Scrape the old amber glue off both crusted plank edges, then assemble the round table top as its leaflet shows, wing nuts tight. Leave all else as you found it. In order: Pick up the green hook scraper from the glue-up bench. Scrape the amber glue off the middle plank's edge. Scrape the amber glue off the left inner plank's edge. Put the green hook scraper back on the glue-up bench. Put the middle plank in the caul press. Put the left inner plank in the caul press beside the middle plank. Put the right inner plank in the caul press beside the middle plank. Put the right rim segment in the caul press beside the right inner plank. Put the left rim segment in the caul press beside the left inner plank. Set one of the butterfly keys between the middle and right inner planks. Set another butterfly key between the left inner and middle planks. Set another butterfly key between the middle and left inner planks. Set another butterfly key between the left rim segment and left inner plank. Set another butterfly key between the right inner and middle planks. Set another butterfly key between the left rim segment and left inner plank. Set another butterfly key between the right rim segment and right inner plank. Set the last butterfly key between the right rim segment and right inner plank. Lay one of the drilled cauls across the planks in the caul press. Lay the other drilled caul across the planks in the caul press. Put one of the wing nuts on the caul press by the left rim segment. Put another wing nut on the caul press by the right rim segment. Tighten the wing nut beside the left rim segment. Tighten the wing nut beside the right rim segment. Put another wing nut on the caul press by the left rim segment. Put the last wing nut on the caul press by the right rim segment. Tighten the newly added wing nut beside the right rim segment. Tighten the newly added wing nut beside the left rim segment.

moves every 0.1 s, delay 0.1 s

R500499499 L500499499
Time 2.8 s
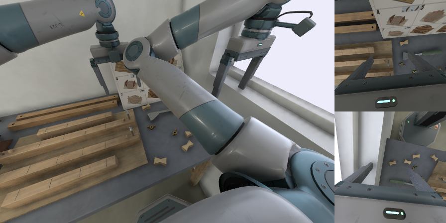C544 R558561337500600500411500455128e483532337 L452570356500600500589500545128e397519293 E474544

E508501
E530502
E562504
E596506
E625508
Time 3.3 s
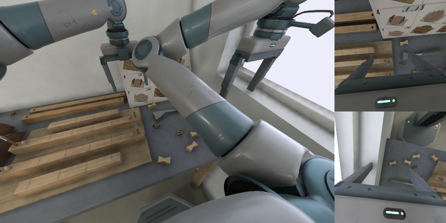C544 R568560331500600500407500464128e494532338 L464570360500600500593500536128e403519303 E480544

E645510
E654510
E650510
E633509
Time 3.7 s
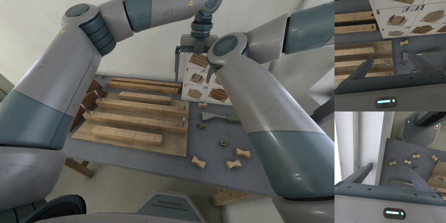C547 R612560282500600500402500518128e553531327 L539569361500600500598500482128e457518344 E511547

E606507
E571505
hold
hold
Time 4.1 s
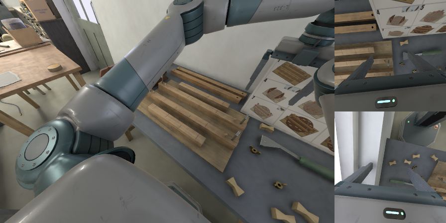C548 R624559224500600500422500563128e593531291 L597569328500600500578500437128e517517352 E540548

hold
hold
hold
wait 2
B500502500
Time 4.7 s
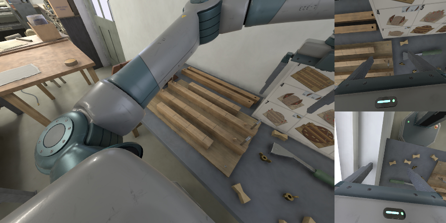C549 R623559217500600500426500567128e596531286 L603569322500600500574500433128e524517351 E543549

B500508500
B501517499
L497499501 B502526498
B502535498
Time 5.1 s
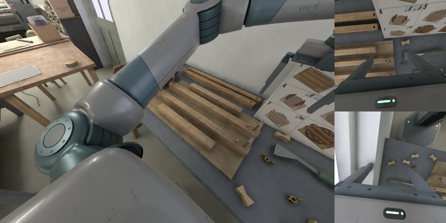C548 R623559217499600500426499567128e596531286 L602569323500600500574501433128e524517351 E543549

B502543498
B502550497
B503555496
B503561496
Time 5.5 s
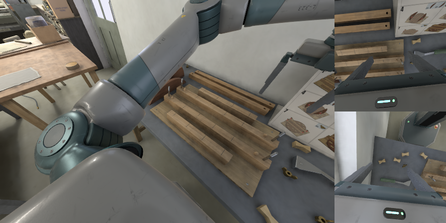C549 R623559217500600500426500567128e598531285 L602569323500600500574500433128e526517350 E543549

B503566496
B504570496
B504572496
B504574496
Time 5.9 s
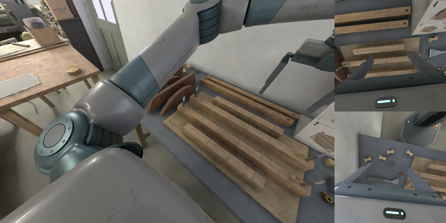C549 R623559217500600500426500567128e599531284 L603569323500600500574500433128e527517349 E543549

B503574495
B504574495
B504572496
B504569496
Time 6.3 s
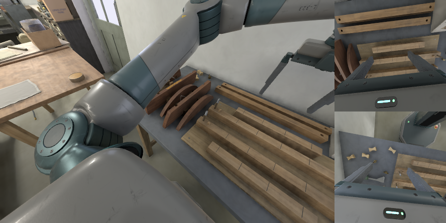C549 R623559217500600500426500567128e599531284 L603569322500600500574500433128e527517349 E543549

B503566496
B503561496
B503556497
B503549497
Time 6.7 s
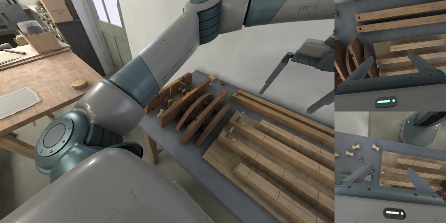C549 R623559217500600500426500567128e599531284 L603569322500600500574500433128e527517349 E543549

B502542497
B502534498
B501526499
B501517499
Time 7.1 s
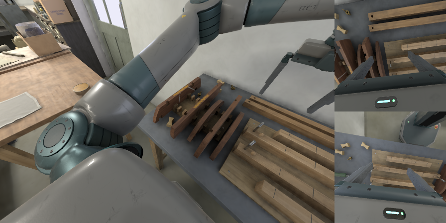C549 R623559217500600500426500567128e598531285 L603569322500600500574500433128e526517350 E543549

B500509499
hold
hold
hold
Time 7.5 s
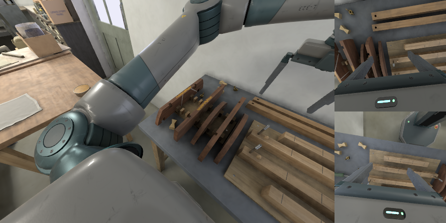C549 R623559217500600500426500567128e596531286 L603569322500600500574500433128e524517351 E543549

hold
hold
hold
R499496499e500500501 L499496499e501499500
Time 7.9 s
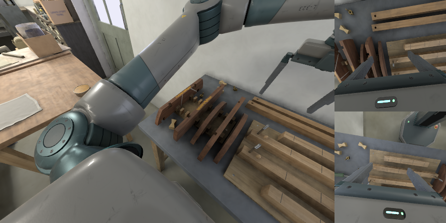C549 R623559217500600500426500567128e596531286 L603569322500600500574500433128e524517351 E543549

R499492499e500495501 L499492499e501494500
R499486499e500489501 L499486499e501488500
R499480499e500484501 L499480499e501482500
R499474500e499479501 L499474500e501477500
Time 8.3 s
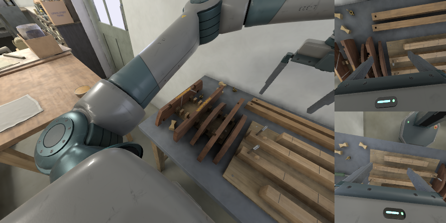C549 R623559217500600500426500567128e596531286 L603569322500600500574500433128e524518351 E543549

R499469500e499474501 L499469500e501473499
R499464500e499470500 L499464500e501470498
R498466499e500471500 L499466499e501471498
R498468499e500473500 L499468499e501472499
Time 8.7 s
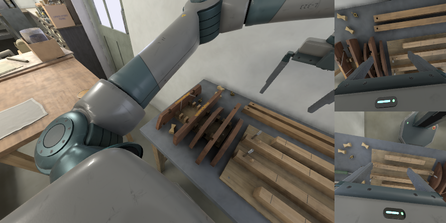C549 R623558217500600500426500567128e596531286 L603568322500600500574500433128e524518351 E543549

R499471499e500475501 L499471499e501474500
R499471500e500475501 L499471500e501474500
R499471500e500475501 L499470500e501473500
R499470499e500474501 L498470500e501472500
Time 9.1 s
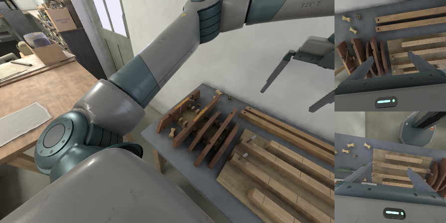C549 R623557217500600500426500567128e596530286 L603567322500600500574500433128e524518351 E543549

R499469499e500473501 L498469499e501472500
R499469499e500473501 L498469499e501472499
R499470499e499474501 L499470499e502473499
R499472499e499476501 L499471500e502474499
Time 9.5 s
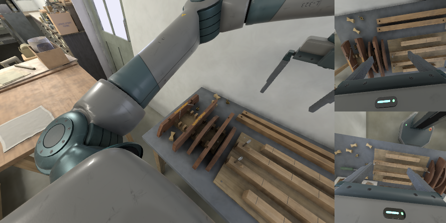C549 R623557217500600500426500567128e596530286 L602567322500600500574500433128e524517351 E543549

R499473500e500477501 L499473500e502475500
R499472500e500476501 L499472500e501474500
R498471500e500475501 L499471499e501473500
R498470499e500474501 L499470499e501473500
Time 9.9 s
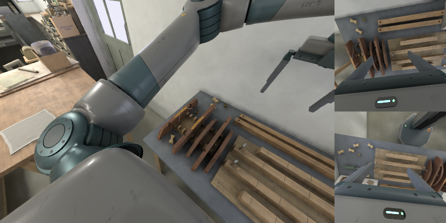C549 R623557217500600500426500567128e596530286 L603567322500600500574500433128e524517351 E543549

R498469499e500473501 L498469499e502472499
R499470499e500474501 L498470499e501473500
R499470499e500474501 L499470500e501473499
R499472499e500476501 L499472500e501474500
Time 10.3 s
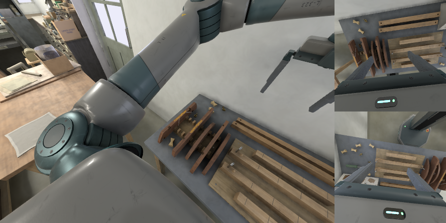C549 R623557217500600500426500567128e596530286 L602567322500600500574500433128e524517351 E543549

R499472499e499476501 L499472500e502474500
R499471500e499475501 L499471499e502474500
R499471500e499475501 L499471499e502473500
R498473500e499477502 L499473499e501474500
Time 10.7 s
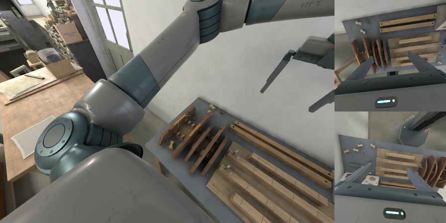C549 R623557217500600500426500567128e596530286 L603567322500600500574500433128e524518351 E543549

R498478499e500480502 L498478499e501477501
R498484499e500486502 L498484499e501484501
R499489499 L499489500
hold
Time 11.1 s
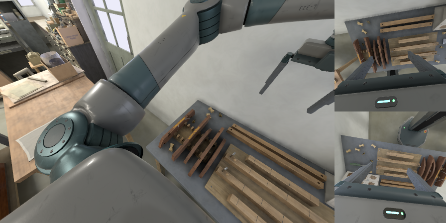C549 R623559217500600500426500567128e596531286 L602569322500600500574500433128e524518351 E543549

L499497500
hold
hold
E497501
E479504
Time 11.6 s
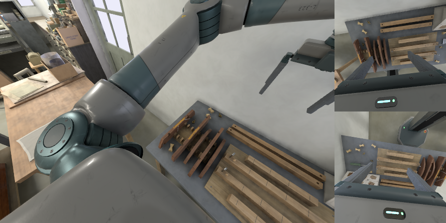C549 R623559217500600500426500567128e596530286 L602569322500600500574500433128e524517351 E543549

E449510
E414517
E387523
E375525
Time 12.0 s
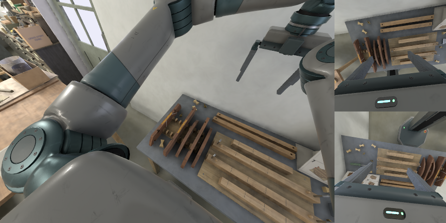C551 R623558244500600500413500550128e582529305 L580568342500600500587500451128e497516353 E531551

E382524
E406519
E442512
hold
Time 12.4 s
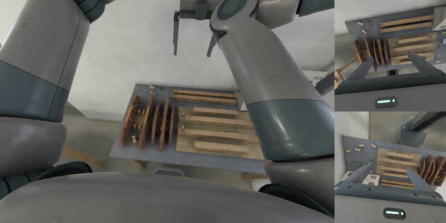C557 R604556298500600500400500505128e539528335 L521566367500600500600500495128e442514339 E504557

hold
hold
hold
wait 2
L488504498498497499460
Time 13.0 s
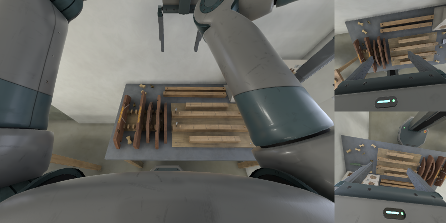C557 R599556305500600500400500499128e533527337 L513566368500600500600500501128e436514336 E500557

L475509497496494498460
L457516497494490496460
R498499499 L444521497492487495460
L436524497491486495460
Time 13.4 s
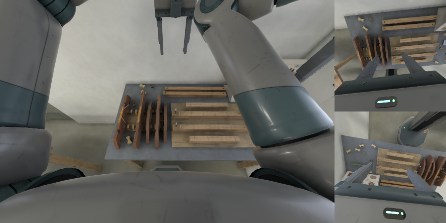C557 R599556305500600500400500499128e532527337 L504569368503600496600498508072e429517336 E500557

L433525496490485495460
L433525496490485495460e437526488
L434525496490484495482e438526484
L434526497490484495500e439526480
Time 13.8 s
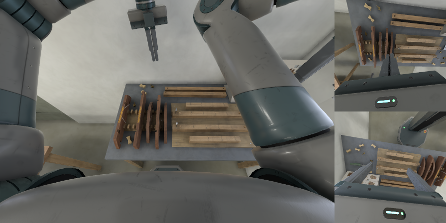C557 R599556305500600500400500499128e533527337 L484577367510599486597493525000e408525333 E500557

L434526497490484495500
L434526497490484495500
L434525497490484495500
L435525497490484495500
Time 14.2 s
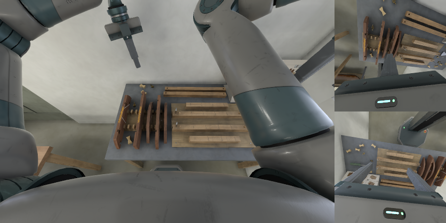C557 R599556305500600500400500499128e533527337 L463586366519596478590491543000e388534326 E500557

L435525497490485495500
L435525498490485495500e461520471
L435525498490485495500
L435524498490484495500
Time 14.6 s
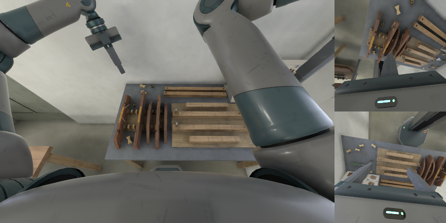C557 R599556305500600500400500499128e533527337 L442594365530591472581492558000e374542316 E500557

L435525498490484495500
L435525498490484495500
L436525499491484495500
L437524499491485496500
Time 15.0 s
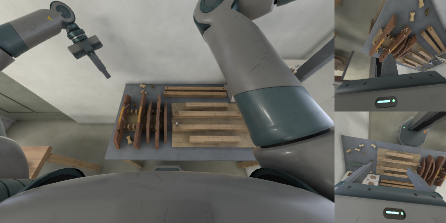C557 R600555305500600500400500499128e533527337 L421602365541586468568494573000e364547307 E500557

L439523499491485496500
L447520498492487496500e494509494
L458516499494490497500e498507497
L474510498496494499500
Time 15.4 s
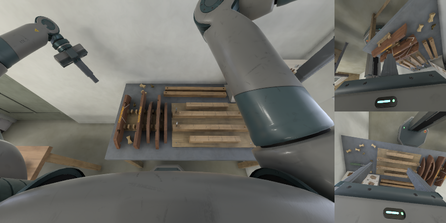C557 R600555305500600500400500499128e534527337 L402610365551580468556498583000e359553302 E500557

L487504499498497500500
hold
hold
hold
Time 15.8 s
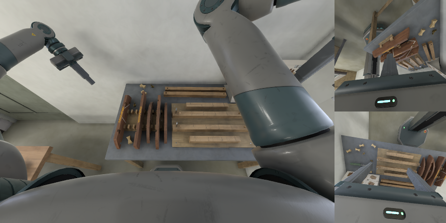C557 R600556305500600500400500499128e534528337 L396612365553578468552500585000e358554301 E500557

hold
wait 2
L502498498
L503497497
hold
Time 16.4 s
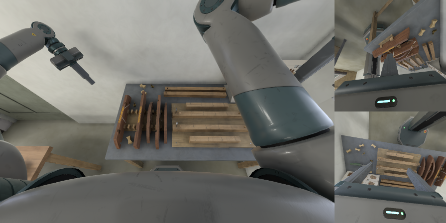C557 R600556305500600500400500499128e533528337 L397612365553579467552500585000e358554301 E500557

hold
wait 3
R502500497
R504499495499500500500
R506499492497500500500
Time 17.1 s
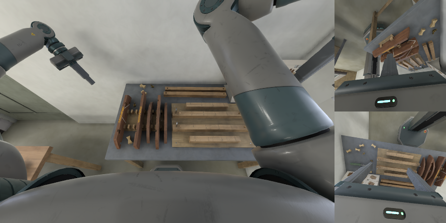C557 R600556305500600500400500499128e534528337 L397612364553579468552500585000e358554301 E500557

R508498489496500500500e509507504
R510498486495500500500e512508505
R512497483494501499500e517511506
R514497480493501499500e520511506
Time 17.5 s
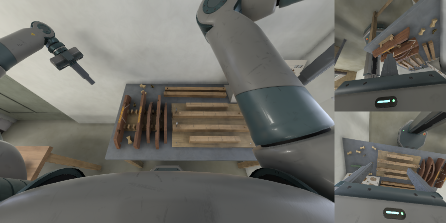C557 R601555302500600496400500499128e536528338 L397612364553579468552500585000e358554301 E500557

R515496477491501500500e521510506
R515495474490501500500e526512506
R516493471489501501500e528513507
R516491468488501501500e532513506
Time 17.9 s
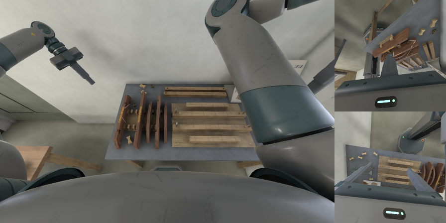C557 R606554296501599487400501500128e543530340 L397612364553579468552500585000e358554301 E500557

R516489465486501502500e534515506
R515487462485502502500e538517505
R513485460484502503500e541519504
R511482459484503504500e543519503
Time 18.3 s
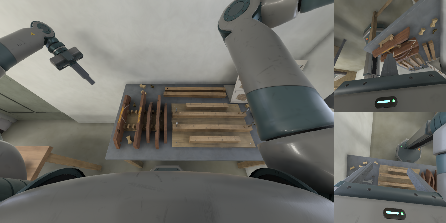C557 R610551286499596473400500501128e554534342 L397612364553579468552500585000e358554301 E500557

R510479457483503506500e547519501
R507476456482504507500e548519499
R504473456481504508500e550523497
R500469457481505509500e553523494
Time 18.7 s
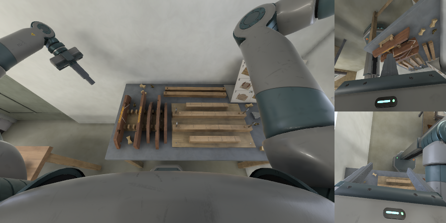C557 R613545273493590456400495505128e569539343 L397612364553579468552500585000e358554301 E500557

R496466458480506511500e554523491
R493462461481508513500e557522488
R489460465481509514500e558524485
R485456469482511515500e558524482
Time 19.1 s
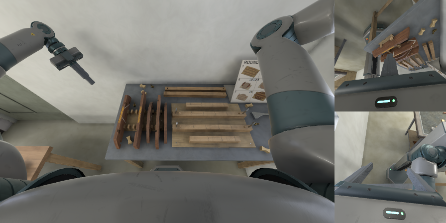C557 R613535259481577439402486513128e587545340 L397612364553579468552500585000e358554301 E500557

R481454475482512516500e559523477
R478451481483514518500e560522473
R475450489485516519500e559522470
R473450497486518519500e561520464
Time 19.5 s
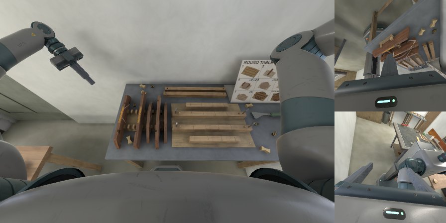C557 R607521251462559429408474529128e606551334 L397612364553579468552500585000e358554301 E500557

R472450506488521519500e558518462
R472450515490523519500e557517458
R473452524492525519500e555515455
R475455532494526518500e554513451
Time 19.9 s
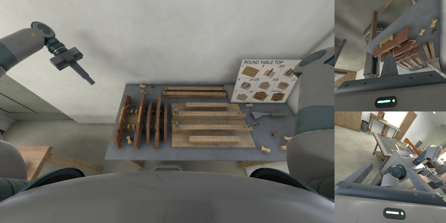C557 R598504252437539433423462551128e625556323 L397612364553579468552500585000e358554301 E500557

R478459541496528516500e552511447
R482463549498530514500e549506445
R488469555500531512500e546504442
R495478558502531509500e543502440
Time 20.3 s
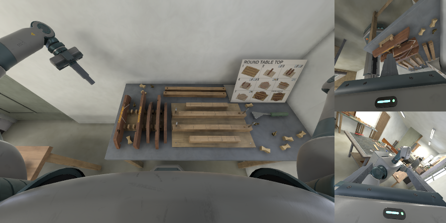C557 R590490264414522453449454573128e642559307 L397612364553579468552500585000e358554301 E500557

R503489558502529505500e540501437
R509503551500524500500e536502436
R513518537496517496500e532504434
R515528523493509493500e527502437
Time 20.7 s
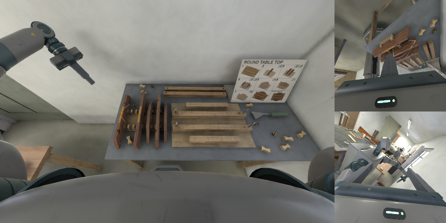C557 R590486283403516483477450584128e656559288 L397612365553579468552500585000e358554301 E500557

R514532512491504491500e523497439
R513532506490501490500e519491443
R511530503490499491500e516485445
R510527501490498492500e513480449
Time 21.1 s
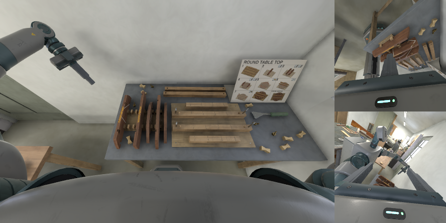C557 R594495289403523489480459589128e664559268 L396612365553579468552500585000e358554301 E500557

R509524499490498492500e510475453
R508520498490498493500e507470457
R507518498490497493500e505466460
R505515498490497494500e503462463
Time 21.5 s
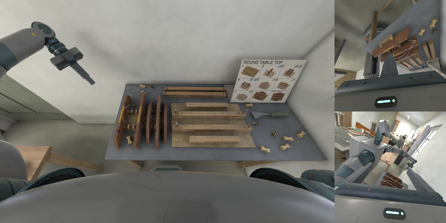C557 R598503290406529484475472593128e668553252 L396612365553579468552500585000e358554301 E500557

R504513497490497495500e501460467
R503511497491497495500e498458472
R502509498491497496500e497460477
R501508499491496496500e495458482
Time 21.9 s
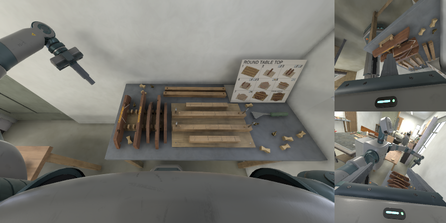C557 R599508290408533477470484594128e669541242 L396612365553579468552500585000e358554301 E500557

R499506500491496497500e494458485
R499505500492497498500e492457489
R498503501493497498500e491459492
R498502501493497498500e491463496
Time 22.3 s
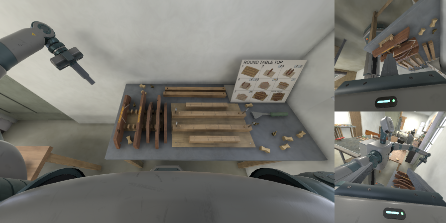C557 R600510291411533469466494594128e667529237 L396612365553579468552500585000e358554301 E500557

R497501502493497498500e491466500
R497502502494498499500e491469502
R497501503495498499500e490470502
R497501503495498499500e490472503
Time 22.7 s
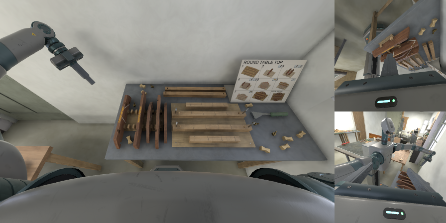C557 R599511292412532464463502593128e664518236 L397612365553579468552500585000e358554301 E500557

R497500502495498499500e491475505
R497500502496499500500e492478506
R497500502497499500500e493482506
R497500502497499500500e493484506
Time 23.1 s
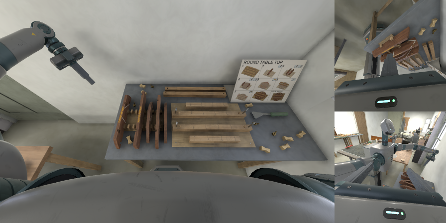C557 R598511293413531460461507592128e662510236 L397612365553579468552500585000e358554301 E500557

Re494487506
R498500501498499500500
L500499499
R499500499499500500500
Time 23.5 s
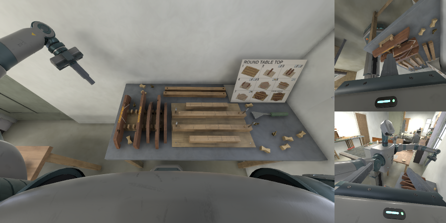C557 R597511294414530459460510591128e660505237 L397612365553579468552500585000e358554301 E500557

hold
hold
hold
hold
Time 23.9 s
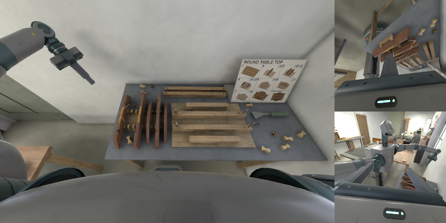C557 R597511294414529458460511591128e660505238 L397612365553579468552500585000e358554301 E500557

R499499498
R499498497
hold
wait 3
R500500499
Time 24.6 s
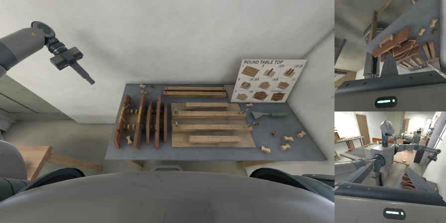C557 R597511294414529458460511591128e660505237 L397612365553579468552500585000e358554301 E500557

R501502499
R503505499501501498500
R507511500501502497500e501501498
R511517501501504495500
R515524502502505494500
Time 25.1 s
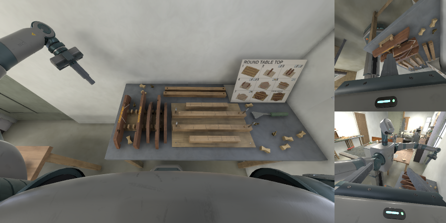C557 R598513294414531460461511591128e660506237 L397612365553579468552500585000e358554301 E500557

R518531503502506492500
R522537504502506491500
R526544505502507489500
R529550506502507488500
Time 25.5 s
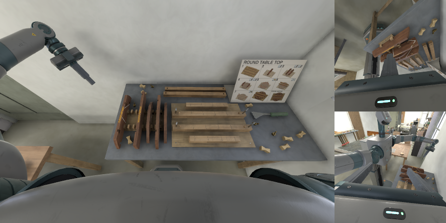C557 R604524296414539466468512594128e662510234 L397612365553579468552500585000e358554301 E500557

R532556507502508486500
R535560508502508485500e507524493
R537565509502508483500e508529496
R539569510502507482500e509533499
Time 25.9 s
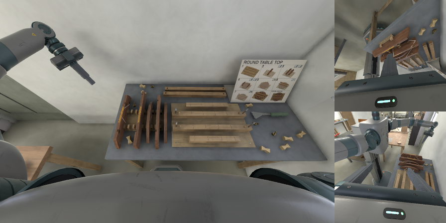C557 R615542299418551475479514597128e664517231 L397612365553579468552500585000e358554301 E500557

R540572511501507481500e509535501
R541574512501506480500e508534504
R541575513501505479500e507535506
R542575514501504478500e507537512
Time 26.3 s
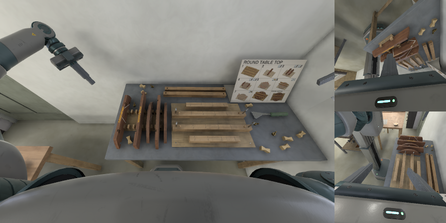C557 R628565303428567482489516598128e666527231 L397612365553579468552500585000e358554301 E500557

R542573515500502478500e506536514
R541570517500501477500e505533517
R541567519501500476500e504530520
R540561521501499475500e503527521
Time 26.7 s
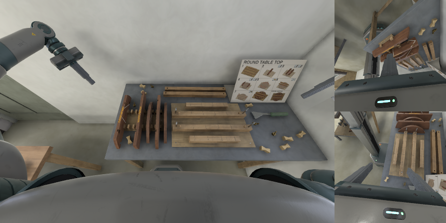C557 R641588308445582484496517598128e668537234 L397612365553579468552500585000e358554301 E500557

R540555522501498475500e502525523
R540548523501497475500e501521525
R539542524502497476500e500519526
R538534525502496476500e499517525
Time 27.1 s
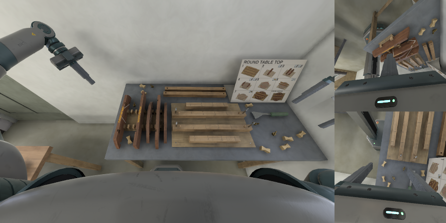C557 R654606316469594484498517599128e669545240 L397612365552579468552500585000e358554301 E500557

R536527525502496477500e498515525
R534520526502495478500
R532514525503495479500
R530509524503495480500
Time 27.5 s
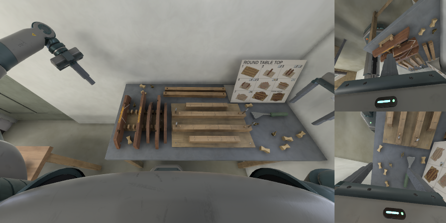C557 R666616324494599485498515599128e668551248 L397612365552579468552500585000e358554301 E500557

R526505522503496482500
R523501520502496484500
R519499517502496487500
R516498514502497489500
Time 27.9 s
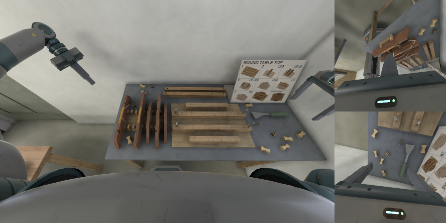C557 R674618332513598488495513599128e667554254 L397612365552579468552500585000e358554301 E500557

R511498510501498492500
R508498506501499494500
hold
hold
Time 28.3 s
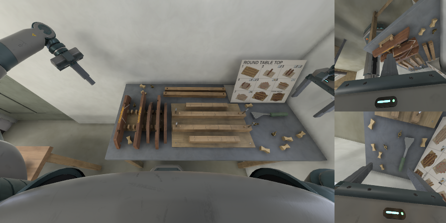C557 R678618335522597489494512599128e667556257 L397612365553579468552500585000e358554301 E500557

hold
R502509507500500500460
R506521515500500500460
R510536526500500500460
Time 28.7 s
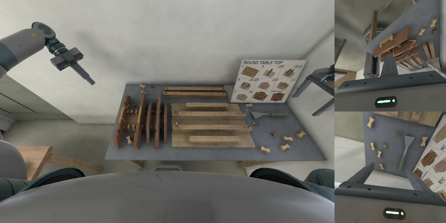C557 R679619337523597490494512599101e667556257 L397612365553579468552500585000e358554301 E500557

R514547534500500499460
R515553539500500499464
R516554539
R514547534
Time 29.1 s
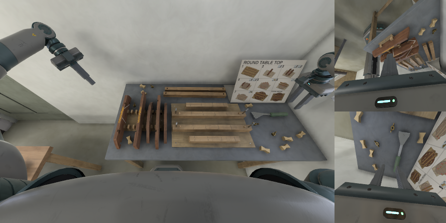C557 R683634347523597489494513599040e663564267 L397612365552579468552500585000e358554301 E500557

R511538527
R507523517
R504511509
hold
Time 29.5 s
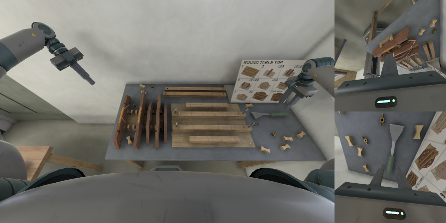C557 R686646356523597489494513599040e658572278 L397612364552579468552500585000e357554301 E500557

hold
hold
R499499499
hold
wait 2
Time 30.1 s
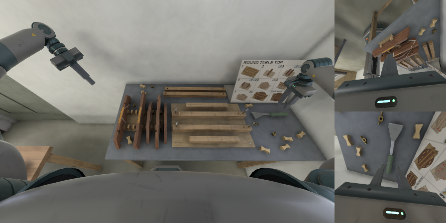C557 R687646356524597490494512599040e657573279 L397612364553579468552500585000e358554301 E500557

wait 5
R500498500
hold
hold
hold
hold
R503512497
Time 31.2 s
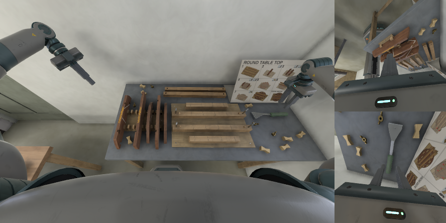C557 R687646357524597490494512599040e657573280 L397612364553579468552500585000e358554301 E500557

R507526496
R511542494
R513550493
R513549493
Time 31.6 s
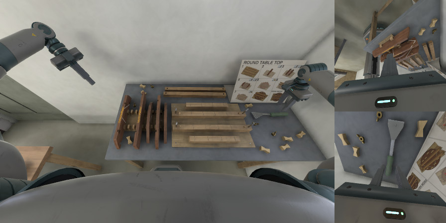C557 R689655356523597489494512599040e656575280 L397612364553579468552500585000e358554301 E500557

R511542493500500500500
R509535495
R507529495
R504520496
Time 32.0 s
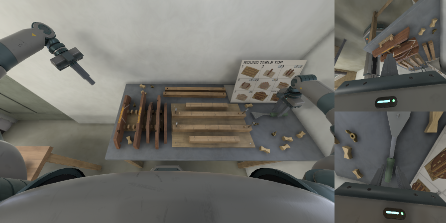C557 R693669354523597489494513599040e653581282 L397612364552579468552500585000e357554301 E500557

hold
hold
R500500499
R500499499
hold
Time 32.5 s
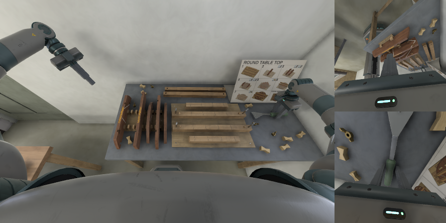C557 R694673354523597489494512599040e652583283 L397612364553579468552500585000e358554301 E500557

hold
R500499499500500500460
hold
hold
hold
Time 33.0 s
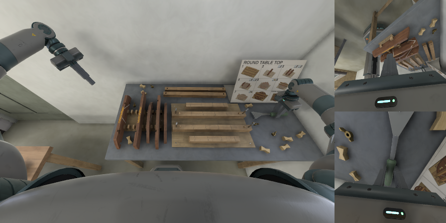C557 R694673354523597489494513599027e652583283 L397612364553579468552500585000e358554301 E500557

R499496499
R499485499
R499471499
R499452499
R498438498
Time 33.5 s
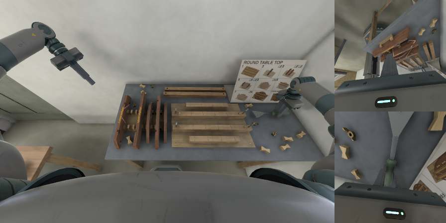C557 R694668354523597489494513599027e653582282 L396612364552579467552500585000e357554301 E500557

R492430498500501500500
R484429497500503500500
R469436494500505500500
R455447492500508500500
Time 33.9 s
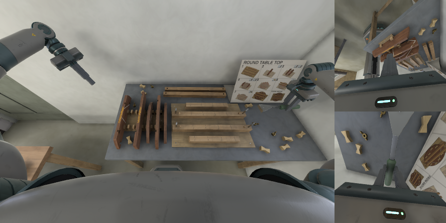C557 R691647353524597489496512599027e658573278 L396612364553579468552500585000e357554301 E500557

R441463491500510500500
R432477489499512500500
R427488489499513500500
R425495488499513500500
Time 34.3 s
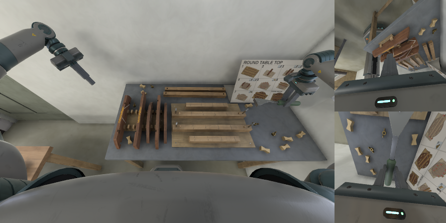C557 R673636351523596487507512599027e660568274 L397612364553579468552500585000e358554301 E500557

R425498488499513500500
R424499488499513500500
R424499489499513500500
R423499489500513500500e489508522
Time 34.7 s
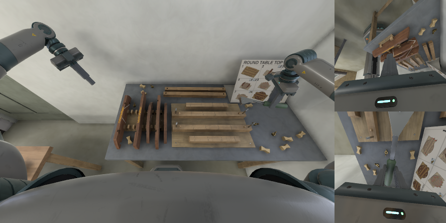C557 R650635347522596483521512597027e659570276 L397612364553579467552500585000e358554301 E500557

R423500489500513500500e489500525
R423499489500514500500e488493529
R424499488499514500500e486489533
R424499488499514500500e483488537
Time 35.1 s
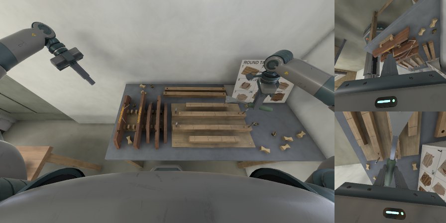C557 R626635344520596481535511593027e656571282 L397612364553579467552500585000e358554301 E500557

R424499488499513500500e480490539
R424499489499513500500e478491540
R423499489499513500500e475491542
R424499489499513500500e471494543
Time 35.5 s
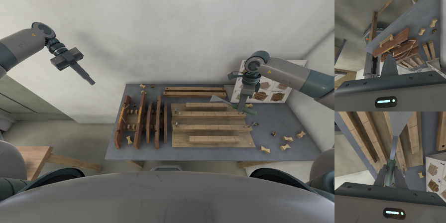C557 R603635340518596477548512587027e651568293 L397612364553579467552500585000e358554301 E500557

R424499488499513500500e467500543
R424499489499513500500e465503542
R425499488499513500500e460499544
R425499489500513500500e458498543
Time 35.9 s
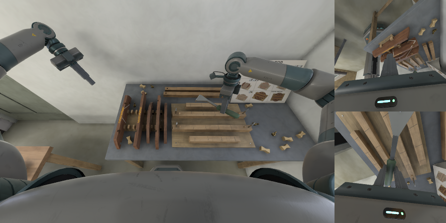C557 R579635336515595474560512579027e641567306 L397613364553579468552500585000e358554301 E500557

R426498489500513500500e457501540
R426498489500513500500e454505538
R426498488499513500500
R426499488499513500500
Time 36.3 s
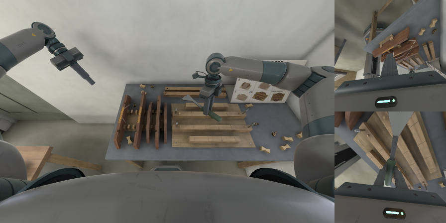C557 R555635333512595472571512570027e628567319 L397612364553579467552500585000e358554301 E500557

R425499488499513500500
R426499489499513500500
R426498489500513500500
R426498489500513500500
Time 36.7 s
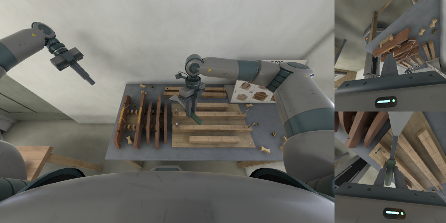C557 R531635329509595469580512558027e610570330 L397613364553579467552500585000e358554300 E500557

R426498489500513501500
R426499489499513501500
R427499489499513501500
R426499489500513500500
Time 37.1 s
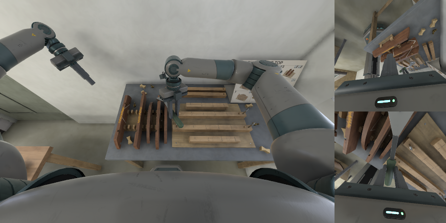C557 R507635326504594467588512546027e591573337 L397613364553579468552500585000e358554300 E500557

R426498489500513500500
R426498489500513500500 L503499498
R426498489500513501500 L510503495
R427498489500513501500 L520509491
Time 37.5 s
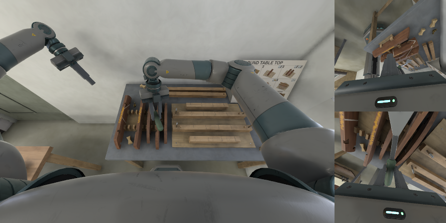C557 R483635322500594466594512533027e571575340 L397613364553579468552500585000e358554300 E500557

R427498489500513501500 L532516486
R427498489499513500500 L542521483
R426499489499513500500 L549525480
R426499490500513500500 L552526479
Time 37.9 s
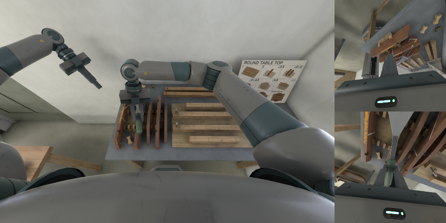C557 R460635319495594466598512519027e550576339 L407618361552579467552500585000e357556299 E500557

R427501490500513501500 L552527479
R431503491500512501500 L550525480e503511502
R445510492500510501500 L543521482
R461514495500507501500 L535516485
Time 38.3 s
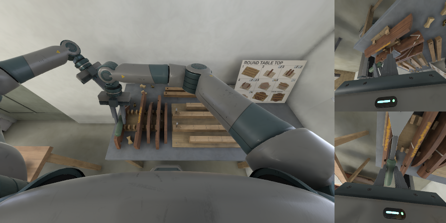C557 R436636316491593466599512505027e530576335 L423627355552579467553500585000e357560298 E500557

R479513497 L522510491
R491507499501502501500 L512504495
L505501498501500500500
R501499499
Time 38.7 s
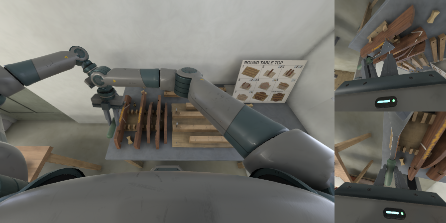C557 R429640315489593466599512500027e521577331 L430630352552579467552500585000e358562299 E500557

hold
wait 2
L501498499
hold
R502498499
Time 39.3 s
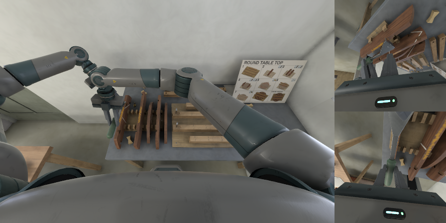C557 R429640315489594467599512500027e521577331 L430630352552579468552500585000e358562298 E500557

hold
hold
R502499499
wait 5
R501504501 L501511498
R501510502500501500500 L502523498
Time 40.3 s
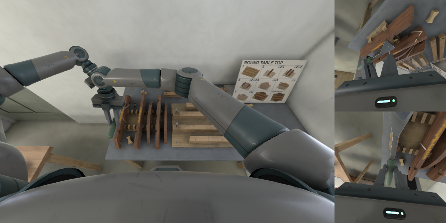C557 R429640315489594467599512500027e522577331 L430630352552579468552500585000e358562298 E500557

R501514502 L502533498
R501513501 L502535499
R501509500 L501530499
L501524499
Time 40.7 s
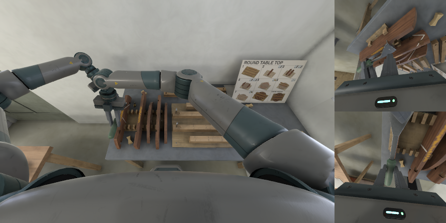C557 R429644316488594467599512499027e522579330 L431639352552579468552500585000e359566299 E500557

L500516498
R501498498 L501512498
R500498494 L500512494
R500497488 L500512488500500501500
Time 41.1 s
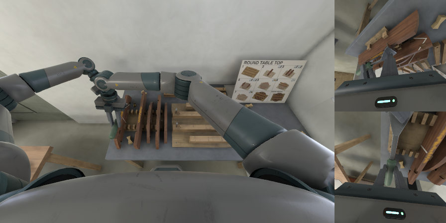C557 R429645316489594467599512500027e521580331 L430644353553578468552499585000e359569300 E500557

R500497477 L500512477
R500496466 L500512466e486498482
R500496456 L500512455e481498474
R499495448 L500512448e479497470
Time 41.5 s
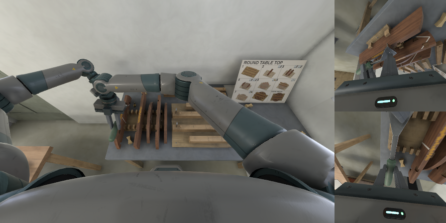C557 R429646311489594468599512499027e521581330 L430644348553578467552500585000e357568297 E500557

R500496444 L500512444
R500496443 L500512443
R500496447 L500512446
R500495452 L500512452
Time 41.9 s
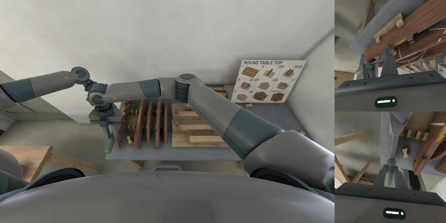C557 R429646296488594468599512499027e521583330 L431644333553578468552500585000e350566287 E500557

R500495462 L500512462
R500495472 L500510471
R500496483 L500505482
R500496492 L500498491
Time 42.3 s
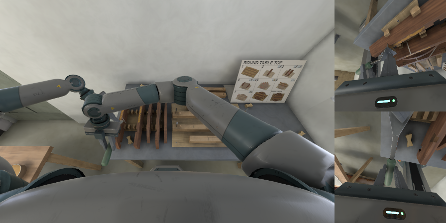C557 R429646284489594468599512499027e518585328 L431644320553578467552500585000e346565278 E500557

R501492502 L501491501
R501488513 L501485512
R502488528 L502483527
R502490541 L502486540e514497529
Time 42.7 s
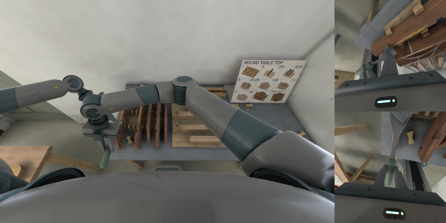C557 R429644283488594467599512499027e519584328 L431642319553579468552500585000e346564277 E500557

R502494553 L502491552
R501497559 L501496559
R501500559 L501500559
R501502555 L501504555
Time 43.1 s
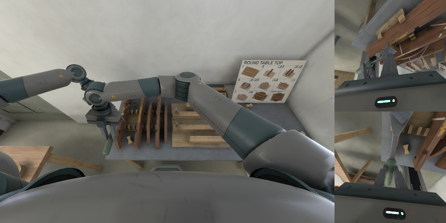C557 R429642298489593466599512499027e521581330 L431639334553579468552500585000e350564287 E500557

R501506544 L501509544
R501508533 L501514532
R501507519 L501516518
R501504508 L501515508
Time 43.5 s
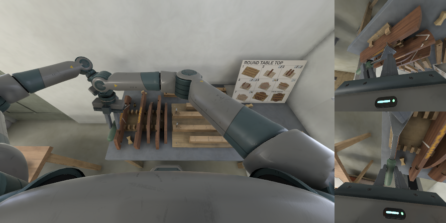C557 R429644313489593466599512499027e522579330 L431641349553578467553500585000e358567297 E500557

L501512502
L500512499
R501499495 L500512495
R500498489 L500512489
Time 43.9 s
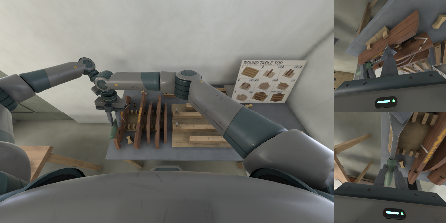C557 R429645316489594467599512500027e521580331 L430644353553578467552500585000e360569300 E500557

R500498478 L500512478
R500497466 L500512466e485500480
R500496455 L500512455e480498473
R500496447 L500512448e478496469
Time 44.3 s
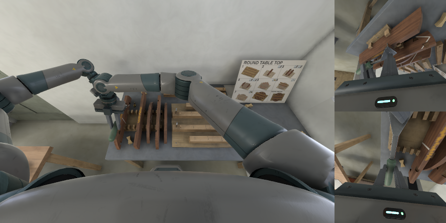C557 R429646312489594468599512499027e521580330 L430644348553578467552500585000e357569297 E500557

R500496443 L500512444
R500496443 L500512443
R500496446e492511492 L500512446
R500496451e491510492 L500512451
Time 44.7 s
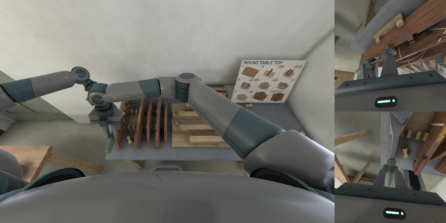C557 R429646296488594468599512499027e521583330 L431644333553578467552500585000e350566287 E500557

R500496462 L500512461
R500496472 L500512472
R501496482 L500512482
hold
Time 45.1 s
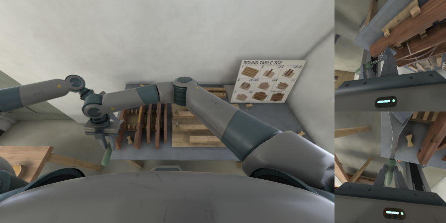C557 R429646284488594468599512499027e518585328 L431644320553578467552500585000e346565278 E500557

hold
hold
L501512495
hold
hold
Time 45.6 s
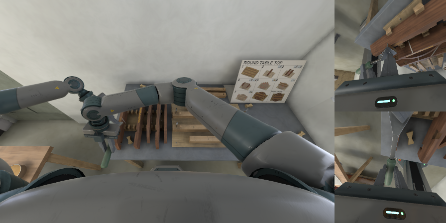C557 R429646282488594468599512499027e518586327 L431644318554578467552500585000e345565277 E500557

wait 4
L500505496
R501496497 L501499497
R504492502 L505492501
R510489509 L510487508
R519489520 L520484519
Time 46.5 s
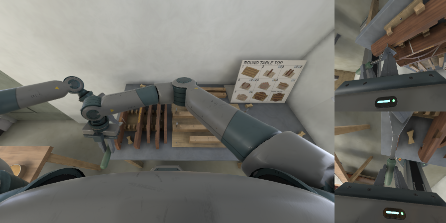C557 R429645281488594467599512499027e519586327 L431644318553578467552500585000e345565276 E500557

R528491530 L528486530
R536494540 L536491540
R541496547 L541494546e532507551
R543498550 L543498550e536506553
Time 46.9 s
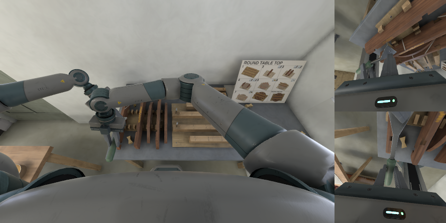C557 R436642290488594467599512499027e527583332 L438639326552579468552500585000e350565285 E500557

R544499550 L544500550
R541501547 L542502547
R537503542 L538505542
R529506533 L530509533
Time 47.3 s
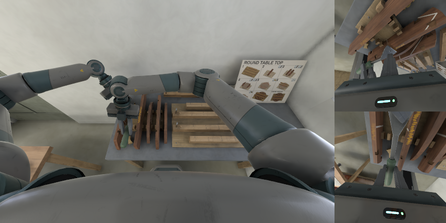C557 R449642306488594467599512499027e542582336 L451639342552579467553500585000e361567302 E500557

R522508524 L521513524
R513507513 L512514513
L506512505
R502501501 L503510501
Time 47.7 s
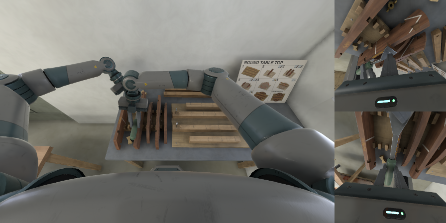C557 R457644315488593466599512499027e549582337 L459643352552579467553500585000e369570310 E500557

R501499499 L501508498
R501499495 L501509494
R501499489 L501509488
R501498478 L501509477
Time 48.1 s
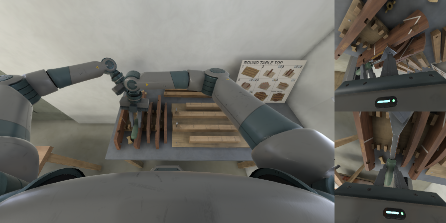C557 R457645316488594467599512499027e550582338 L459644353553578468552500585000e370571311 E500557

R500497467 L500509466
R500497456 L500509455
R499497448 L499509448e479499478
R500497444 L500509444
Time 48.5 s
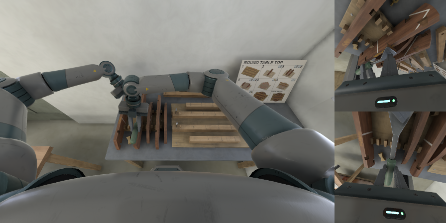C557 R457646308488594468599512499027e550584337 L459644345553578468552500585000e366571307 E500557

R500497443 L500509442
R501497446 L500509446
R501497452 L500509451
R501497462 L500508461
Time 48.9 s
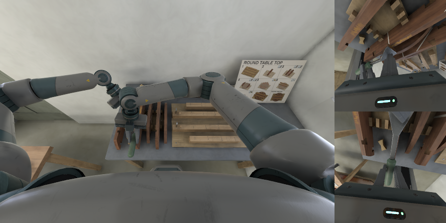C557 R457646292488594468599512499027e547586336 L460644328553579468552500586000e359570299 E500557

R500496472 L500508471
R500496482 L500503482
R500496491 L500498491
R501493502 L500491501
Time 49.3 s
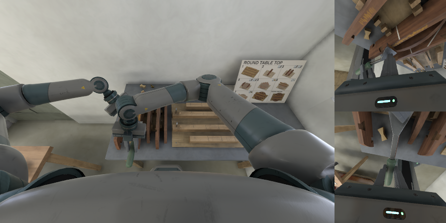C557 R458646283488594467599512499027e544588335 L460644319553578468552500585000e356570295 E500557

R501489513 L501486512
R501489528 L502483527
R502491541 L502487540e515495521
R502495553 L501492552e520497526
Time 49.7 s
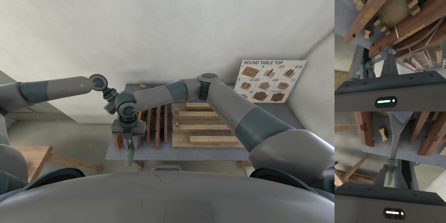C557 R458643285488594467599512500027e545586336 L460641322553579468552500585000e357569296 E500557

R502497559 L501496558e524499529
R501499559 L501500559e527503530
R501502555 L501504554e527504528
R501506544 L501509544
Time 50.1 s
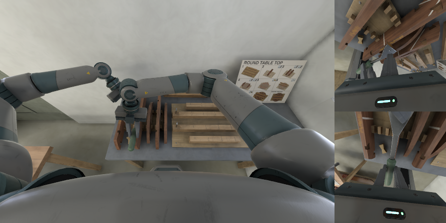C557 R457642303489593466599512499027e549583337 L459639339553579467552500585000e363568304 E500557

R501508533 L501513533
R501507519 L501515519
L501513508
R501501502 L501510502
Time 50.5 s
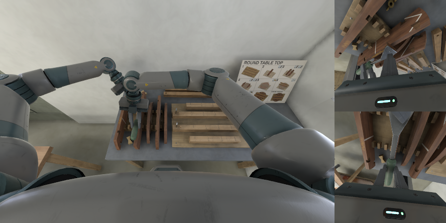C557 R457645315489593466599512499027e550582337 L459643351553579467553500585000e370570310 E500557

R501500499 L501509498
R501499494 L501509494
R500499489 L501509488
R500498478 L501509478
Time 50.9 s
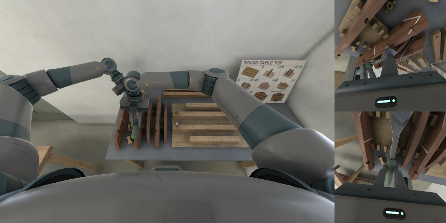C557 R457646316488594467599512499027e550583338 L459644353553578468552500585000e370571311 E500557

R500497467 L500509467
R500497455 L500509455
R500496447 L499509447
R500497443 L499509443e477499475
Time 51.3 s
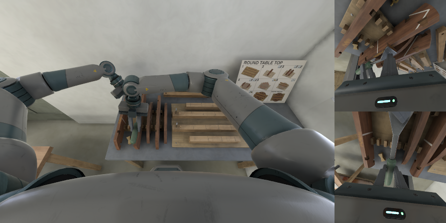C557 R457646308488594468599512499027e549584337 L459644345553578468552500585000e366571307 E500557

R501497443 L500509443
R501497446 L500509446
R501497452 L500509452
R501497462 L500509462
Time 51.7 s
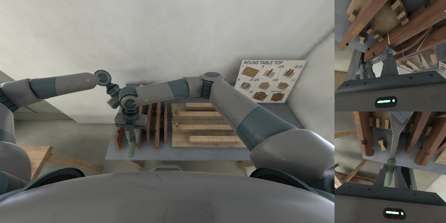C557 R457646292488594468599512499027e547586336 L459644329553578468552500585000e359570299 E500557

R500496471 L500509471
R501496482 L500509481
R501497489
R501497494
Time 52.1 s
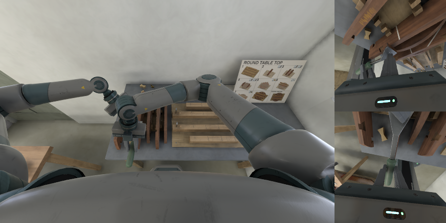C557 R457646283488594468599512499027e544588335 L460644319553578468552500585000e356570295 E500557

hold
hold
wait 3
L500504496
R500496497 L500498497
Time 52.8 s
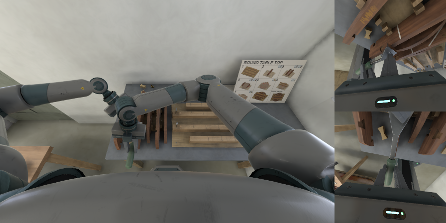C557 R457646282488594468599512499027e544588335 L459644318553578468552500585000e355570294 E500557

R497493502 L496492502
R492490509 L492487509
R483489521 L483485520
R475491530 L475487530
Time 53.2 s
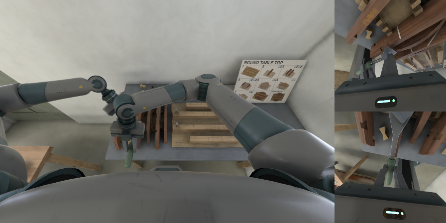C557 R456644283488594467599512499027e543587335 L458641320553579468552500585000e355569294 E500557

R467494540 L467491539
R462496547 L462494546e502493505
R459498550 L459498549e504495507
R459499551 L459500551e508497512
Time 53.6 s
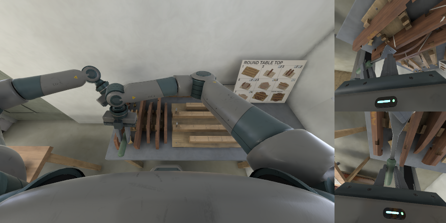C557 R445642296489593466599512500027e537584335 L447639332553579468552500585000e355567293 E500557

R462501548 L461503547e509501512
R465502543 L465505542e511503514
R473506534 L473509533
R481508524 L481513524
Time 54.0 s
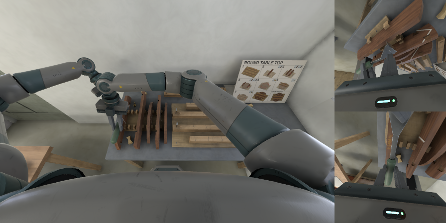C557 R433643311489593466599512500027e527581332 L435640347553578468552500585000e357566296 E500557

R490507514 L489514513
R496504506 L496513506
L499510501
R500499499 L500509498
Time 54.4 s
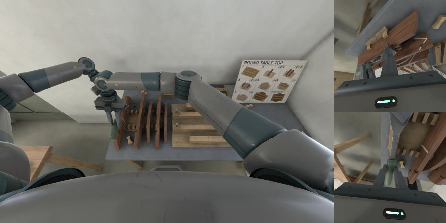C557 R429645316488593466599512499027e522580330 L431644352553578468552500585000e360568299 E500557

R500499495 L500510494
R500499489 L500510488
R500498479 L500510478
R500497469 L500509468
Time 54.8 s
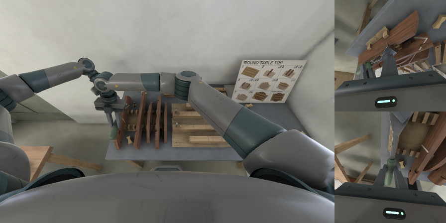C557 R428646315488594468599512500027e521580330 L430644351553578468552500585000e359569299 E500557

R500496462 L500509461
R500496460 L500509459
R501497460 L501509459
R501497462 L501509461e486499478
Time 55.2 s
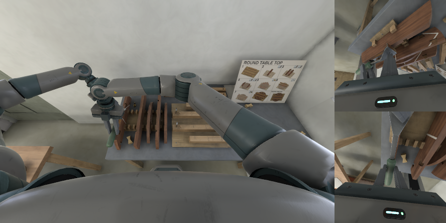C557 R428646304488594468599512499027e521582330 L430644341553578468552500585000e354568293 E500557

R501497463 L501509462e487497479
R501496465 L500509464
R501497466 L500509465
R501497468 L500509467
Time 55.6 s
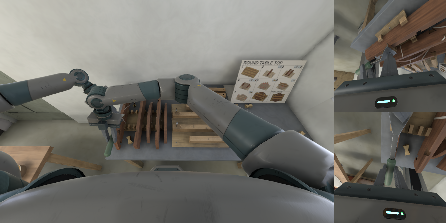C557 R429646294488594468599512499027e520584329 L431644330553578468552500585000e349566285 E500557

R500497470 L500509469
R500497472 L500509471
R501497475 L501509474
R501497478 L501508477
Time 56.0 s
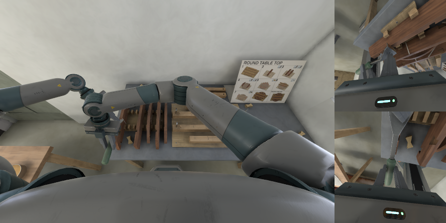C557 R429646285488594468599512499027e519585328 L431644321553578468552500585000e346566279 E500557

L501504484
R501496495 L501498494
R501492506 L501491505
R501489516 L501485515
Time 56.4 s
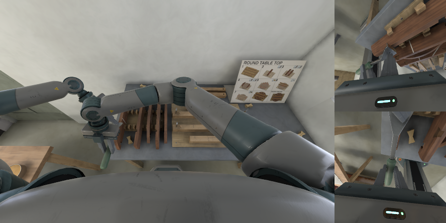C557 R429646281488594467599512499027e518585327 L431644318553578467552500585000e345565276 E500557

R502489530 L502483529
R502491541 L502486540e514498529
R502494553 L502492552
R501497559 L501496558
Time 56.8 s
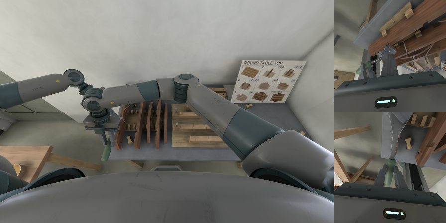C557 R429643291489594467599512500027e520583329 L431640327553579468552500585000e347564280 E500557

R501499559 L501500559
R501502555 L501504555
R501506544 L502510544
R501509533 L502514532
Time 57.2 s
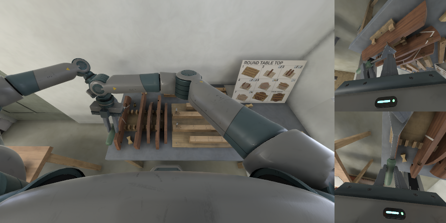C557 R429643309489593466599512499027e522580330 L430640345553578467553500585000e355566293 E500557

R501507519 L501515518
R501504508 L500513508
L500510502
L501510499
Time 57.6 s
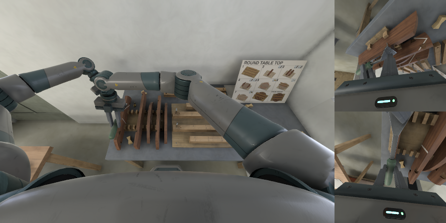C557 R429645316488594467599512499027e521580330 L430644352553578467553500585000e359569299 E500557

R501499495 L500510495
R501498489e498506498 L500510489
R500498478e499507497 L500510478e490499488
R500497468 L500510468
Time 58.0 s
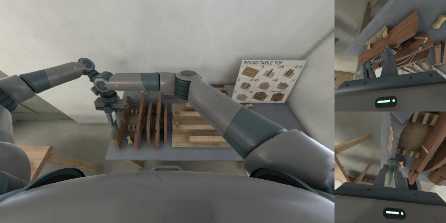C557 R428646315488594468599512500027e521580330 L430644351553578467552500585000e359569299 E500557

R500496461 L500510461
R500496459 L500510459
R500497460 L500510459
R501497461 L500510461
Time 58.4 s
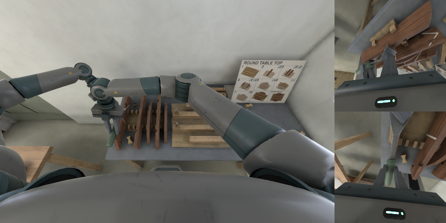C557 R428646304488594468599512499027e521582330 L430644341553578468552500585000e354568293 E500557

R501497463 L500510463
R501496465 L500510464
R500496466 L500510466
R500496467 L500510467
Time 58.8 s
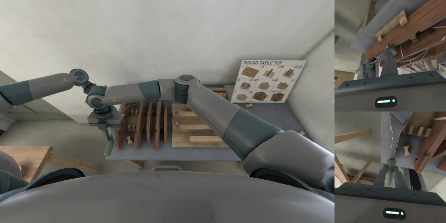C557 R429646294488594468599512499027e520584329 L431644330553578468552500585000e350567285 E500557

R500497468 L500510468
R501496470 L500510470
R501496473 L500509473
R501496476 L500509476
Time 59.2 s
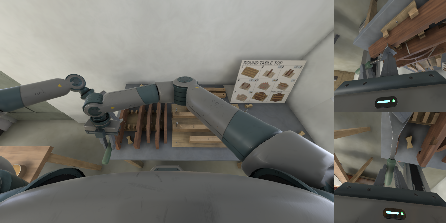C557 R429646285488594468599512499027e519585328 L431644321553578468552500585000e346566279 E500557

L500509483
R501497489
hold
L501510495
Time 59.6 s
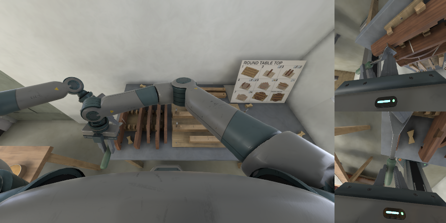C557 R429646281488594468599512499027e518586327 L431644317553578468552500585000e345566276 E500557

hold
hold
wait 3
L496498500501500501538
L491485503e497490497
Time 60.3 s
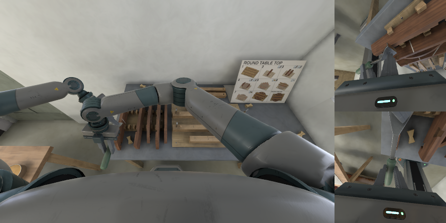C557 R429646281488594468599512499027e518586327 L431644317553578467552500585000e345566276 E500557

L484466506
R503496503 L480450509501502500500
R507486501501499500500 L480452509504507502500
R514477503501498500500 L482466505508513504500
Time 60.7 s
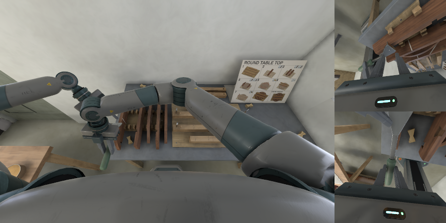C557 R429645280488594467599512499027e518585327 L427636319553579468552500585038e344561273 E500557

R530472507501495500500 L485484500511518506500
R547473512501492500500 L487495498512520507500
R562480515501489500500 L489501497512520507500
R570487517501488500500 L490502496513521508500
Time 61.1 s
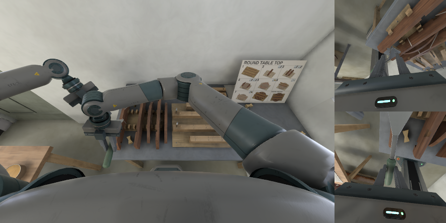C557 R436638282490594467599512504027e524581331 L421628320543584468565495575038e344558273 E500557

R573494517501488500500 L490503496513521508500
R574498517501487500500 L490503496513521508500
R574499517500487499500 L490503496513520507500
R574499517500487499500 L490503497513520507500
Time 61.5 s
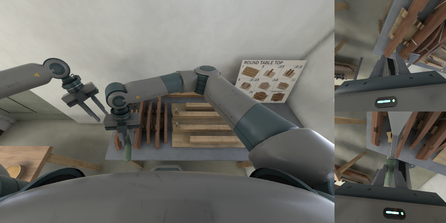C557 R458635288493594468598513517027e542579337 L417629319529592472581492557038e343557274 E500557

R574499517500487499500 L490502497513520507500
R575499517501487500500 L490502498513521507500
R575499517501487500500 L490502498513521508500e498494497
R574500518501487500500 L490502498513520508500e498496495
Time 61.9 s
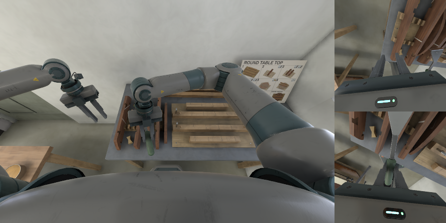C557 R481635294498595467594513530027e564577340 L414630319516597481593492536038e343556272 E500557

R574500518501487499500 L491502498513520507500e497496493
R574499517500487499500 L491501498512519507500
R574499517500487500500 L493502498511517506500
R574499517500487500500 L494501498509513505500
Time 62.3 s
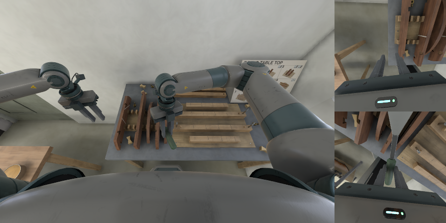C557 R504635301502595469589512544027e586575338 L410631318505600493599496514038e341555270 E500557

R573499518501488500500 L497500499506508503500
R573499517501488500500
R573499518501488500500
R573499518501487500500
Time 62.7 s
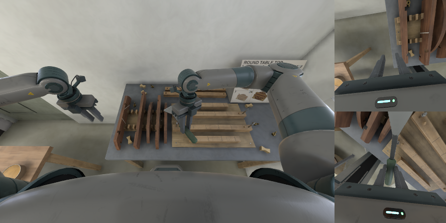C557 R527635307506595469582513556027e608572331 L408631318500600500600500502038e340555268 E500557

R573499518501487500500
R573499518501487500500
R573499518501487500500
R573499518501488500500e548484458
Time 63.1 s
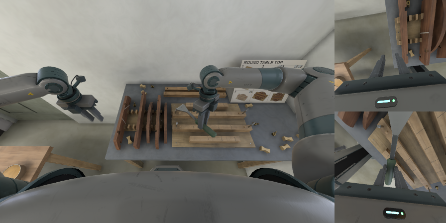C557 R550635313510595471573513567027e627568319 L408631318500600500600500502038e340555267 E500557

R573499517501488500500
R573499517501488500500
R573499517501487500500
R573499518501487500500
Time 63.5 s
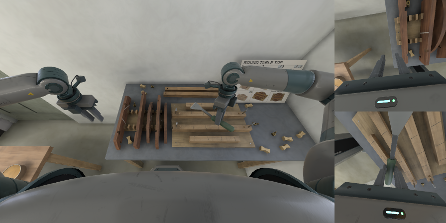C557 R573635320513596474563513576027e643564305 L408632318500600500600500502038e340555268 E500557

R573499518501487500500
R572499518501487500500
R572499518501487500500e521488465
R572499518501487500500
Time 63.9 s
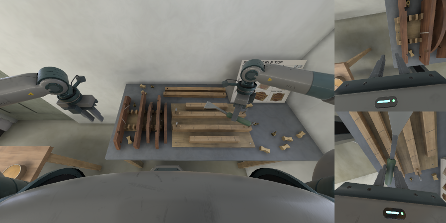C557 R596635326516596476552513585027e653560292 L408632318500600500600500502038e340555268 E500557

R572498519501487500500
R572498518501487500500
R572499518501487500500
R572499518501487500500
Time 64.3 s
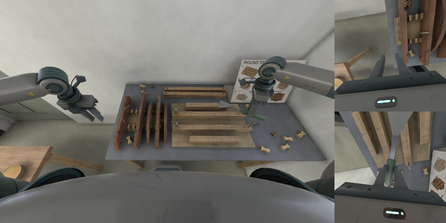C557 R619635333518596479539513591027e659557281 L408632318500600500600500502038e340555268 E500557

R572499518500488500500
R572499519500488500500
R571499519501487500500
R571499519501487500500
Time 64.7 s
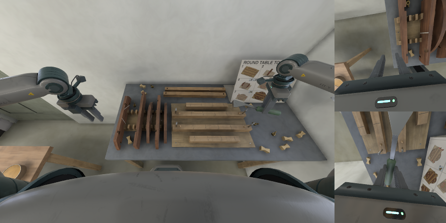C557 R642635339520596481526513596027e662556274 L408632318500600500600500502038e340555268 E500557

R571498518501487500500e501496498
R571498518501487500500
R571501519501487500500
R569506519501487500500
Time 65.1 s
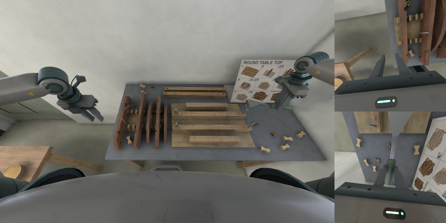C557 R665635345521597485512513598027e663555272 L408632318500600500600500502038e340555268 E500557

R565517518501488500500
R558529516501489500500
R543545512501492499500
R528558509501495499500
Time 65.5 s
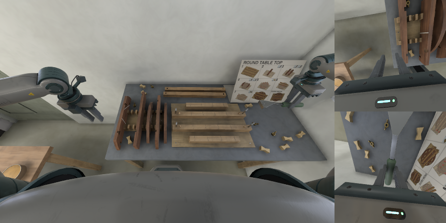C557 R687640351522597488499513599027e661557276 L408632318500600500600500502038e340555268 E500557

R513565505
R504565502
R499554500
R497542500
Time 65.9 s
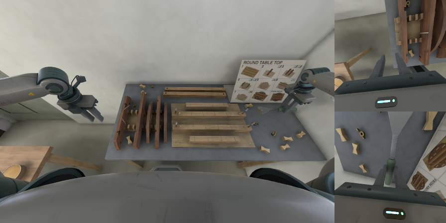C557 R695659353523597489495513599027e657565283 L408632318500600500600500502038e340555268 E500557

R498529500
R498519500
R498511499
hold
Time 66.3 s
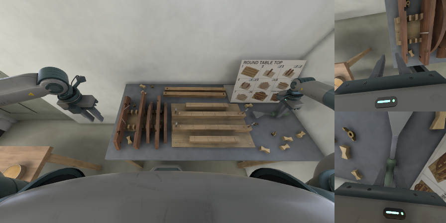C557 R694671353523597489495512599027e654571286 L408632318500600500600500502038e340555268 E500557

hold
hold
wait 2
L498501499
hold
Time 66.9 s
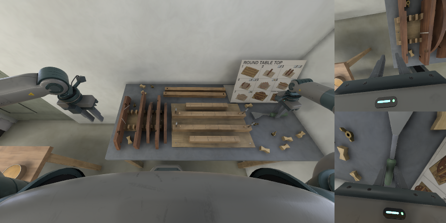C557 R694673354523597490495512599027e654572287 L408632318500600500600500502038e340555268 E500557

hold
hold
hold
R499500499500500500511
hold
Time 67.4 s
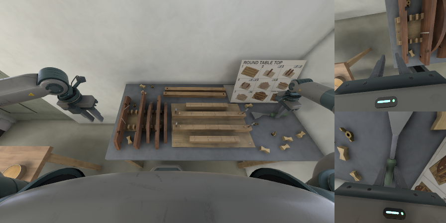C557 R694673354523597490495512599027e654572287 L408632318500600500600500502038e340555267 E500557

hold
hold
R500491499
R500479499
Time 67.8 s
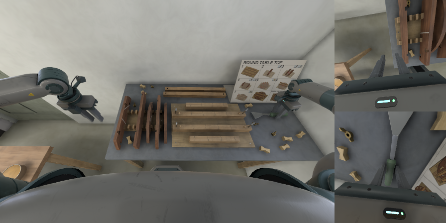C557 R694673354523597490495512599038e654572287 L408632318500600500600500502038e340555267 E500557

R499462499e509479493
R496447499
R487438499500502501500
R476436498500505501500
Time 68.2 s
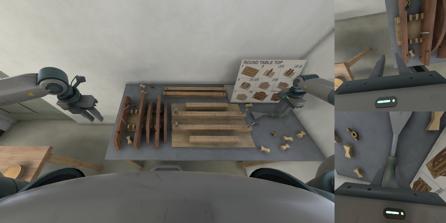C557 R694664354524597490495512599038e656567284 L408632318500600500600500502038e340555267 E500557

R461444499500508501500
R447458500501511501500
R435473501501513502500
R429486501501514502500
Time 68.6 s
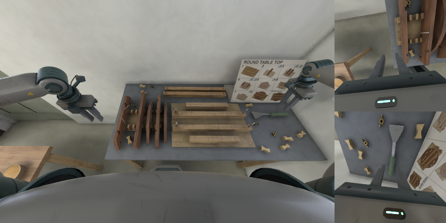C557 R684645354522597489501511599038e660559279 L408631318500600500600500502038e340555268 E500557

R426494501501514503500
R425498501501514503500
R425499501501515503500e493501515
R424499501501515502500e491501519
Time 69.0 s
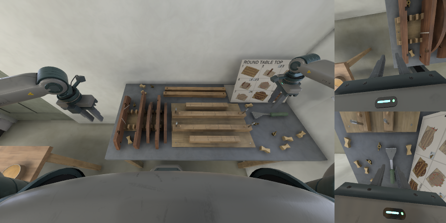C557 R661642354518598488516509598038e660558280 L408631318500600500600500502038e340555267 E500557

R424499501501515502500
R424499501501515502500
R425499501501515503500
R425499501501515502500
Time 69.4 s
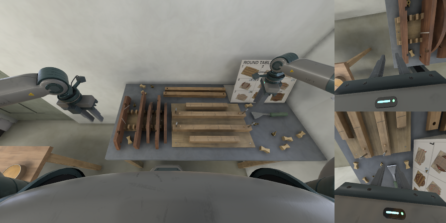C557 R637642354514598486532508594038e657559285 L408632318500600500600500502038e340555267 E500557

R426499501502514502500
R426499501502514502500
R426499501502514502500e480506530
R425499501502515502500e476506534
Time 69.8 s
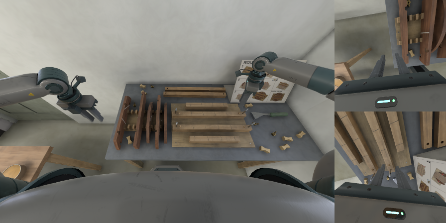C557 R614642355511599486547507588038e652562293 L408632318500600500600500502038e340555267 E500557

R425498502502515502500e473505536
R426499502502515502500
R426498502502514502500
R426499502502514501500 L500499499
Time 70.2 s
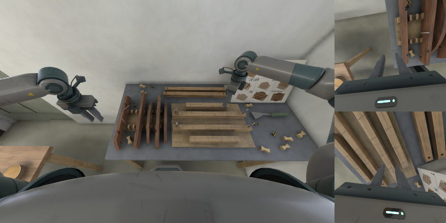C557 R590642355507599487560506579038e644563304 L408632318500600500600500502038e340555267 E500557

R426499502502514501500
R426499502502515501500
R426499502502515501500
R426498502503515501500
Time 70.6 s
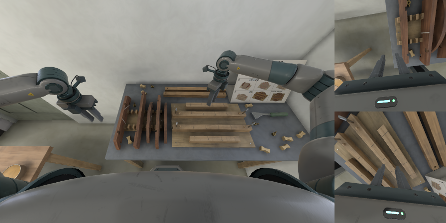C557 R566642356504599488572505569038e633567315 L408632318500600500600500502038e340555267 E500557

R427498502503515501500
R427498502503514501500e449507532
R427499502502514501500e446506531
R427499502502514501500
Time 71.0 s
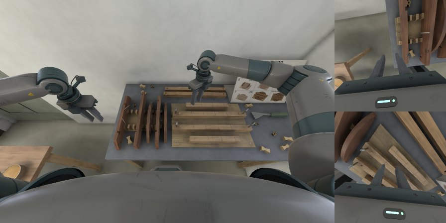C557 R542642357502600491583504556038e618570326 L408632318500600500600500502038e340555267 E500557

R427499502503515501500
R427498502503515500500
R428498502503515500500
R428499502503514500500
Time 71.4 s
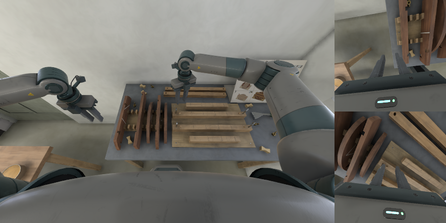C557 R519642357500600493591503542038e599572334 L408632318500600500600500502038e340555267 E500557

R428499502503514500500
R428499502503514500500
R428498502503514500500
R428498502503514500500
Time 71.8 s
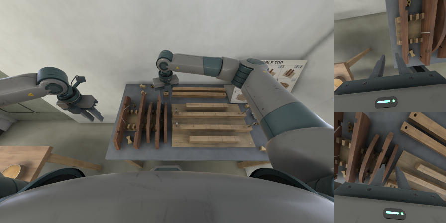C557 R496642358500600495596501527038e578573340 L408632318500600500600500502038e340555267 E500557

R428498501503514500500
R430498502503514500500
R436499502503513500500
R446499501502511500500
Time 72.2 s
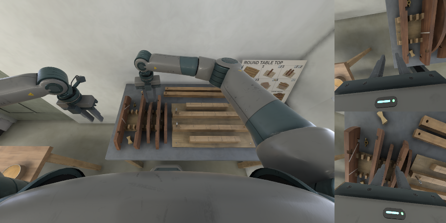C557 R472641359500600498599500512038e555573341 L408632318500600500600500502038e341555267 E500557

R462499500502508500500
R479498500
R492498500501502501500
hold
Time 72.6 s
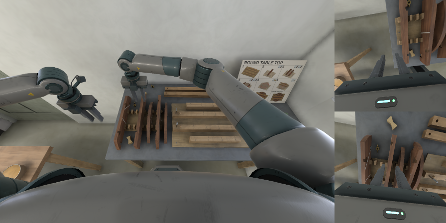C557 R458641359501600499600499502038e540572339 L408632318500600500600500502038e341555267 E500557

hold
hold
hold
R501499498
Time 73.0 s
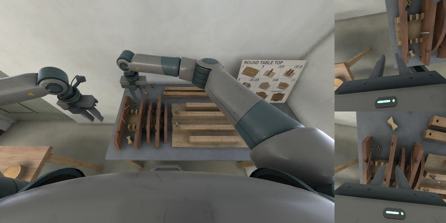C557 R457641360500600500600500501038e540572338 L408632318500600500600500502038e341555267 E500557

hold
hold
hold
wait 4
R501502490
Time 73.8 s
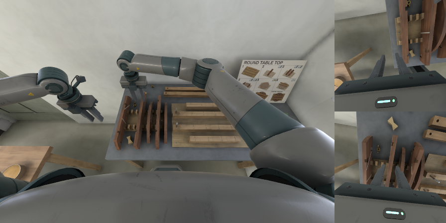C557 R457641359500600500600500501038e540573339 L408632318500600500600500502038e341555267 E500557

R501506479
R502511464
R502514456
R502519456
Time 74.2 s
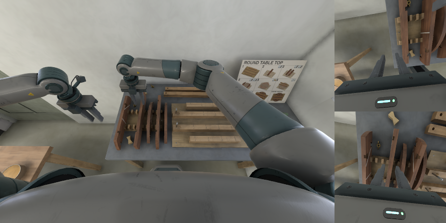C557 R457644353500600500600500501038e541574338 L408632318500600500600500502038e341555267 E500557

R502524464
R502528477
R501530488
R501529496
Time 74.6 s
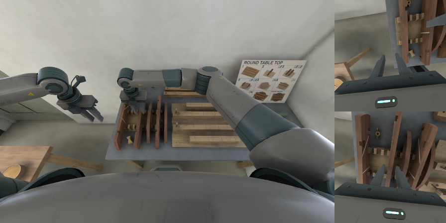C557 R458651342500600500600500501038e543580337 L408632318500600500600500502038e341555267 E500557

R501527498
R501518499
hold
R501503499
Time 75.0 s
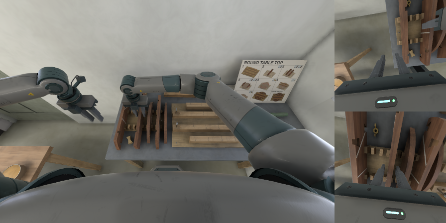C557 R458660342500600500600500501038e542585335 L408632318500600500600500502038e341555267 E500557

hold
hold
hold
R501499499500500500462
hold
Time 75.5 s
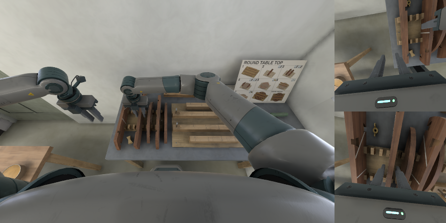C557 R458660342500600500600500501038e542586335 L408632318500600500600500502038e341555267 E500557

hold
hold
R501496499
R501485499
R501471499 L503500499
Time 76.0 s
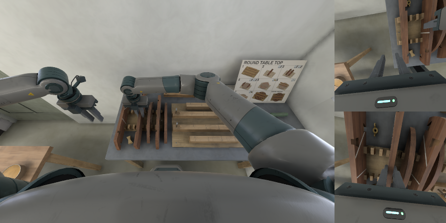C557 R458660342500600500600500501018e542586335 L408632318500600500600500502038e341555267 E500557

R501454499 L512504499
R502443498 L524511498
R508435498500500502500 L538518498
R518435498500500505500 L547522499
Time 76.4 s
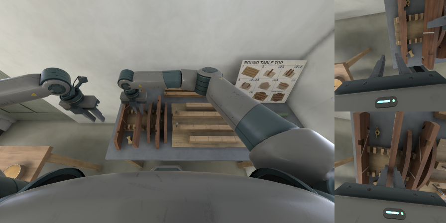C557 R458649342500600500600500501018e543580337 L411633318500600500600500502038e342556270 E500557

R536447498500500509500 L548521499
R553462498500500514500 L542517498500501500500
R565478497500500517500 L528511498
R570488496500500518500 L515505498
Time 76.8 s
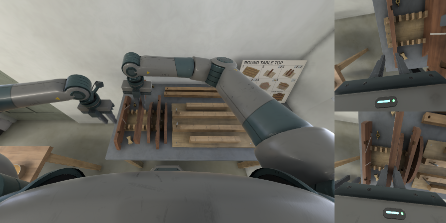C557 R466632341492600500600508501018e557572341 L425640318500600500600500502038e349562284 E500557

R572494495500500518500 L506501498500500500500
R572496495499500518500
R572497496499500519500
R572497496499500519500
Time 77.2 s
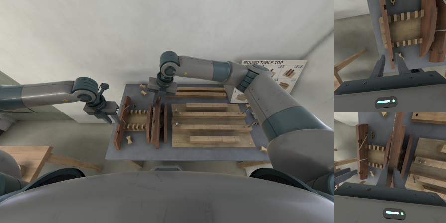C557 R488629341471596500596529501018e591578335 L428642318500600500600500501038e350563287 E500557

R573497496500501519500e601511437
R573496496500501519500e593505431
R573496496501501519500e586500425 L500499499
R573495496500500519500e577496422
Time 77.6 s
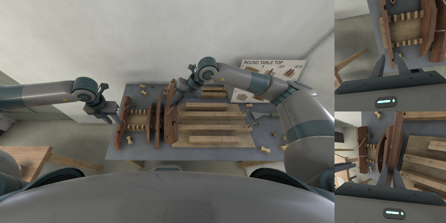C557 R511628340452588499588548501018e624583317 L428642318500600500600500501038e350564287 E500557

R572495496500500519500e569492420
R572495497500500519500e559488422
R573495497501501519500
R573495498501501518500
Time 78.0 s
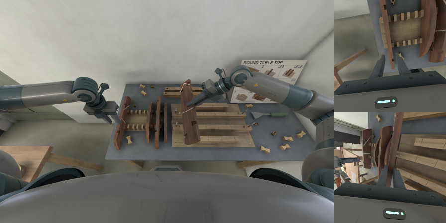C557 R533627340434575499575566501018e648581292 L428642318500600500600500501038e349564287 E500557

R573498497501501518500
R571503497501501518500
R566516497500500517500
R558529498500500516500
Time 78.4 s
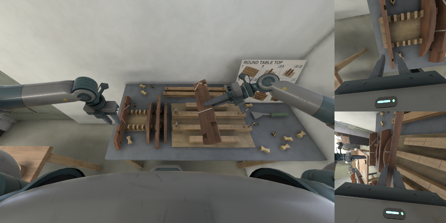C557 R557627339420560499560580501018e660576271 L428642319500600500600500501038e349564287 E500557

R542546498500500512500
R527557498
R512556498
R504548498500500501500
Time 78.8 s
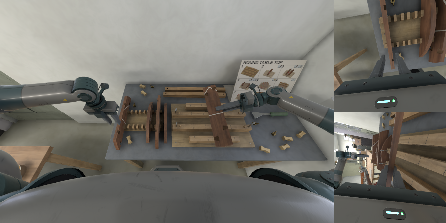C557 R573639339412548499548588500018e660580264 L427642319500600500600500501038e349564287 E500557

R500530498
R499515498
hold
hold
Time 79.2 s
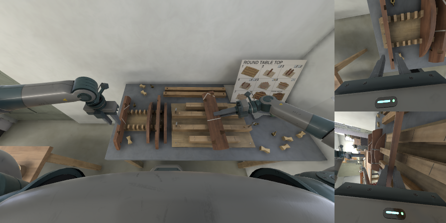C557 R574652339412547499547588500018e658587265 L428642318500600500600500501038e349564287 E500557

hold
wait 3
R498498499500500501500
hold
R498498499
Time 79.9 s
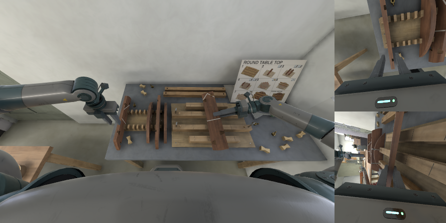C557 R574652339412547499547588500018e658587265 L428642319500600500600500501038e349564287 E500557

hold
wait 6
R499503499
R498506499
R498507499
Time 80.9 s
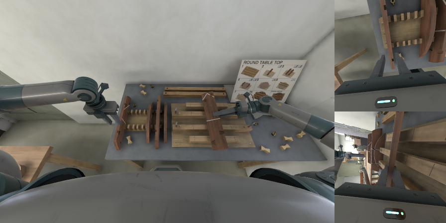C557 R574653339412547499547588501018e658587265 L428642319500600500600500501038e349564287 E500557

hold
hold
hold
hold
R499499498500500500534
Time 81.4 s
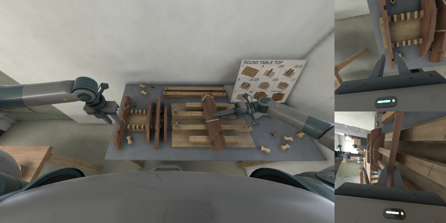C557 R573655339412547499547588500018e657589265 L428642319500600500600500501038e349564287 E500557

hold
hold
hold
R499500499
R496501499
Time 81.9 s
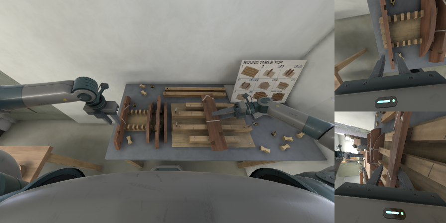C557 R573655339412547499547588500052e657589265 L428642319500600500600500501038e349564287 E500557

R495504499
R495507499
R497509499
R498510499
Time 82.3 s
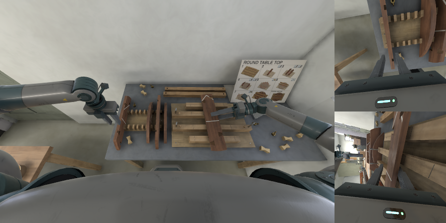C557 R572657339412547499547588500052e657590266 L428642319500600500600500501038e349564287 E500557

R498511499
R498511499
R499509499
R499505499
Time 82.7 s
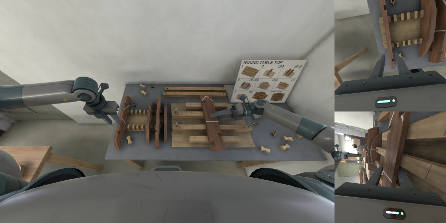C557 R572660339412547499547588500052e655592266 L428642319500600500600500501038e349564287 E500557

hold
hold
hold
R511496499
R523492499
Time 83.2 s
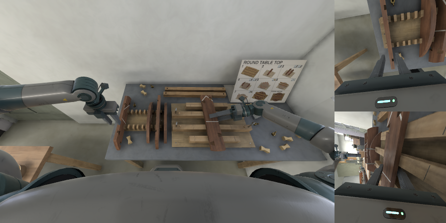C557 R572662339412547499547588500052e655593267 L428642319500600500600500501038e349564287 E500557

R534484499
R538474499
R535459499
R528444500500500499500
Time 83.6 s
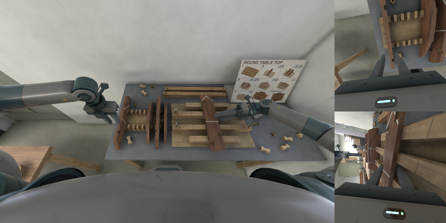C557 R580658339412547499547588500052e657589265 L428642319500600500600500501038e349564287 E500557

R517435500500500497500
R504436502500500495500
R480453505500499490500
R458474509500499486500e498489518
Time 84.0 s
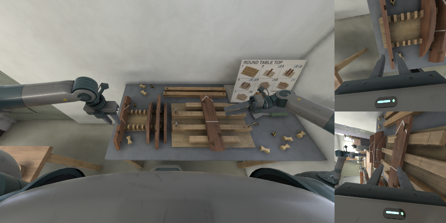C557 R587640340413549500549587500052e662577261 L428642319500600500600500501038e349564287 E500557

R440492512500500483500
R433501514500500481500
R431505514500500481500
R431506514501500480500
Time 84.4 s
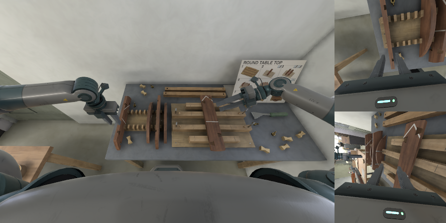C557 R572635343423563499563577500052e661576268 L428642319500600500600500501038e349564287 E500557

R432506514501501480500
R432506513501501480500
R433505513500501480500
R433505514500500480500
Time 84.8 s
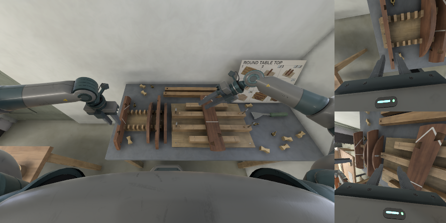C557 R550637347438579499579562501052e651582287 L428642319500600500600500501038e349564287 E500557

R433505514500500480500
R433505514501500480500
R433505513501501480500
R434504513501501480500e414494566
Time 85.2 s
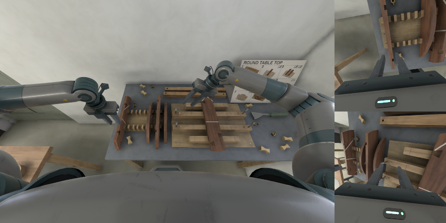C557 R529639351457590499590543501052e631585310 L428642318500600500600500501038e350564287 E500557

R434504513501500481500
R434503513501500481500
R435503513501500481500
R438502512500500481500
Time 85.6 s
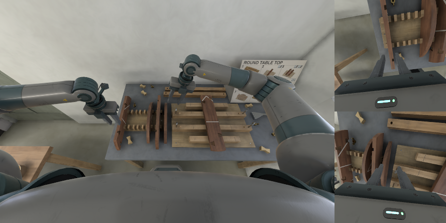C557 R507641356478597499597522501052e603583330 L428642318500600500600500501038e350564287 E500557

R446502510501500484500
R457501508501500487500
R474500504501500492500
R488499502
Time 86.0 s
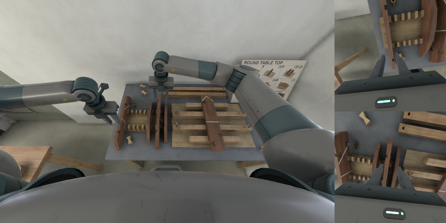C557 R489642359497600500600503501052e574579339 L428642318500600500600500501038e350564287 E500557

hold
hold
hold
hold
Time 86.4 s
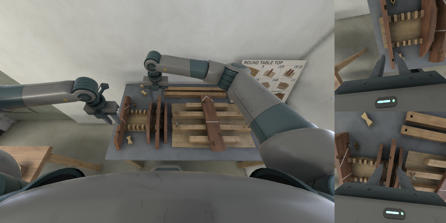C557 R486642360500600500600500501052e568578339 L428642318500600500600500501038e350564287 E500557

hold
hold
hold
R503500499
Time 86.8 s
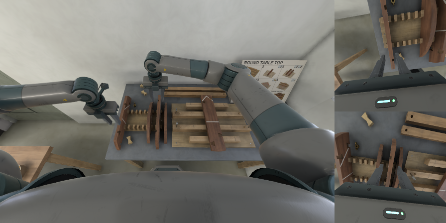C557 R486642360500600500600500501052e568578339 L428642318500600500600500501038e350564287 E500557

hold
hold
hold
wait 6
R501502489500500500486 L501503512
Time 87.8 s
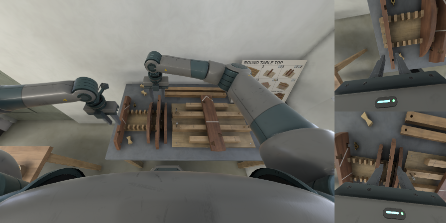C557 R486642360500600500600500501052e569578339 L428642318500600500600500501038e350564287 E500557

R501505478 L501508526
R501510464 L501516541e513505519
R502513456 L501522547e516508522
R502518457 L501528538e514511518
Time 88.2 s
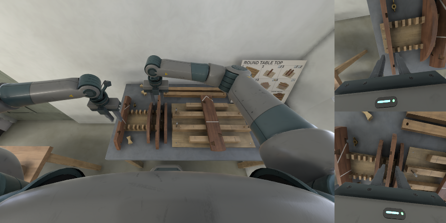C557 R486644353500600500600500501038e570580339 L428645327500600500600500501038e352565290 E500557

R502523464 L501533523e511514512
R501527476 L501535509
R501529487 L500534501
R501530495 L501524500
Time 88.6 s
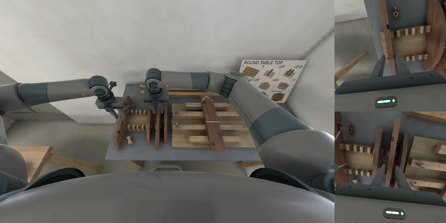C557 R486652342500600500600500501038e571586337 L428656335500600499600500501038e355568294 E500557

R501527499
R501519499
hold
hold
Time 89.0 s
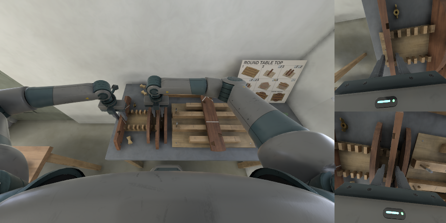C557 R487660342500600500600500501038e571591335 L428661335500600500600500501038e356571295 E500557

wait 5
L502498499
hold
hold
hold
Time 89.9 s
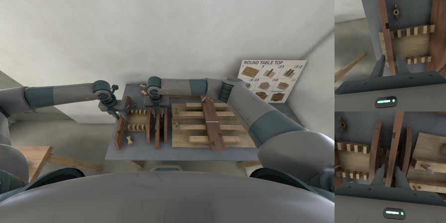C557 R487660342500600500600500501038e571591335 L428660335500600500600500501038e356571295 E500557

hold
R501499499500501500462 L501499499500500500462
hold
hold
R501499499500500500500
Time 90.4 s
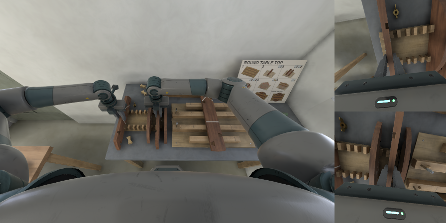C557 R487660342500600500600500501017e571591335 L428660335500600500600500501018e357571295 E500557

R501493499 L501492499
R501481499 L501480499
R501465499 L501464499
R501452499 L501450499
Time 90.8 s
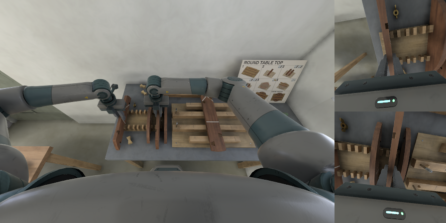C557 R487658342501600500600499501018e571591334 L428658335500600500600500501018e356571294 E500557

R503441499500500501500 L508441498500500498500
R508436499500500502500 L520439498500500495500
R520439498500500506500 L538448498500500491500
R537452497500500511500 L556463498500500487500e513493519
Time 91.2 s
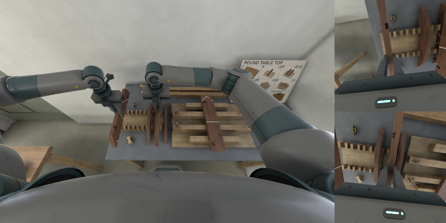C557 R488640342499600500600501501018e572582338 L431640335503600500600497501018e355564295 E500557

R553467496500500515500 L571478498500500483500e518502523
R564481496500500518500 L579487498500500481500e521511524
R567489496500500519500 L581492497500500480500e522516523
R568494496500500519500 L581495496500500479500e524521522
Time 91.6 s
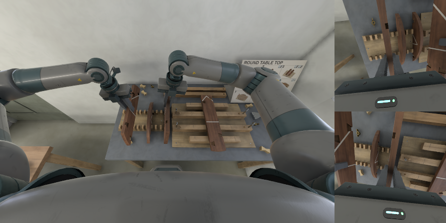C557 R503630341483598500598517501018e594579334 L452633335521598500598479501018e359563301 E500557

R567495496500500519500 L580496496500500479500e527524522
R567496496500500519500 L580496497501500479500e528527521
R568496495500500519500 L581496497501500479500e531529521
R569496496500500519500 L581496497501500479500e532531519
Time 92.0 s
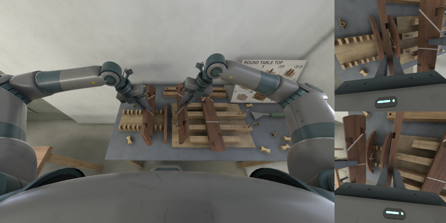C557 R524629341462592500592538501018e625582316 L478632334542591500591458501018e367570308 E500557

R569496496500500519500 L580496497500500479500e535533518
R568496496500501519500 L580495497500500479500e536536516
R568495496501501519500 L579495497500500479500e539538514
R568495497501501519500 L579495497500500478500e541540511
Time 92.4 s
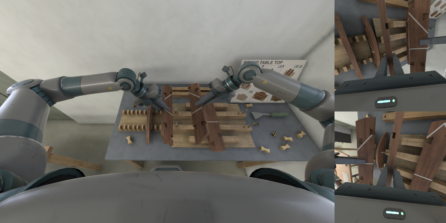C557 R546628340443582499582557501018e648580291 L503631334561579500579439501018e377579315 E500557

R568494497501501519500 L578495498500500478500
R568495497500500519500 L578497497501500479500
R567497497501500519500 L575504497501500479500
R567501497501500519500 L571514497501500480500
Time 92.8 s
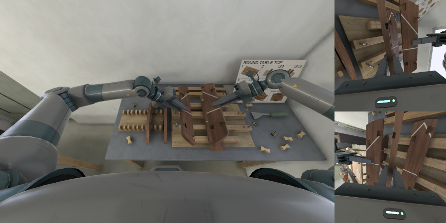C557 R568627340427568499568573500018e660573270 L528631334577564500564423501018e391592319 E500557

R563511497501501518500 L560529498500499483500
R556524497500501516500 L544544498500499487500
R543539497500500513500 L526552498
R528552497500500509500 L512551499
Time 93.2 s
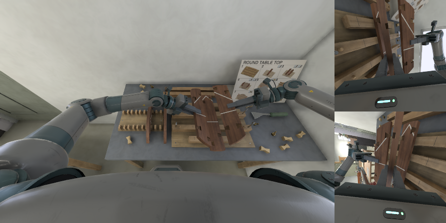C557 R588632339415552500552585500018e663571260 L547640334587549500549413501018e404608317 E500557

R514555498 L503539499
R505551498e489528512 L499523499
R500536498 Le501501500
R499520498
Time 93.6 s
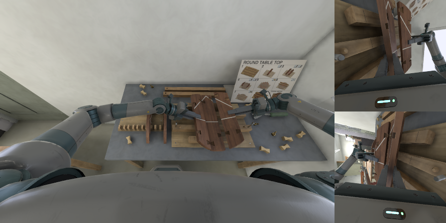C557 R594649339412547499547588500018e660581261 L549652334588548501548412501018e407615312 E500557

L499499499501500499500
R499501498
hold
hold
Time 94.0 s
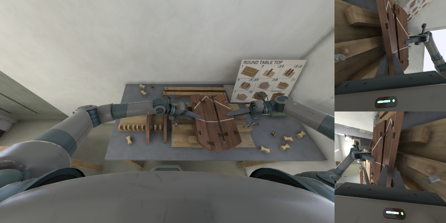C557 R594653339412547499547588500018e660583263 L549653334588547501547412500018e407615313 E500557

hold
hold
R498498499 L498498498
R497497499 L497498498
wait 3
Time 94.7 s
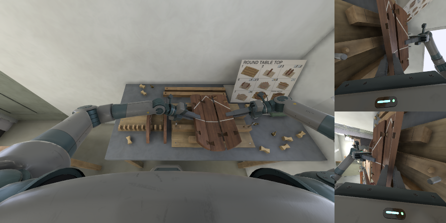C557 R593652339412547499547588500018e659583263 L549653334588547501547412500018e407615312 E500557

R499498499
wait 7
R498500499500500501500 L500500499
R498503498 L500502499
R498505498 L501505499
R498505498 L501505499
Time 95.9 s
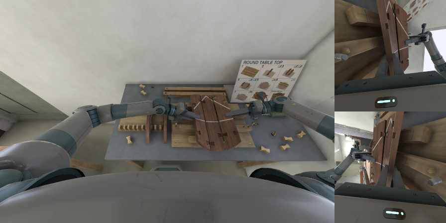C557 R593653339412547499547588500018e659583263 L549653334588547501547412500018e407615312 E500557

R498503499
R498501499 L500501498
hold
hold
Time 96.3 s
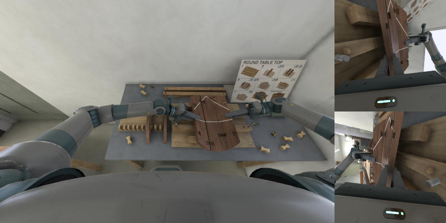C557 R593655339412547499547588500018e659584263 L549655334588547501547412500018e407615312 E500557

hold
R499498499500500500534 L500499499500500500534
hold
L499499499
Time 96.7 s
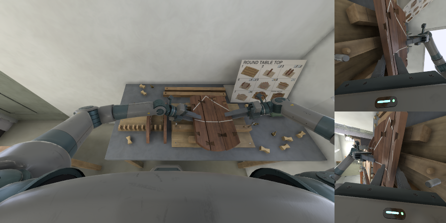C557 R593655339412547499547588500051e659585263 L549655334588547501547412500047e408616312 E500557

R499499499
L499499499
R496500499 L502500499
R494502499 L504502499
R493506499 L505505499
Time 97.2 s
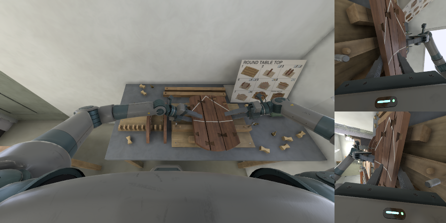C557 R593655339412547499547588500052e659585264 L549655334588547501547412501052e408616312 E500557

R495508499 L503508499
R497510499 L501510499
R497510499 L501510498
R497511499 L501511499
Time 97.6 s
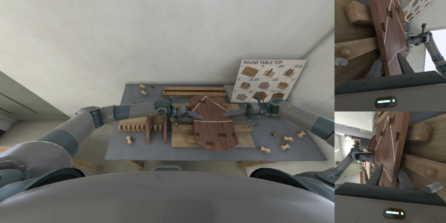C557 R591658339412547499547588500052e658586264 L551658334588547501547412501052e409617312 E500557

R498510499 L500510499
R498507499 L500507499
hold
hold
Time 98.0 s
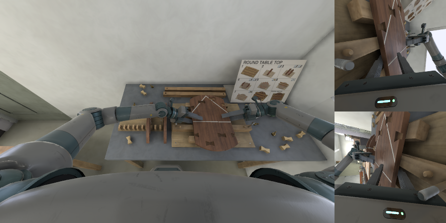C557 R591661339411546499546589500052e657589265 L551661334588547501547412500052e410618311 E500557

hold
hold
R511496499 L489495499500500504500
R522492499 L478490499500500508500
R533484499501500499500 L468481500500500511500
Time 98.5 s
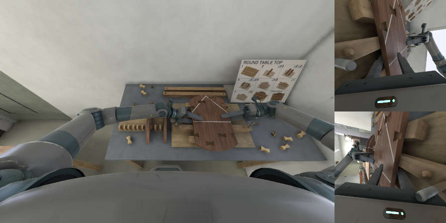C557 R591662339412547499547588500052e657589265 L551662334588548501548412501052e410618311 E500557

R536475498 L464472499500500511500
R533460498 L468458499500500508500
R527447499 L472445499
R519437499500500499500 L475438499500500503500
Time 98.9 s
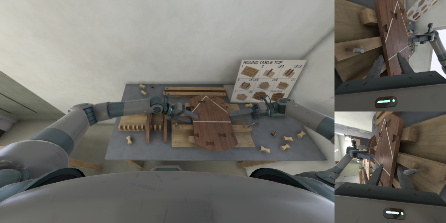C557 R602655339412547500547588501052e659584263 L541654334582557501557418501052e403611314 E500557

R508436499500499497500 L473437499500501503500e477459516
R484450500500499492500 L462448499500501507500e473454514
R460469501500499487500 L449461500500501512500e467451510
R441488501500500484500 L436479501500500517500e465450505
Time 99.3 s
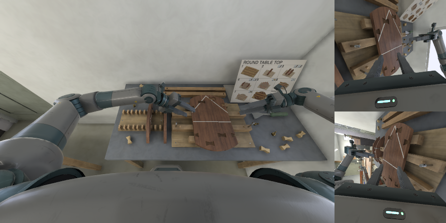C557 R606636339414550499550586501052e663573260 L532635334579561501561421501052e395599318 E500557

R434498502500500483500 L428491502500500520500
R431503502500501482500 L425499502500500522500
R431505502500500482500 L424502502500501523500
R432505502501501482500 L424503502499501524500
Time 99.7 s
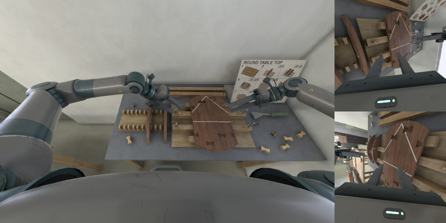C557 R587634340424566499566576501052e664571262 L511630335566575501575434501052e384584318 E500557

R432505502501500482500 L423503502499501524500
R432504502501500482500 L422503502500500524500
R432504503500500482500 L421502502500500524500e477467490
R432504503500501482500e460522568 L421502502500500524500e479469489
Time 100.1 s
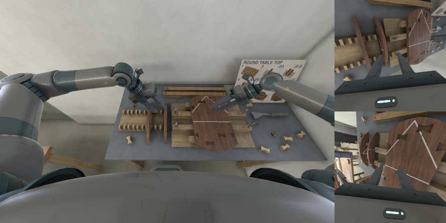C557 R565636340439579499579561501052e658576274 L487631335544590501590456501052e374572315 E500557

R432504503500501482500 L421501503500500524500e481472489
R432504502501501481500 L423501503500500523500e482475488
R433503502501500481500 L426500502500500522500
R433503502501500481500 L436500501499500520500
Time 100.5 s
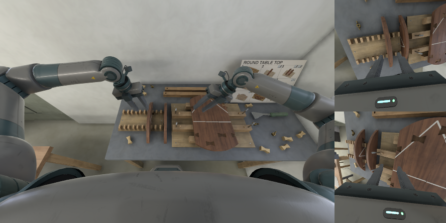C557 R544638341456590499590544501052e644583295 L463631336521598501598479501052e367563311 E500557

R433503502500500482500 L449499501499500516500
R433503502500501482500 L467500500499500511500
R434504502500501482500
R435504502501500482500
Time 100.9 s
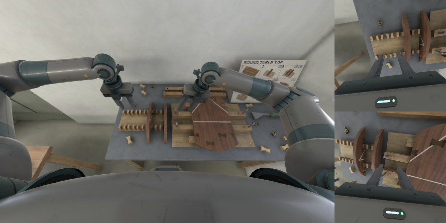C557 R523640342476597499597524501052e620587318 L445631336502600500600498501052e364559308 E500557

R439506501501500483500 L499499499
R450509501501500486500
R463512500500500489500
R479510500
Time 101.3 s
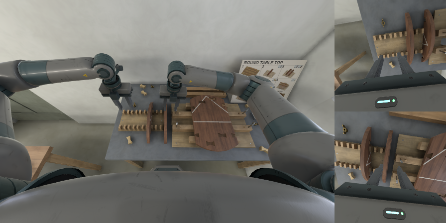C557 R503642342495600500600505501052e590587333 L443632336500600499600500501052e364558307 E500557

hold
hold
hold
hold
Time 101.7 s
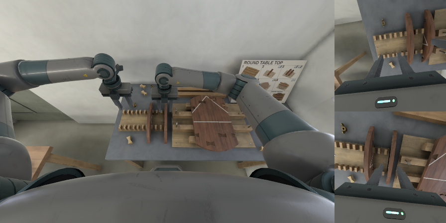C557 R498645343501600500600499501052e581587335 L444631336500600499600500501052e364558308 E500557

hold
hold
hold
R502499499 L502499499
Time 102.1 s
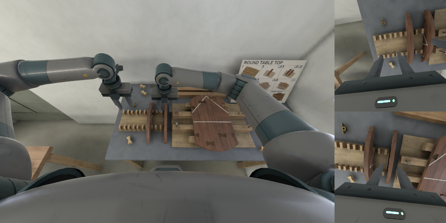C557 R497645343500600500600500501052e581587335 L444632336500600499600500501052e364558307 E500557

R504500499 L503499499
hold
hold
hold
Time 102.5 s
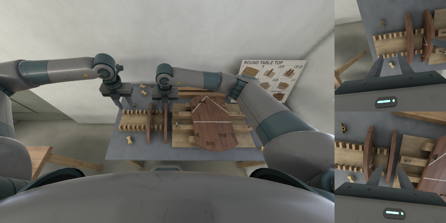C557 R498645343500600500600500501052e582587334 L444632336500600499600500501052e365558308 E500557

hold
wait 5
R501512498501500500486
R501525498
R502536498
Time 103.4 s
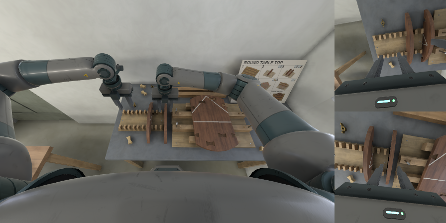C557 R498645343500600500600500501038e582588334 L444632336500600499600500501052e365558308 E500557

R502538499
R501537499
R501534499
R501524499
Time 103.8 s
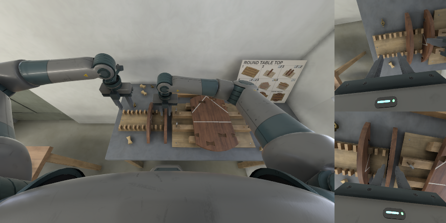C557 R498657342500600500600500501038e582594332 L444632336500600499600500501052e365558308 E500557

hold
R501504499
hold
hold
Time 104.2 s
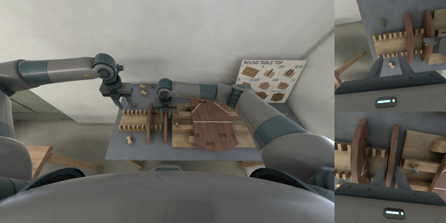C557 R498663342500600501600500501038e582597330 L444632336500600499600500501052e365558308 E500557

R501499499500500500462 L501499499501500500486
hold
hold
hold
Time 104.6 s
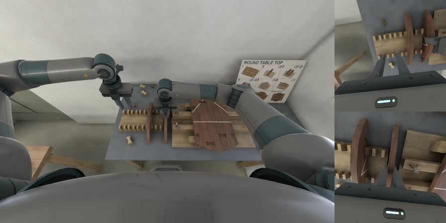C557 R498663342500600501600500501017e582597330 L444632336500600500600500501038e364558308 E500557

R501497499
R501486499e501491504
R501472499e501484508 L503500499
R500454499e500475512 L511503499
R501442499 L522507498
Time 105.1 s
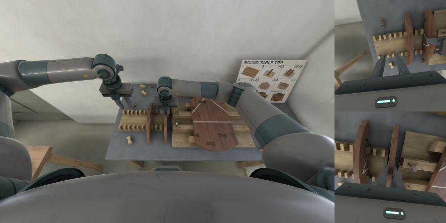C557 R498659342500600501600500501017e582595331 L444632336500600500600500501038e364558308 E500557

R505433499500500502500 L536512499
R513432499500500503500e519458511 L547516499
R528441498500500507500e542457503 L554518499
R543453497499500511500e564466490 L555518498
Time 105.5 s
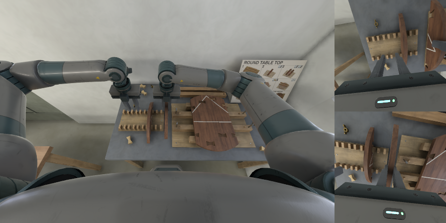C557 R500639342498600501600502501017e584585335 L455636337500600500600500501038e372561314 E500557

R555468496499500515500e582482474 L549516498
R563480495499500517500 L539512498
R566489495500500518500e592509445 L525507498
R567494495500500518500e589512435
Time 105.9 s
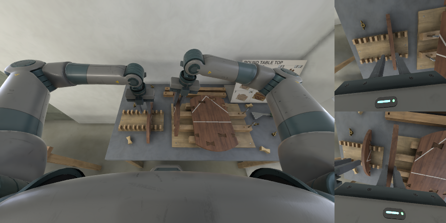C557 R517629342482598500598518501017e607576329 L469641336500600500600500501038e385566324 E500557

R566497496500500517500e584509429
R567497496500500517500e578500425
R567497496500500517500e570494423
R567497496500500518500e563489421
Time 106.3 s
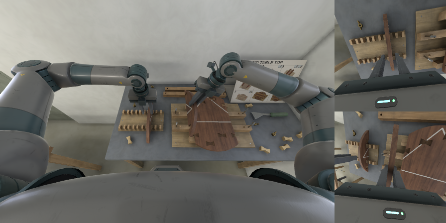C557 R538628341463593500593537501017e635579308 L471642337500600500600500501038e388567325 E500557

R567497497501500518500e554486422
R567496497501501518500e545482426
R567496497501501518500e536479433
R567495497500501517500
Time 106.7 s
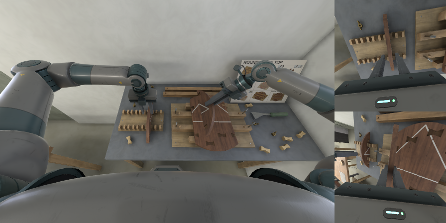C557 R559627340445583500583555501017e654575283 L471642337500600500600500501038e387568325 E500557

R567495497500500517500
R567495497500500517500
R567495497501500518500
R567496496501500518500
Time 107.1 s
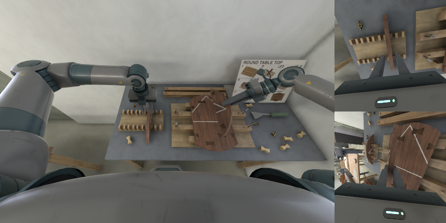C557 R581626340430571499571570500017e663568265 L471642337500600500600500501038e387568325 E500557

R566501496501500518500
R564508496501500517500
R556522497501500515500
R547537497500500512500
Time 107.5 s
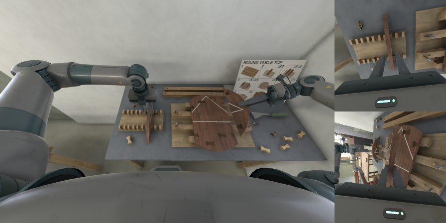C557 R603627340417556500556583500017e665566258 L471642337500600500600500501038e387568325 E500557

R532551497500500508500
R518558497500500505500
R507555498
R500545498
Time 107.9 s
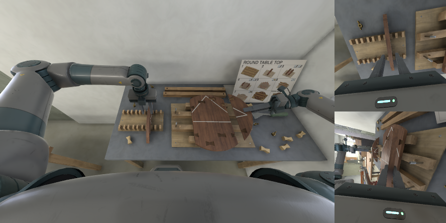C557 R614643339412547500547588500017e662575261 L471642337500600500600500501038e387568325 E500557

R498529499
hold
hold
hold
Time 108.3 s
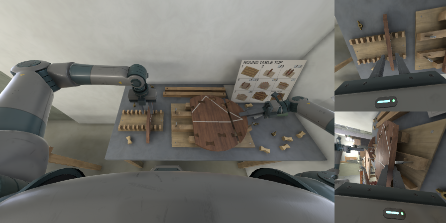C557 R614653339412547500547588501017e659583264 L471642337500600500600500501038e387568325 E500557

hold
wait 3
R497497499 L498500499
hold
L497500499
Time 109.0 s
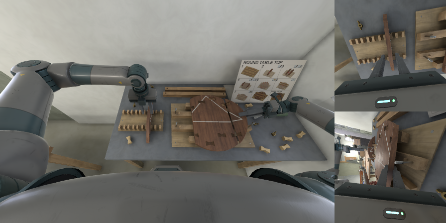C557 R614653339412547500547588501017e659583264 L471642337500600500600500501038e387568325 E500557

R498498499500500501500 L498499499
R499498499
hold
hold
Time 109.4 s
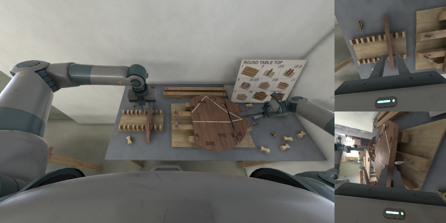C557 R613653339412547500547588500017e659583264 L471642337500600500600500501038e387568325 E500557

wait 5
R498503498500499500500 L499512499
R497507498 L499525500
R496507498 L499536499
L499540499
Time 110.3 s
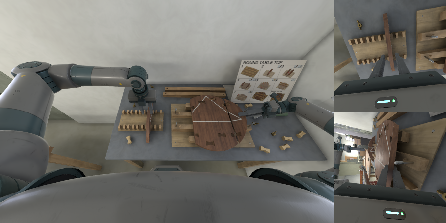C557 R613654339412547499547588501017e659584265 L471645337500600500600500501038e387569325 E500557

L499538499
L499535499
L498524499
hold
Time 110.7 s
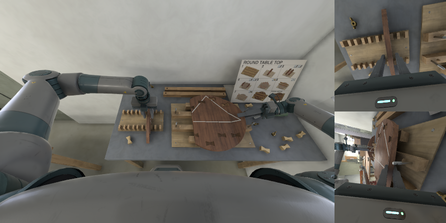C557 R613655339412547499547588501017e659584265 L471657337500600500600500501038e388577323 E500557

hold
hold
hold
R499498499500500500534 L499499499500501500462
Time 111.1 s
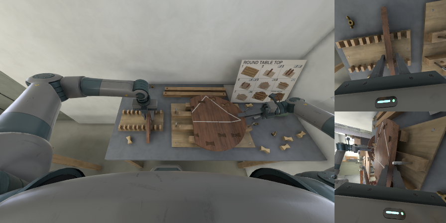C557 R613655339412547499547588501017e659584265 L471660337500600500600500501038e388579323 E500557

hold
hold
R499499499
L500497499
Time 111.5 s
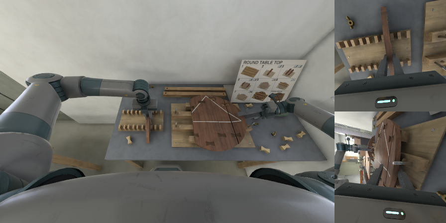C557 R613655339412547499547588501051e659584265 L470660337500600500600500500017e388579323 E500557

R496501499 L500487499
R494503499 L499473499
R494507499 L499457499
R495509498 L500446499500500499500e497467507
R496511498e496505506 L506439499500500496500
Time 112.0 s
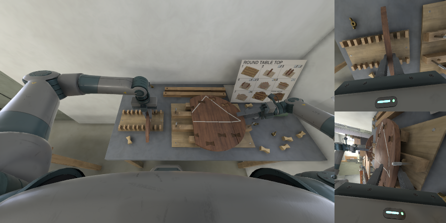C557 R612656339412547499547588501051e658585265 L471654337500600500600500500017e387575324 E500557

R497512499500500499500 L514438498500500492500
R499510499500500498500 L526448497500500486500
R502508499500500497500 L536462496500500481500
R507503499500500493500 L543477496500500477500
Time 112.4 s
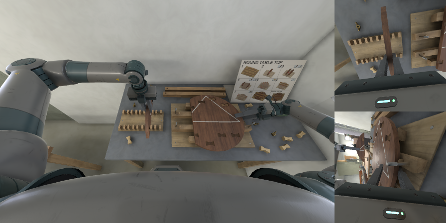C557 R611660339412547499547588501051e657586266 L474636337507600500600493500017e385565325 E500557

R513499499500500489500 L546485496500500475500
R517495499500500486500 L547490495500500474500
R518495499500500485500 L547492495500500474500
R514498499500501488500 L547494495500500474500
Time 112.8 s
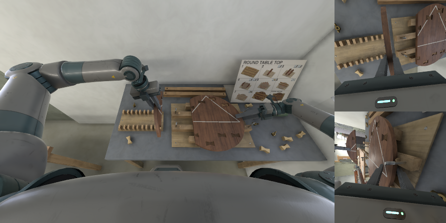C557 R614661339417555499555583501051e659583265 L489630336532595500595468500017e383569323 E500557

R509503499500500492500 L547495496500500474500
R504507499 L547496496500500474500e499535488
R501508499 L547497496500499474500e501537487
R499506499 L546501496500500474500
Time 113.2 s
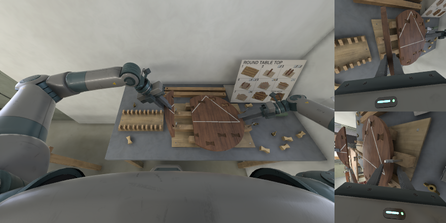C557 R619661339423564499564577501051e660580264 L504628335557582500582443500017e383580319 E500557

L545506496500500474500
L545516495500500474500
L542528496500499475500
L534543496500499480500
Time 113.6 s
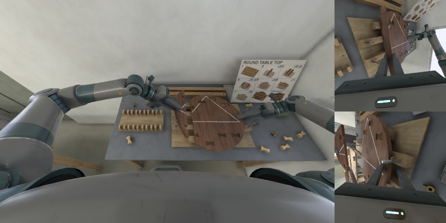C557 R619663339423564499564577501052e660580265 L519630334578563500563422500017e384593314 E500557

L522554497500499486500
L512555498
L505548498
L501531499501500499500
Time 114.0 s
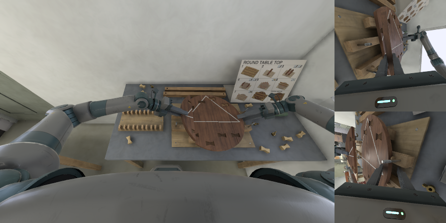C557 R618663339423564499564577501052e660581265 L528644334588548500548412501017e388609307 E500557

L499516498
hold
hold
hold
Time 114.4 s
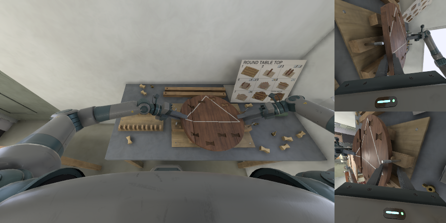C557 R618663339423564499564577501052e660581265 L529652334588547501547412500017e390612305 E500557

hold
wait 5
R505489499 L500501499500500499500
R511477499 L501503499
R517458499 L502505499
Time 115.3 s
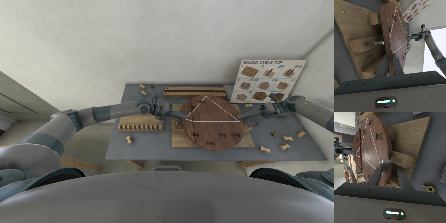C557 R619662339423564499564577501051e660580265 L529653334588547500547412500017e390612304 E500557

R520444498 L502505499
R525437497500499498500
R531438495500498496500
R543456490500494491500
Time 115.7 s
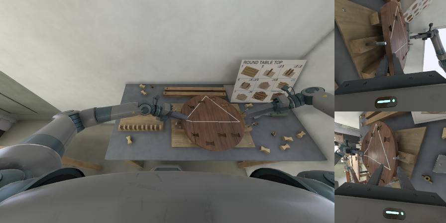C557 R626645339424565499565576501051e663572262 L530655334588547500547412500017e390613304 E500557

R555476485500491486500
R564495482500488482500 L499499499
R568506480500487480500
R569512479499487479500
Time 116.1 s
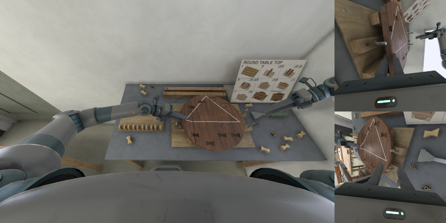C557 R644638335435576492575565508051e664566260 L530655334588547500547412500017e391613304 E500557

R569514478499486478500
R569514478499486478500
R569514479500486477500
R570514479500486477500
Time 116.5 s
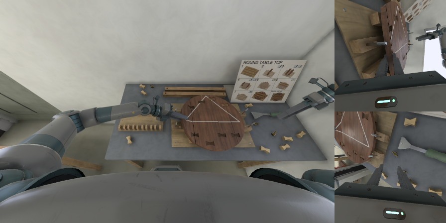C557 R666642329456588484586547520051e664565262 L529655334588547500547412500017e390613304 E500557

R570514479500486477500
R571513480500486478500
R571512480500486478500
R570512481500486478500
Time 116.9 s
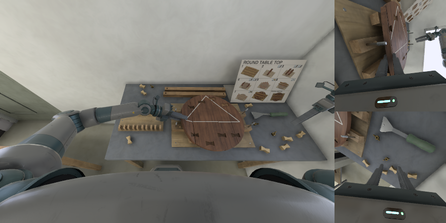C557 R689647323480596480591526533051e664564262 L529655334588547500547412500017e390613304 E500557

R567511481499487478500
R558509484499488481500
R547507488500490484500
R529504492
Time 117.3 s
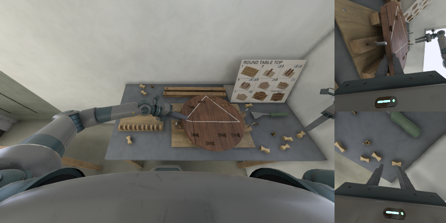C557 R709650318504597478589506545051e664564261 L529655334588547500547412500017e390613304 E500557

R515502495
hold
hold
R499498499500500499500
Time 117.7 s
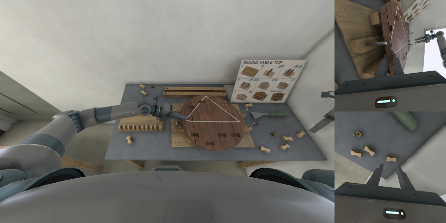C557 R715651317511597479587501549051e665564260 L529655334588547500547412500017e390613304 E500557

hold
hold
hold
R499499499
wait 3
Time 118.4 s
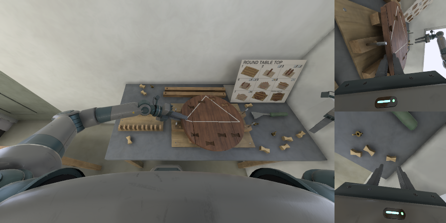C557 R715651317512597479587500549051e665564260 L529655334588547500547412500017e390613304 E500557

R499498499500500500511 L499499499500500500534
hold
hold
hold
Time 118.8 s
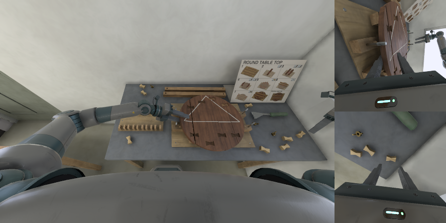C557 R715651317512597479587500549062e665564260 L529655334588547500547412500052e390613304 E500557

R499501499 L500499499
R499512499 L502501499e503499503
R500526499 L504503499e506501503
R500538499 L505506499e506502502
R501544499500499500500 L503509499e506504500
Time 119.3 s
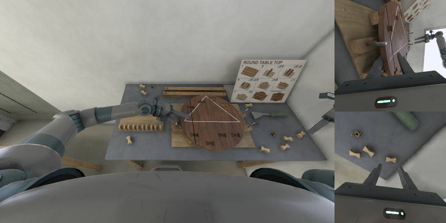C557 R716655317512597479587500549062e664566262 L530656334588547500547412500052e391613305 E500557

R500542499 L502511499e505505499
R500535499 L501512499e504505499
R499522499 L499511498500499501500
L496508498500500503500
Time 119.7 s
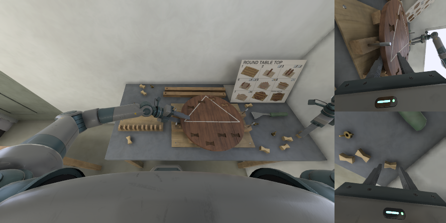C557 R716668317512597479587501550062e661573266 L531659334588547500547412500052e392615304 E500557

R499502499 L491503498500500507500
L486499499500500511500
L482496499501500514500
L480496500501500515500
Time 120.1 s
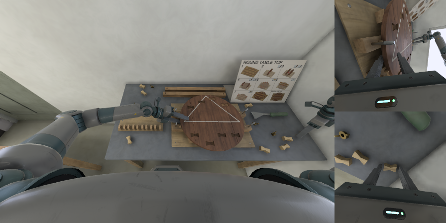C557 R716671317512597479587500550062e661575267 L529661334585552500552415501051e392614305 E500557

L484499500500500512500
L489503500
L494507499
L497508499500500501500
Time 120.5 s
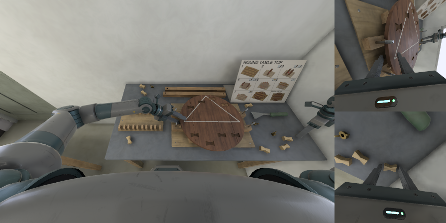C557 R716671317512597479587500550062e661575267 L524661334577563500563423501051e391609308 E500557

L498507499
hold
hold
hold
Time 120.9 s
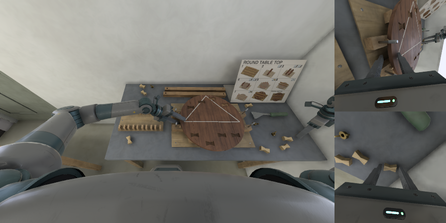C557 R716671317512597479587500550062e661575267 L524663334577564500564423501052e391610308 E500557

R499499499501500500460
R499499499501500500460
R499499499500500500460
R499498498500500500490
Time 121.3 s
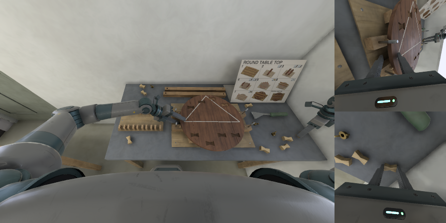C557 R716671317512597479587500550045e661575267 L524663334577564500564423501052e391610308 E500557

R495493499500501500490 L496494499
R489483499500501500490 L491484499500500501500
R476474498500502500500 L485468499
R459470497500504500500 L480452499
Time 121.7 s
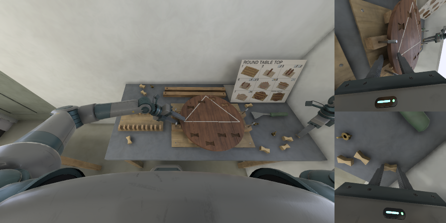C557 R714669317512597479587500549045e661573266 L522661334577564500564423501051e390609307 E500557

R443471495500506500500 L476442497501501501500
R433476495500507500500 L472438496501503502500
R428481495500508501500 L467447492502507505500
R426484495500508501500 L461464487503512509500
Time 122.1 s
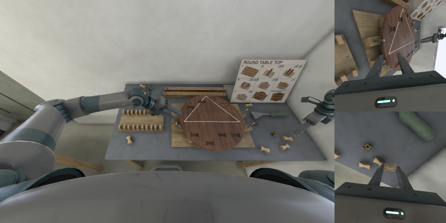C557 R698661316512597479590499544045e666564256 L515643333576565500565424499051e383600309 E500557

R426486495499508501500 L457483483504516513500
R426486495500508501500 L456498481504519515500e486465507
R426486496500508501500 L457506480504520515500
R426485496500509501500 L457510481504520515500
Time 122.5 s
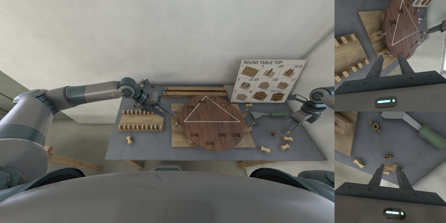C557 R675656315510597478593499536045e667559251 L502637328565575491574434485051e376588311 E500557

R426485496500509501500 L458510481504519515500
R426486496500508501500 L457510481504519515500
R426486496500508501500 L457510481505519516500
R426486496499508501500e497510516 L457510481505520516500
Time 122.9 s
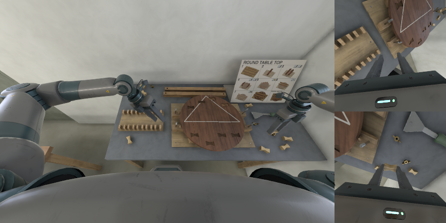C557 R652652313508597477596499528045e667558251 L489641322550585483578448466051e373581312 E500557

R426486496499508501500 L457510482505520516500
R426486496499508501500 L457510483504519515500
R427486496500508501500 L456510483504519515500
R427486496500508501500 L456509484505519516500e500485505
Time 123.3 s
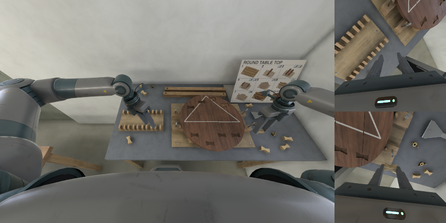C557 R628648312505597476598499519045e666561256 L475644317530593479576463447051e372576312 E500557

R427486495500508501500 L456509484505519516500
R427486495500508501500 L457508484505519516500
R428487495500508500500 L457508484505519516500
R429487496500508500500e479528545 L456508484505519515500
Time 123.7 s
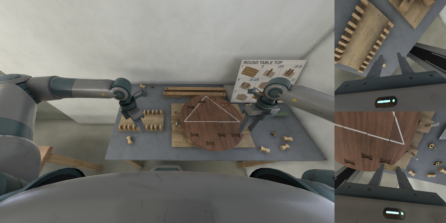C557 R605644311503597476599500510045e663568265 L462647312509597480568479430051e372572313 E500557

R435488496499507500500e478525545 L457508485505519515500
R445489496499506500500 L457508486504519515500
R460492497 L462507487504517514500
R477495498 L468505489503515512500
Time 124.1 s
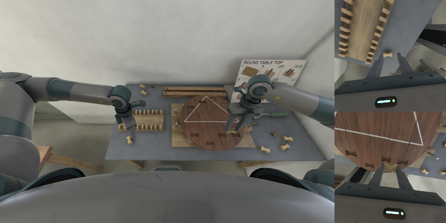C557 R586640309501597476600499503045e657576278 L448650307489598485554493416051e372570313 E500557

R490498498500501501500 L477503492503510509500
L487501495501506505500
hold
R500499499 L498500498500501501500
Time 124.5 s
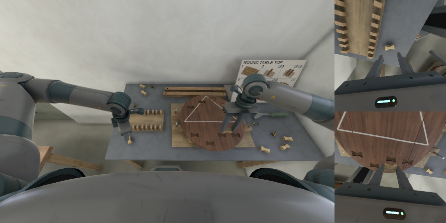C557 R581640309500597476600500502045e654579282 L441651304479597489544500410051e372571314 E500557

hold
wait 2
L500499499
hold
hold
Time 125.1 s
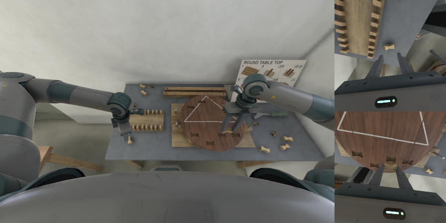C557 R582640309500597476600500501045e654579282 L441651304478597489544500410051e373571314 E500557

R500500498 L501499499
hold
hold
hold
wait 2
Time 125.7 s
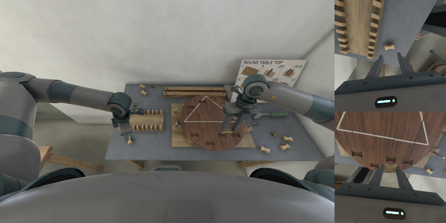C557 R582640309500597476600500501045e654579282 L441651304478597489544500410051e373571314 E500557

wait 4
R501507500500500504500 L499513499500500500511
R501515500500500508500 L499527499
R502523499500500513500 L499541499500499500500
R502527499501501515500 L500545499
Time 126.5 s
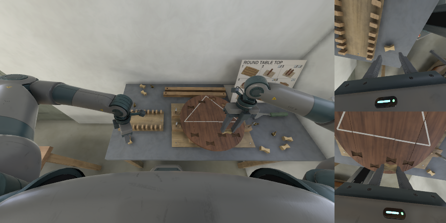C557 R582643309495597475600505502045e655579280 L441656304478597489544500410062e373573314 E500557

R503526499501501513500 L500543499
R502524500 L500536499
R501518500501500504500 L499523499
R499512500 L499512499
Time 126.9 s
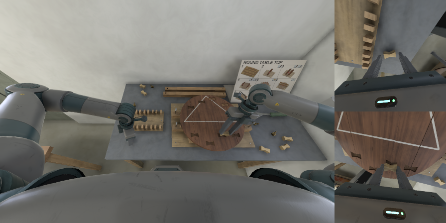C557 R583651309482595475598518501045e659578272 L441669304478597489545500411062e374581312 E500557

R499507500
R499504500
hold
hold
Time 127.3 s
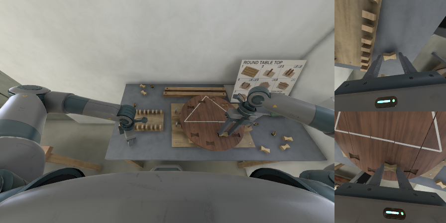C557 R583654309482595476598519501045e659579271 L441671304478597489545500411062e375583312 E500557

R499503500500500498500
R499503500500500495500
R499505500500500491500
R498507500500500488500
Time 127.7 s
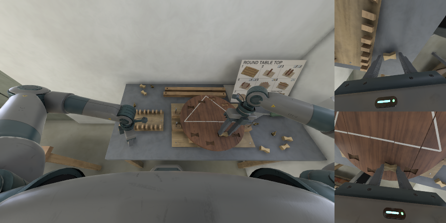C557 R583654310485596476599516501045e658580272 L441671304478597489545500411062e375583312 E500557

R498508500500500488500
R498509499500500489500
hold
hold
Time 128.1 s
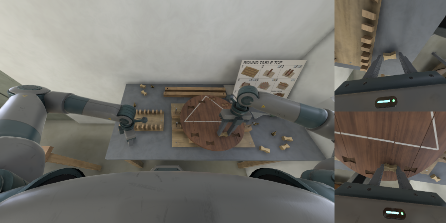C557 R582655310498597475600502501045e655584279 L442671305478597489545500411062e375583312 E500557

R500504500501500498500
R500499499501500499500
hold
hold
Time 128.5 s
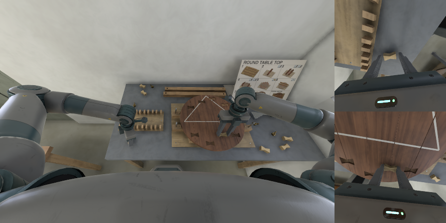C557 R582657309500597476600500501045e653585280 L441671304478597489545500411062e375583312 E500557

hold
R500500499500500500517 L500500500500500500460
L500500499500500500460
L499500499500500500460
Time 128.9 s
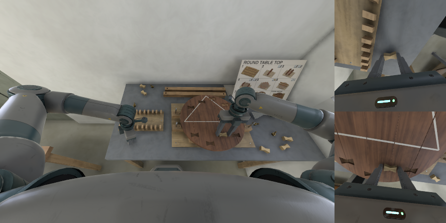C557 R582657309500597476600500501062e653585279 L441671304478597489545500411045e375583312 E500557

R499499499 L499499499500500500490
R499497500 L500498499500500500490
R499486499 L506489499500498500490
R501473501 L514480499501496500500
R508460506501499500500 L530473498500492500500e524493522
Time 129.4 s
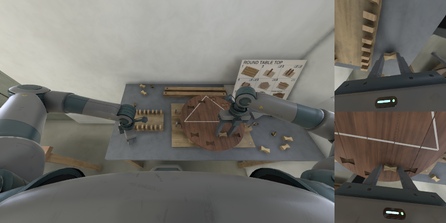C557 R582655309500597476600500501062e653585279 L442670304478597489546500411045e375582312 E500557

R517454514502499500500 L546471497500488500500
R531463526503498500500 L559474497500485500500
R543476537504497500500 L566478497500483500500
R551489543505496500500 L569482497500482500500
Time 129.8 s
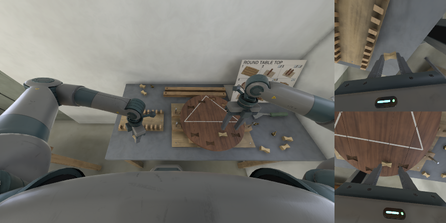C557 R588642315500598478600501502062e656578279 L457661304480597487557500418045e385581320 E500557

R554495546505496500500 L570484496500481500500
R554498547506496500500 L570485496500481499500
R554499547506496500500e503489498 L570485496500481499500
R554499547506495500500 L569485497500481499500
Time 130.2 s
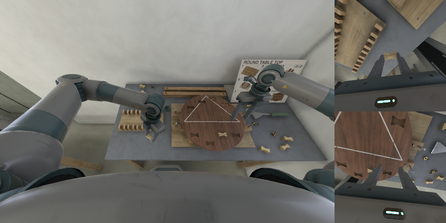C557 R605641330500599483600501507062e658573276 L479656304483597483572501431045e405585329 E500557

R554499547506495500500 L570485497500481499500
R554499547506495500500 L570485497500481499500
R554499548506496499500 L570485497500481499500
R554499548506496499500 L570485497500481499500
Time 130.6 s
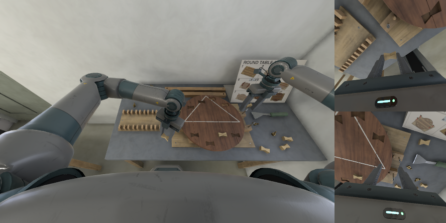C557 R622641345500599489599502512062e659571276 L501652303487597479585500448045e425587334 E500557

R554499548507496499500 L570485497500481499500
R554499547507496500500 L570485497500481499500
R553501547507496499500 L570485497501481499500
R549509544506496499500 L570485497501481499500
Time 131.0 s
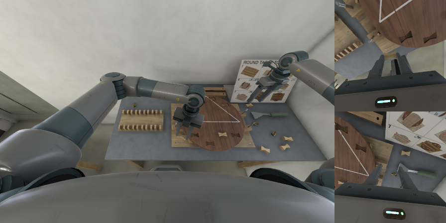C557 R639641361499600495599501516062e656571280 L524647303491597476594500467045e444587335 E500557

R542520539505496499500 L570485497501482499500
R529528527 L569485498500482499500
R516531514 L566486498500482499500
R505524505 L557487498500484499500
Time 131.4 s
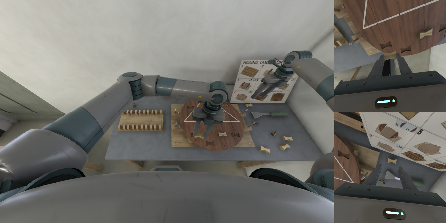C557 R652647373499600499598501520062e652574287 L546643303496597475599501487045e463585333 E500557

L545490497501488499500
L528493498501492499500
R498500499
hold
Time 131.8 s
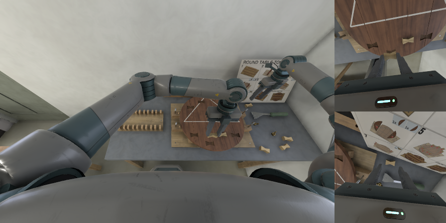C557 R653652374500600500598500520062e650576289 L560640303500597476600500500045e476582331 E500557

hold
hold
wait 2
R499498499
L498499499
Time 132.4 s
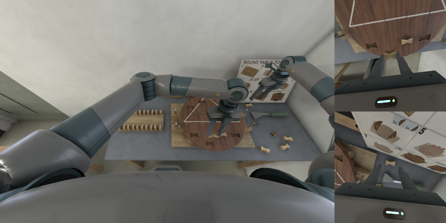C557 R653652374500600500598500520062e650576289 L561640303500597476600500501045e477582330 E500557

R498497499
hold
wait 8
R500512498 L499508493
R501526498 L499518487
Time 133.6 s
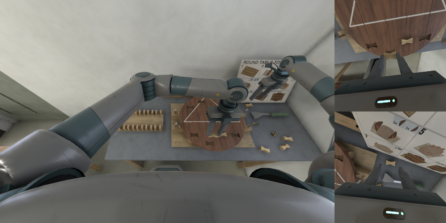C557 R653652374500600500598500520062e650576289 L561640303500597476600500501045e477582330 E500557

R501540497 L499527482
R501545498501500500500 L499530482
R500542498 L499528486e502520491
R500536498 L499525491e501518492
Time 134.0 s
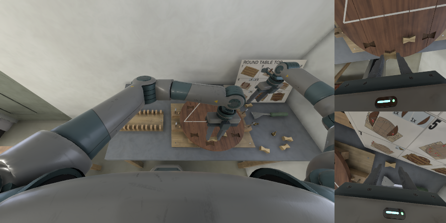C557 R653662373500600500598500520062e649580289 L561647299500597476600500501045e477587329 E500557

R499522498 L499519495
R499511499 L499514498
L499511499
L499509499
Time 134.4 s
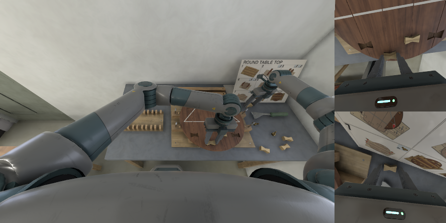C557 R653672373500600500598500520062e647584290 L561654296500597476600500501045e477591327 E500557

hold
R499498499
L499500499
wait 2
R499498499500500500460 L499500499500500500517
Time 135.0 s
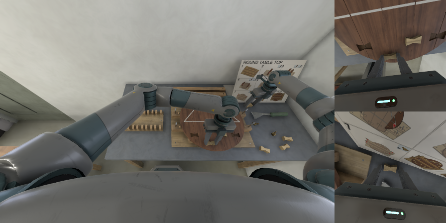C557 R653672373500600500598500520062e647584290 L561656296500597476600500501045e477593326 E500557

R499498499500500500460
R499498499500500500460
R499498499500500500490
R498492499500500500490 L498492499
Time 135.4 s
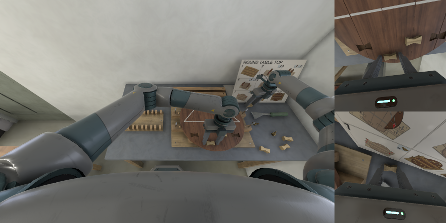C557 R653672373500600500598500520045e647584290 L561657296500597475600500501062e477593326 E500557

R495480499500500500490 L498480500
R487467498 L493467506501501500500
R474456497500502500500 L485456514503502499500
R459455497500503500500 L474458527505503499500
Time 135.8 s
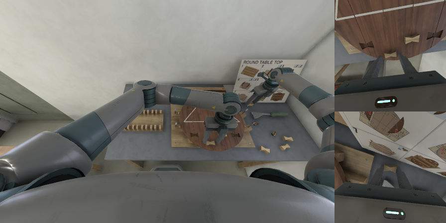C557 R651666373500600500598500520045e648583289 L560650297500597476600500501062e476590327 E500557

R445460496500503500500 L463468538506504499500
R436470496500504500500 L455481547507504499500
R432477496500504500500 L451491552508505498500e448487517
R429483495500504501500 L450496554509505498500e447490514
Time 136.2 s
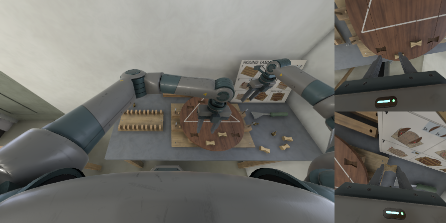C557 R635654372501600501599499517045e650579288 L549641310501598483600498497062e467582334 E500557

R429485495499504501500 L450499554509505498500
R428486494499504501500 L450499553509505499500
R428486495499504500500 L450499553509505499500
R428486495500504500500 L450499553509505499500
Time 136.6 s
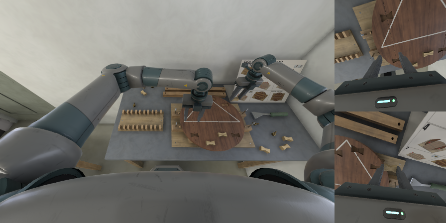C557 R613650371500600501599500512045e647580292 L533640327502600492600497491062e449578338 E500557

R428486495500504500500 L450499554509505498500
R428486496500504501500e474507530 L450499554509505498500
R428486495500505500500 L450499554509505498500
R429486496500505500500 L450499553508506498500
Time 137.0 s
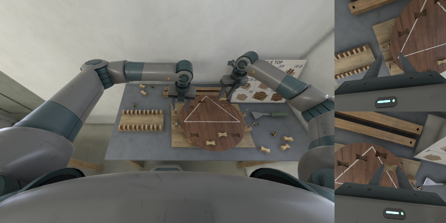C557 R590646369500600501600499507045e641583299 L518640344504600502599496485062e432575338 E500557

R430486495500504500500 L450499554509506499500
R436488496500504500500 L450499554509505498500
R446489496 L451499554509505498500
R461492497500502501500 L450498553509505498500
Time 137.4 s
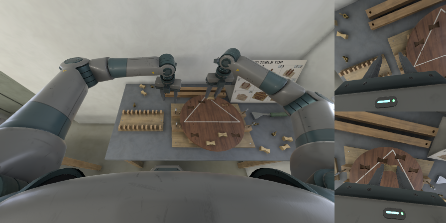C557 R569642368501600501600499502045e631586309 L502640361507599511597496478062e416572336 E500557

R478495497 L451498553509505498500
L451498553509505499500
L451498553509505499500
R499499499 L451498554509505498500
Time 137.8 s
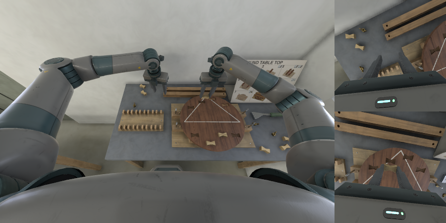C557 R561641367500600501600500501045e626587313 L486640378509598519596496472062e403570332 E500557

L450498554510505498500
L450498554510505498500
L450498553510505498500
L451498553509505498500
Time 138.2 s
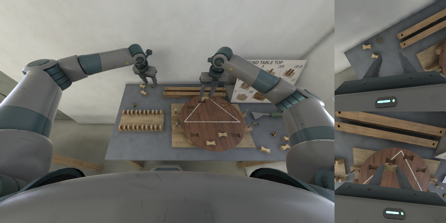C557 R561641367500600501600500501045e626587313 L470640396513595528594497466062e393569328 E500557

L452499553509505498500
L454504551509505498500
L456513548509504499500
L464523538507503499500
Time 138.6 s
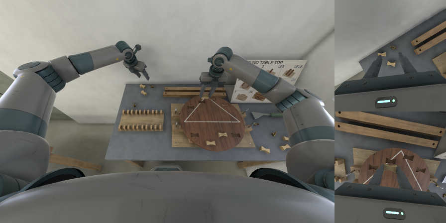C557 R561641367500600501600500501045e626587313 L455641413517592536592499461062e388569325 E500557

L477530523
L490528511
hold
L500507500
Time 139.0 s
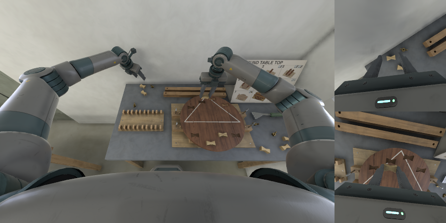C557 R561641367500600501600500501045e626587313 L448649421518590539591500459062e388574324 E500557

L500501498501500500500
hold
hold
L500499499
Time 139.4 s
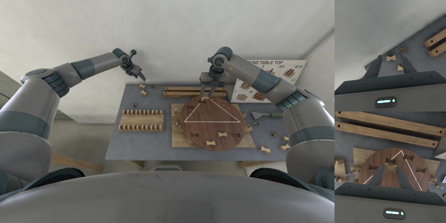C557 R561640367500600501600500501045e626587313 L447651421518590540591500458062e388575324 E500557

hold
L500499499
hold
hold
R500499499 L501499499
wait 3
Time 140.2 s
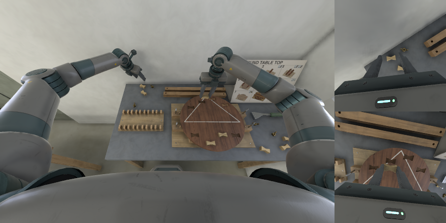C557 R561641367500600501600500501045e626587313 L448651421518590540591500458062e388575324 E500557

hold
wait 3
R500509501 L499512499
R501519503 L499525499
R501529505 L498540498
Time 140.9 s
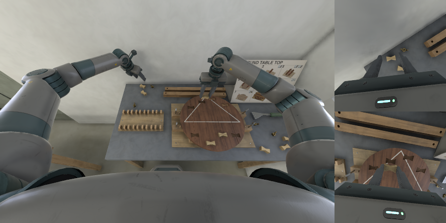C557 R561642368500600501600500501045e626587313 L448652421518590540591500458062e389575324 E500557

R501532506 L499545499
R501529505 L499543498
R501524502 L500535498
R501516500 L499522498
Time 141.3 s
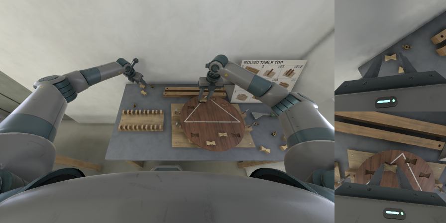C557 R562652369500600500600500501045e625591312 L447666421518590540591500458062e392582323 E500557

R500512499 L500511498
R500510499
R500508499
R500506499
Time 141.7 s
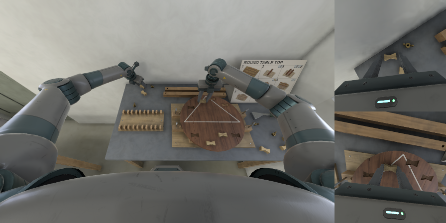C557 R562656370500600501600500501045e624593312 L447671421518590540591500458062e393585323 E500557

L500499499
hold
R500500499
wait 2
R500500499500500499517 L500499499500500500460
L500499499500500500460
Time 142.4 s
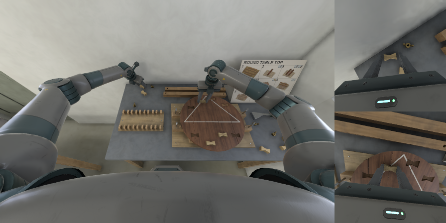C557 R562657370500600501600500501045e624594311 L447671421518590540591500458062e393585323 E500557

L500499499500500500460
L500498499500500500490
R500492499 L503493497500500500490
R500480499 L508482493500499500490
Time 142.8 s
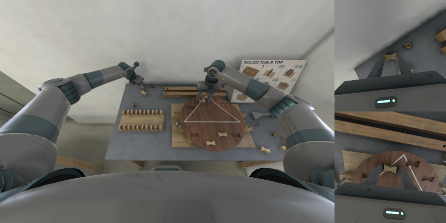C557 R562658370501600501600499501062e624594311 L447671421518590540591500458045e393585323 E500557

R505465497 L520473485500497500500
R513453492500501501500 L534468476500495500500
R528455485 L546471467500494500500
R544467478 L554475462500493500500
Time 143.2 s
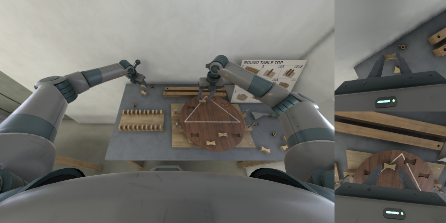C557 R563649369501600501600499501062e626590312 L452664417517590541592500461045e392582323 E500557

R556483471500501500500 L558479459500493500500
R562493468500502500500 L560482458500492500500
R564497467 L561483457500492500500
R565498467499502500500 L560484457500492500500e533508512
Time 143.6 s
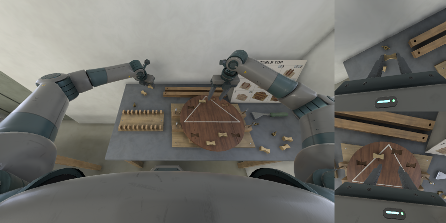C557 R578641362500600501600500500062e639584302 L470657406514590542595500468045e395581325 E500557

R565499467499502500500 L560484458500492500500
R565499467 L559484458500492500500
R564499466500502500500 L559484458500492500500
R564498466 L559483458500492499500
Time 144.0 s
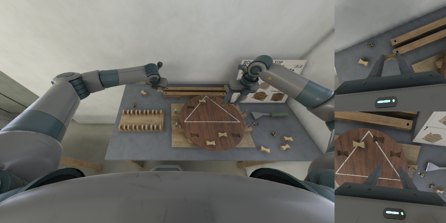C557 R599641352500600501600500498062e652578285 L490652393510590543597501477045e405583330 E500557

R564498466500502499500 L559484457500492499500
R564498467 L559483458500492500500
R564498467499502499500 L559484457500492500500
R564498467499502500500 L559484458500492500500e565506505
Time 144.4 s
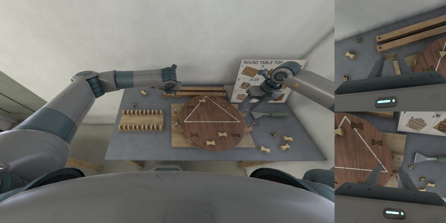C557 R620641342500600501600500496062e662569268 L509647380506590544599500486045e421584334 E500557

R564498467500502500500 L558484458500492500500
R565498467500502500500 L558484458500493500500
R564498467 L553484462500493500500e562493500
R564498467500502499500 L544487468500494500500e554484501
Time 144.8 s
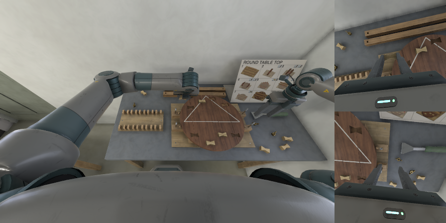C557 R641641332500600500600500494062e667558252 L528643367502590544600500495045e441585336 E500557

R564498467500502499500 L531490477e538484501
R564498467 L517495486
R564498467500502500500 L506497494499499499500
R564498467
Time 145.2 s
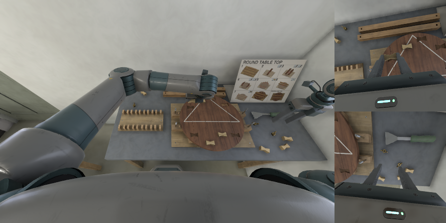C557 R662641322500600500600500492062e668547241 L540639359499590545600501500045e455581336 E500557

R561503468500502499500 L499499499
R557514470500502499500
R545524476
R528531485
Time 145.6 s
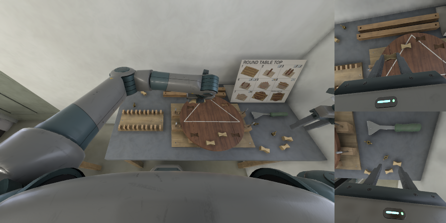C557 R682642313500600500599500490062e668540236 L541639359500590544600500501045e456581336 E500557

R513528492 L499499499
R503518497
hold
L499499499501500500500
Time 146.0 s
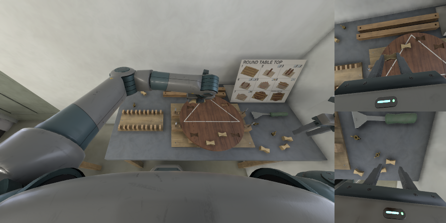C557 R689651309500600500599500489062e668543237 L540639359500590544600500501045e455581336 E500557

hold
L499499499
hold
hold
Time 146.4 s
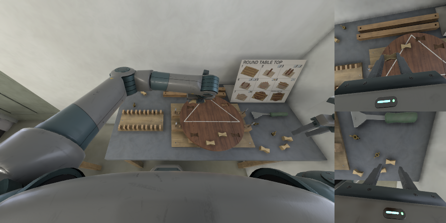C557 R689652309500600500599500489062e668543237 L541639359500590544600500501045e456581336 E500557

hold
hold
R498497500 L498499499
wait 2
R499498499
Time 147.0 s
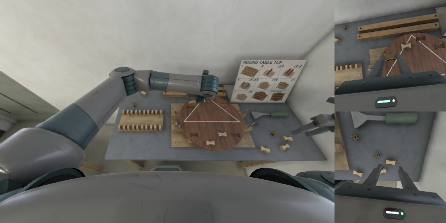C557 R689652309500600500599500489062e668543237 L540639359500590544600500501045e456581336 E500557

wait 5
R500512499 L499508499
R500526499 L499519498
R500540499 L499529498
R501546499 L499532499
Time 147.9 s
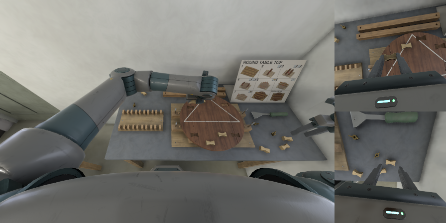C557 R689655309500600500599500489062e668544239 L540641359500590544600500501045e456582336 E500557

R500543499 L499528499
R500536499 L499523499
R499522499 L499516498
L499512498
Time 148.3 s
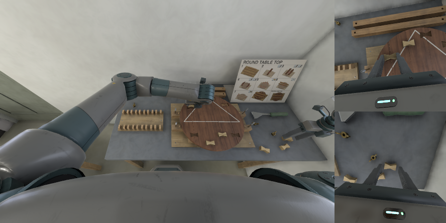C557 R690669309500600500599500489062e668552243 L540651359499590544600500501045e455587334 E500557

R499502499 L498510499
L499508499
L499506499
hold
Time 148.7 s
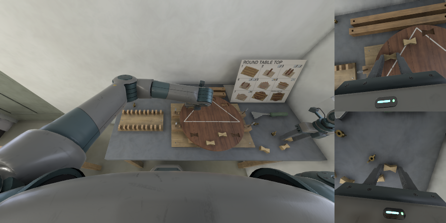C557 R690672309500600500599500489062e668554244 L540655359500590544600500501045e455589334 E500557

L499500499
hold
hold
R499499499500501500460 L499500499500499500510
R499499499500500500460
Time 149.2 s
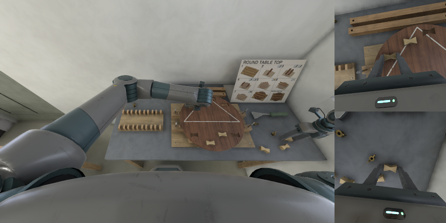C557 R690672309500600500599500489059e668554244 L540656359500590544600500501050e455589334 E500557

R499499499500500500460
R499498499501500500490
R499491499501500500490 L499492499e500500500
R499479499500500500490 L499481499e500494502
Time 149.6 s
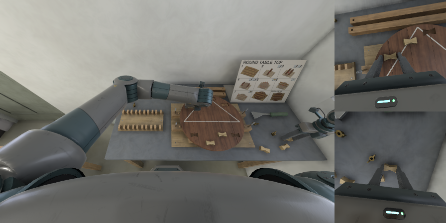C557 R690672309500600500599500489045e668554244 L540656359499590544600500502055e456589333 E500557

R499462500500500500500 L490474504499498499500e492490505
R497445500 L474474512497494498500e479489507
R492436502 L456482520494489497500e464493507
R483432507 L445490525492485497500e455497505
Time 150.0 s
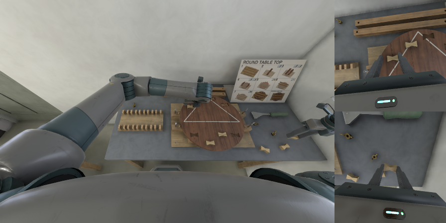C557 R689661310500600500599500489045e668548241 L536649361499590543600499505055e453587335 E500557

R472438515500499500500 L439496529492483496500
R460450523 L438499530492483496500
R450465530499498500500 L437500530492483496500
R442479535499498500500 L437500530492483496500
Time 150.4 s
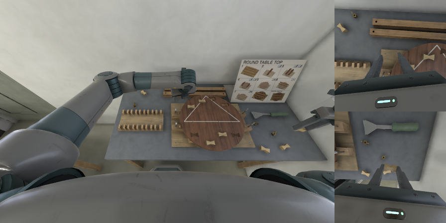C557 R681641315501600500599499490045e668541236 L518648370496594534597496523055e438586336 E500557

R438489537500498500500 L437500530491482496500
R437495538500498500500 L438500530491482496500e460499494
R437497538500498501500 L438499530492482496500e463499493
R437498538500498501500e495538542 L438500529492483496500
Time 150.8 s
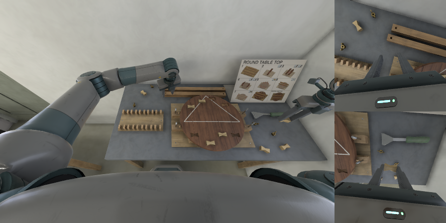C557 R662638326501600500600499492045e668548243 L498648379495597523591495542055e423585334 E500557

R436499538500498500500e492537546 L438500529492483496500
R436499538501498500500 L438500529492483496500
R436498538501498500500 L438499529492482496500
R436498538500498500500 L438499530492482497500
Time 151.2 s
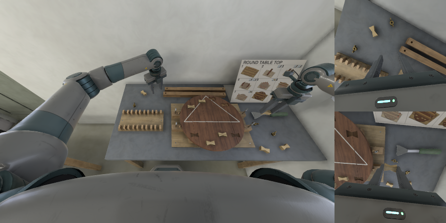C557 R642638339500600500600500494045e666560256 L478649389496599513581495559055e411584332 E500557

R436498538500498500500 L439499529492483496500
R436498538500498500500 L441499529492483496500
R436499538501498500500 L448503525493485497500
R436499538501498500500 L461509518495489498500
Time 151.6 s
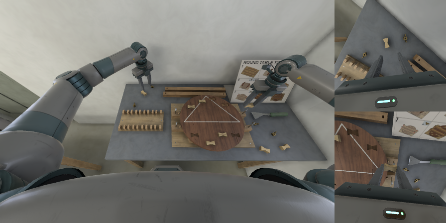C557 R621638351500600500600500496045e660570272 L459649398499600503568498574055e405582330 E500557

R436499538501498500500 L476513510
R437498538500498500500 L488510504499497500500
R437498537500498500500
R438499537500498500500
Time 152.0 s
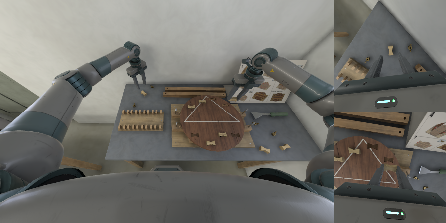C557 R601638363500600500600500498045e650578290 L451652401500600499562501578055e405581330 E500557

R444502533501498500500 L499499499501500500500
R453505527501498500500
R468506518
R482503509
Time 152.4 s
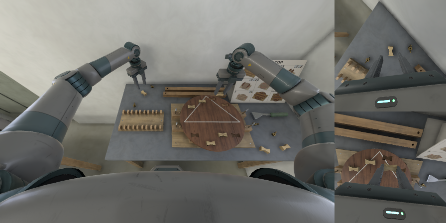C557 R584639373500600500600500501045e636583305 L451652401500600500562500579055e405582330 E500557

R493501503
hold
hold
hold
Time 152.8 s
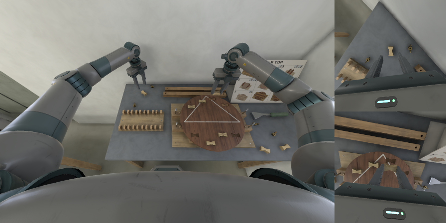C557 R581640375500600500600500501045e633584308 L451652402500600500562500579055e404582330 E500557

hold
hold
L500499499
R500499499
hold
L500499499
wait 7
R500509501 L500512499500502500484
R500519503 L500526499500503500500
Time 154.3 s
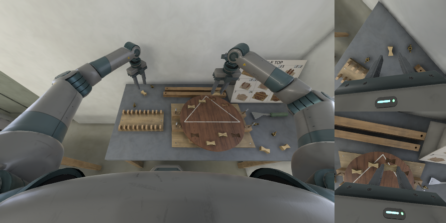C557 R581640375500600500600500501045e633584308 L451652402500600500562500579054e405582330 E500557

R500529504 L501540499500504500500
R500532505 L501545499500504500500
R500529504 L500542499
R500523502 L500535498
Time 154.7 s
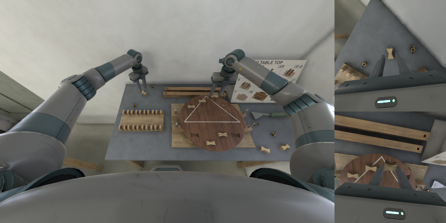C557 R582649377500600500600500501045e632587308 L452665402500600499565501576039e408586329 E500557

R499516500 L500522498
R500512499 L499511498
R500510499
R500508499 L499500499
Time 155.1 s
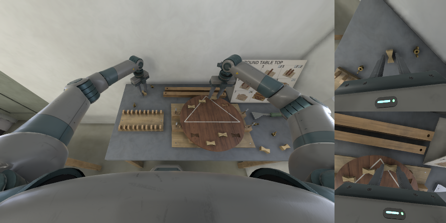C557 R582655377500600500600500501045e631590307 L452672402500600500566500575039e410590328 E500557

R499506499
hold
hold
hold
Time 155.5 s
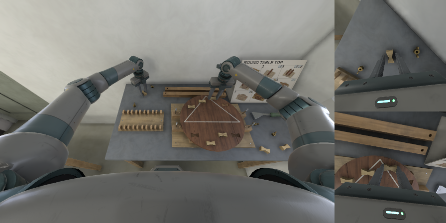C557 R582657377500600500600500501045e630591307 L452672402500600500566500575039e410590328 E500557

hold
R500499499500500500510 L499499499500500499461
hold
hold
hold
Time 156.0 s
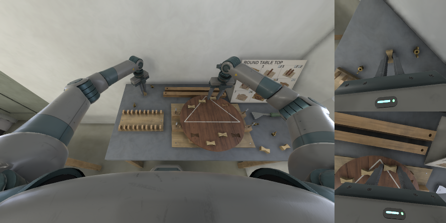C557 R582657377500600500600500501055e630591307 L452672402500600500566500575018e410590328 E500557

R499497499 L499497498
R500486498 L499487498
R501473496500499500500 L500473498
R508460488500495500500 L500454498e493484504
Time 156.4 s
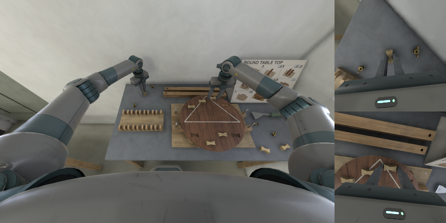C557 R582656377500600500600500501055e630591307 L452671401500600500566500575018e410590328 E500557

R516454477500491500500 L502441496
R526462463500486500500 L507435490500498500500
R534473453500483500500 L514435482500496501500
R539487445499480500500 L524444470499493501500
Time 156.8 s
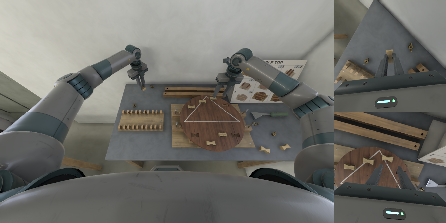C557 R587643370500600501599500511055e637585303 L453653400501600500565499576018e405584329 E500557

R541494443499479500500 L533456460499492500500
R542498442499478500500 L539472452499490500500
R542498442500478500500 L543484447499489499500
R542499442499478500500 L545493444499488500500
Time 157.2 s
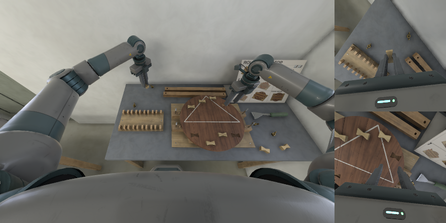C557 R601641353500600500594500534055e651579287 L463639389500600500558500582018e402579329 E500557

R542499442499479500500 L546497443499488499500e511510501
R541499442499479500500 L546499443499488500500e512505503
R541498442500478500500 L545499444499488499500e516503505
R541498441500478500500 L545499444499487500500e519496508
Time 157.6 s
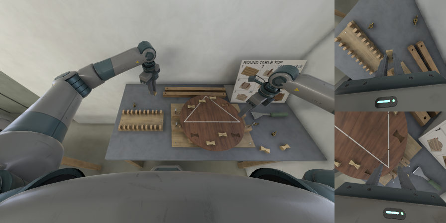C557 R615641335500600500583499555055e662569268 L478638371500600500546500589018e404582330 E500557

R541498441499478500500 L546499444499487499500e523498508
R542498442499478500500 L546499443499487500500e528499509
R541499442499478500500 L546500443499488499500e531496510
R542499442500478500500 L545500443500488500500e535497510
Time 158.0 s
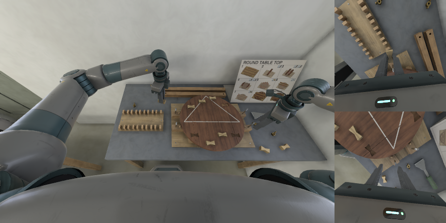C557 R628641317500600500567500574055e668553247 L494638354500600500533500594018e411582332 E500557

R541501442500479500500e496449449 L545499444500488500500e539499509
R539509446500480500500 L545499444500488500500e543494510
R534519452500482500500 L545499444499488499500e548496508
R524528466500487500500 L545499444499488499500e549499506
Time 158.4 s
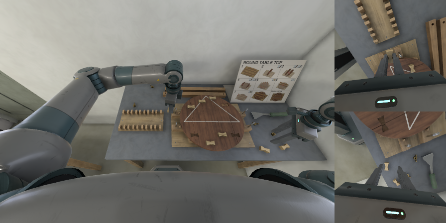C557 R642643299500600500548500588055e668536230 L509638337500600500520500598018e423581336 E500557

R513530480 L546500444499488499500e553506502
R504523492 L545500445500488499500e556495503
L543501448500488500500e556495501
L535503455500490500500
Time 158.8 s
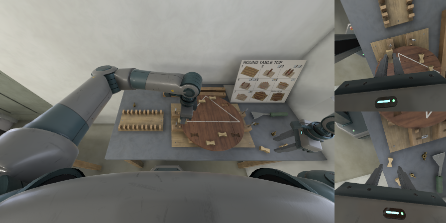C557 R646651293500600500540500592055e667533227 L524639320500600500507500600018e439580338 E500557

L526506465499492500500
L515505478
L507503489
L502501496
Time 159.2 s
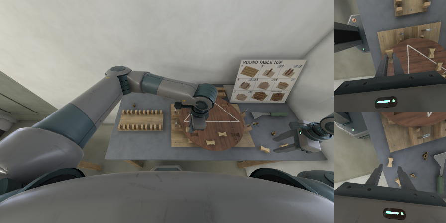C557 R646652293500600500540500592055e666533228 L532640309500600499499501600018e452581337 E500557

hold
hold
hold
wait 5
R500512499500500500484 L506508499
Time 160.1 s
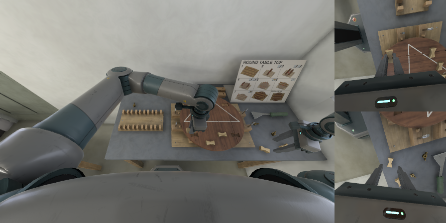C557 R646652293500600500540500592055e667533228 L533641309500600499498501600018e453581337 E500557

R500526499 L513517499
R501540499 L520526499501500500500
R501545499500499500500 L522529500
R501543498 L518528500
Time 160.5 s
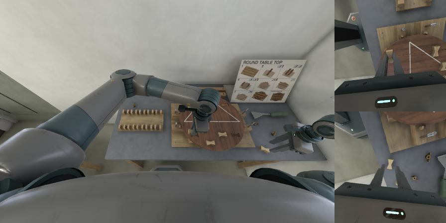C557 R647660293500600500540500592039e667537231 L537646309500600499498501600018e456583336 E500557

R499535499 L511524499
R498522498 L504519499
L501514499
L499511499
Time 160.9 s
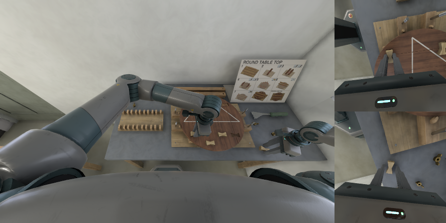C557 R647671293500600500539500592039e668544236 L541654309500600500498500600018e459588334 E500557

R499500499 L499510499
hold
hold
hold
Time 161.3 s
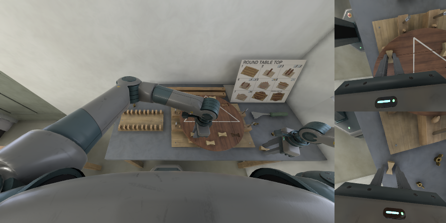C557 R647672293500600500539500592039e668544236 L541657309500600500498500600018e459590333 E500557

R499499499500500500461 L499500499500499500517
hold
hold
hold
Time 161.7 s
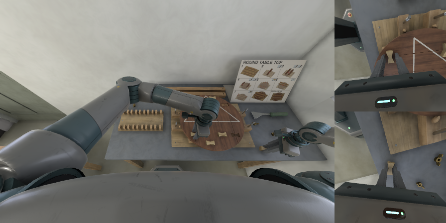C557 R647672293500600500539500592018e668545236 L541657309500600500498500600035e459590333 E500557

R499497500 L499497500
R496488501500499500500 L497486500
R490477504500497500500 L494472503
R480466509500494500500 L483459509
R469460514500490500500 L470454516500501500500
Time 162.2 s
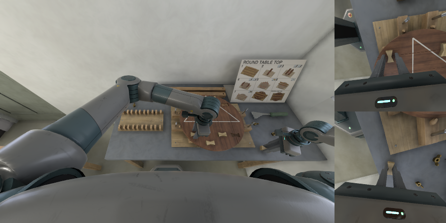C557 R646670293500600500538500592018e668543235 L540654309500600500497500600035e458588333 E500557

R459458518500487500500 L456460525
R452460520500485500500 L445471532
R449462523500484500500 L439484536500500500500
R448464523500483500500 L436492538
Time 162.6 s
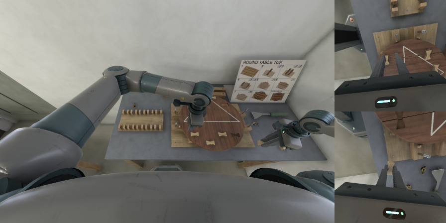C557 R635657298500600500527500596018e668543236 L529642316500600500498500600035e446580338 E500557

R449465523500483500500 L435497538
R451467522500484500500 L435498539
R458472519500487500500 L435499538
R466478514500490500500 L435499539
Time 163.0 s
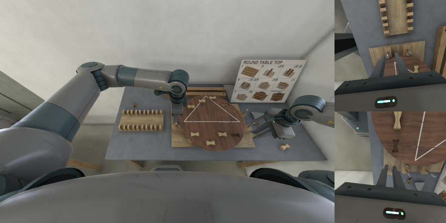C557 R619646306500600500508500600018e668550243 L509640328501600500498500600035e424576337 E500557

R479486509500493500500 L435500539
R489492503 L435499539
L435499538
L435499538
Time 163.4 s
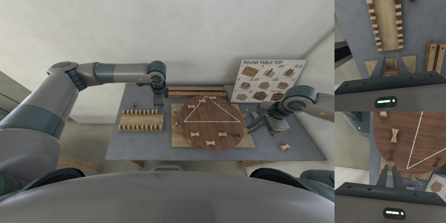C557 R611641309500600500499500600018e668555249 L488640341501600500498500600035e403573332 E500557

R499499499 L435499539
L435500539
L435500539
L435500539
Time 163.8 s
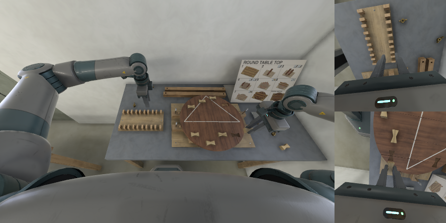C557 R610640310500600500499500600018e668556250 L468640353501600500498500600035e387570325 E500557

L436501538
L439502537
L448507530
L461511522
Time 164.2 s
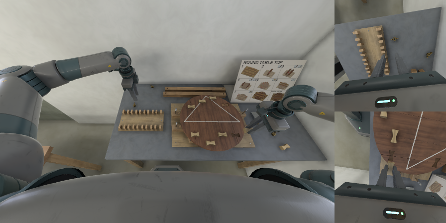C557 R611640310500600500499500600018e668556249 L448640366501600499498501600035e377568318 E500557

L477510513
L488506506
hold
hold
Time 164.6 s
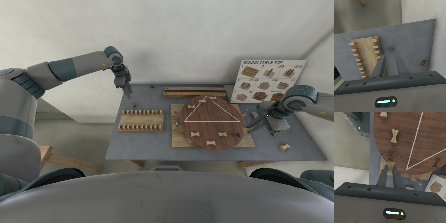C557 R611640310500600500499500600018e668556249 L438643372501600500498500600035e374569315 E500557

hold
R493507499500500505500
R487516499500500509500
R481525499500500514500
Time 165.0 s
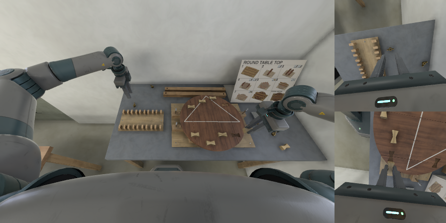C557 R610641310498600500498500600018e668556249 L437643372500600500498500600035e373569315 E500557

R478529499500500515500
R482528499501500513500
R488524499501500508500
R494517499
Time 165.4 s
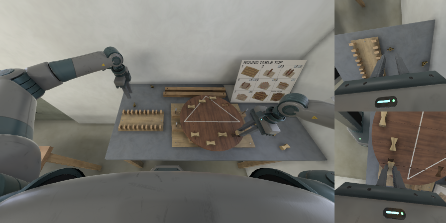C557 R604651309483599499498500600018e668557249 L437643372500600500498500600035e373569315 E500557

R497511499
R497506499
hold
R497501499
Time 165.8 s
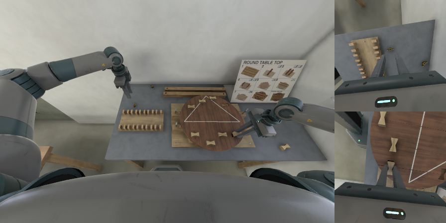C557 R603654309481598500498500600018e668558249 L437643372500600500498500600035e373569315 E500557

R497500499
R497499499
hold
R500499499
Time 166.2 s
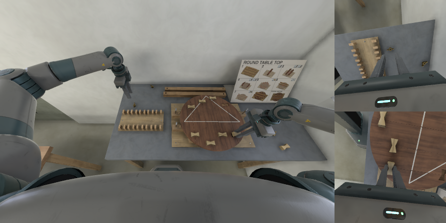C557 R602655309481598500498500600018e668559250 L437643372500600500498500600035e373569315 E500557

hold
R501500499500500498500
R500500499500500495500
R499502499500500491500
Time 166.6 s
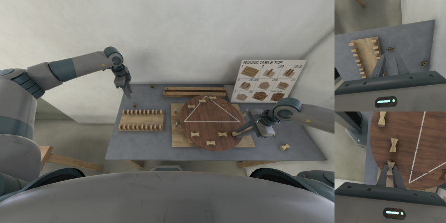C557 R602655309482598500498500600018e668559250 L437643372500600500498500600035e373569315 E500557

R499503499500500488500
R498505499500500487500
R498505499500500488500e494519521
R499504500500500491500
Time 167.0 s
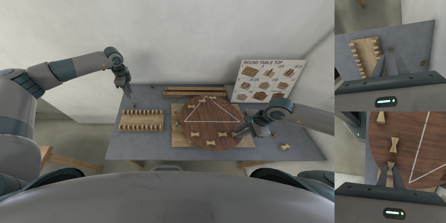C557 R602656309494600500498500600018e667564254 L437644372500600500498500600035e374569315 E500557

hold
hold
hold
hold
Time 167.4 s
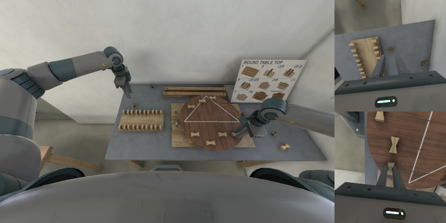C557 R602657310500600500498500600018e665567258 L437643372500600500498500600035e374569315 E500557

R499500499500500500520
hold
hold
R500499499
R502492498500501500500
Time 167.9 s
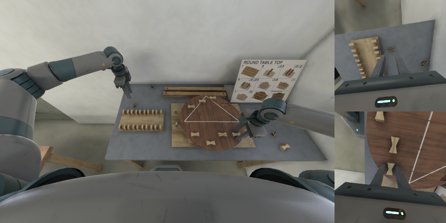C557 R602657309500600500498500600038e665567258 L437643372500600500498500600035e373569315 E500557

R505481498500503500500
R514474497500507500500
R527473494500513500500
R538480491500518500500
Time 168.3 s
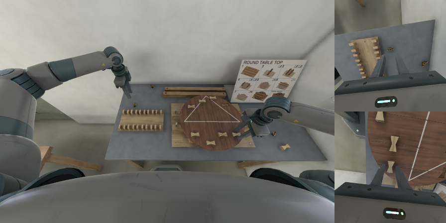C557 R604653309500600500501500600038e666564256 L437643372500600500498500600035e373569315 E500557

R546488490500522500500
R549494490500524500500
R550498490500524500500
R550499490500524499500
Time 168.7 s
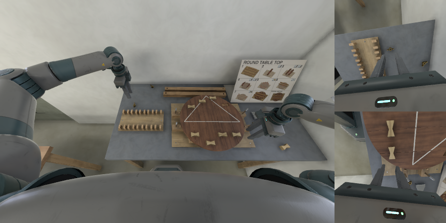C557 R617648307499600500523501597038e668553246 L437643372500600500498500600035e373569315 E500557

R550499490500524499500
R550499490500524499500
R550498490500524500500
R550499490501524500500
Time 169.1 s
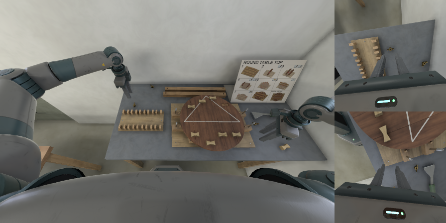C557 R633648304500600499548501588038e669544237 L437643372500600500498500600035e373569315 E500557

R550499490501524500500
R550499490500524499500
R550498490500524499500
R550499490500524499500e498492490
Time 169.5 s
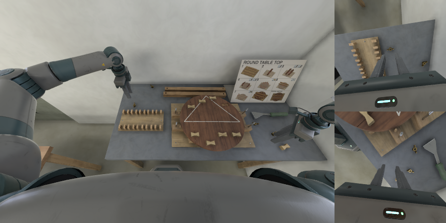C557 R649648302499600500570501572038e668537231 L437643372500600500498500600035e373569315 E500557

R550499490500524499500e499495490 Le501498501
R549499490500524499500e499497492
R548500490500523499500e500500495
R542504491500520499500e500501499
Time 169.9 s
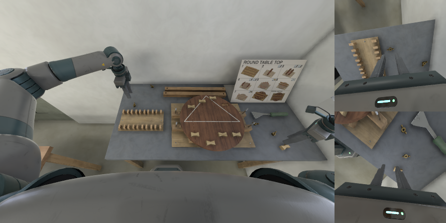C557 R665649299500600500586501551038e667534228 L437643372500600500498500600035e373568315 E500557

R533509493500516500500
R522511495500511500500
R511508497
hold
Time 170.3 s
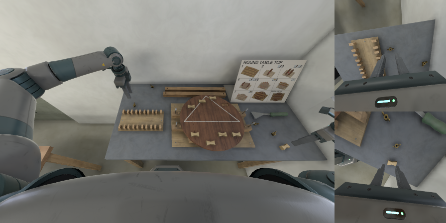C557 R677651297499600500594501533038e667535228 L437643372500600500498500600035e373568316 E500557

hold
hold
hold
hold
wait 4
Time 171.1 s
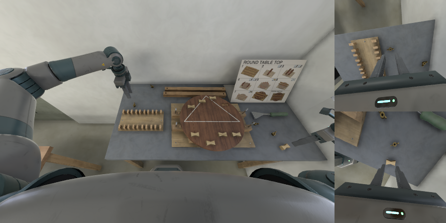C557 R679652297499600500595501531038e668535228 L437643372500600500498500600035e373568316 E500557

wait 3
R499512499500499499524
R500525499
R500539499
R501545499501499500500
R500543499
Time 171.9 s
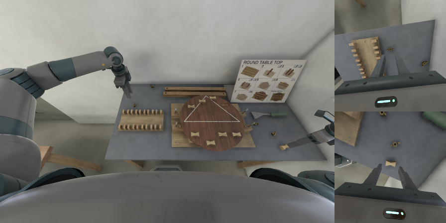C557 R679658297500600500595500532062e668538231 L437643372500600500498500600035e373568316 E500557

R500535499
R499522499
hold
R499503499
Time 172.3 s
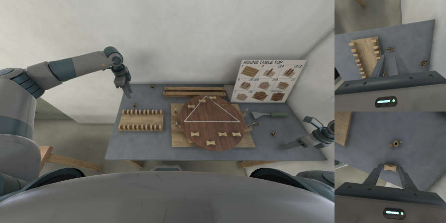C557 R679671297500600500595500532062e668544236 L437643372500600500498500600035e373568315 E500557

hold
hold
hold
R499498499500500500460
R499498499500500500460
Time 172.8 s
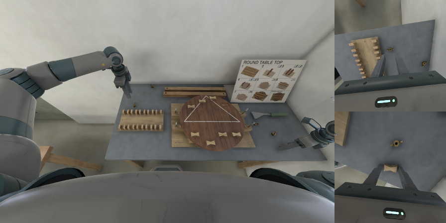C557 R679672297500600500595500532062e669545236 L437643372500600500498500600035e373568315 E500557

R499498499500500500460
R499499499500500499490
R499492499500500499490
R499480499500500500490
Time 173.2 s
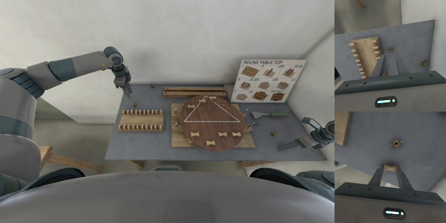C557 R679672297500600500595500532045e669545236 L437643372500600500498500600035e373568316 E500557

R499462500
R497447501
R493437504500501500500
R486434509e496478479
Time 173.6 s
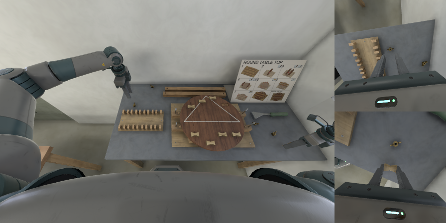C557 R679663297500600500595500532045e668540233 L437643372500600500498500600035e373568315 E500557

R476439518500503500500e498490488
R465449528500504500500
R456464537500505500500
R449479542500506500500
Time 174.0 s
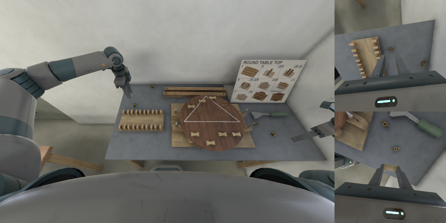C557 R673644302500600501595499530045e667535227 L437644372500600500498500600035e373568316 E500557

R446489546500506500500
R445495546500507500500
R444497546500506500500
R444498546500507501500
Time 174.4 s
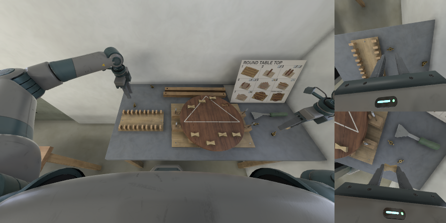C557 R657639316501600500597499523045e669543236 L437644372500600500498500600035e373569315 E500557

R443499547501506500500
R444499547501507500500
R443499547501506500500
R444498547500506500500
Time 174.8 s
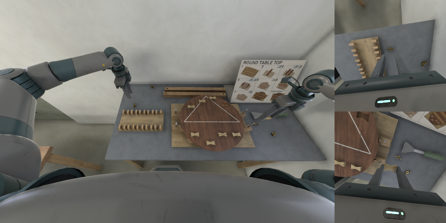C557 R639639331500600500599500516045e667556252 L437644372500600500498500600035e373568315 E500557

R444498546500506500500
R444499546500507500500
R444499546501507500500
R445500545501506500500
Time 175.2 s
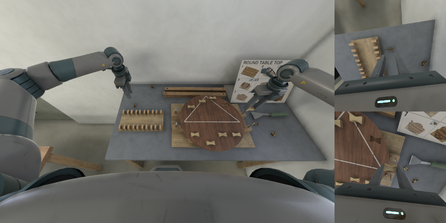C557 R621639346500600500600500509045e661569270 L437644372500600500498500600035e373568315 E500557

R451502540501505500500
R460505532501504500500
R472506522501503500500
R484504511
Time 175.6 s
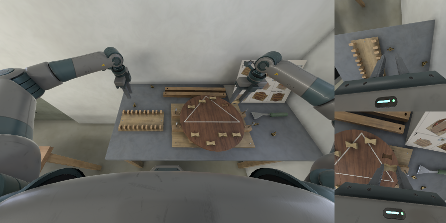C557 R605640359500600500600500503045e652578287 L437644371500600500498500600035e374568315 E500557

hold
hold
hold
R500499499
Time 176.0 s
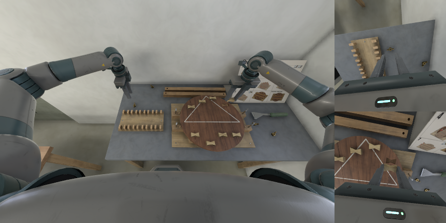C557 R601641362500600501600500501045e649579291 L437644371500600500498500600035e373568315 E500557

hold
hold
R500499499
hold
R501499499
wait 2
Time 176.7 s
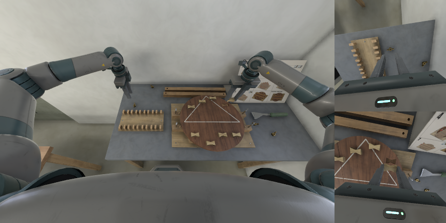C557 R601641362500600501600500501045e649579291 L437644371500600500498500600035e373568315 E500557

hold
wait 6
R500509501
R500519503499500500500e495505506
R500529505
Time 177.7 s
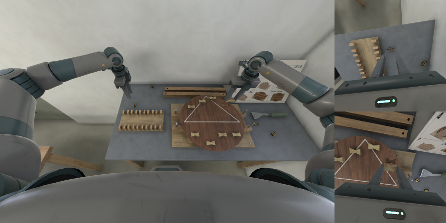C557 R602642362500600501600500501045e649580291 L437644371500600500498500600035e373568315 E500557

R500531506
R500528504
R500523502
R500517500
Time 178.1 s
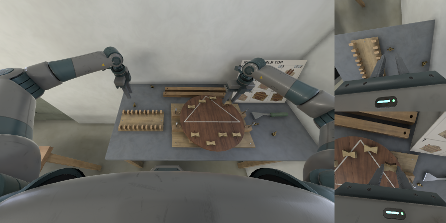C557 R602652364500600500600500501045e647582292 L437644371500600500498500600035e373568315 E500557

R500512500
R500510499
R500508499
R500506499
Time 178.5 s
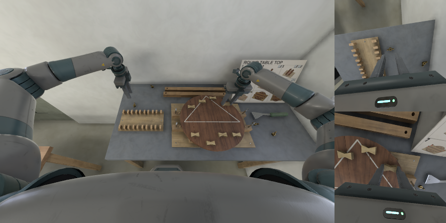C557 R602656364500600500600500501045e646584292 L437643371500600500498500600035e373568315 E500557

hold
R499500499
hold
hold
R499500499500500500510
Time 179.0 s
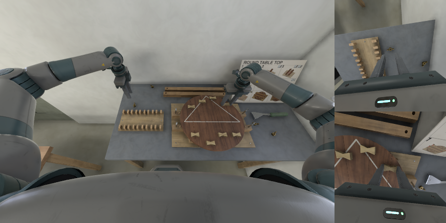C557 R602657365500600500600500501045e646585292 L437644371500600500498500600035e373568315 E500557

hold
hold
hold
R499492499
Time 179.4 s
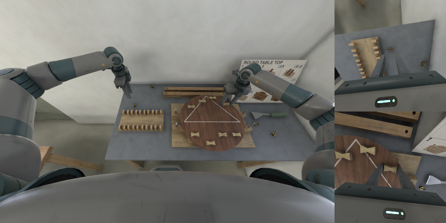C557 R602658364500600500600500501055e646585292 L437644371500600500498500600035e373568315 E500557

R497480500500498500500
R490472504500494500500
R479470509500488500500
R468477513500482500500
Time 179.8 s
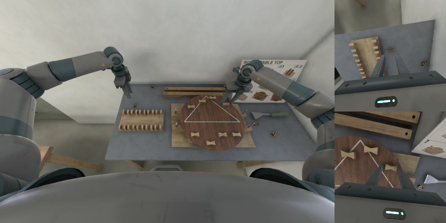C557 R600652365500600500600500504055e646583293 L437643371500600500498500600035e373568315 E500557

R461485516500478500500
R458493518500476500500
R458497518500476499500
R458499519500476500500
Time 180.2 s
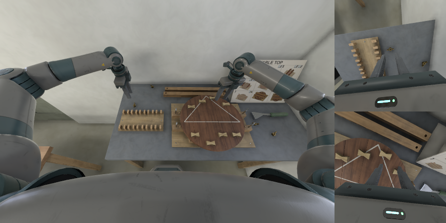C557 R588648370500600500596500528055e640583301 L437644371500600500498500600035e374568315 E500557

R458499518500475500500
R458499518500475500500
R458499518500475500500
R458499518501476500500
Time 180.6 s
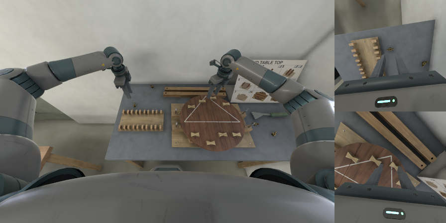C557 R575648376500600499585500553055e631584310 L437644371500600500498500600035e373568315 E500557

R458498518501476500500
R458499518501476500500
R458499518500476500500
R458499518500476500500
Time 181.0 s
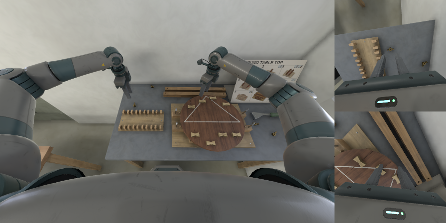C557 R562648382500600500568500574055e620584319 L437644371500600500498500600035e374568315 E500557

R458499518500476500500
R458498518501476500500
R458499518501475500500
R459499518501475500500
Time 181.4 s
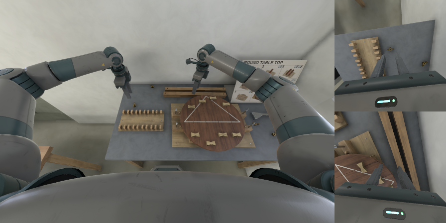C557 R548648388501600499546500589055e609583326 L437644371500600500498500600035e374568315 E500557

R459499518500475501500
R459500517500476501500
R460500517500477500500
R464503515501479500500
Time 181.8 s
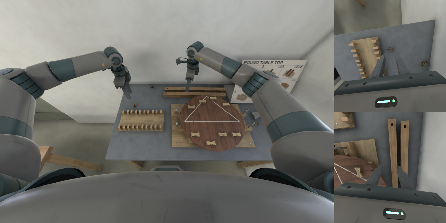C557 R535648394500600499519501598055e596582332 L437644371500600500498500600035e374568315 E500557

R472510512501484500500
R482511508501489500500
R491508504
hold
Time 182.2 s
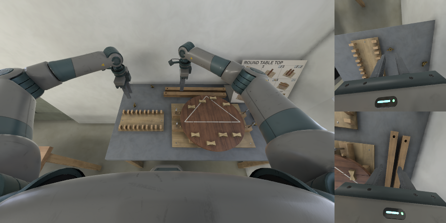C557 R526651398501600499502500600055e585581336 L438644371500600500498500600035e374568315 E500557

R500501499
hold
hold
hold
hold
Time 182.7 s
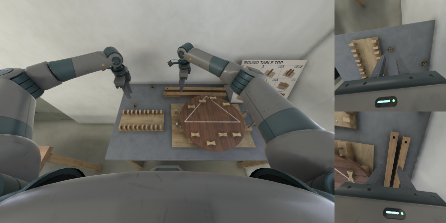C557 R525652398501600500501500600055e584581336 L438644371500600500498500600035e374568315 E500557

hold
hold
R502499498
hold
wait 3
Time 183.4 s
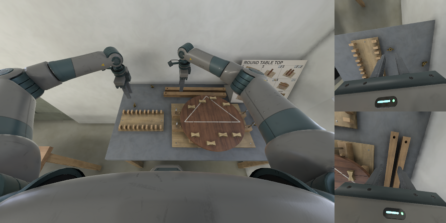C557 R526652398501600500501500600055e584581336 L438644371500600500498500600035e374568315 E500557

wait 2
R513503499500500501488
R527507499
R545513498
R557517497
R564520497
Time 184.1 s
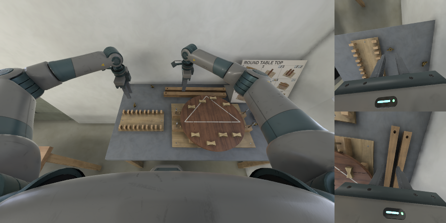C557 R532654398500600500501500600043e589582334 L438644371501600500498500600035e374568315 E500557

R562521497
R548522498
R531524498
R515525499
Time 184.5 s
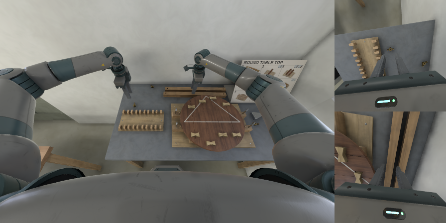C557 R551660398500600500501500600043e601585329 L437643371500600500498500600035e373568315 E500557

R506525499
R502526499
R501525498
R500518499
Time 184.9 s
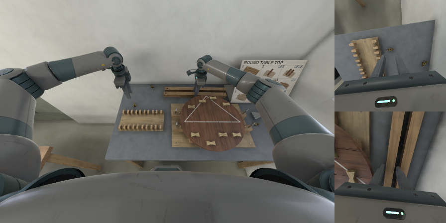C557 R555669398500600499501501600043e602588328 L437644371500600500498500600035e374568315 E500557

hold
hold
hold
hold
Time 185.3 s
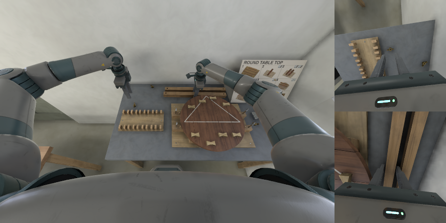C557 R555674398500600500501500600043e600590327 L437644371500600500498500600035e374568315 E500557

hold
hold
R500499499500500500460
R501499499500500500460
R500499499500500500490
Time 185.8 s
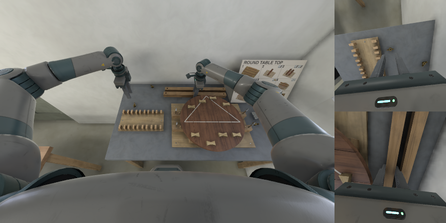C557 R555674398500600500501500600031e600590327 L437644371500600500498500600035e374568315 E500557

R500499499500500500490
R500492499500500500490
R500479499
R501461499
R501443499
R501431497
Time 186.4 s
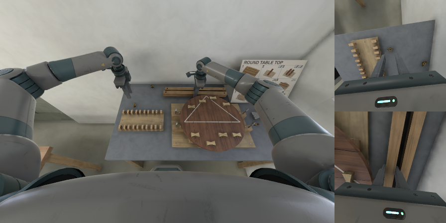C557 R555669398500600500501500600031e602588327 L437644371500600500498500600035e374568314 E500557

R501425495
R504426488e516472501
R508431477e523475496
R513441463
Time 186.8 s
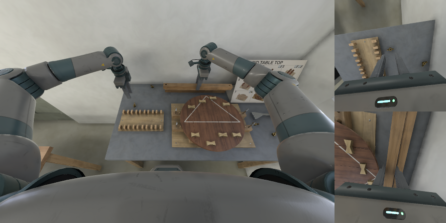C557 R555648397500600500501500600031e607578329 L437644371500600500498500600035e374568315 E500557

R518455449
R521470438500499500500
R524483431
R524493428
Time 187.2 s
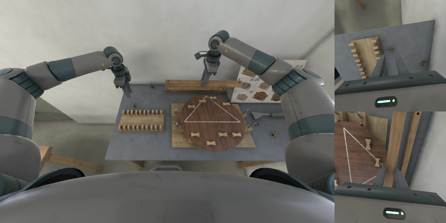C557 R560631384500600501501499600031e620573323 L437643371500600500498500600035e374568314 E500557

R524501427
R523510430
R521521435498499500500
R517531448
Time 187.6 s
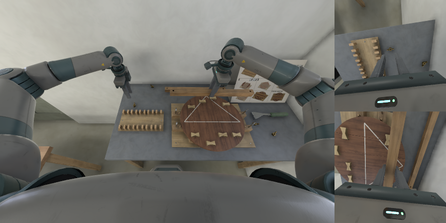C557 R568631362500600502500498600031e635573310 L437643371500600500498500600035e373568315 E500557

R510536467
R505531483
R501519494
hold
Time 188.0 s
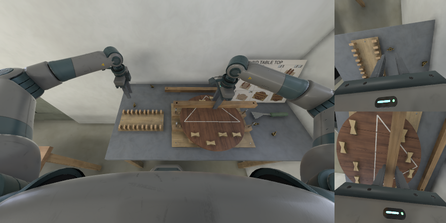C557 R572641349500600500499500600031e642578302 L437643371500600500498500600035e373568315 E500557

hold
hold
hold
hold
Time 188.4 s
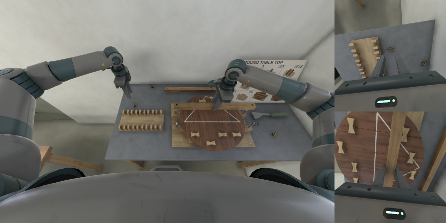C557 R572643349500600500499500600031e642579301 L437643371500600500498500600035e373568315 E500557

hold
hold
hold
R498498499
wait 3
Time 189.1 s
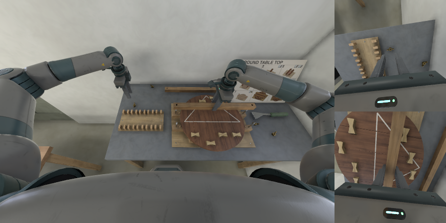C557 R572644349500600500499500600031e642579301 L437643371500600500498500600035e373568315 E500557

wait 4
R500501499
R500504499
R500505500
R500504500
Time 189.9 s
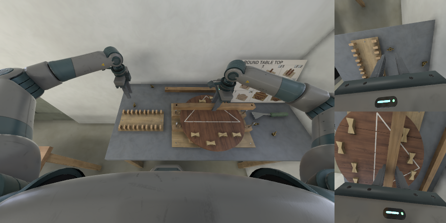C557 R572645349500600500499500600031e642579301 L437643371500600500498500600035e373568315 E500557

R499502500
R499501498
R499500496
R500500496
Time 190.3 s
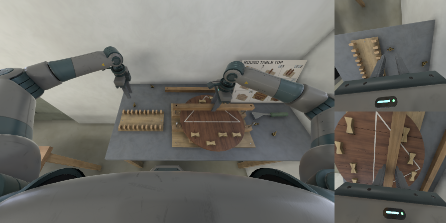C557 R572646349500600500499500600031e642580301 L437643371500600500498500600035e373568315 E500557

R502500497
R502500500
R501500501
R499500502
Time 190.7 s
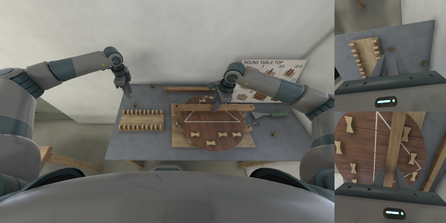C557 R572647348500600500499500600031e642580300 L437643371500600500498500600035e373568315 E500557

R498500500
R499500498
R499501497
R500501498
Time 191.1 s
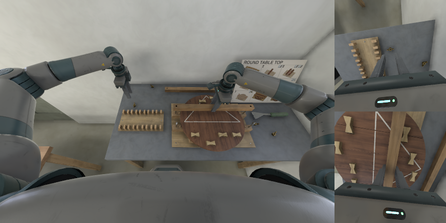C557 R572647349500600500499500600031e642580301 L437643371500600500498500600035e373568315 E500557

R500501499
hold
hold
hold
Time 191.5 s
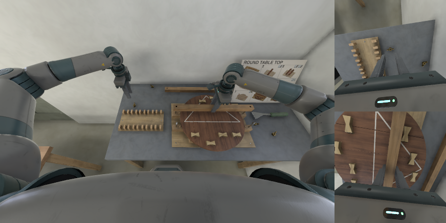C557 R572648349500600500499500600031e642581300 L437643371500600500498500600035e373568315 E500557

hold
R499502499
R500507499
R500511499
R500512499
R500511499501500500500
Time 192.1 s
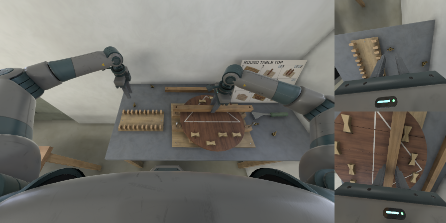C557 R572650349500600500499500600031e641582300 L437643371500600500498500600035e373568315 E500557

R499511499
R499511499
R499511499
R500508499
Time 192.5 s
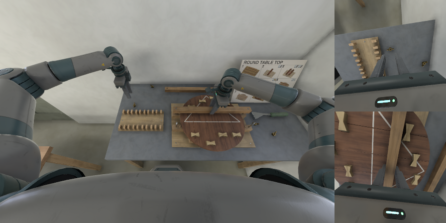C557 R572654349500600500499500600031e641584299 L437643371500600500498500600035e373568315 E500557

hold
hold
hold
R500500499500500500520
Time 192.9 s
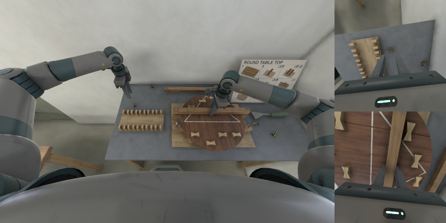C557 R572657349500600500499500600031e641585299 L437643371500600500498500600035e373568315 E500557

hold
hold
hold
R499497499
R499486499
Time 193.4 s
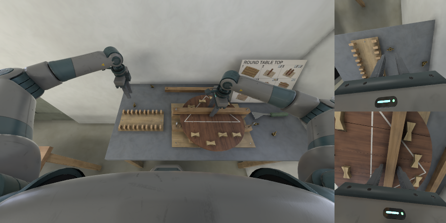C557 R572657349500600500499500600052e641585299 L437643371500600500498500600035e373568315 E500557

R498473501
R494461508501500500500
R487458518
R476468533502500500500
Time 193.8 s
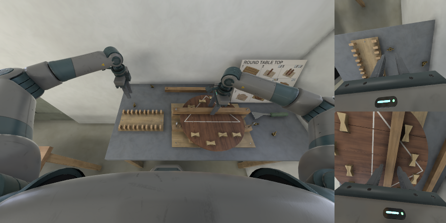C557 R571651350500600501499499600052e641582300 L437643371500600500498500600035e373568315 E500557

R467482547502500500500
R461493556503500500500
R458497560504500500500
R457498560504500500500
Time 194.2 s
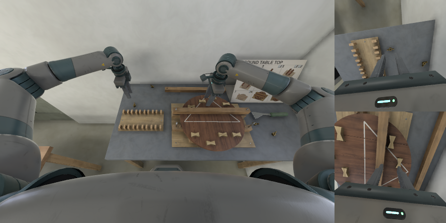C557 R563643362500600502499498600052e632581311 L437643371500600500498500600035e374568315 E500557

R457498560504501500500
R458498561505501500500
R458499561
R458499561505500500500
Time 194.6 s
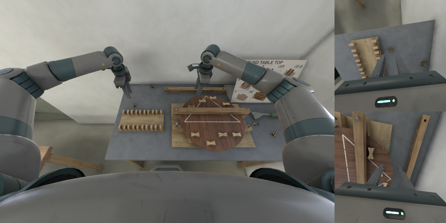C557 R549643382500600505500495600052e615581324 L437643371500600500498500600035e374568315 E500557

R458500561505500500500
R459501560505500500500
R462506555505500500500
R473515540
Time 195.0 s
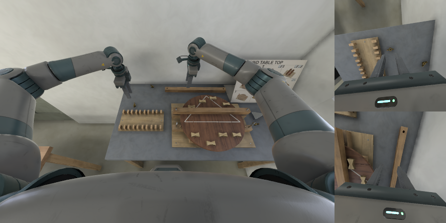C557 R535643401499600509500491600052e595579334 L437643371500600500498500600035e374568315 E500557

R486524522
R496521508
hold
R501505499
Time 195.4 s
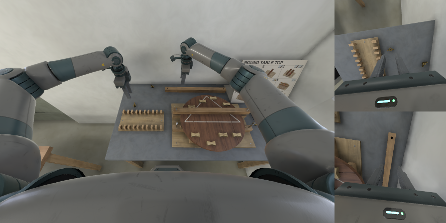C557 R528649411500599512500488599052e583579337 L438643371500600500498500600035e374568314 E500557

R501501499
hold
hold
hold
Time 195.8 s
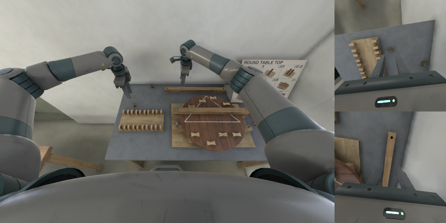C557 R528650411500599512500488599052e582580337 L438643371500600500498500600035e374568315 E500557

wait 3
R501499498
R502499498
hold
hold
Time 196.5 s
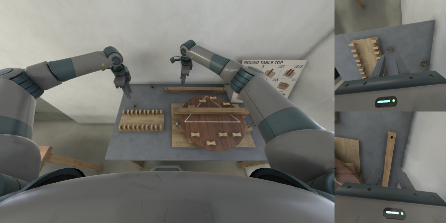C557 R528650411500599512500488599052e582580337 L438643371500600500498500600035e374568315 E500557

hold
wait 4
R511503499
R524509499
R541516498
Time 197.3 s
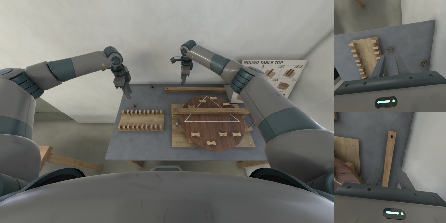C557 R530651411500599512500488599052e583580336 L438643371500600500498500600035e374568315 E500557

R552521498
R559525498500500500500
R559527498
R550531498
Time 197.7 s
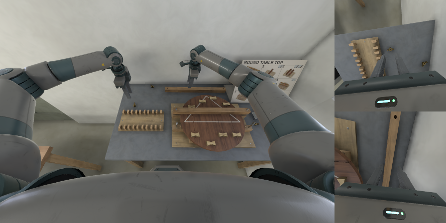C557 R545658411500599512500488599052e592583333 L437643371500600500498500600035e374568315 E500557

R537533498
R521534498
R511530499500500499500
R504521499
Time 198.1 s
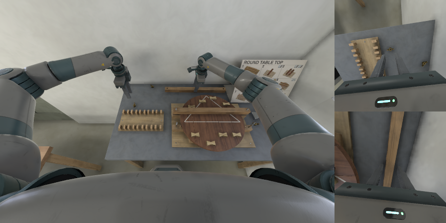C557 R557668412499599512500488599052e598587330 L437643371500600500498500600035e373568315 E500557

hold
hold
R500500498
hold
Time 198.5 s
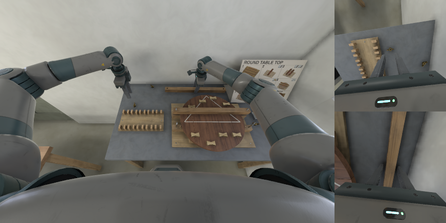C557 R557672412500599512500488599052e597589329 L438643371500600500498500600035e374568315 E500557

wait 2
R500499499500500500460
R500499499500500500460
R500499499500500500460
R500499499501500500490
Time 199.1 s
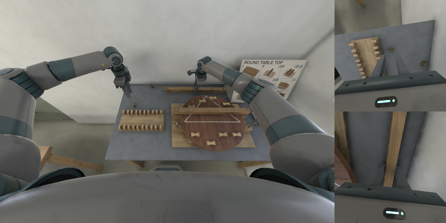C557 R557673411500599512500488599032e597589329 L437643371500600500498500600035e374568315 E500557

R500496499501500500490
R500485499501500500490
R500470499
R501450499
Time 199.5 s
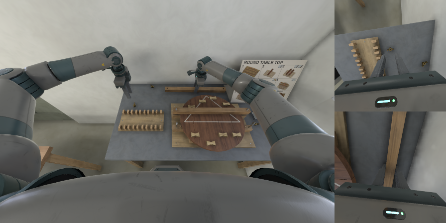C557 R557672411500599512500488599032e597589329 L437643371500600500498500600035e374568314 E500557

R500434499
R500426498
R501422499
R500422497
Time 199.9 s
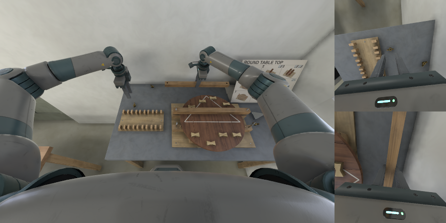C557 R557655411501599513500487599031e602581330 L437643371500600500498500600035e373568314 E500557

R501422494499500500500
R502425485
R504430473498500500500
R507442456
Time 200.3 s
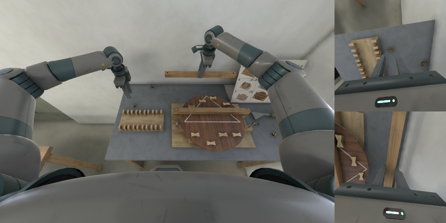C557 R558631410501599512500488599031e606569331 L437643371500600500498500600035e374568314 E500557

R510456442497500500500e535490482
R512473431
R512486426496499501500
R513494423496499501500
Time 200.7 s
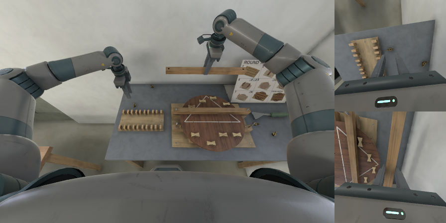C557 R560615395501599511500489599031e617564326 L437643371500600500498500600035e374568315 E500557

R512497422496500501500e541499468
R512499421495500500500e540491468
R512500421
R512500421495500500500
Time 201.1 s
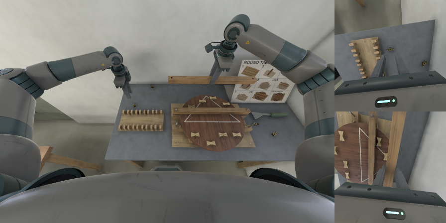C557 R564613371500600508500492600031e631564316 L437643371500600500498500600035e373568315 E500557

R512501421
R512505422495500500500 L500499499
R511511423
R510525430496500500500
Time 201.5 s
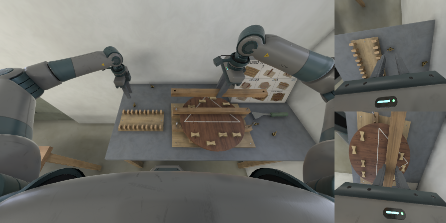C557 R568614347500600505500495600031e642563306 L437643371500600500498500600035e373568315 E500557

R509539439
R506554456497500501500e514521472
R504561472
R501557486
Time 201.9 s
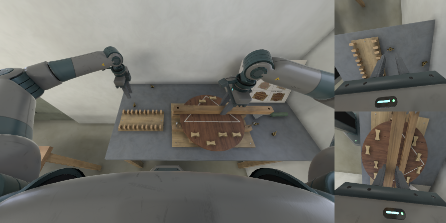C557 R572625327500600502500498600031e650567295 L437643371500600500498500600035e373568315 E500557

R500548493
R499530497
hold
hold
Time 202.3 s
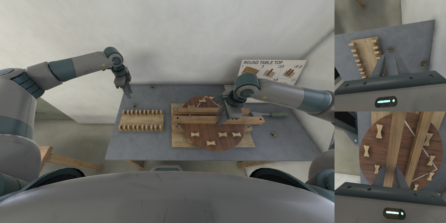C557 R572642324500600500500500600031e650574291 L437644371500600500498500600035e373568315 E500557

R500499499
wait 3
R499498499
R498498499
hold
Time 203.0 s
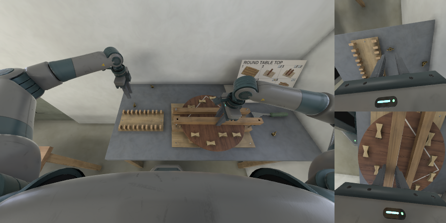C557 R572643324500600500500500600031e651575290 L437644371500600500498500600035e373568315 E500557

hold
hold
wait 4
R500501499500499499500
R500503500
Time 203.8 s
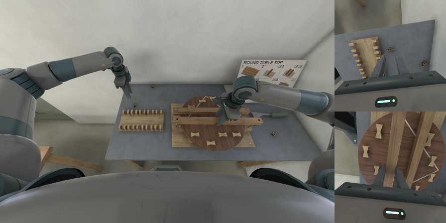C557 R572643324500600500500500600031e650575291 L437644371500600500498500600035e374568315 E500557

R500505501
R500504501
R499503500
R499502498
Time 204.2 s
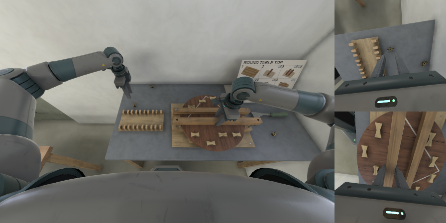C557 R572645324500600500499500600031e650576291 L437644371500600500498500600035e374568315 E500557

R499501496
R500500495
R501500497
R502500500
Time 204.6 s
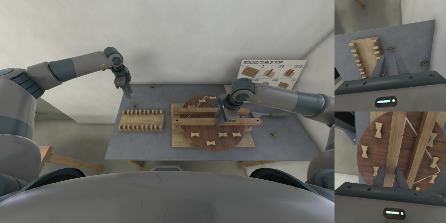C557 R572646324500600500499500600031e650577291 L437644371500600500498500600035e374568315 E500557

R501500501
R499500502
R498500500
R498500498
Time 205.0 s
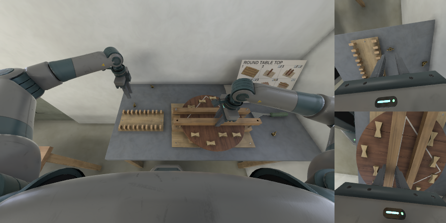C557 R572647324500600500499500600031e650577291 L437644371500600500498500600035e373568315 E500557

R499501497
R500501498
R500501499
hold
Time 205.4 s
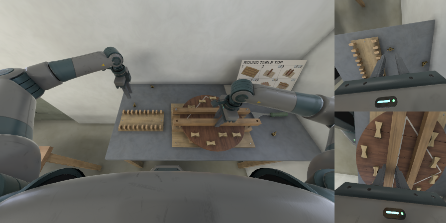C557 R572647324500600500499500600031e650577291 L437644371500600500498500600035e374568315 E500557

hold
hold
R499502499
R499507499
R499511499
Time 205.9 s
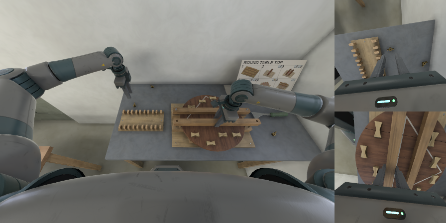C557 R572648324500600500499500600031e650577291 L437644371500600500498500600035e374568315 E500557

R500512499
R500512499
R500512499
R499511499
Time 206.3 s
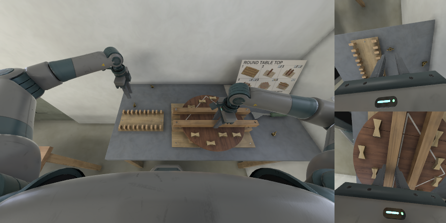C557 R572653324500600500499500600031e649579290 L437644371500600500498500600035e374568315 E500557

R499511499
hold
R500504499
R500500499
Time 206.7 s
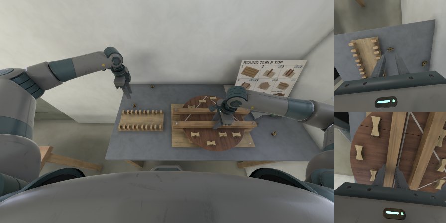C557 R572656324500600500499500600031e649581290 L437644371500600500498500600035e374568315 E500557

hold
hold
R500499499500500500510
hold
hold
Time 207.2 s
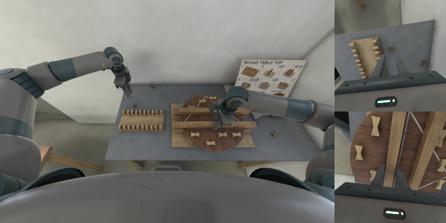C557 R572656324500600500499500600042e649581290 L437644371500600500498500600035e374568315 E500557

hold
R500493499 L500500499500502500500
R499481499 L500501499500506500500
R504465500 L499502499500512500500
R512452501500501500500 L499504498501518500500
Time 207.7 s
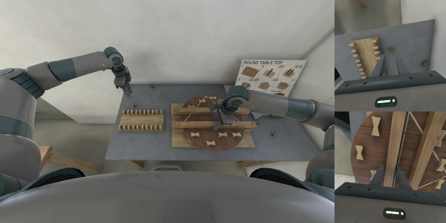C557 R572655324500600500499500600041e649581290 L437644371500600500500500600035e374568315 E500557

R528453503500502500500e518467485 L499504498501522500500
R545466505500504500500e525466470 L500505498500524500500
R559481506500505500500 L500505499500524500500
R568492507500506500500 L501505499500524500500
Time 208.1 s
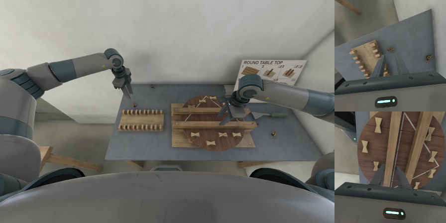C557 R579641325500600500500500600041e654572286 L437645371500600500522500598035e374569315 E500557

R572497508500505500500 L500505499500525500500
R572498509500505500500 L500505499500525500500
R572499509500505500500 L499505500500525500500
R571499508500506499500 L500505500500525500500
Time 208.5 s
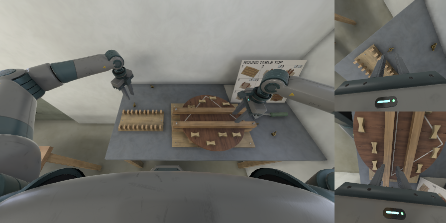C557 R601639328500600500506500600041e662563270 L437647371500600500547500588035e374569315 E500557

R572499508500506499500 L500505499500525500500
R571498508500506499500 L500505499501525500500
R572499508500506499500 L499505499501524500500
R571500508501506500500 L499505499501524500500
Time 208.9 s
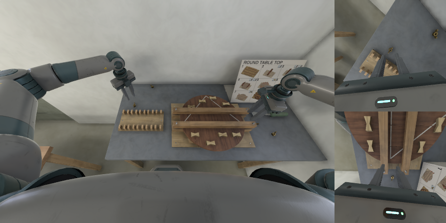C557 R624639332500600499513501599041e666558259 L438649372500600500570500572035e374569316 E500557

R565510508501505500500 L499505499500525500500
R554525506501504499500 L499505499500525500500
R538537504 L500505499500525500500
R521541502500502499500 L499506499500525500500
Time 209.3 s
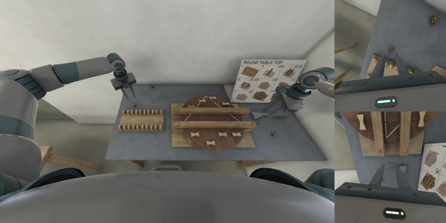C557 R645642335499600500519500598041e667556254 L437651372500600500587500550035e374570316 E500557

R508533500 L499506499500524500500
R502519499 L499505499500524500500
L499504499500522500500e503497503
R499501499 L499503499500519500500
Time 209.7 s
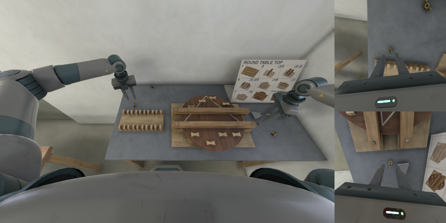C557 R651654335499600499520501598041e666559256 L437653371500600500597500524035e374570316 E500557

L499502499501513500500
hold
L499500500500503500500
hold
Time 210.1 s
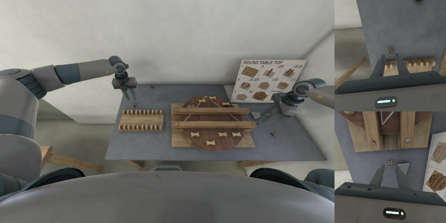C557 R651654335500600500520500598041e666559256 L438654371500600500600500507035e374569316 E500557

hold
hold
hold
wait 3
R499512500500500500493 L500512499
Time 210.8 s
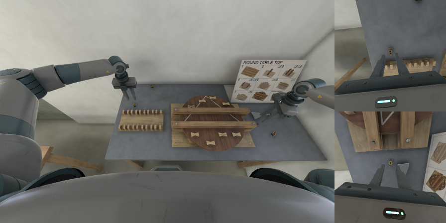C557 R651654335500600500520500598041e666559256 L437654372500600500600500506035e375569316 E500557

R500525500 L500526499
R500540500 L500540498
R500545500e495515515 L500546499
R500542499501499499500 L499543499
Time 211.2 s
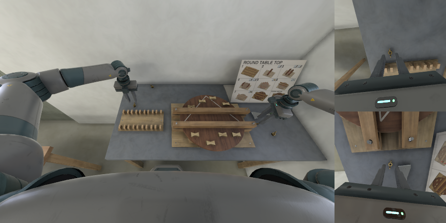C557 R651663336500600499520501598034e666562258 L438662372500600500600500506035e376572316 E500557

R499535499 L499536499501500500500
R500521499 L499523498
hold
R500503499
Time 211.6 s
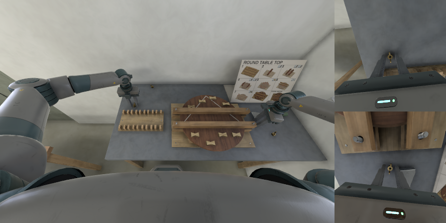C557 R651674336500600500519500598034e664566261 L438674371500600500600500506035e378579316 E500557

hold
hold
hold
R499498499
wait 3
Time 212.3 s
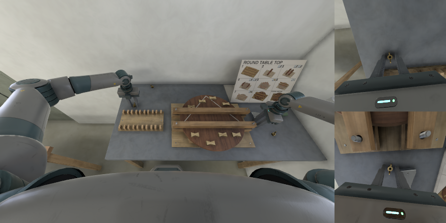C557 R651674336500600500519500598034e664566262 L438674371500600500600500506035e378579316 E500557

R499498499
hold
hold
R499498499500500500465 L499499499500500500465
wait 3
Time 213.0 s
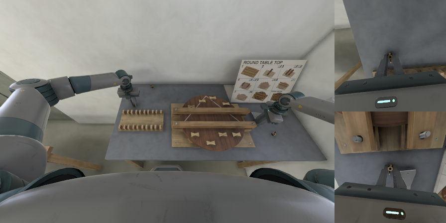C557 R651674336500600500519500598018e664566262 L438674371500600500600500506018e378579316 E500557

R499491499 L501493499500499500500
R499479499500501500500 L504481498500497500500
R497461500500503500500 L513470495500492500500
R493446502500507500500 L523463490500486500500
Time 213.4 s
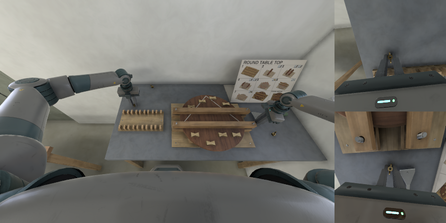C557 R651671335500600500520500598018e665565261 L438671371500600500600500508018e378579316 E500557

R488440504500512500500 L533463487500480499500
R484443506500518500500 L538468486500477500500
R481452508500522500500 L540474485500475500500
R479462510500525500500 L541479486500475500500
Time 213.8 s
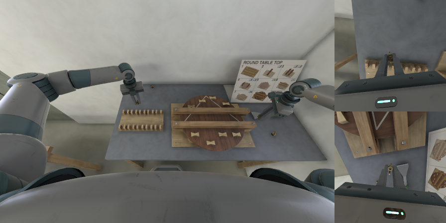C557 R647653337500600501533499594018e666560258 L449660368500600501596500529018e380575319 E500557

R478471510499525500500 L541482485500475499500
R478477510500525500500 L541484485500475499500
R478482509500525500500 L541484485500475499500
R478484509500526500500 L541485485500475500500
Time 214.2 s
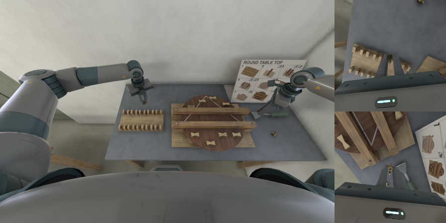C557 R641644341501600500558500581018e666559260 L462655364500600501584500554018e386575323 E500557

R478487509500526500500 L541485485500475500500
R479488509500525500500 L541485485500475500500
R480490509500522500500 L541485485500475499500
R483491507500519500500 L541485485500475499500
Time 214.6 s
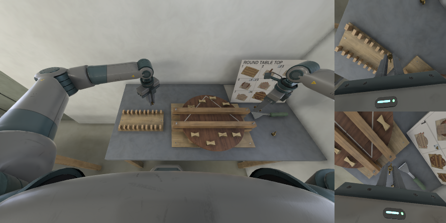C557 R634640344500600500579500562018e664561264 L476650359499600501566500575018e395576328 E500557

R487493505500514500500 L541485484500475499500e535499514
L541485484500475500500e535500513
L541485485500475500500e537498513
L541485485500475500500e538502511
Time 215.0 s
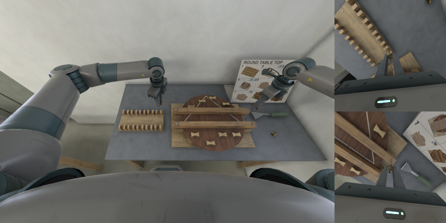C557 R630638345500600500587500549018e663562268 L489645355500600501543500590018e406576332 E500557

L541485485500475499500e538501510
L540485485500475499500e538503508
L536486487500477499500e536501507
L530488489500481500500
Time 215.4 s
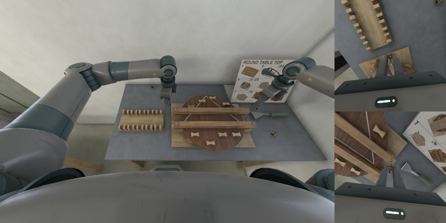C557 R630638346500600500587500549018e663562268 L502641351500600500516500599018e417576336 E500557

L521492491500486500500
L512495494
hold
hold
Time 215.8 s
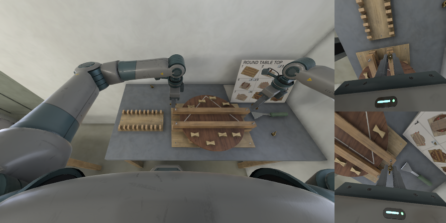C557 R630639346500600500587500549018e663562268 L509639349500600500501500600018e425577337 E500557

hold
hold
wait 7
R496507505 L507507499
R493515511 L513514499
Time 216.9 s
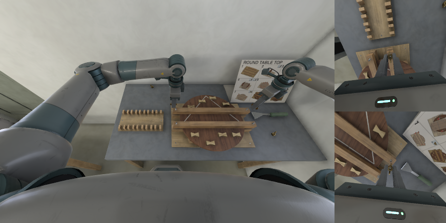C557 R630638346500600500587500549018e663562268 L510639348500600500501500600018e425577337 E500557

R493520512e493509518 L514520498
R495520508 L510520499
R497515503 L504516499
R497511500 L501512499
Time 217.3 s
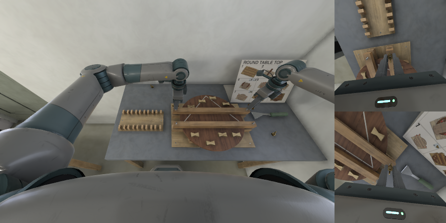C557 R629644349500600499587500549018e661564271 L513644348499600500501500600018e429579337 E500557

R498509499 L499509499
R499508499501504500500 L499508499500503500500
R499506499501522500500 L499506499500522500500
R499502499500543500500 L499503499500543500500
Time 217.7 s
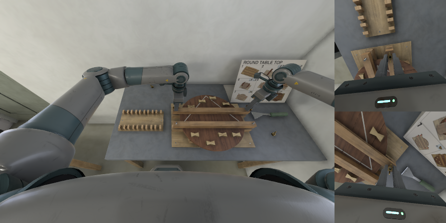C557 R628648349500600500587500549018e661565272 L514648349500600500501500600018e430582336 E500557

R499500499500560500500 L499500499500560500500
R499500499500564500500 L499500499500564500500
R499500499500549500500 L499500499500548500500
L499500499500528500500
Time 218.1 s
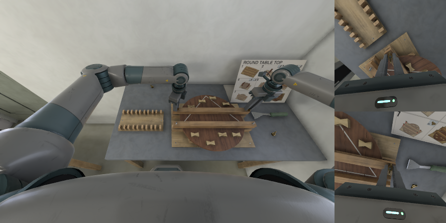C557 R628648350500600500600500498018e661566272 L514648349500600500552500585018e430578338 E500557

R499500499500512500500
hold
hold
hold
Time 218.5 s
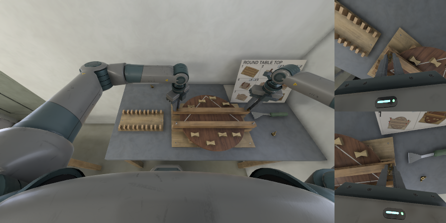C557 R628648350500600500596500473018e661566272 L514648349500600500571500570018e430576338 E500557

hold
R499499499
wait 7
R499499499500500500521 L499500500500499500521
hold
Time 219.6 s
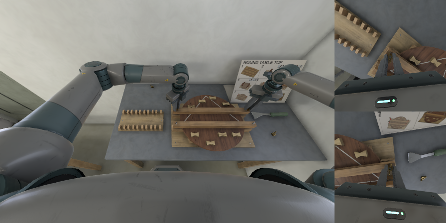C557 R628648349500600500596500473019e661566272 L514648348500600500572500570018e430576338 E500557

hold
L500499499
R498498499
R496497500 L502497501
R493497498500499500500 L501496505500499500500
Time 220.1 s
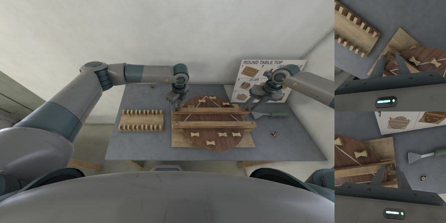C557 R628648349500600500596500473039e661566272 L514649348500600500571500570039e430576338 E500557

R489497489500493500500 L495496514500493499500
R484498481500487500500 L490498522500487499500
R477499482500482500500 L495499527500482499500
R473499491500480500500 L505499525500481500500
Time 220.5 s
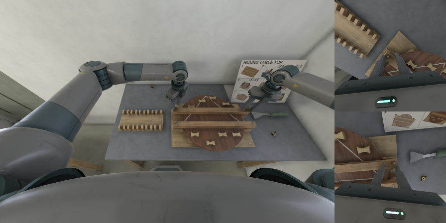C557 R625648346500600500598500481039e661566271 L513648353500600499565500576040e429576338 E500557

R476499506500480500500 L517499516501480500500
R484500519500480501500 L524500503501480500500
R493500525500480501500 L525500491501480500500
R504500529501479501500 L522500481500479499500
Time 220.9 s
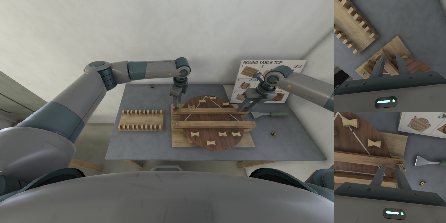C557 R618648347500600500600500502039e660567274 L517648358500600500547500588039e434576339 E500557

R516499517500479500500 L507499477500479500500
R524498506501479499500 L492499474500479499500
R527498489501480499500 L478499478499480500500
R521498475501480500500 L467499489500480500500
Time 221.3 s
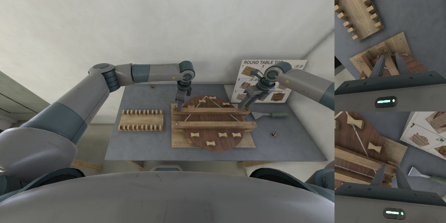C557 R622648353500600499597500525038e658568277 L520648351500600500526500597038e437578337 E500557

R513498466500480500500 L461499502500480501500
R503498464500480500500 L465500513500480500500
R490499470500480499500 L478500521500480500500
R480500480500480500500 L492500525500479500500
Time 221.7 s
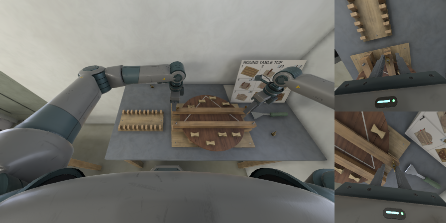C557 R627648344500600501589500546040e662565269 L510648352500600500504500600040e427580337 E500557

R475500497500480500500 L508499525501479500500
R477500510499479500500 L520500515500479500500
R483500521500479500500 L527500503501480500500
R494500524500479500500 L525500492500480500500
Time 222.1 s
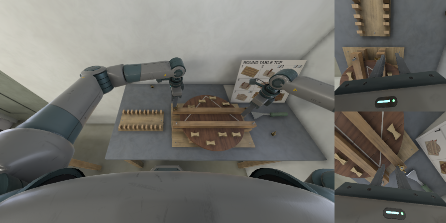C557 R621648343501600500576500565039e663565269 L512648359500600500481500598039e429580337 E500557

R507499522500480501500 L515499481501480499500
R521498518501480500500 L504499472500480499500
R532498504501480500500 L489499469500480499500
R533498489501480499500 L475499472499480500500
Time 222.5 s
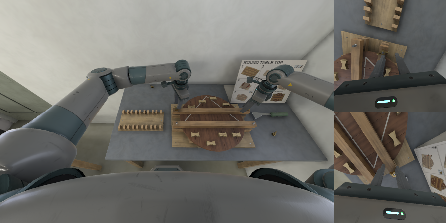C557 R622649349499600499560501580038e660567273 L517648354500600501460499592038e434582336 E500557

R526498476501480499500 L464499482499480501500
R514497472501480499500 L464499494499480500500
R501499473500480499500 L473500509499480500500
R488500476499480500500 L483500521499479500500
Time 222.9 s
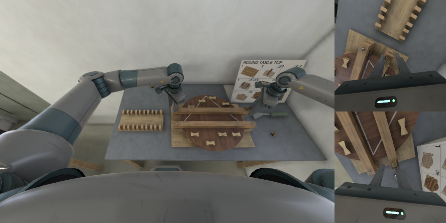C557 R631648344501600501541499591040e663564267 L508648349501600500441500581040e424585335 E500557

R478500486499479500500 L497500527500479501500
R473500497499479501500e497501511 L511500524501479500500
R475500511500479501500e493506521 L523500516502479500500
R485500520500480500500 L524500502501480500500
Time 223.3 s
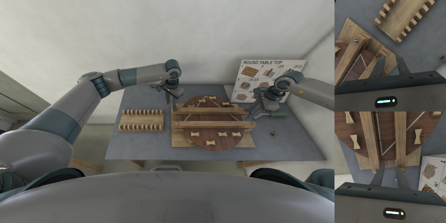C557 R626649339500600500519500598039e664563265 L507649356500600499424500565039e424586334 E500557

R499499523500480500500 L520499486501480500500
R512499526501479500500 L514499474500480499500
R526499519501480500500 L503499467500480499500
R536499508501480499500 L491500461499480500500
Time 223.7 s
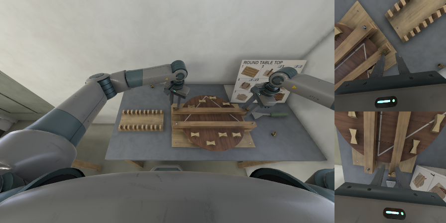C557 R625649346500600499496501600039e662565270 L513649354500600501411500545039e430587334 E500557

R533498493501480500500 L478499468499480500500
R526497482501480500500 L472499481499480500500e475504495
R511498477500480500500 L473500499499480500500e476493499
R497500473499480499500 L476500514499480501500
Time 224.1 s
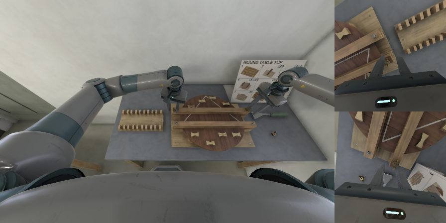C557 R634649345499600501474499596039e662563268 L508649344501600500403501525040e424592332 E500557

R484499479499480499500 L487499524500480501500
R475500485499480500500 L496499530501479501500
R474499500500480500500 L511499527501479500500
R478500513500479500500 L521500512501479500500
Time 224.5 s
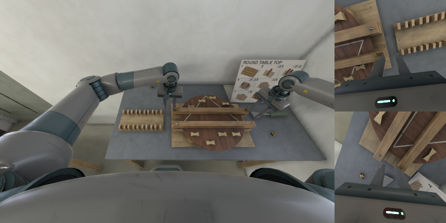C557 R631649340501600500453500588039e664562264 L504649352500600500400500503039e421589333 E500557

R490499522500479501500 L525499495501480500500
R501499530500479501500 L523500481501480500500
R516499530501480500500 L517500469500480499500e513509498
R523499527502482499500 L513500465499482499500e507500501
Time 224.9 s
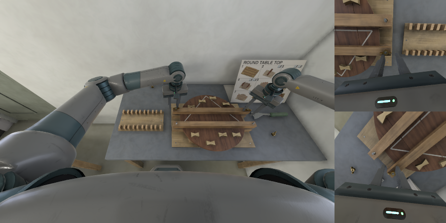C557 R628649345500600499434501575039e663564269 L511649351500600501402500480039e428590333 E500557

R509499512 L507500484500487500500e505492504
R491499500501493500500 L504499504500493500500
R484499495 L501500513
hold
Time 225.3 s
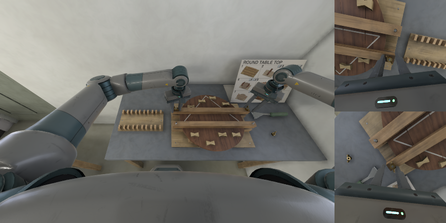C557 R630649350500600500424500565039e661565272 L513649347500600500406500466039e429590334 E500557

hold
L500499500
hold
hold
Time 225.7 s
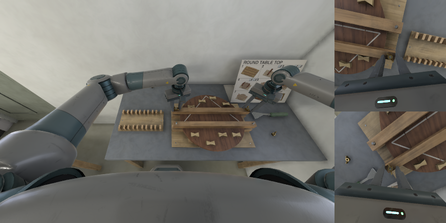C557 R628649349500600500424500565039e661565272 L514649348500600500406500466039e430589334 E500557

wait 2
R498499500
L498499499
hold
R499499499
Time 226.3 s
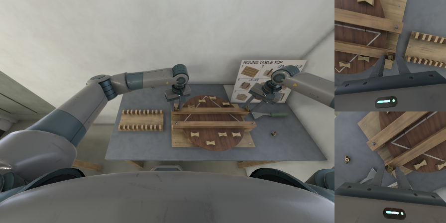C557 R628650349500600500424500565039e661565272 L514649349500600500406500466039e430589334 E500557

hold
hold
R499499499500500500461 L499499499500500500461
hold
hold
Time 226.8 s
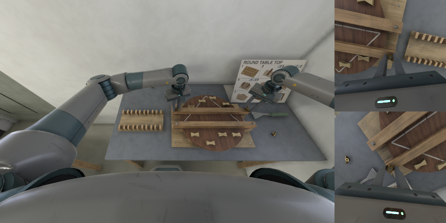C557 R628650349500600500424500565019e661566272 L514649349500600500406500466017e430589334 E500557

hold
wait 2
R499498499500505499500 L499499499500505500500
R499498499500524499500 L499499499500524500500
R499498499500545500500 L499499499500545500500
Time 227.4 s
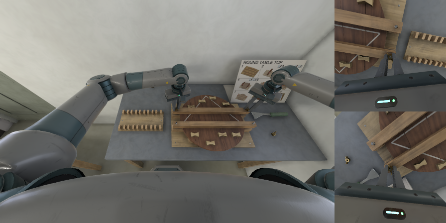C557 R628650349500600500426500567017e661566272 L514649349500600500405500469017e430589334 E500557

R499498499500561500500e499500503 L499499499500561500500
R499498499500568500500 L499499499500568500500
R499498499500571500500 L499499499500570500500
R499498499500572500500 L499499499500571500500
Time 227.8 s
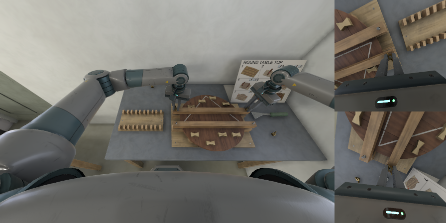C557 R628650349500600500480500598017e661565272 L514649349500600500405500532017e430584335 E500557

R499498499500572500500 L498499499500571500500
R499498499500571500500 L498499499500572500500
R499498499500571500500 L498499499500572500500
R499498499500571500500 L498499499500571500500
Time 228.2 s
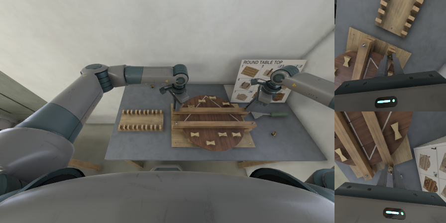C557 R628650349500600500556500583017e661566272 L514649349500600500456500590017e429579337 E500557

R499498499500571500500e499501502 L498499499500571500500
R499498499500572500500 L498499499500571500500
R499498499500572500500 L498499500500571500500
R499498499500572500500 L498499500500571500500
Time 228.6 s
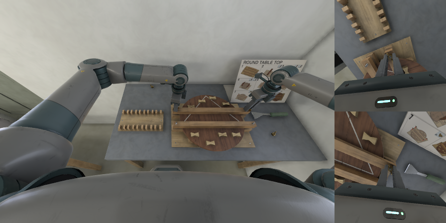C557 R628650349500600500598500519017e661567272 L514650348500600500532500595017e429574338 E500557

R499498499500571500500 L498499500501571500500
R499498499500571500500 L498499500501572500500
R499498499500572500500 L498499500501572500500
R499498499500568500500e499501502 L498499500501568500500
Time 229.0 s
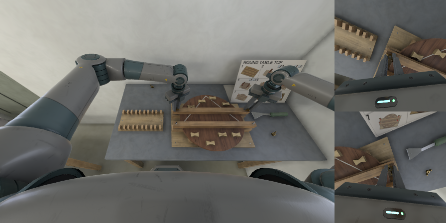C557 R628650349500600500584500445017e660568272 L514650348500600500589500546017e429570339 E500557

R499498499500550500500 L499499500501550500500
hold
hold
hold
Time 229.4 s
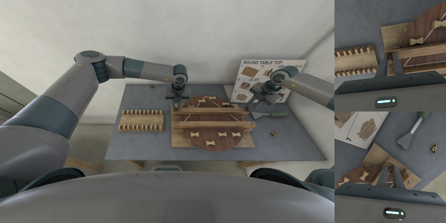C557 R628650349500600500549500413018e660568272 L514650348500600500600500500018e430567340 E500557

hold
hold
R499498499500505500516 L499499500501505500516
hold
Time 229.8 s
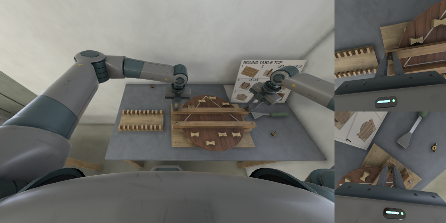C557 R628650349500600500548500412019e660568272 L514650348500600500600500498018e430567340 E500557

hold
hold
R499496499 L499496498
R499486499500499500500 L499485498500499500500
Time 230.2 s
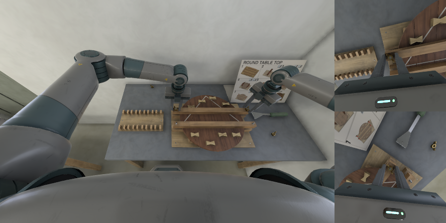C557 R628650349500600500544500410034e661568272 L514650349500600500600500495034e430567340 E500557

R502475496500497500500 L496473502500496500500
R513469488500494500500 L488468517503490501500
R527471478500492500500 L478470533505485502500
R540480469500491500500 L469480548508481503500
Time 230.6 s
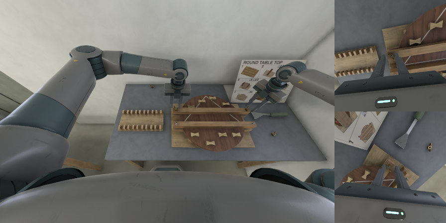C557 R630643348500600500547500412034e662566270 L512643351500600502600500500034e429563340 E500557

R549489463500491500500 L463489557509480504500
R552496460500491500500 L460496562511479505500
R554498459500491500500 L459498564511479505500
R554498459500492499500 L459498563511479505500
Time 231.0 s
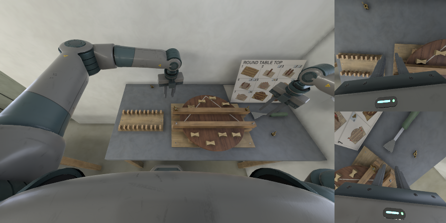C557 R646640337500600500556500417034e666558257 L501639369494599510597504523034e424558340 E500557

R554498458500492499500 L459498563512479505500
R554499458500492499500 L458498563512479505500
R551504460500492500500 L458498563512479505500
R541519469500493500500 L458498563512479505500
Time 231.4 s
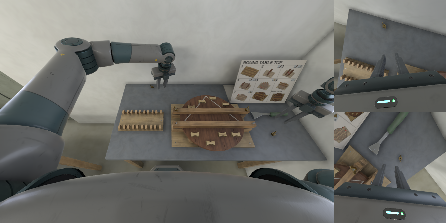C557 R663640324500600500564500423034e668550244 L488639390485597520589505545034e422557340 E500557

R528534478 L458498563512479505500
R514541488 L458498562512479505500
R506537494 L460503560511480505500
R501523498 L467518548509484504500
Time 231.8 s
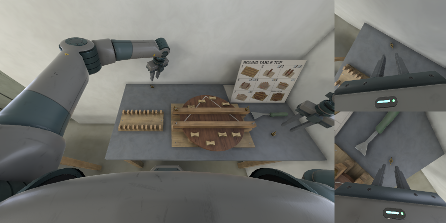C557 R673650318500600500567500426034e668547239 L474638410474593526576503565034e425557341 E500557

R499511499 L476533534507488503500
L486541518
L493538508
L498526502
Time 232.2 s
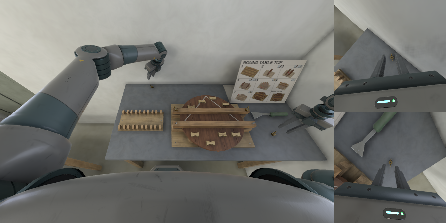C557 R673654317500600500567500426034e668549241 L466648421467590528566501575034e432563341 E500557

hold
hold
hold
hold
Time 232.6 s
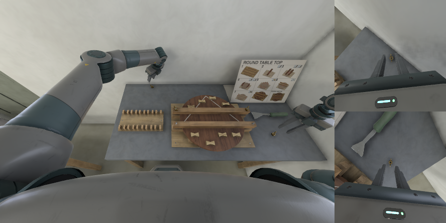C557 R673654317500600500567500426034e668549241 L466653422467590529566500575034e434567340 E500557

hold
hold
hold
L499499498
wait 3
R500512499500498500500 L499512499
R500526499500496500500 L500526499
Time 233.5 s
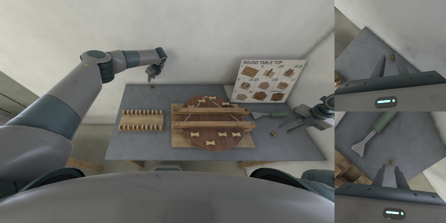C557 R673654317500600500567500426034e668549241 L466653421467590529566500575034e434567340 E500557

R500540499500495500500 L500540498
R501545499500496500500 L500545499501500500500
R500542499 L499542499
R500534499 L499535499
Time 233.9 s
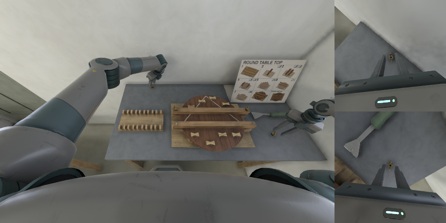C557 R673667317500600499571500429034e668553244 L466665421467590529566500575034e438574339 E500557

R499522498 L499522498
L499511498
hold
hold
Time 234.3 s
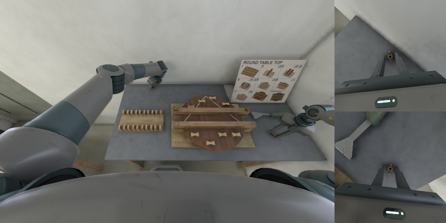C557 R673674317500600500571500430034e667558247 L466673421467590529566500575034e442580337 E500557

hold
R499499499500499500466 L499499498500500500466
hold
hold
hold
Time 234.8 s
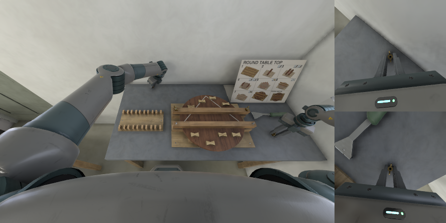C557 R673675317500600500572500430018e667558248 L466673421467590529566500575018e442580338 E500557

R499496499 L499497499
R496486500500498500500 L499486499
R492474500500494500500 L499471499
R486465500500488500500 L500453496
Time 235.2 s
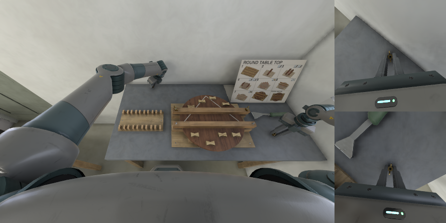C557 R673673317500600500572500431018e667557247 L466672421467590529566500575018e441579337 E500557

R479462500500482500500 L502441491500499499500
R475465501500478500500 L506437481500497499500
R472469501500476500500 L512439469500496500500
R472475501500476500500 L519450456500495500500
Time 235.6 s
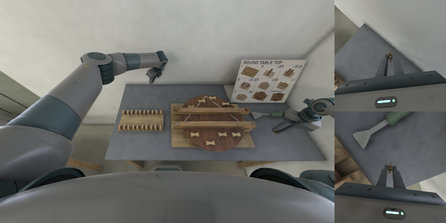C557 R667662318500600500584500446018e668552244 L468654418467590529565499576018e434569340 E500557

R472477502500476500500 L524463445499493501500
R472480502500475500500 L528477437499492500500
R471481502500475500500 L529486434499492500500
R471482501500475500500 L530493432499492500500
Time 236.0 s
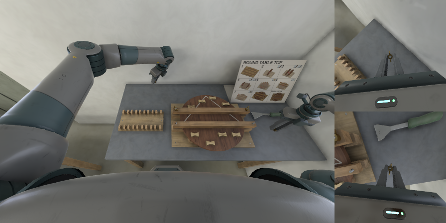C557 R658655319501600500596499471018e668550242 L476642402465590527560499580018e429560341 E500557

R471482501500475500500 L530495431499492500500
R472483501500475500500 L531496430499491500500
R472483502500475501500 L531496430499491500500
R472483502500476501500 L531496430499491500500e525502501
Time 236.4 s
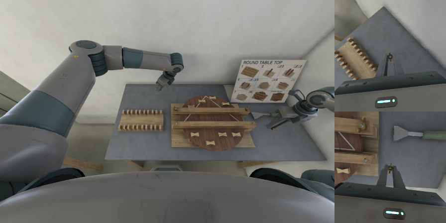C557 R650650319501600500600499498018e668550242 L486641381463590524553499585018e431559341 E500557

R471483502500476501500 L531497431499492500500e533492502
R471483501500476500500 L531497431499492500500e537482502
R471484501500475500500 L531496430499492500500e543476501
R472484501500476500500 L531495430499491500500e547476499
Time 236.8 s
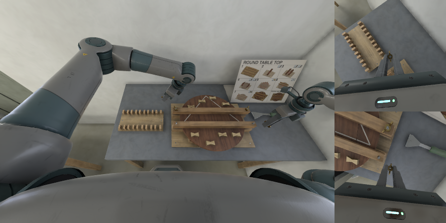C557 R641644320500600500597500525018e668550243 L497639360461590521545499589018e439557342 E500557

R474484501500476500500 L531496430499491500500e546487497
R477486501500480500500 L530497431499491500500e546496495
R481489501500484500500 L529497434500492500500e547490494
R487493500500490500500 L525496443500493500500e543490493
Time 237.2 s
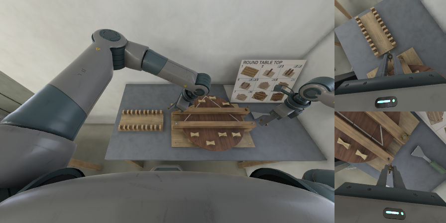C557 R633640320501600500587499549018e668552246 L507638338459590516536499593018e453552342 E500557

L520496454500495500500e535492494
R497497499 L512497470499496500500e521498496
hold
hold
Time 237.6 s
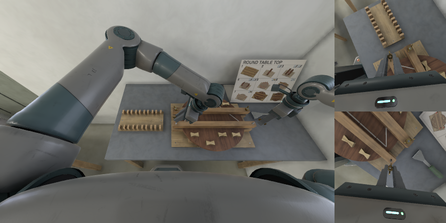C557 R630639321500600500584500554018e667552247 L513637324458590514531499595018e464549340 E500557

hold
hold
hold
hold
hold
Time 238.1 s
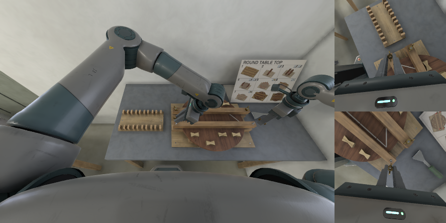C557 R630639321500600500584500554018e668552247 L513637324458590513530500595018e465549339 E500557

hold
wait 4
R495507505 L499509499
R492514511 L500517499
R492520512 L500522499
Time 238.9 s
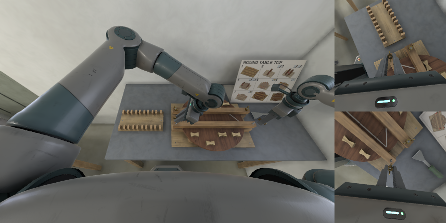C557 R630639321500600500584500554018e668553247 L513638324458590513530500595018e465549340 E500557

R494519509 L500519499
R497516503 L499515499
R498512500 L499511499
R499509498 L499509498
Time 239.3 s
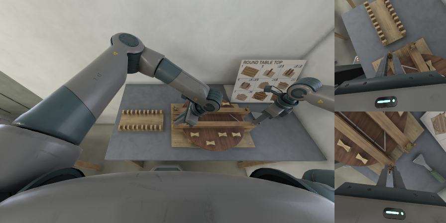C557 R628646324500600500584500554018e667557252 L514645324458590513530500595018e466554339 E500557

R499507499500503500500 L499508499501502500500
R499505499500521500500e500500504 L499506499500508500500
R499503499500543500500 L499503499500516500500
R499500499500560500500 L499501500500521499500
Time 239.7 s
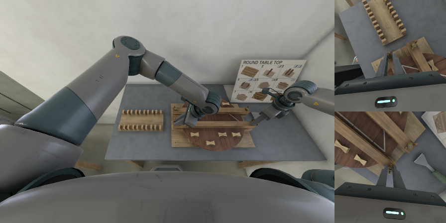C557 R628649324500600500587500550018e667558252 L514647324458590515532500595018e467555339 E500557

R499500499500564500500 L499501500500524499500
R499500499500548500500 L499501500500525500500
R500500499500528500500 L499501499500524500500
L499501499500518500500
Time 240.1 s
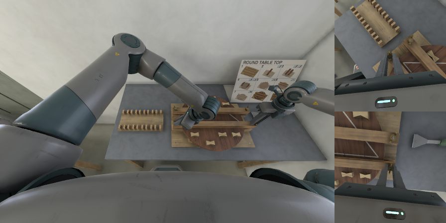C557 R628649325500600500599500489018e667558253 L514647324463590524554500584018e467553339 E500557

hold
hold
hold
hold
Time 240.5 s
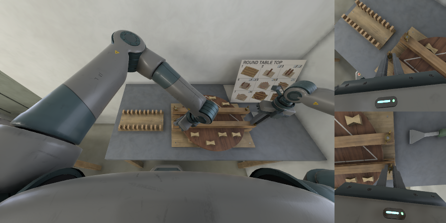C557 R628649325500600500598500479018e667557253 L514647324467590530566500575018e467552339 E500557

R499499499 L499499499500500500500
hold
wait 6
R499499499500500500521 L499499499500500500521
hold
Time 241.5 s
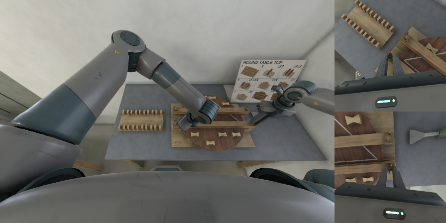C557 R628649324500600500598500479018e667557253 L514647324467590530567500575018e467552339 E500557

hold
hold
R498498499 L499500499500500499500
R496497500 L499501499497500497500
R493496498500499500500 L499501499495500494500
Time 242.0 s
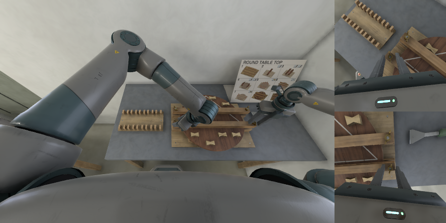C557 R628649324500600500598500479039e667557253 L514647324467590529567500575039e467552339 E500557

R489497489500493500500 L499501500491500490500
R485498480500487500500 L498500500489500487500
R478499480500482500500 L498500500487500486500
R474498489501480500500 L499500499487500485500
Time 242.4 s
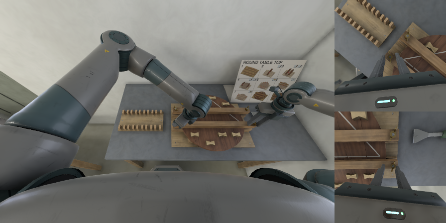C557 R625648321500600500599500487039e667557252 L514648324477595521567500575039e458552341 E500557

R476499505500480500500 L500500499487500485500
R483499518500480500500 L500500499487500485500
R491499525500480500500 L499499499489500487500
R501499530501479501500 L499499500491500490500
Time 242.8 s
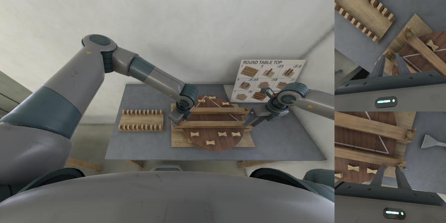C557 R618648322501600499600500509038e666559255 L514648324493600507567500575039e442555343 E500557

R514500520500479501500 L502499502
R524499507501479500500 L502499505497499497500
R528499490501480500500 L497499512499494499500
R524499476501480500500 L491499520500489500500
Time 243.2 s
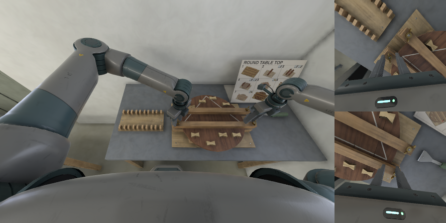C557 R623648328500600500595500532038e666561258 L515648325500600500566500575039e435558341 E500557

R516499465500480499500 L494499526500485500500
R505498465500480499500 L503499526500483500500
R492499471500480499500 L516499520501482499500
R481500480499480500500 L524500505501482500500
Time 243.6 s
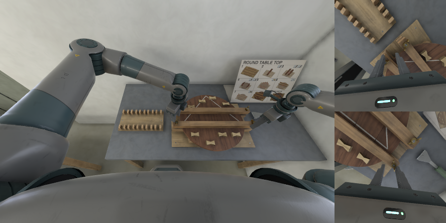C557 R628648319501600501586499552040e668555250 L514648333500600500554500584039e432558342 E500557

R474500494499480501500 L525500491501483499500
R475499507499479501500 L522500480501483499500
R479499519500479501500 L508499475500482499500
R489499525500479501500 L492500474500482499500
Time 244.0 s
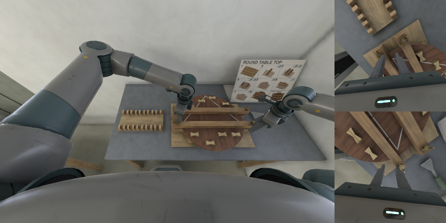C557 R621648317500600500572500569039e667555250 L521648331500600501537499593038e438560342 E500557

R504499522500480500500 L477500480499482500500e484503499
R519499520502479500500 L468500491499482500500e472499499
R532499508502480499500 L463500505500482501500
R536499494501480499500 L467500514500483500500
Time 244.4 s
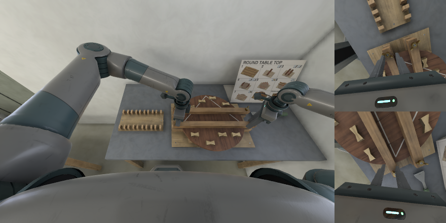C557 R622649324499600499554501584038e667560255 L515648326501600500517500598039e435561342 E500557

R532499479500480499500 L480499521500483500500
R519498473500480499500 L494499526500483501500
R503499473501480499500 L510499525501482500500
R490500475500480500500 L521499514500482500500
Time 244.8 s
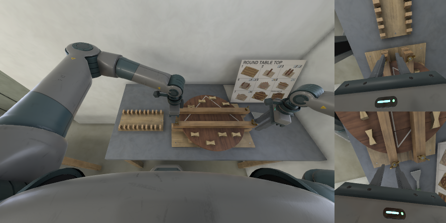C557 R632649319500600500534499594040e668554248 L509648332500600499499501600039e427561341 E500557

R478500483500479500500 L527499501501482499500
R473499494499479501500 L523499489501482500500
R471499508499479501500 L513499479501482500500
R482499519499480500500 L501500472500482499500
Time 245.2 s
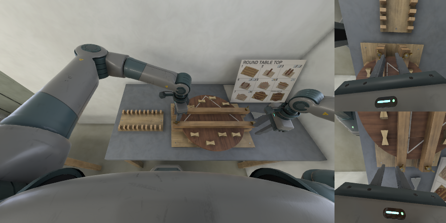C557 R626649314500600500512500599039e668552245 L516648333500600501479499598037e433562341 E500557

R498499523500480500500 L485500471500483500500
R511499526501480500500 L472500477499483500500
R525499521501480500500 L464500489499483500500
R536499514501480499500 L467500502499483500500
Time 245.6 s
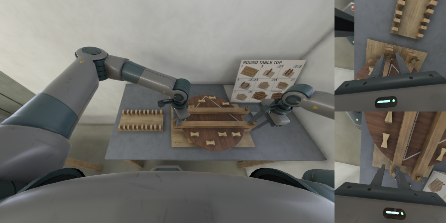C557 R624649321499600499489501599038e667557252 L513648326500600501460499592039e432564341 E500557

R537499498501480499500 L477500513500483500500
R528499486501480500500 L487499523500482501500
R512499478501480500500 L502499527501482501500
R500499473499480499500 L514499523501482500500e515500502
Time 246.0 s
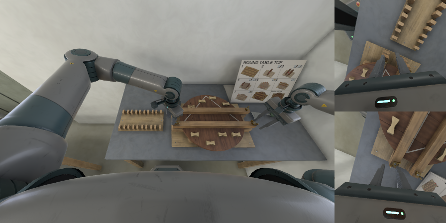C557 R635649322500600501468499595040e668555248 L506649328500600499444501583040e423565339 E500557

R486499475499480499500 L525499513501482500500e524502503
R475500481499479500500 L525499497501482500500e524502503
R471499495500479500500 L517499483501482500500
R476499510500479500500 L508499472501482499500
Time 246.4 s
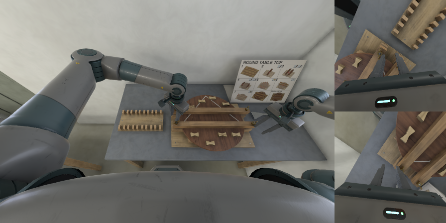C557 R631649315501600500447500585039e668551244 L512649332500600500428500570038e428566340 E500557

R488499522500480501500 L495500468500483499500
R500499530500480501500 L483500465499483499500
R514499531501480500500 L472500476499483500500
R521498531502482499500 L470500490499483500500
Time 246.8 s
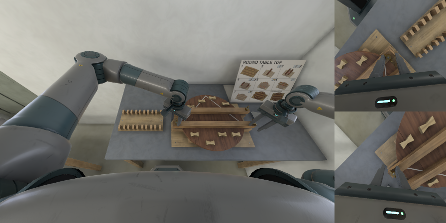C557 R628649320499600499429500571039e668555250 L511649324501600501416500554039e430568340 E500557

R508500515501487500500 L476500507499483500500
R491500501 L482500519500482501500
R484499494 L493500526501482500500
L503500531502481501500
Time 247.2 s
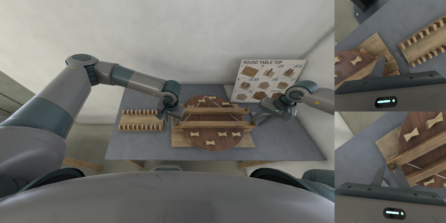C557 R630649325500600500420500560039e667558253 L504649323500600498408501538039e421569339 E500557

L518500524501482500500
L525500507500482500500
L523499488501483500500
L516498475501482500500
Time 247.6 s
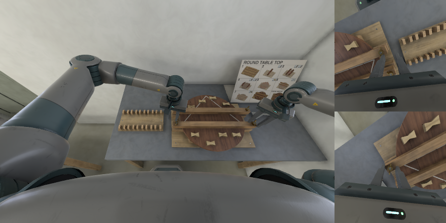C557 R629650324500600500420500560039e667558252 L509649330500600499402500519038e424570338 E500557

L507499466501483499500e512507500
L501499463499484499500e507508499
L502500483500489499500
L505500502
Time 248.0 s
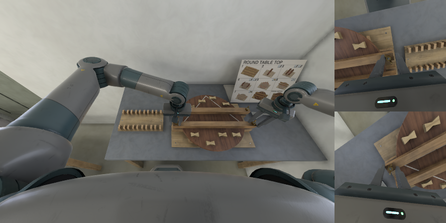C557 R628649324500600500420500560039e667558252 L512649321500600500400500500039e429573339 E500557

L506501512
L504500509
hold
R499499499 L500499500500500500500
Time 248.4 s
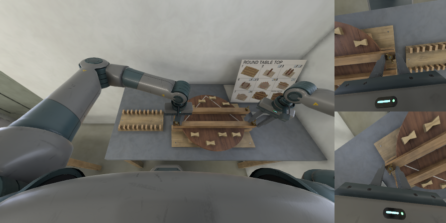C557 R628649324500600500420500560039e667558252 L514649324500600500400500496039e430573339 E500557

hold
L499499499
R499499499500500500461 L499499499500500500461
hold
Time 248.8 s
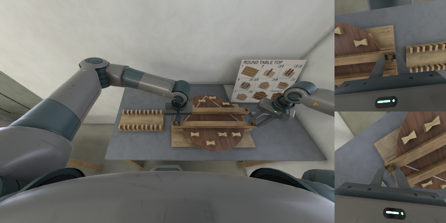C557 R628649325500600500420500560036e667558252 L514649324500600500400500496036e431573339 E500557

hold
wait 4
R500499499500514499500 L499499499500514500500
R500499499500535499500 L499499499500535500500
R500499499500554499500e500499504 L499499499500555500500
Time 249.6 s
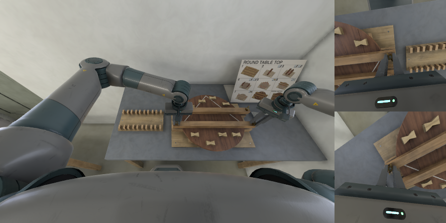C557 R628649324500600500422500562018e667558252 L514649324500600500400500499017e431573339 E500557

R499499499500565500500 L499499499501566500500
R499499499500569500500 L499499499501569500500
R499499499500571500500 L499499499501571500500e505479504
R499499499500571500500 L499499499500571500500
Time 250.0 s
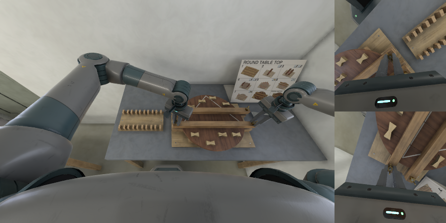C557 R628649325500600500474500597018e667557253 L514649324501600500419500559017e432569340 E500557

R499499499500571500500 L498499499500571501500
R499499499500571500500 L498499499501571500500
R499499499500572500500 L498499499501571500500
R499498499500572500500 L498499500501571500500
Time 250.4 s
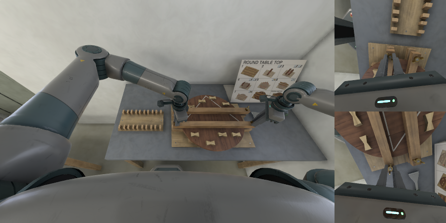C557 R628650325500600500550499587018e667558253 L514649324500600500484500599017e433563341 E500557

R499498499500572500500 L498499500501571501500e508482502
R500498499500571500500 L498499500501572501500
R500498499500571501500 L498499500501572501500
R500498499500571500500 L498499500501572500500
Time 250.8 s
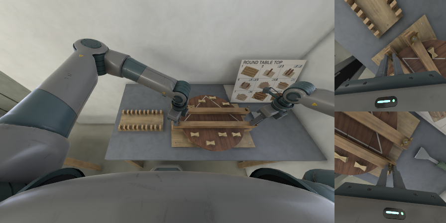C557 R628650325501600500597499526018e667558253 L514650324501600500559500581017e434558342 E500557

R500498499500571500500 L499499500501571500500
R500498499500571499500 L499499500501572500500
R500499499500572499500 L499499500501572501500e508485501
R500499499500560499500 L499499500501560501500
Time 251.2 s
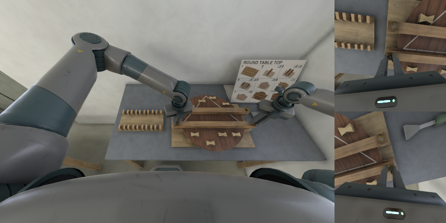C557 R628650324500600500587500451017e667558252 L514650324501600500599499517017e436554342 E500557

R500499499500539500500 L499499499501539500500
hold
hold
L499499499500507500500
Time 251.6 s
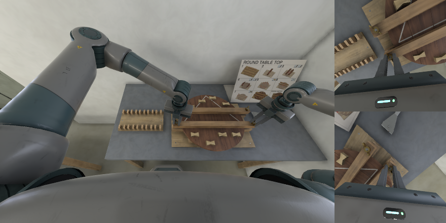C557 R628649325500600500555500417018e667558252 L514649324500600500595499470018e437551342 E500557

hold
hold
hold
R500499499500505500516 L499499499501505500516
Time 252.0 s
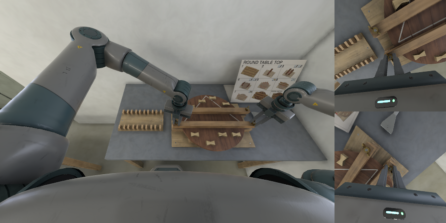C557 R628649325500600500554500416018e667558252 L514649324500600500595500468018e437550342 E500557

hold
L499499499500504500500
R498498499
R498495499 L499496499500501500500
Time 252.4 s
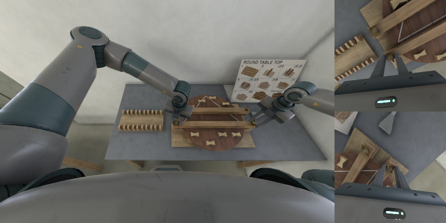C557 R629650324500600500551500414034e667558252 L514649324500600500594500465034e437550342 E500557

R498485500500498500500 L499485499500498500500
R498472502500497501500 L498473498500494499500
R498457505500496504500 L495464497499488497500
R496445509500497507500 L490461494498483495500
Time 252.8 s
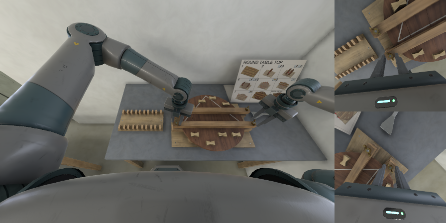C557 R628645325499600500552500415034e667557252 L514645324501600500595499468034e436548342 E500557

R496437513500498510500 L486461494497480494500
R495434516500499511500 L484463493497478493500e463481495
R495434517500499512500 L484464493497477492500e463481493
R495437516500499512500 L484465493497477492500
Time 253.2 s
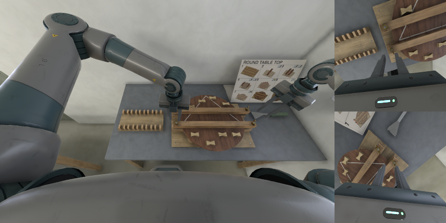C557 R627625329489599500553506416034e667554251 L510633322508600498599492489034e427542341 E500557

R495446514500499511500e500497511 L484465493497477492500
R496457510500500509500 L484465493497477493500
R497473506 L484466493497477493500
R498486502 L485468494497479493500
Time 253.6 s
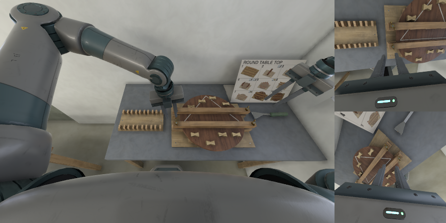C557 R626609334477597500553512416034e667552253 L505622320517599499597484515034e415536338 E500557

L487472495497482494500
L490478496498486495500
L493486497498491497500
hold
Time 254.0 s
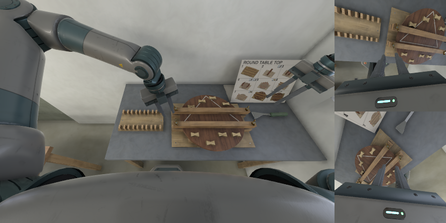C557 R626607334476597500553513416034e667552254 L502613319523597500591478534034e405532334 E500557

hold
hold
hold
hold
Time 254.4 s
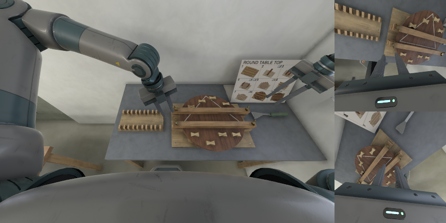C557 R626607335476597500553513416034e667552254 L501612319524597500590478537034e403532333 E500557

hold
hold
hold
hold
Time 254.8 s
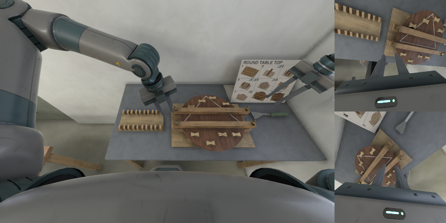C557 R626607335476597500553513416034e667552254 L501612319524597500590478537034e403532333 E500557

hold
hold
hold
hold
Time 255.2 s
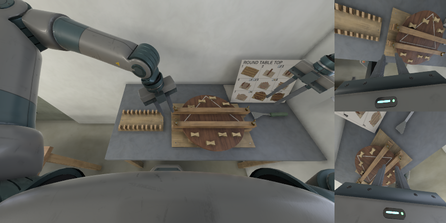C557 R626607335476597500553513416034e667552254 L501612319524597500590478537034e403532333 E500557

done
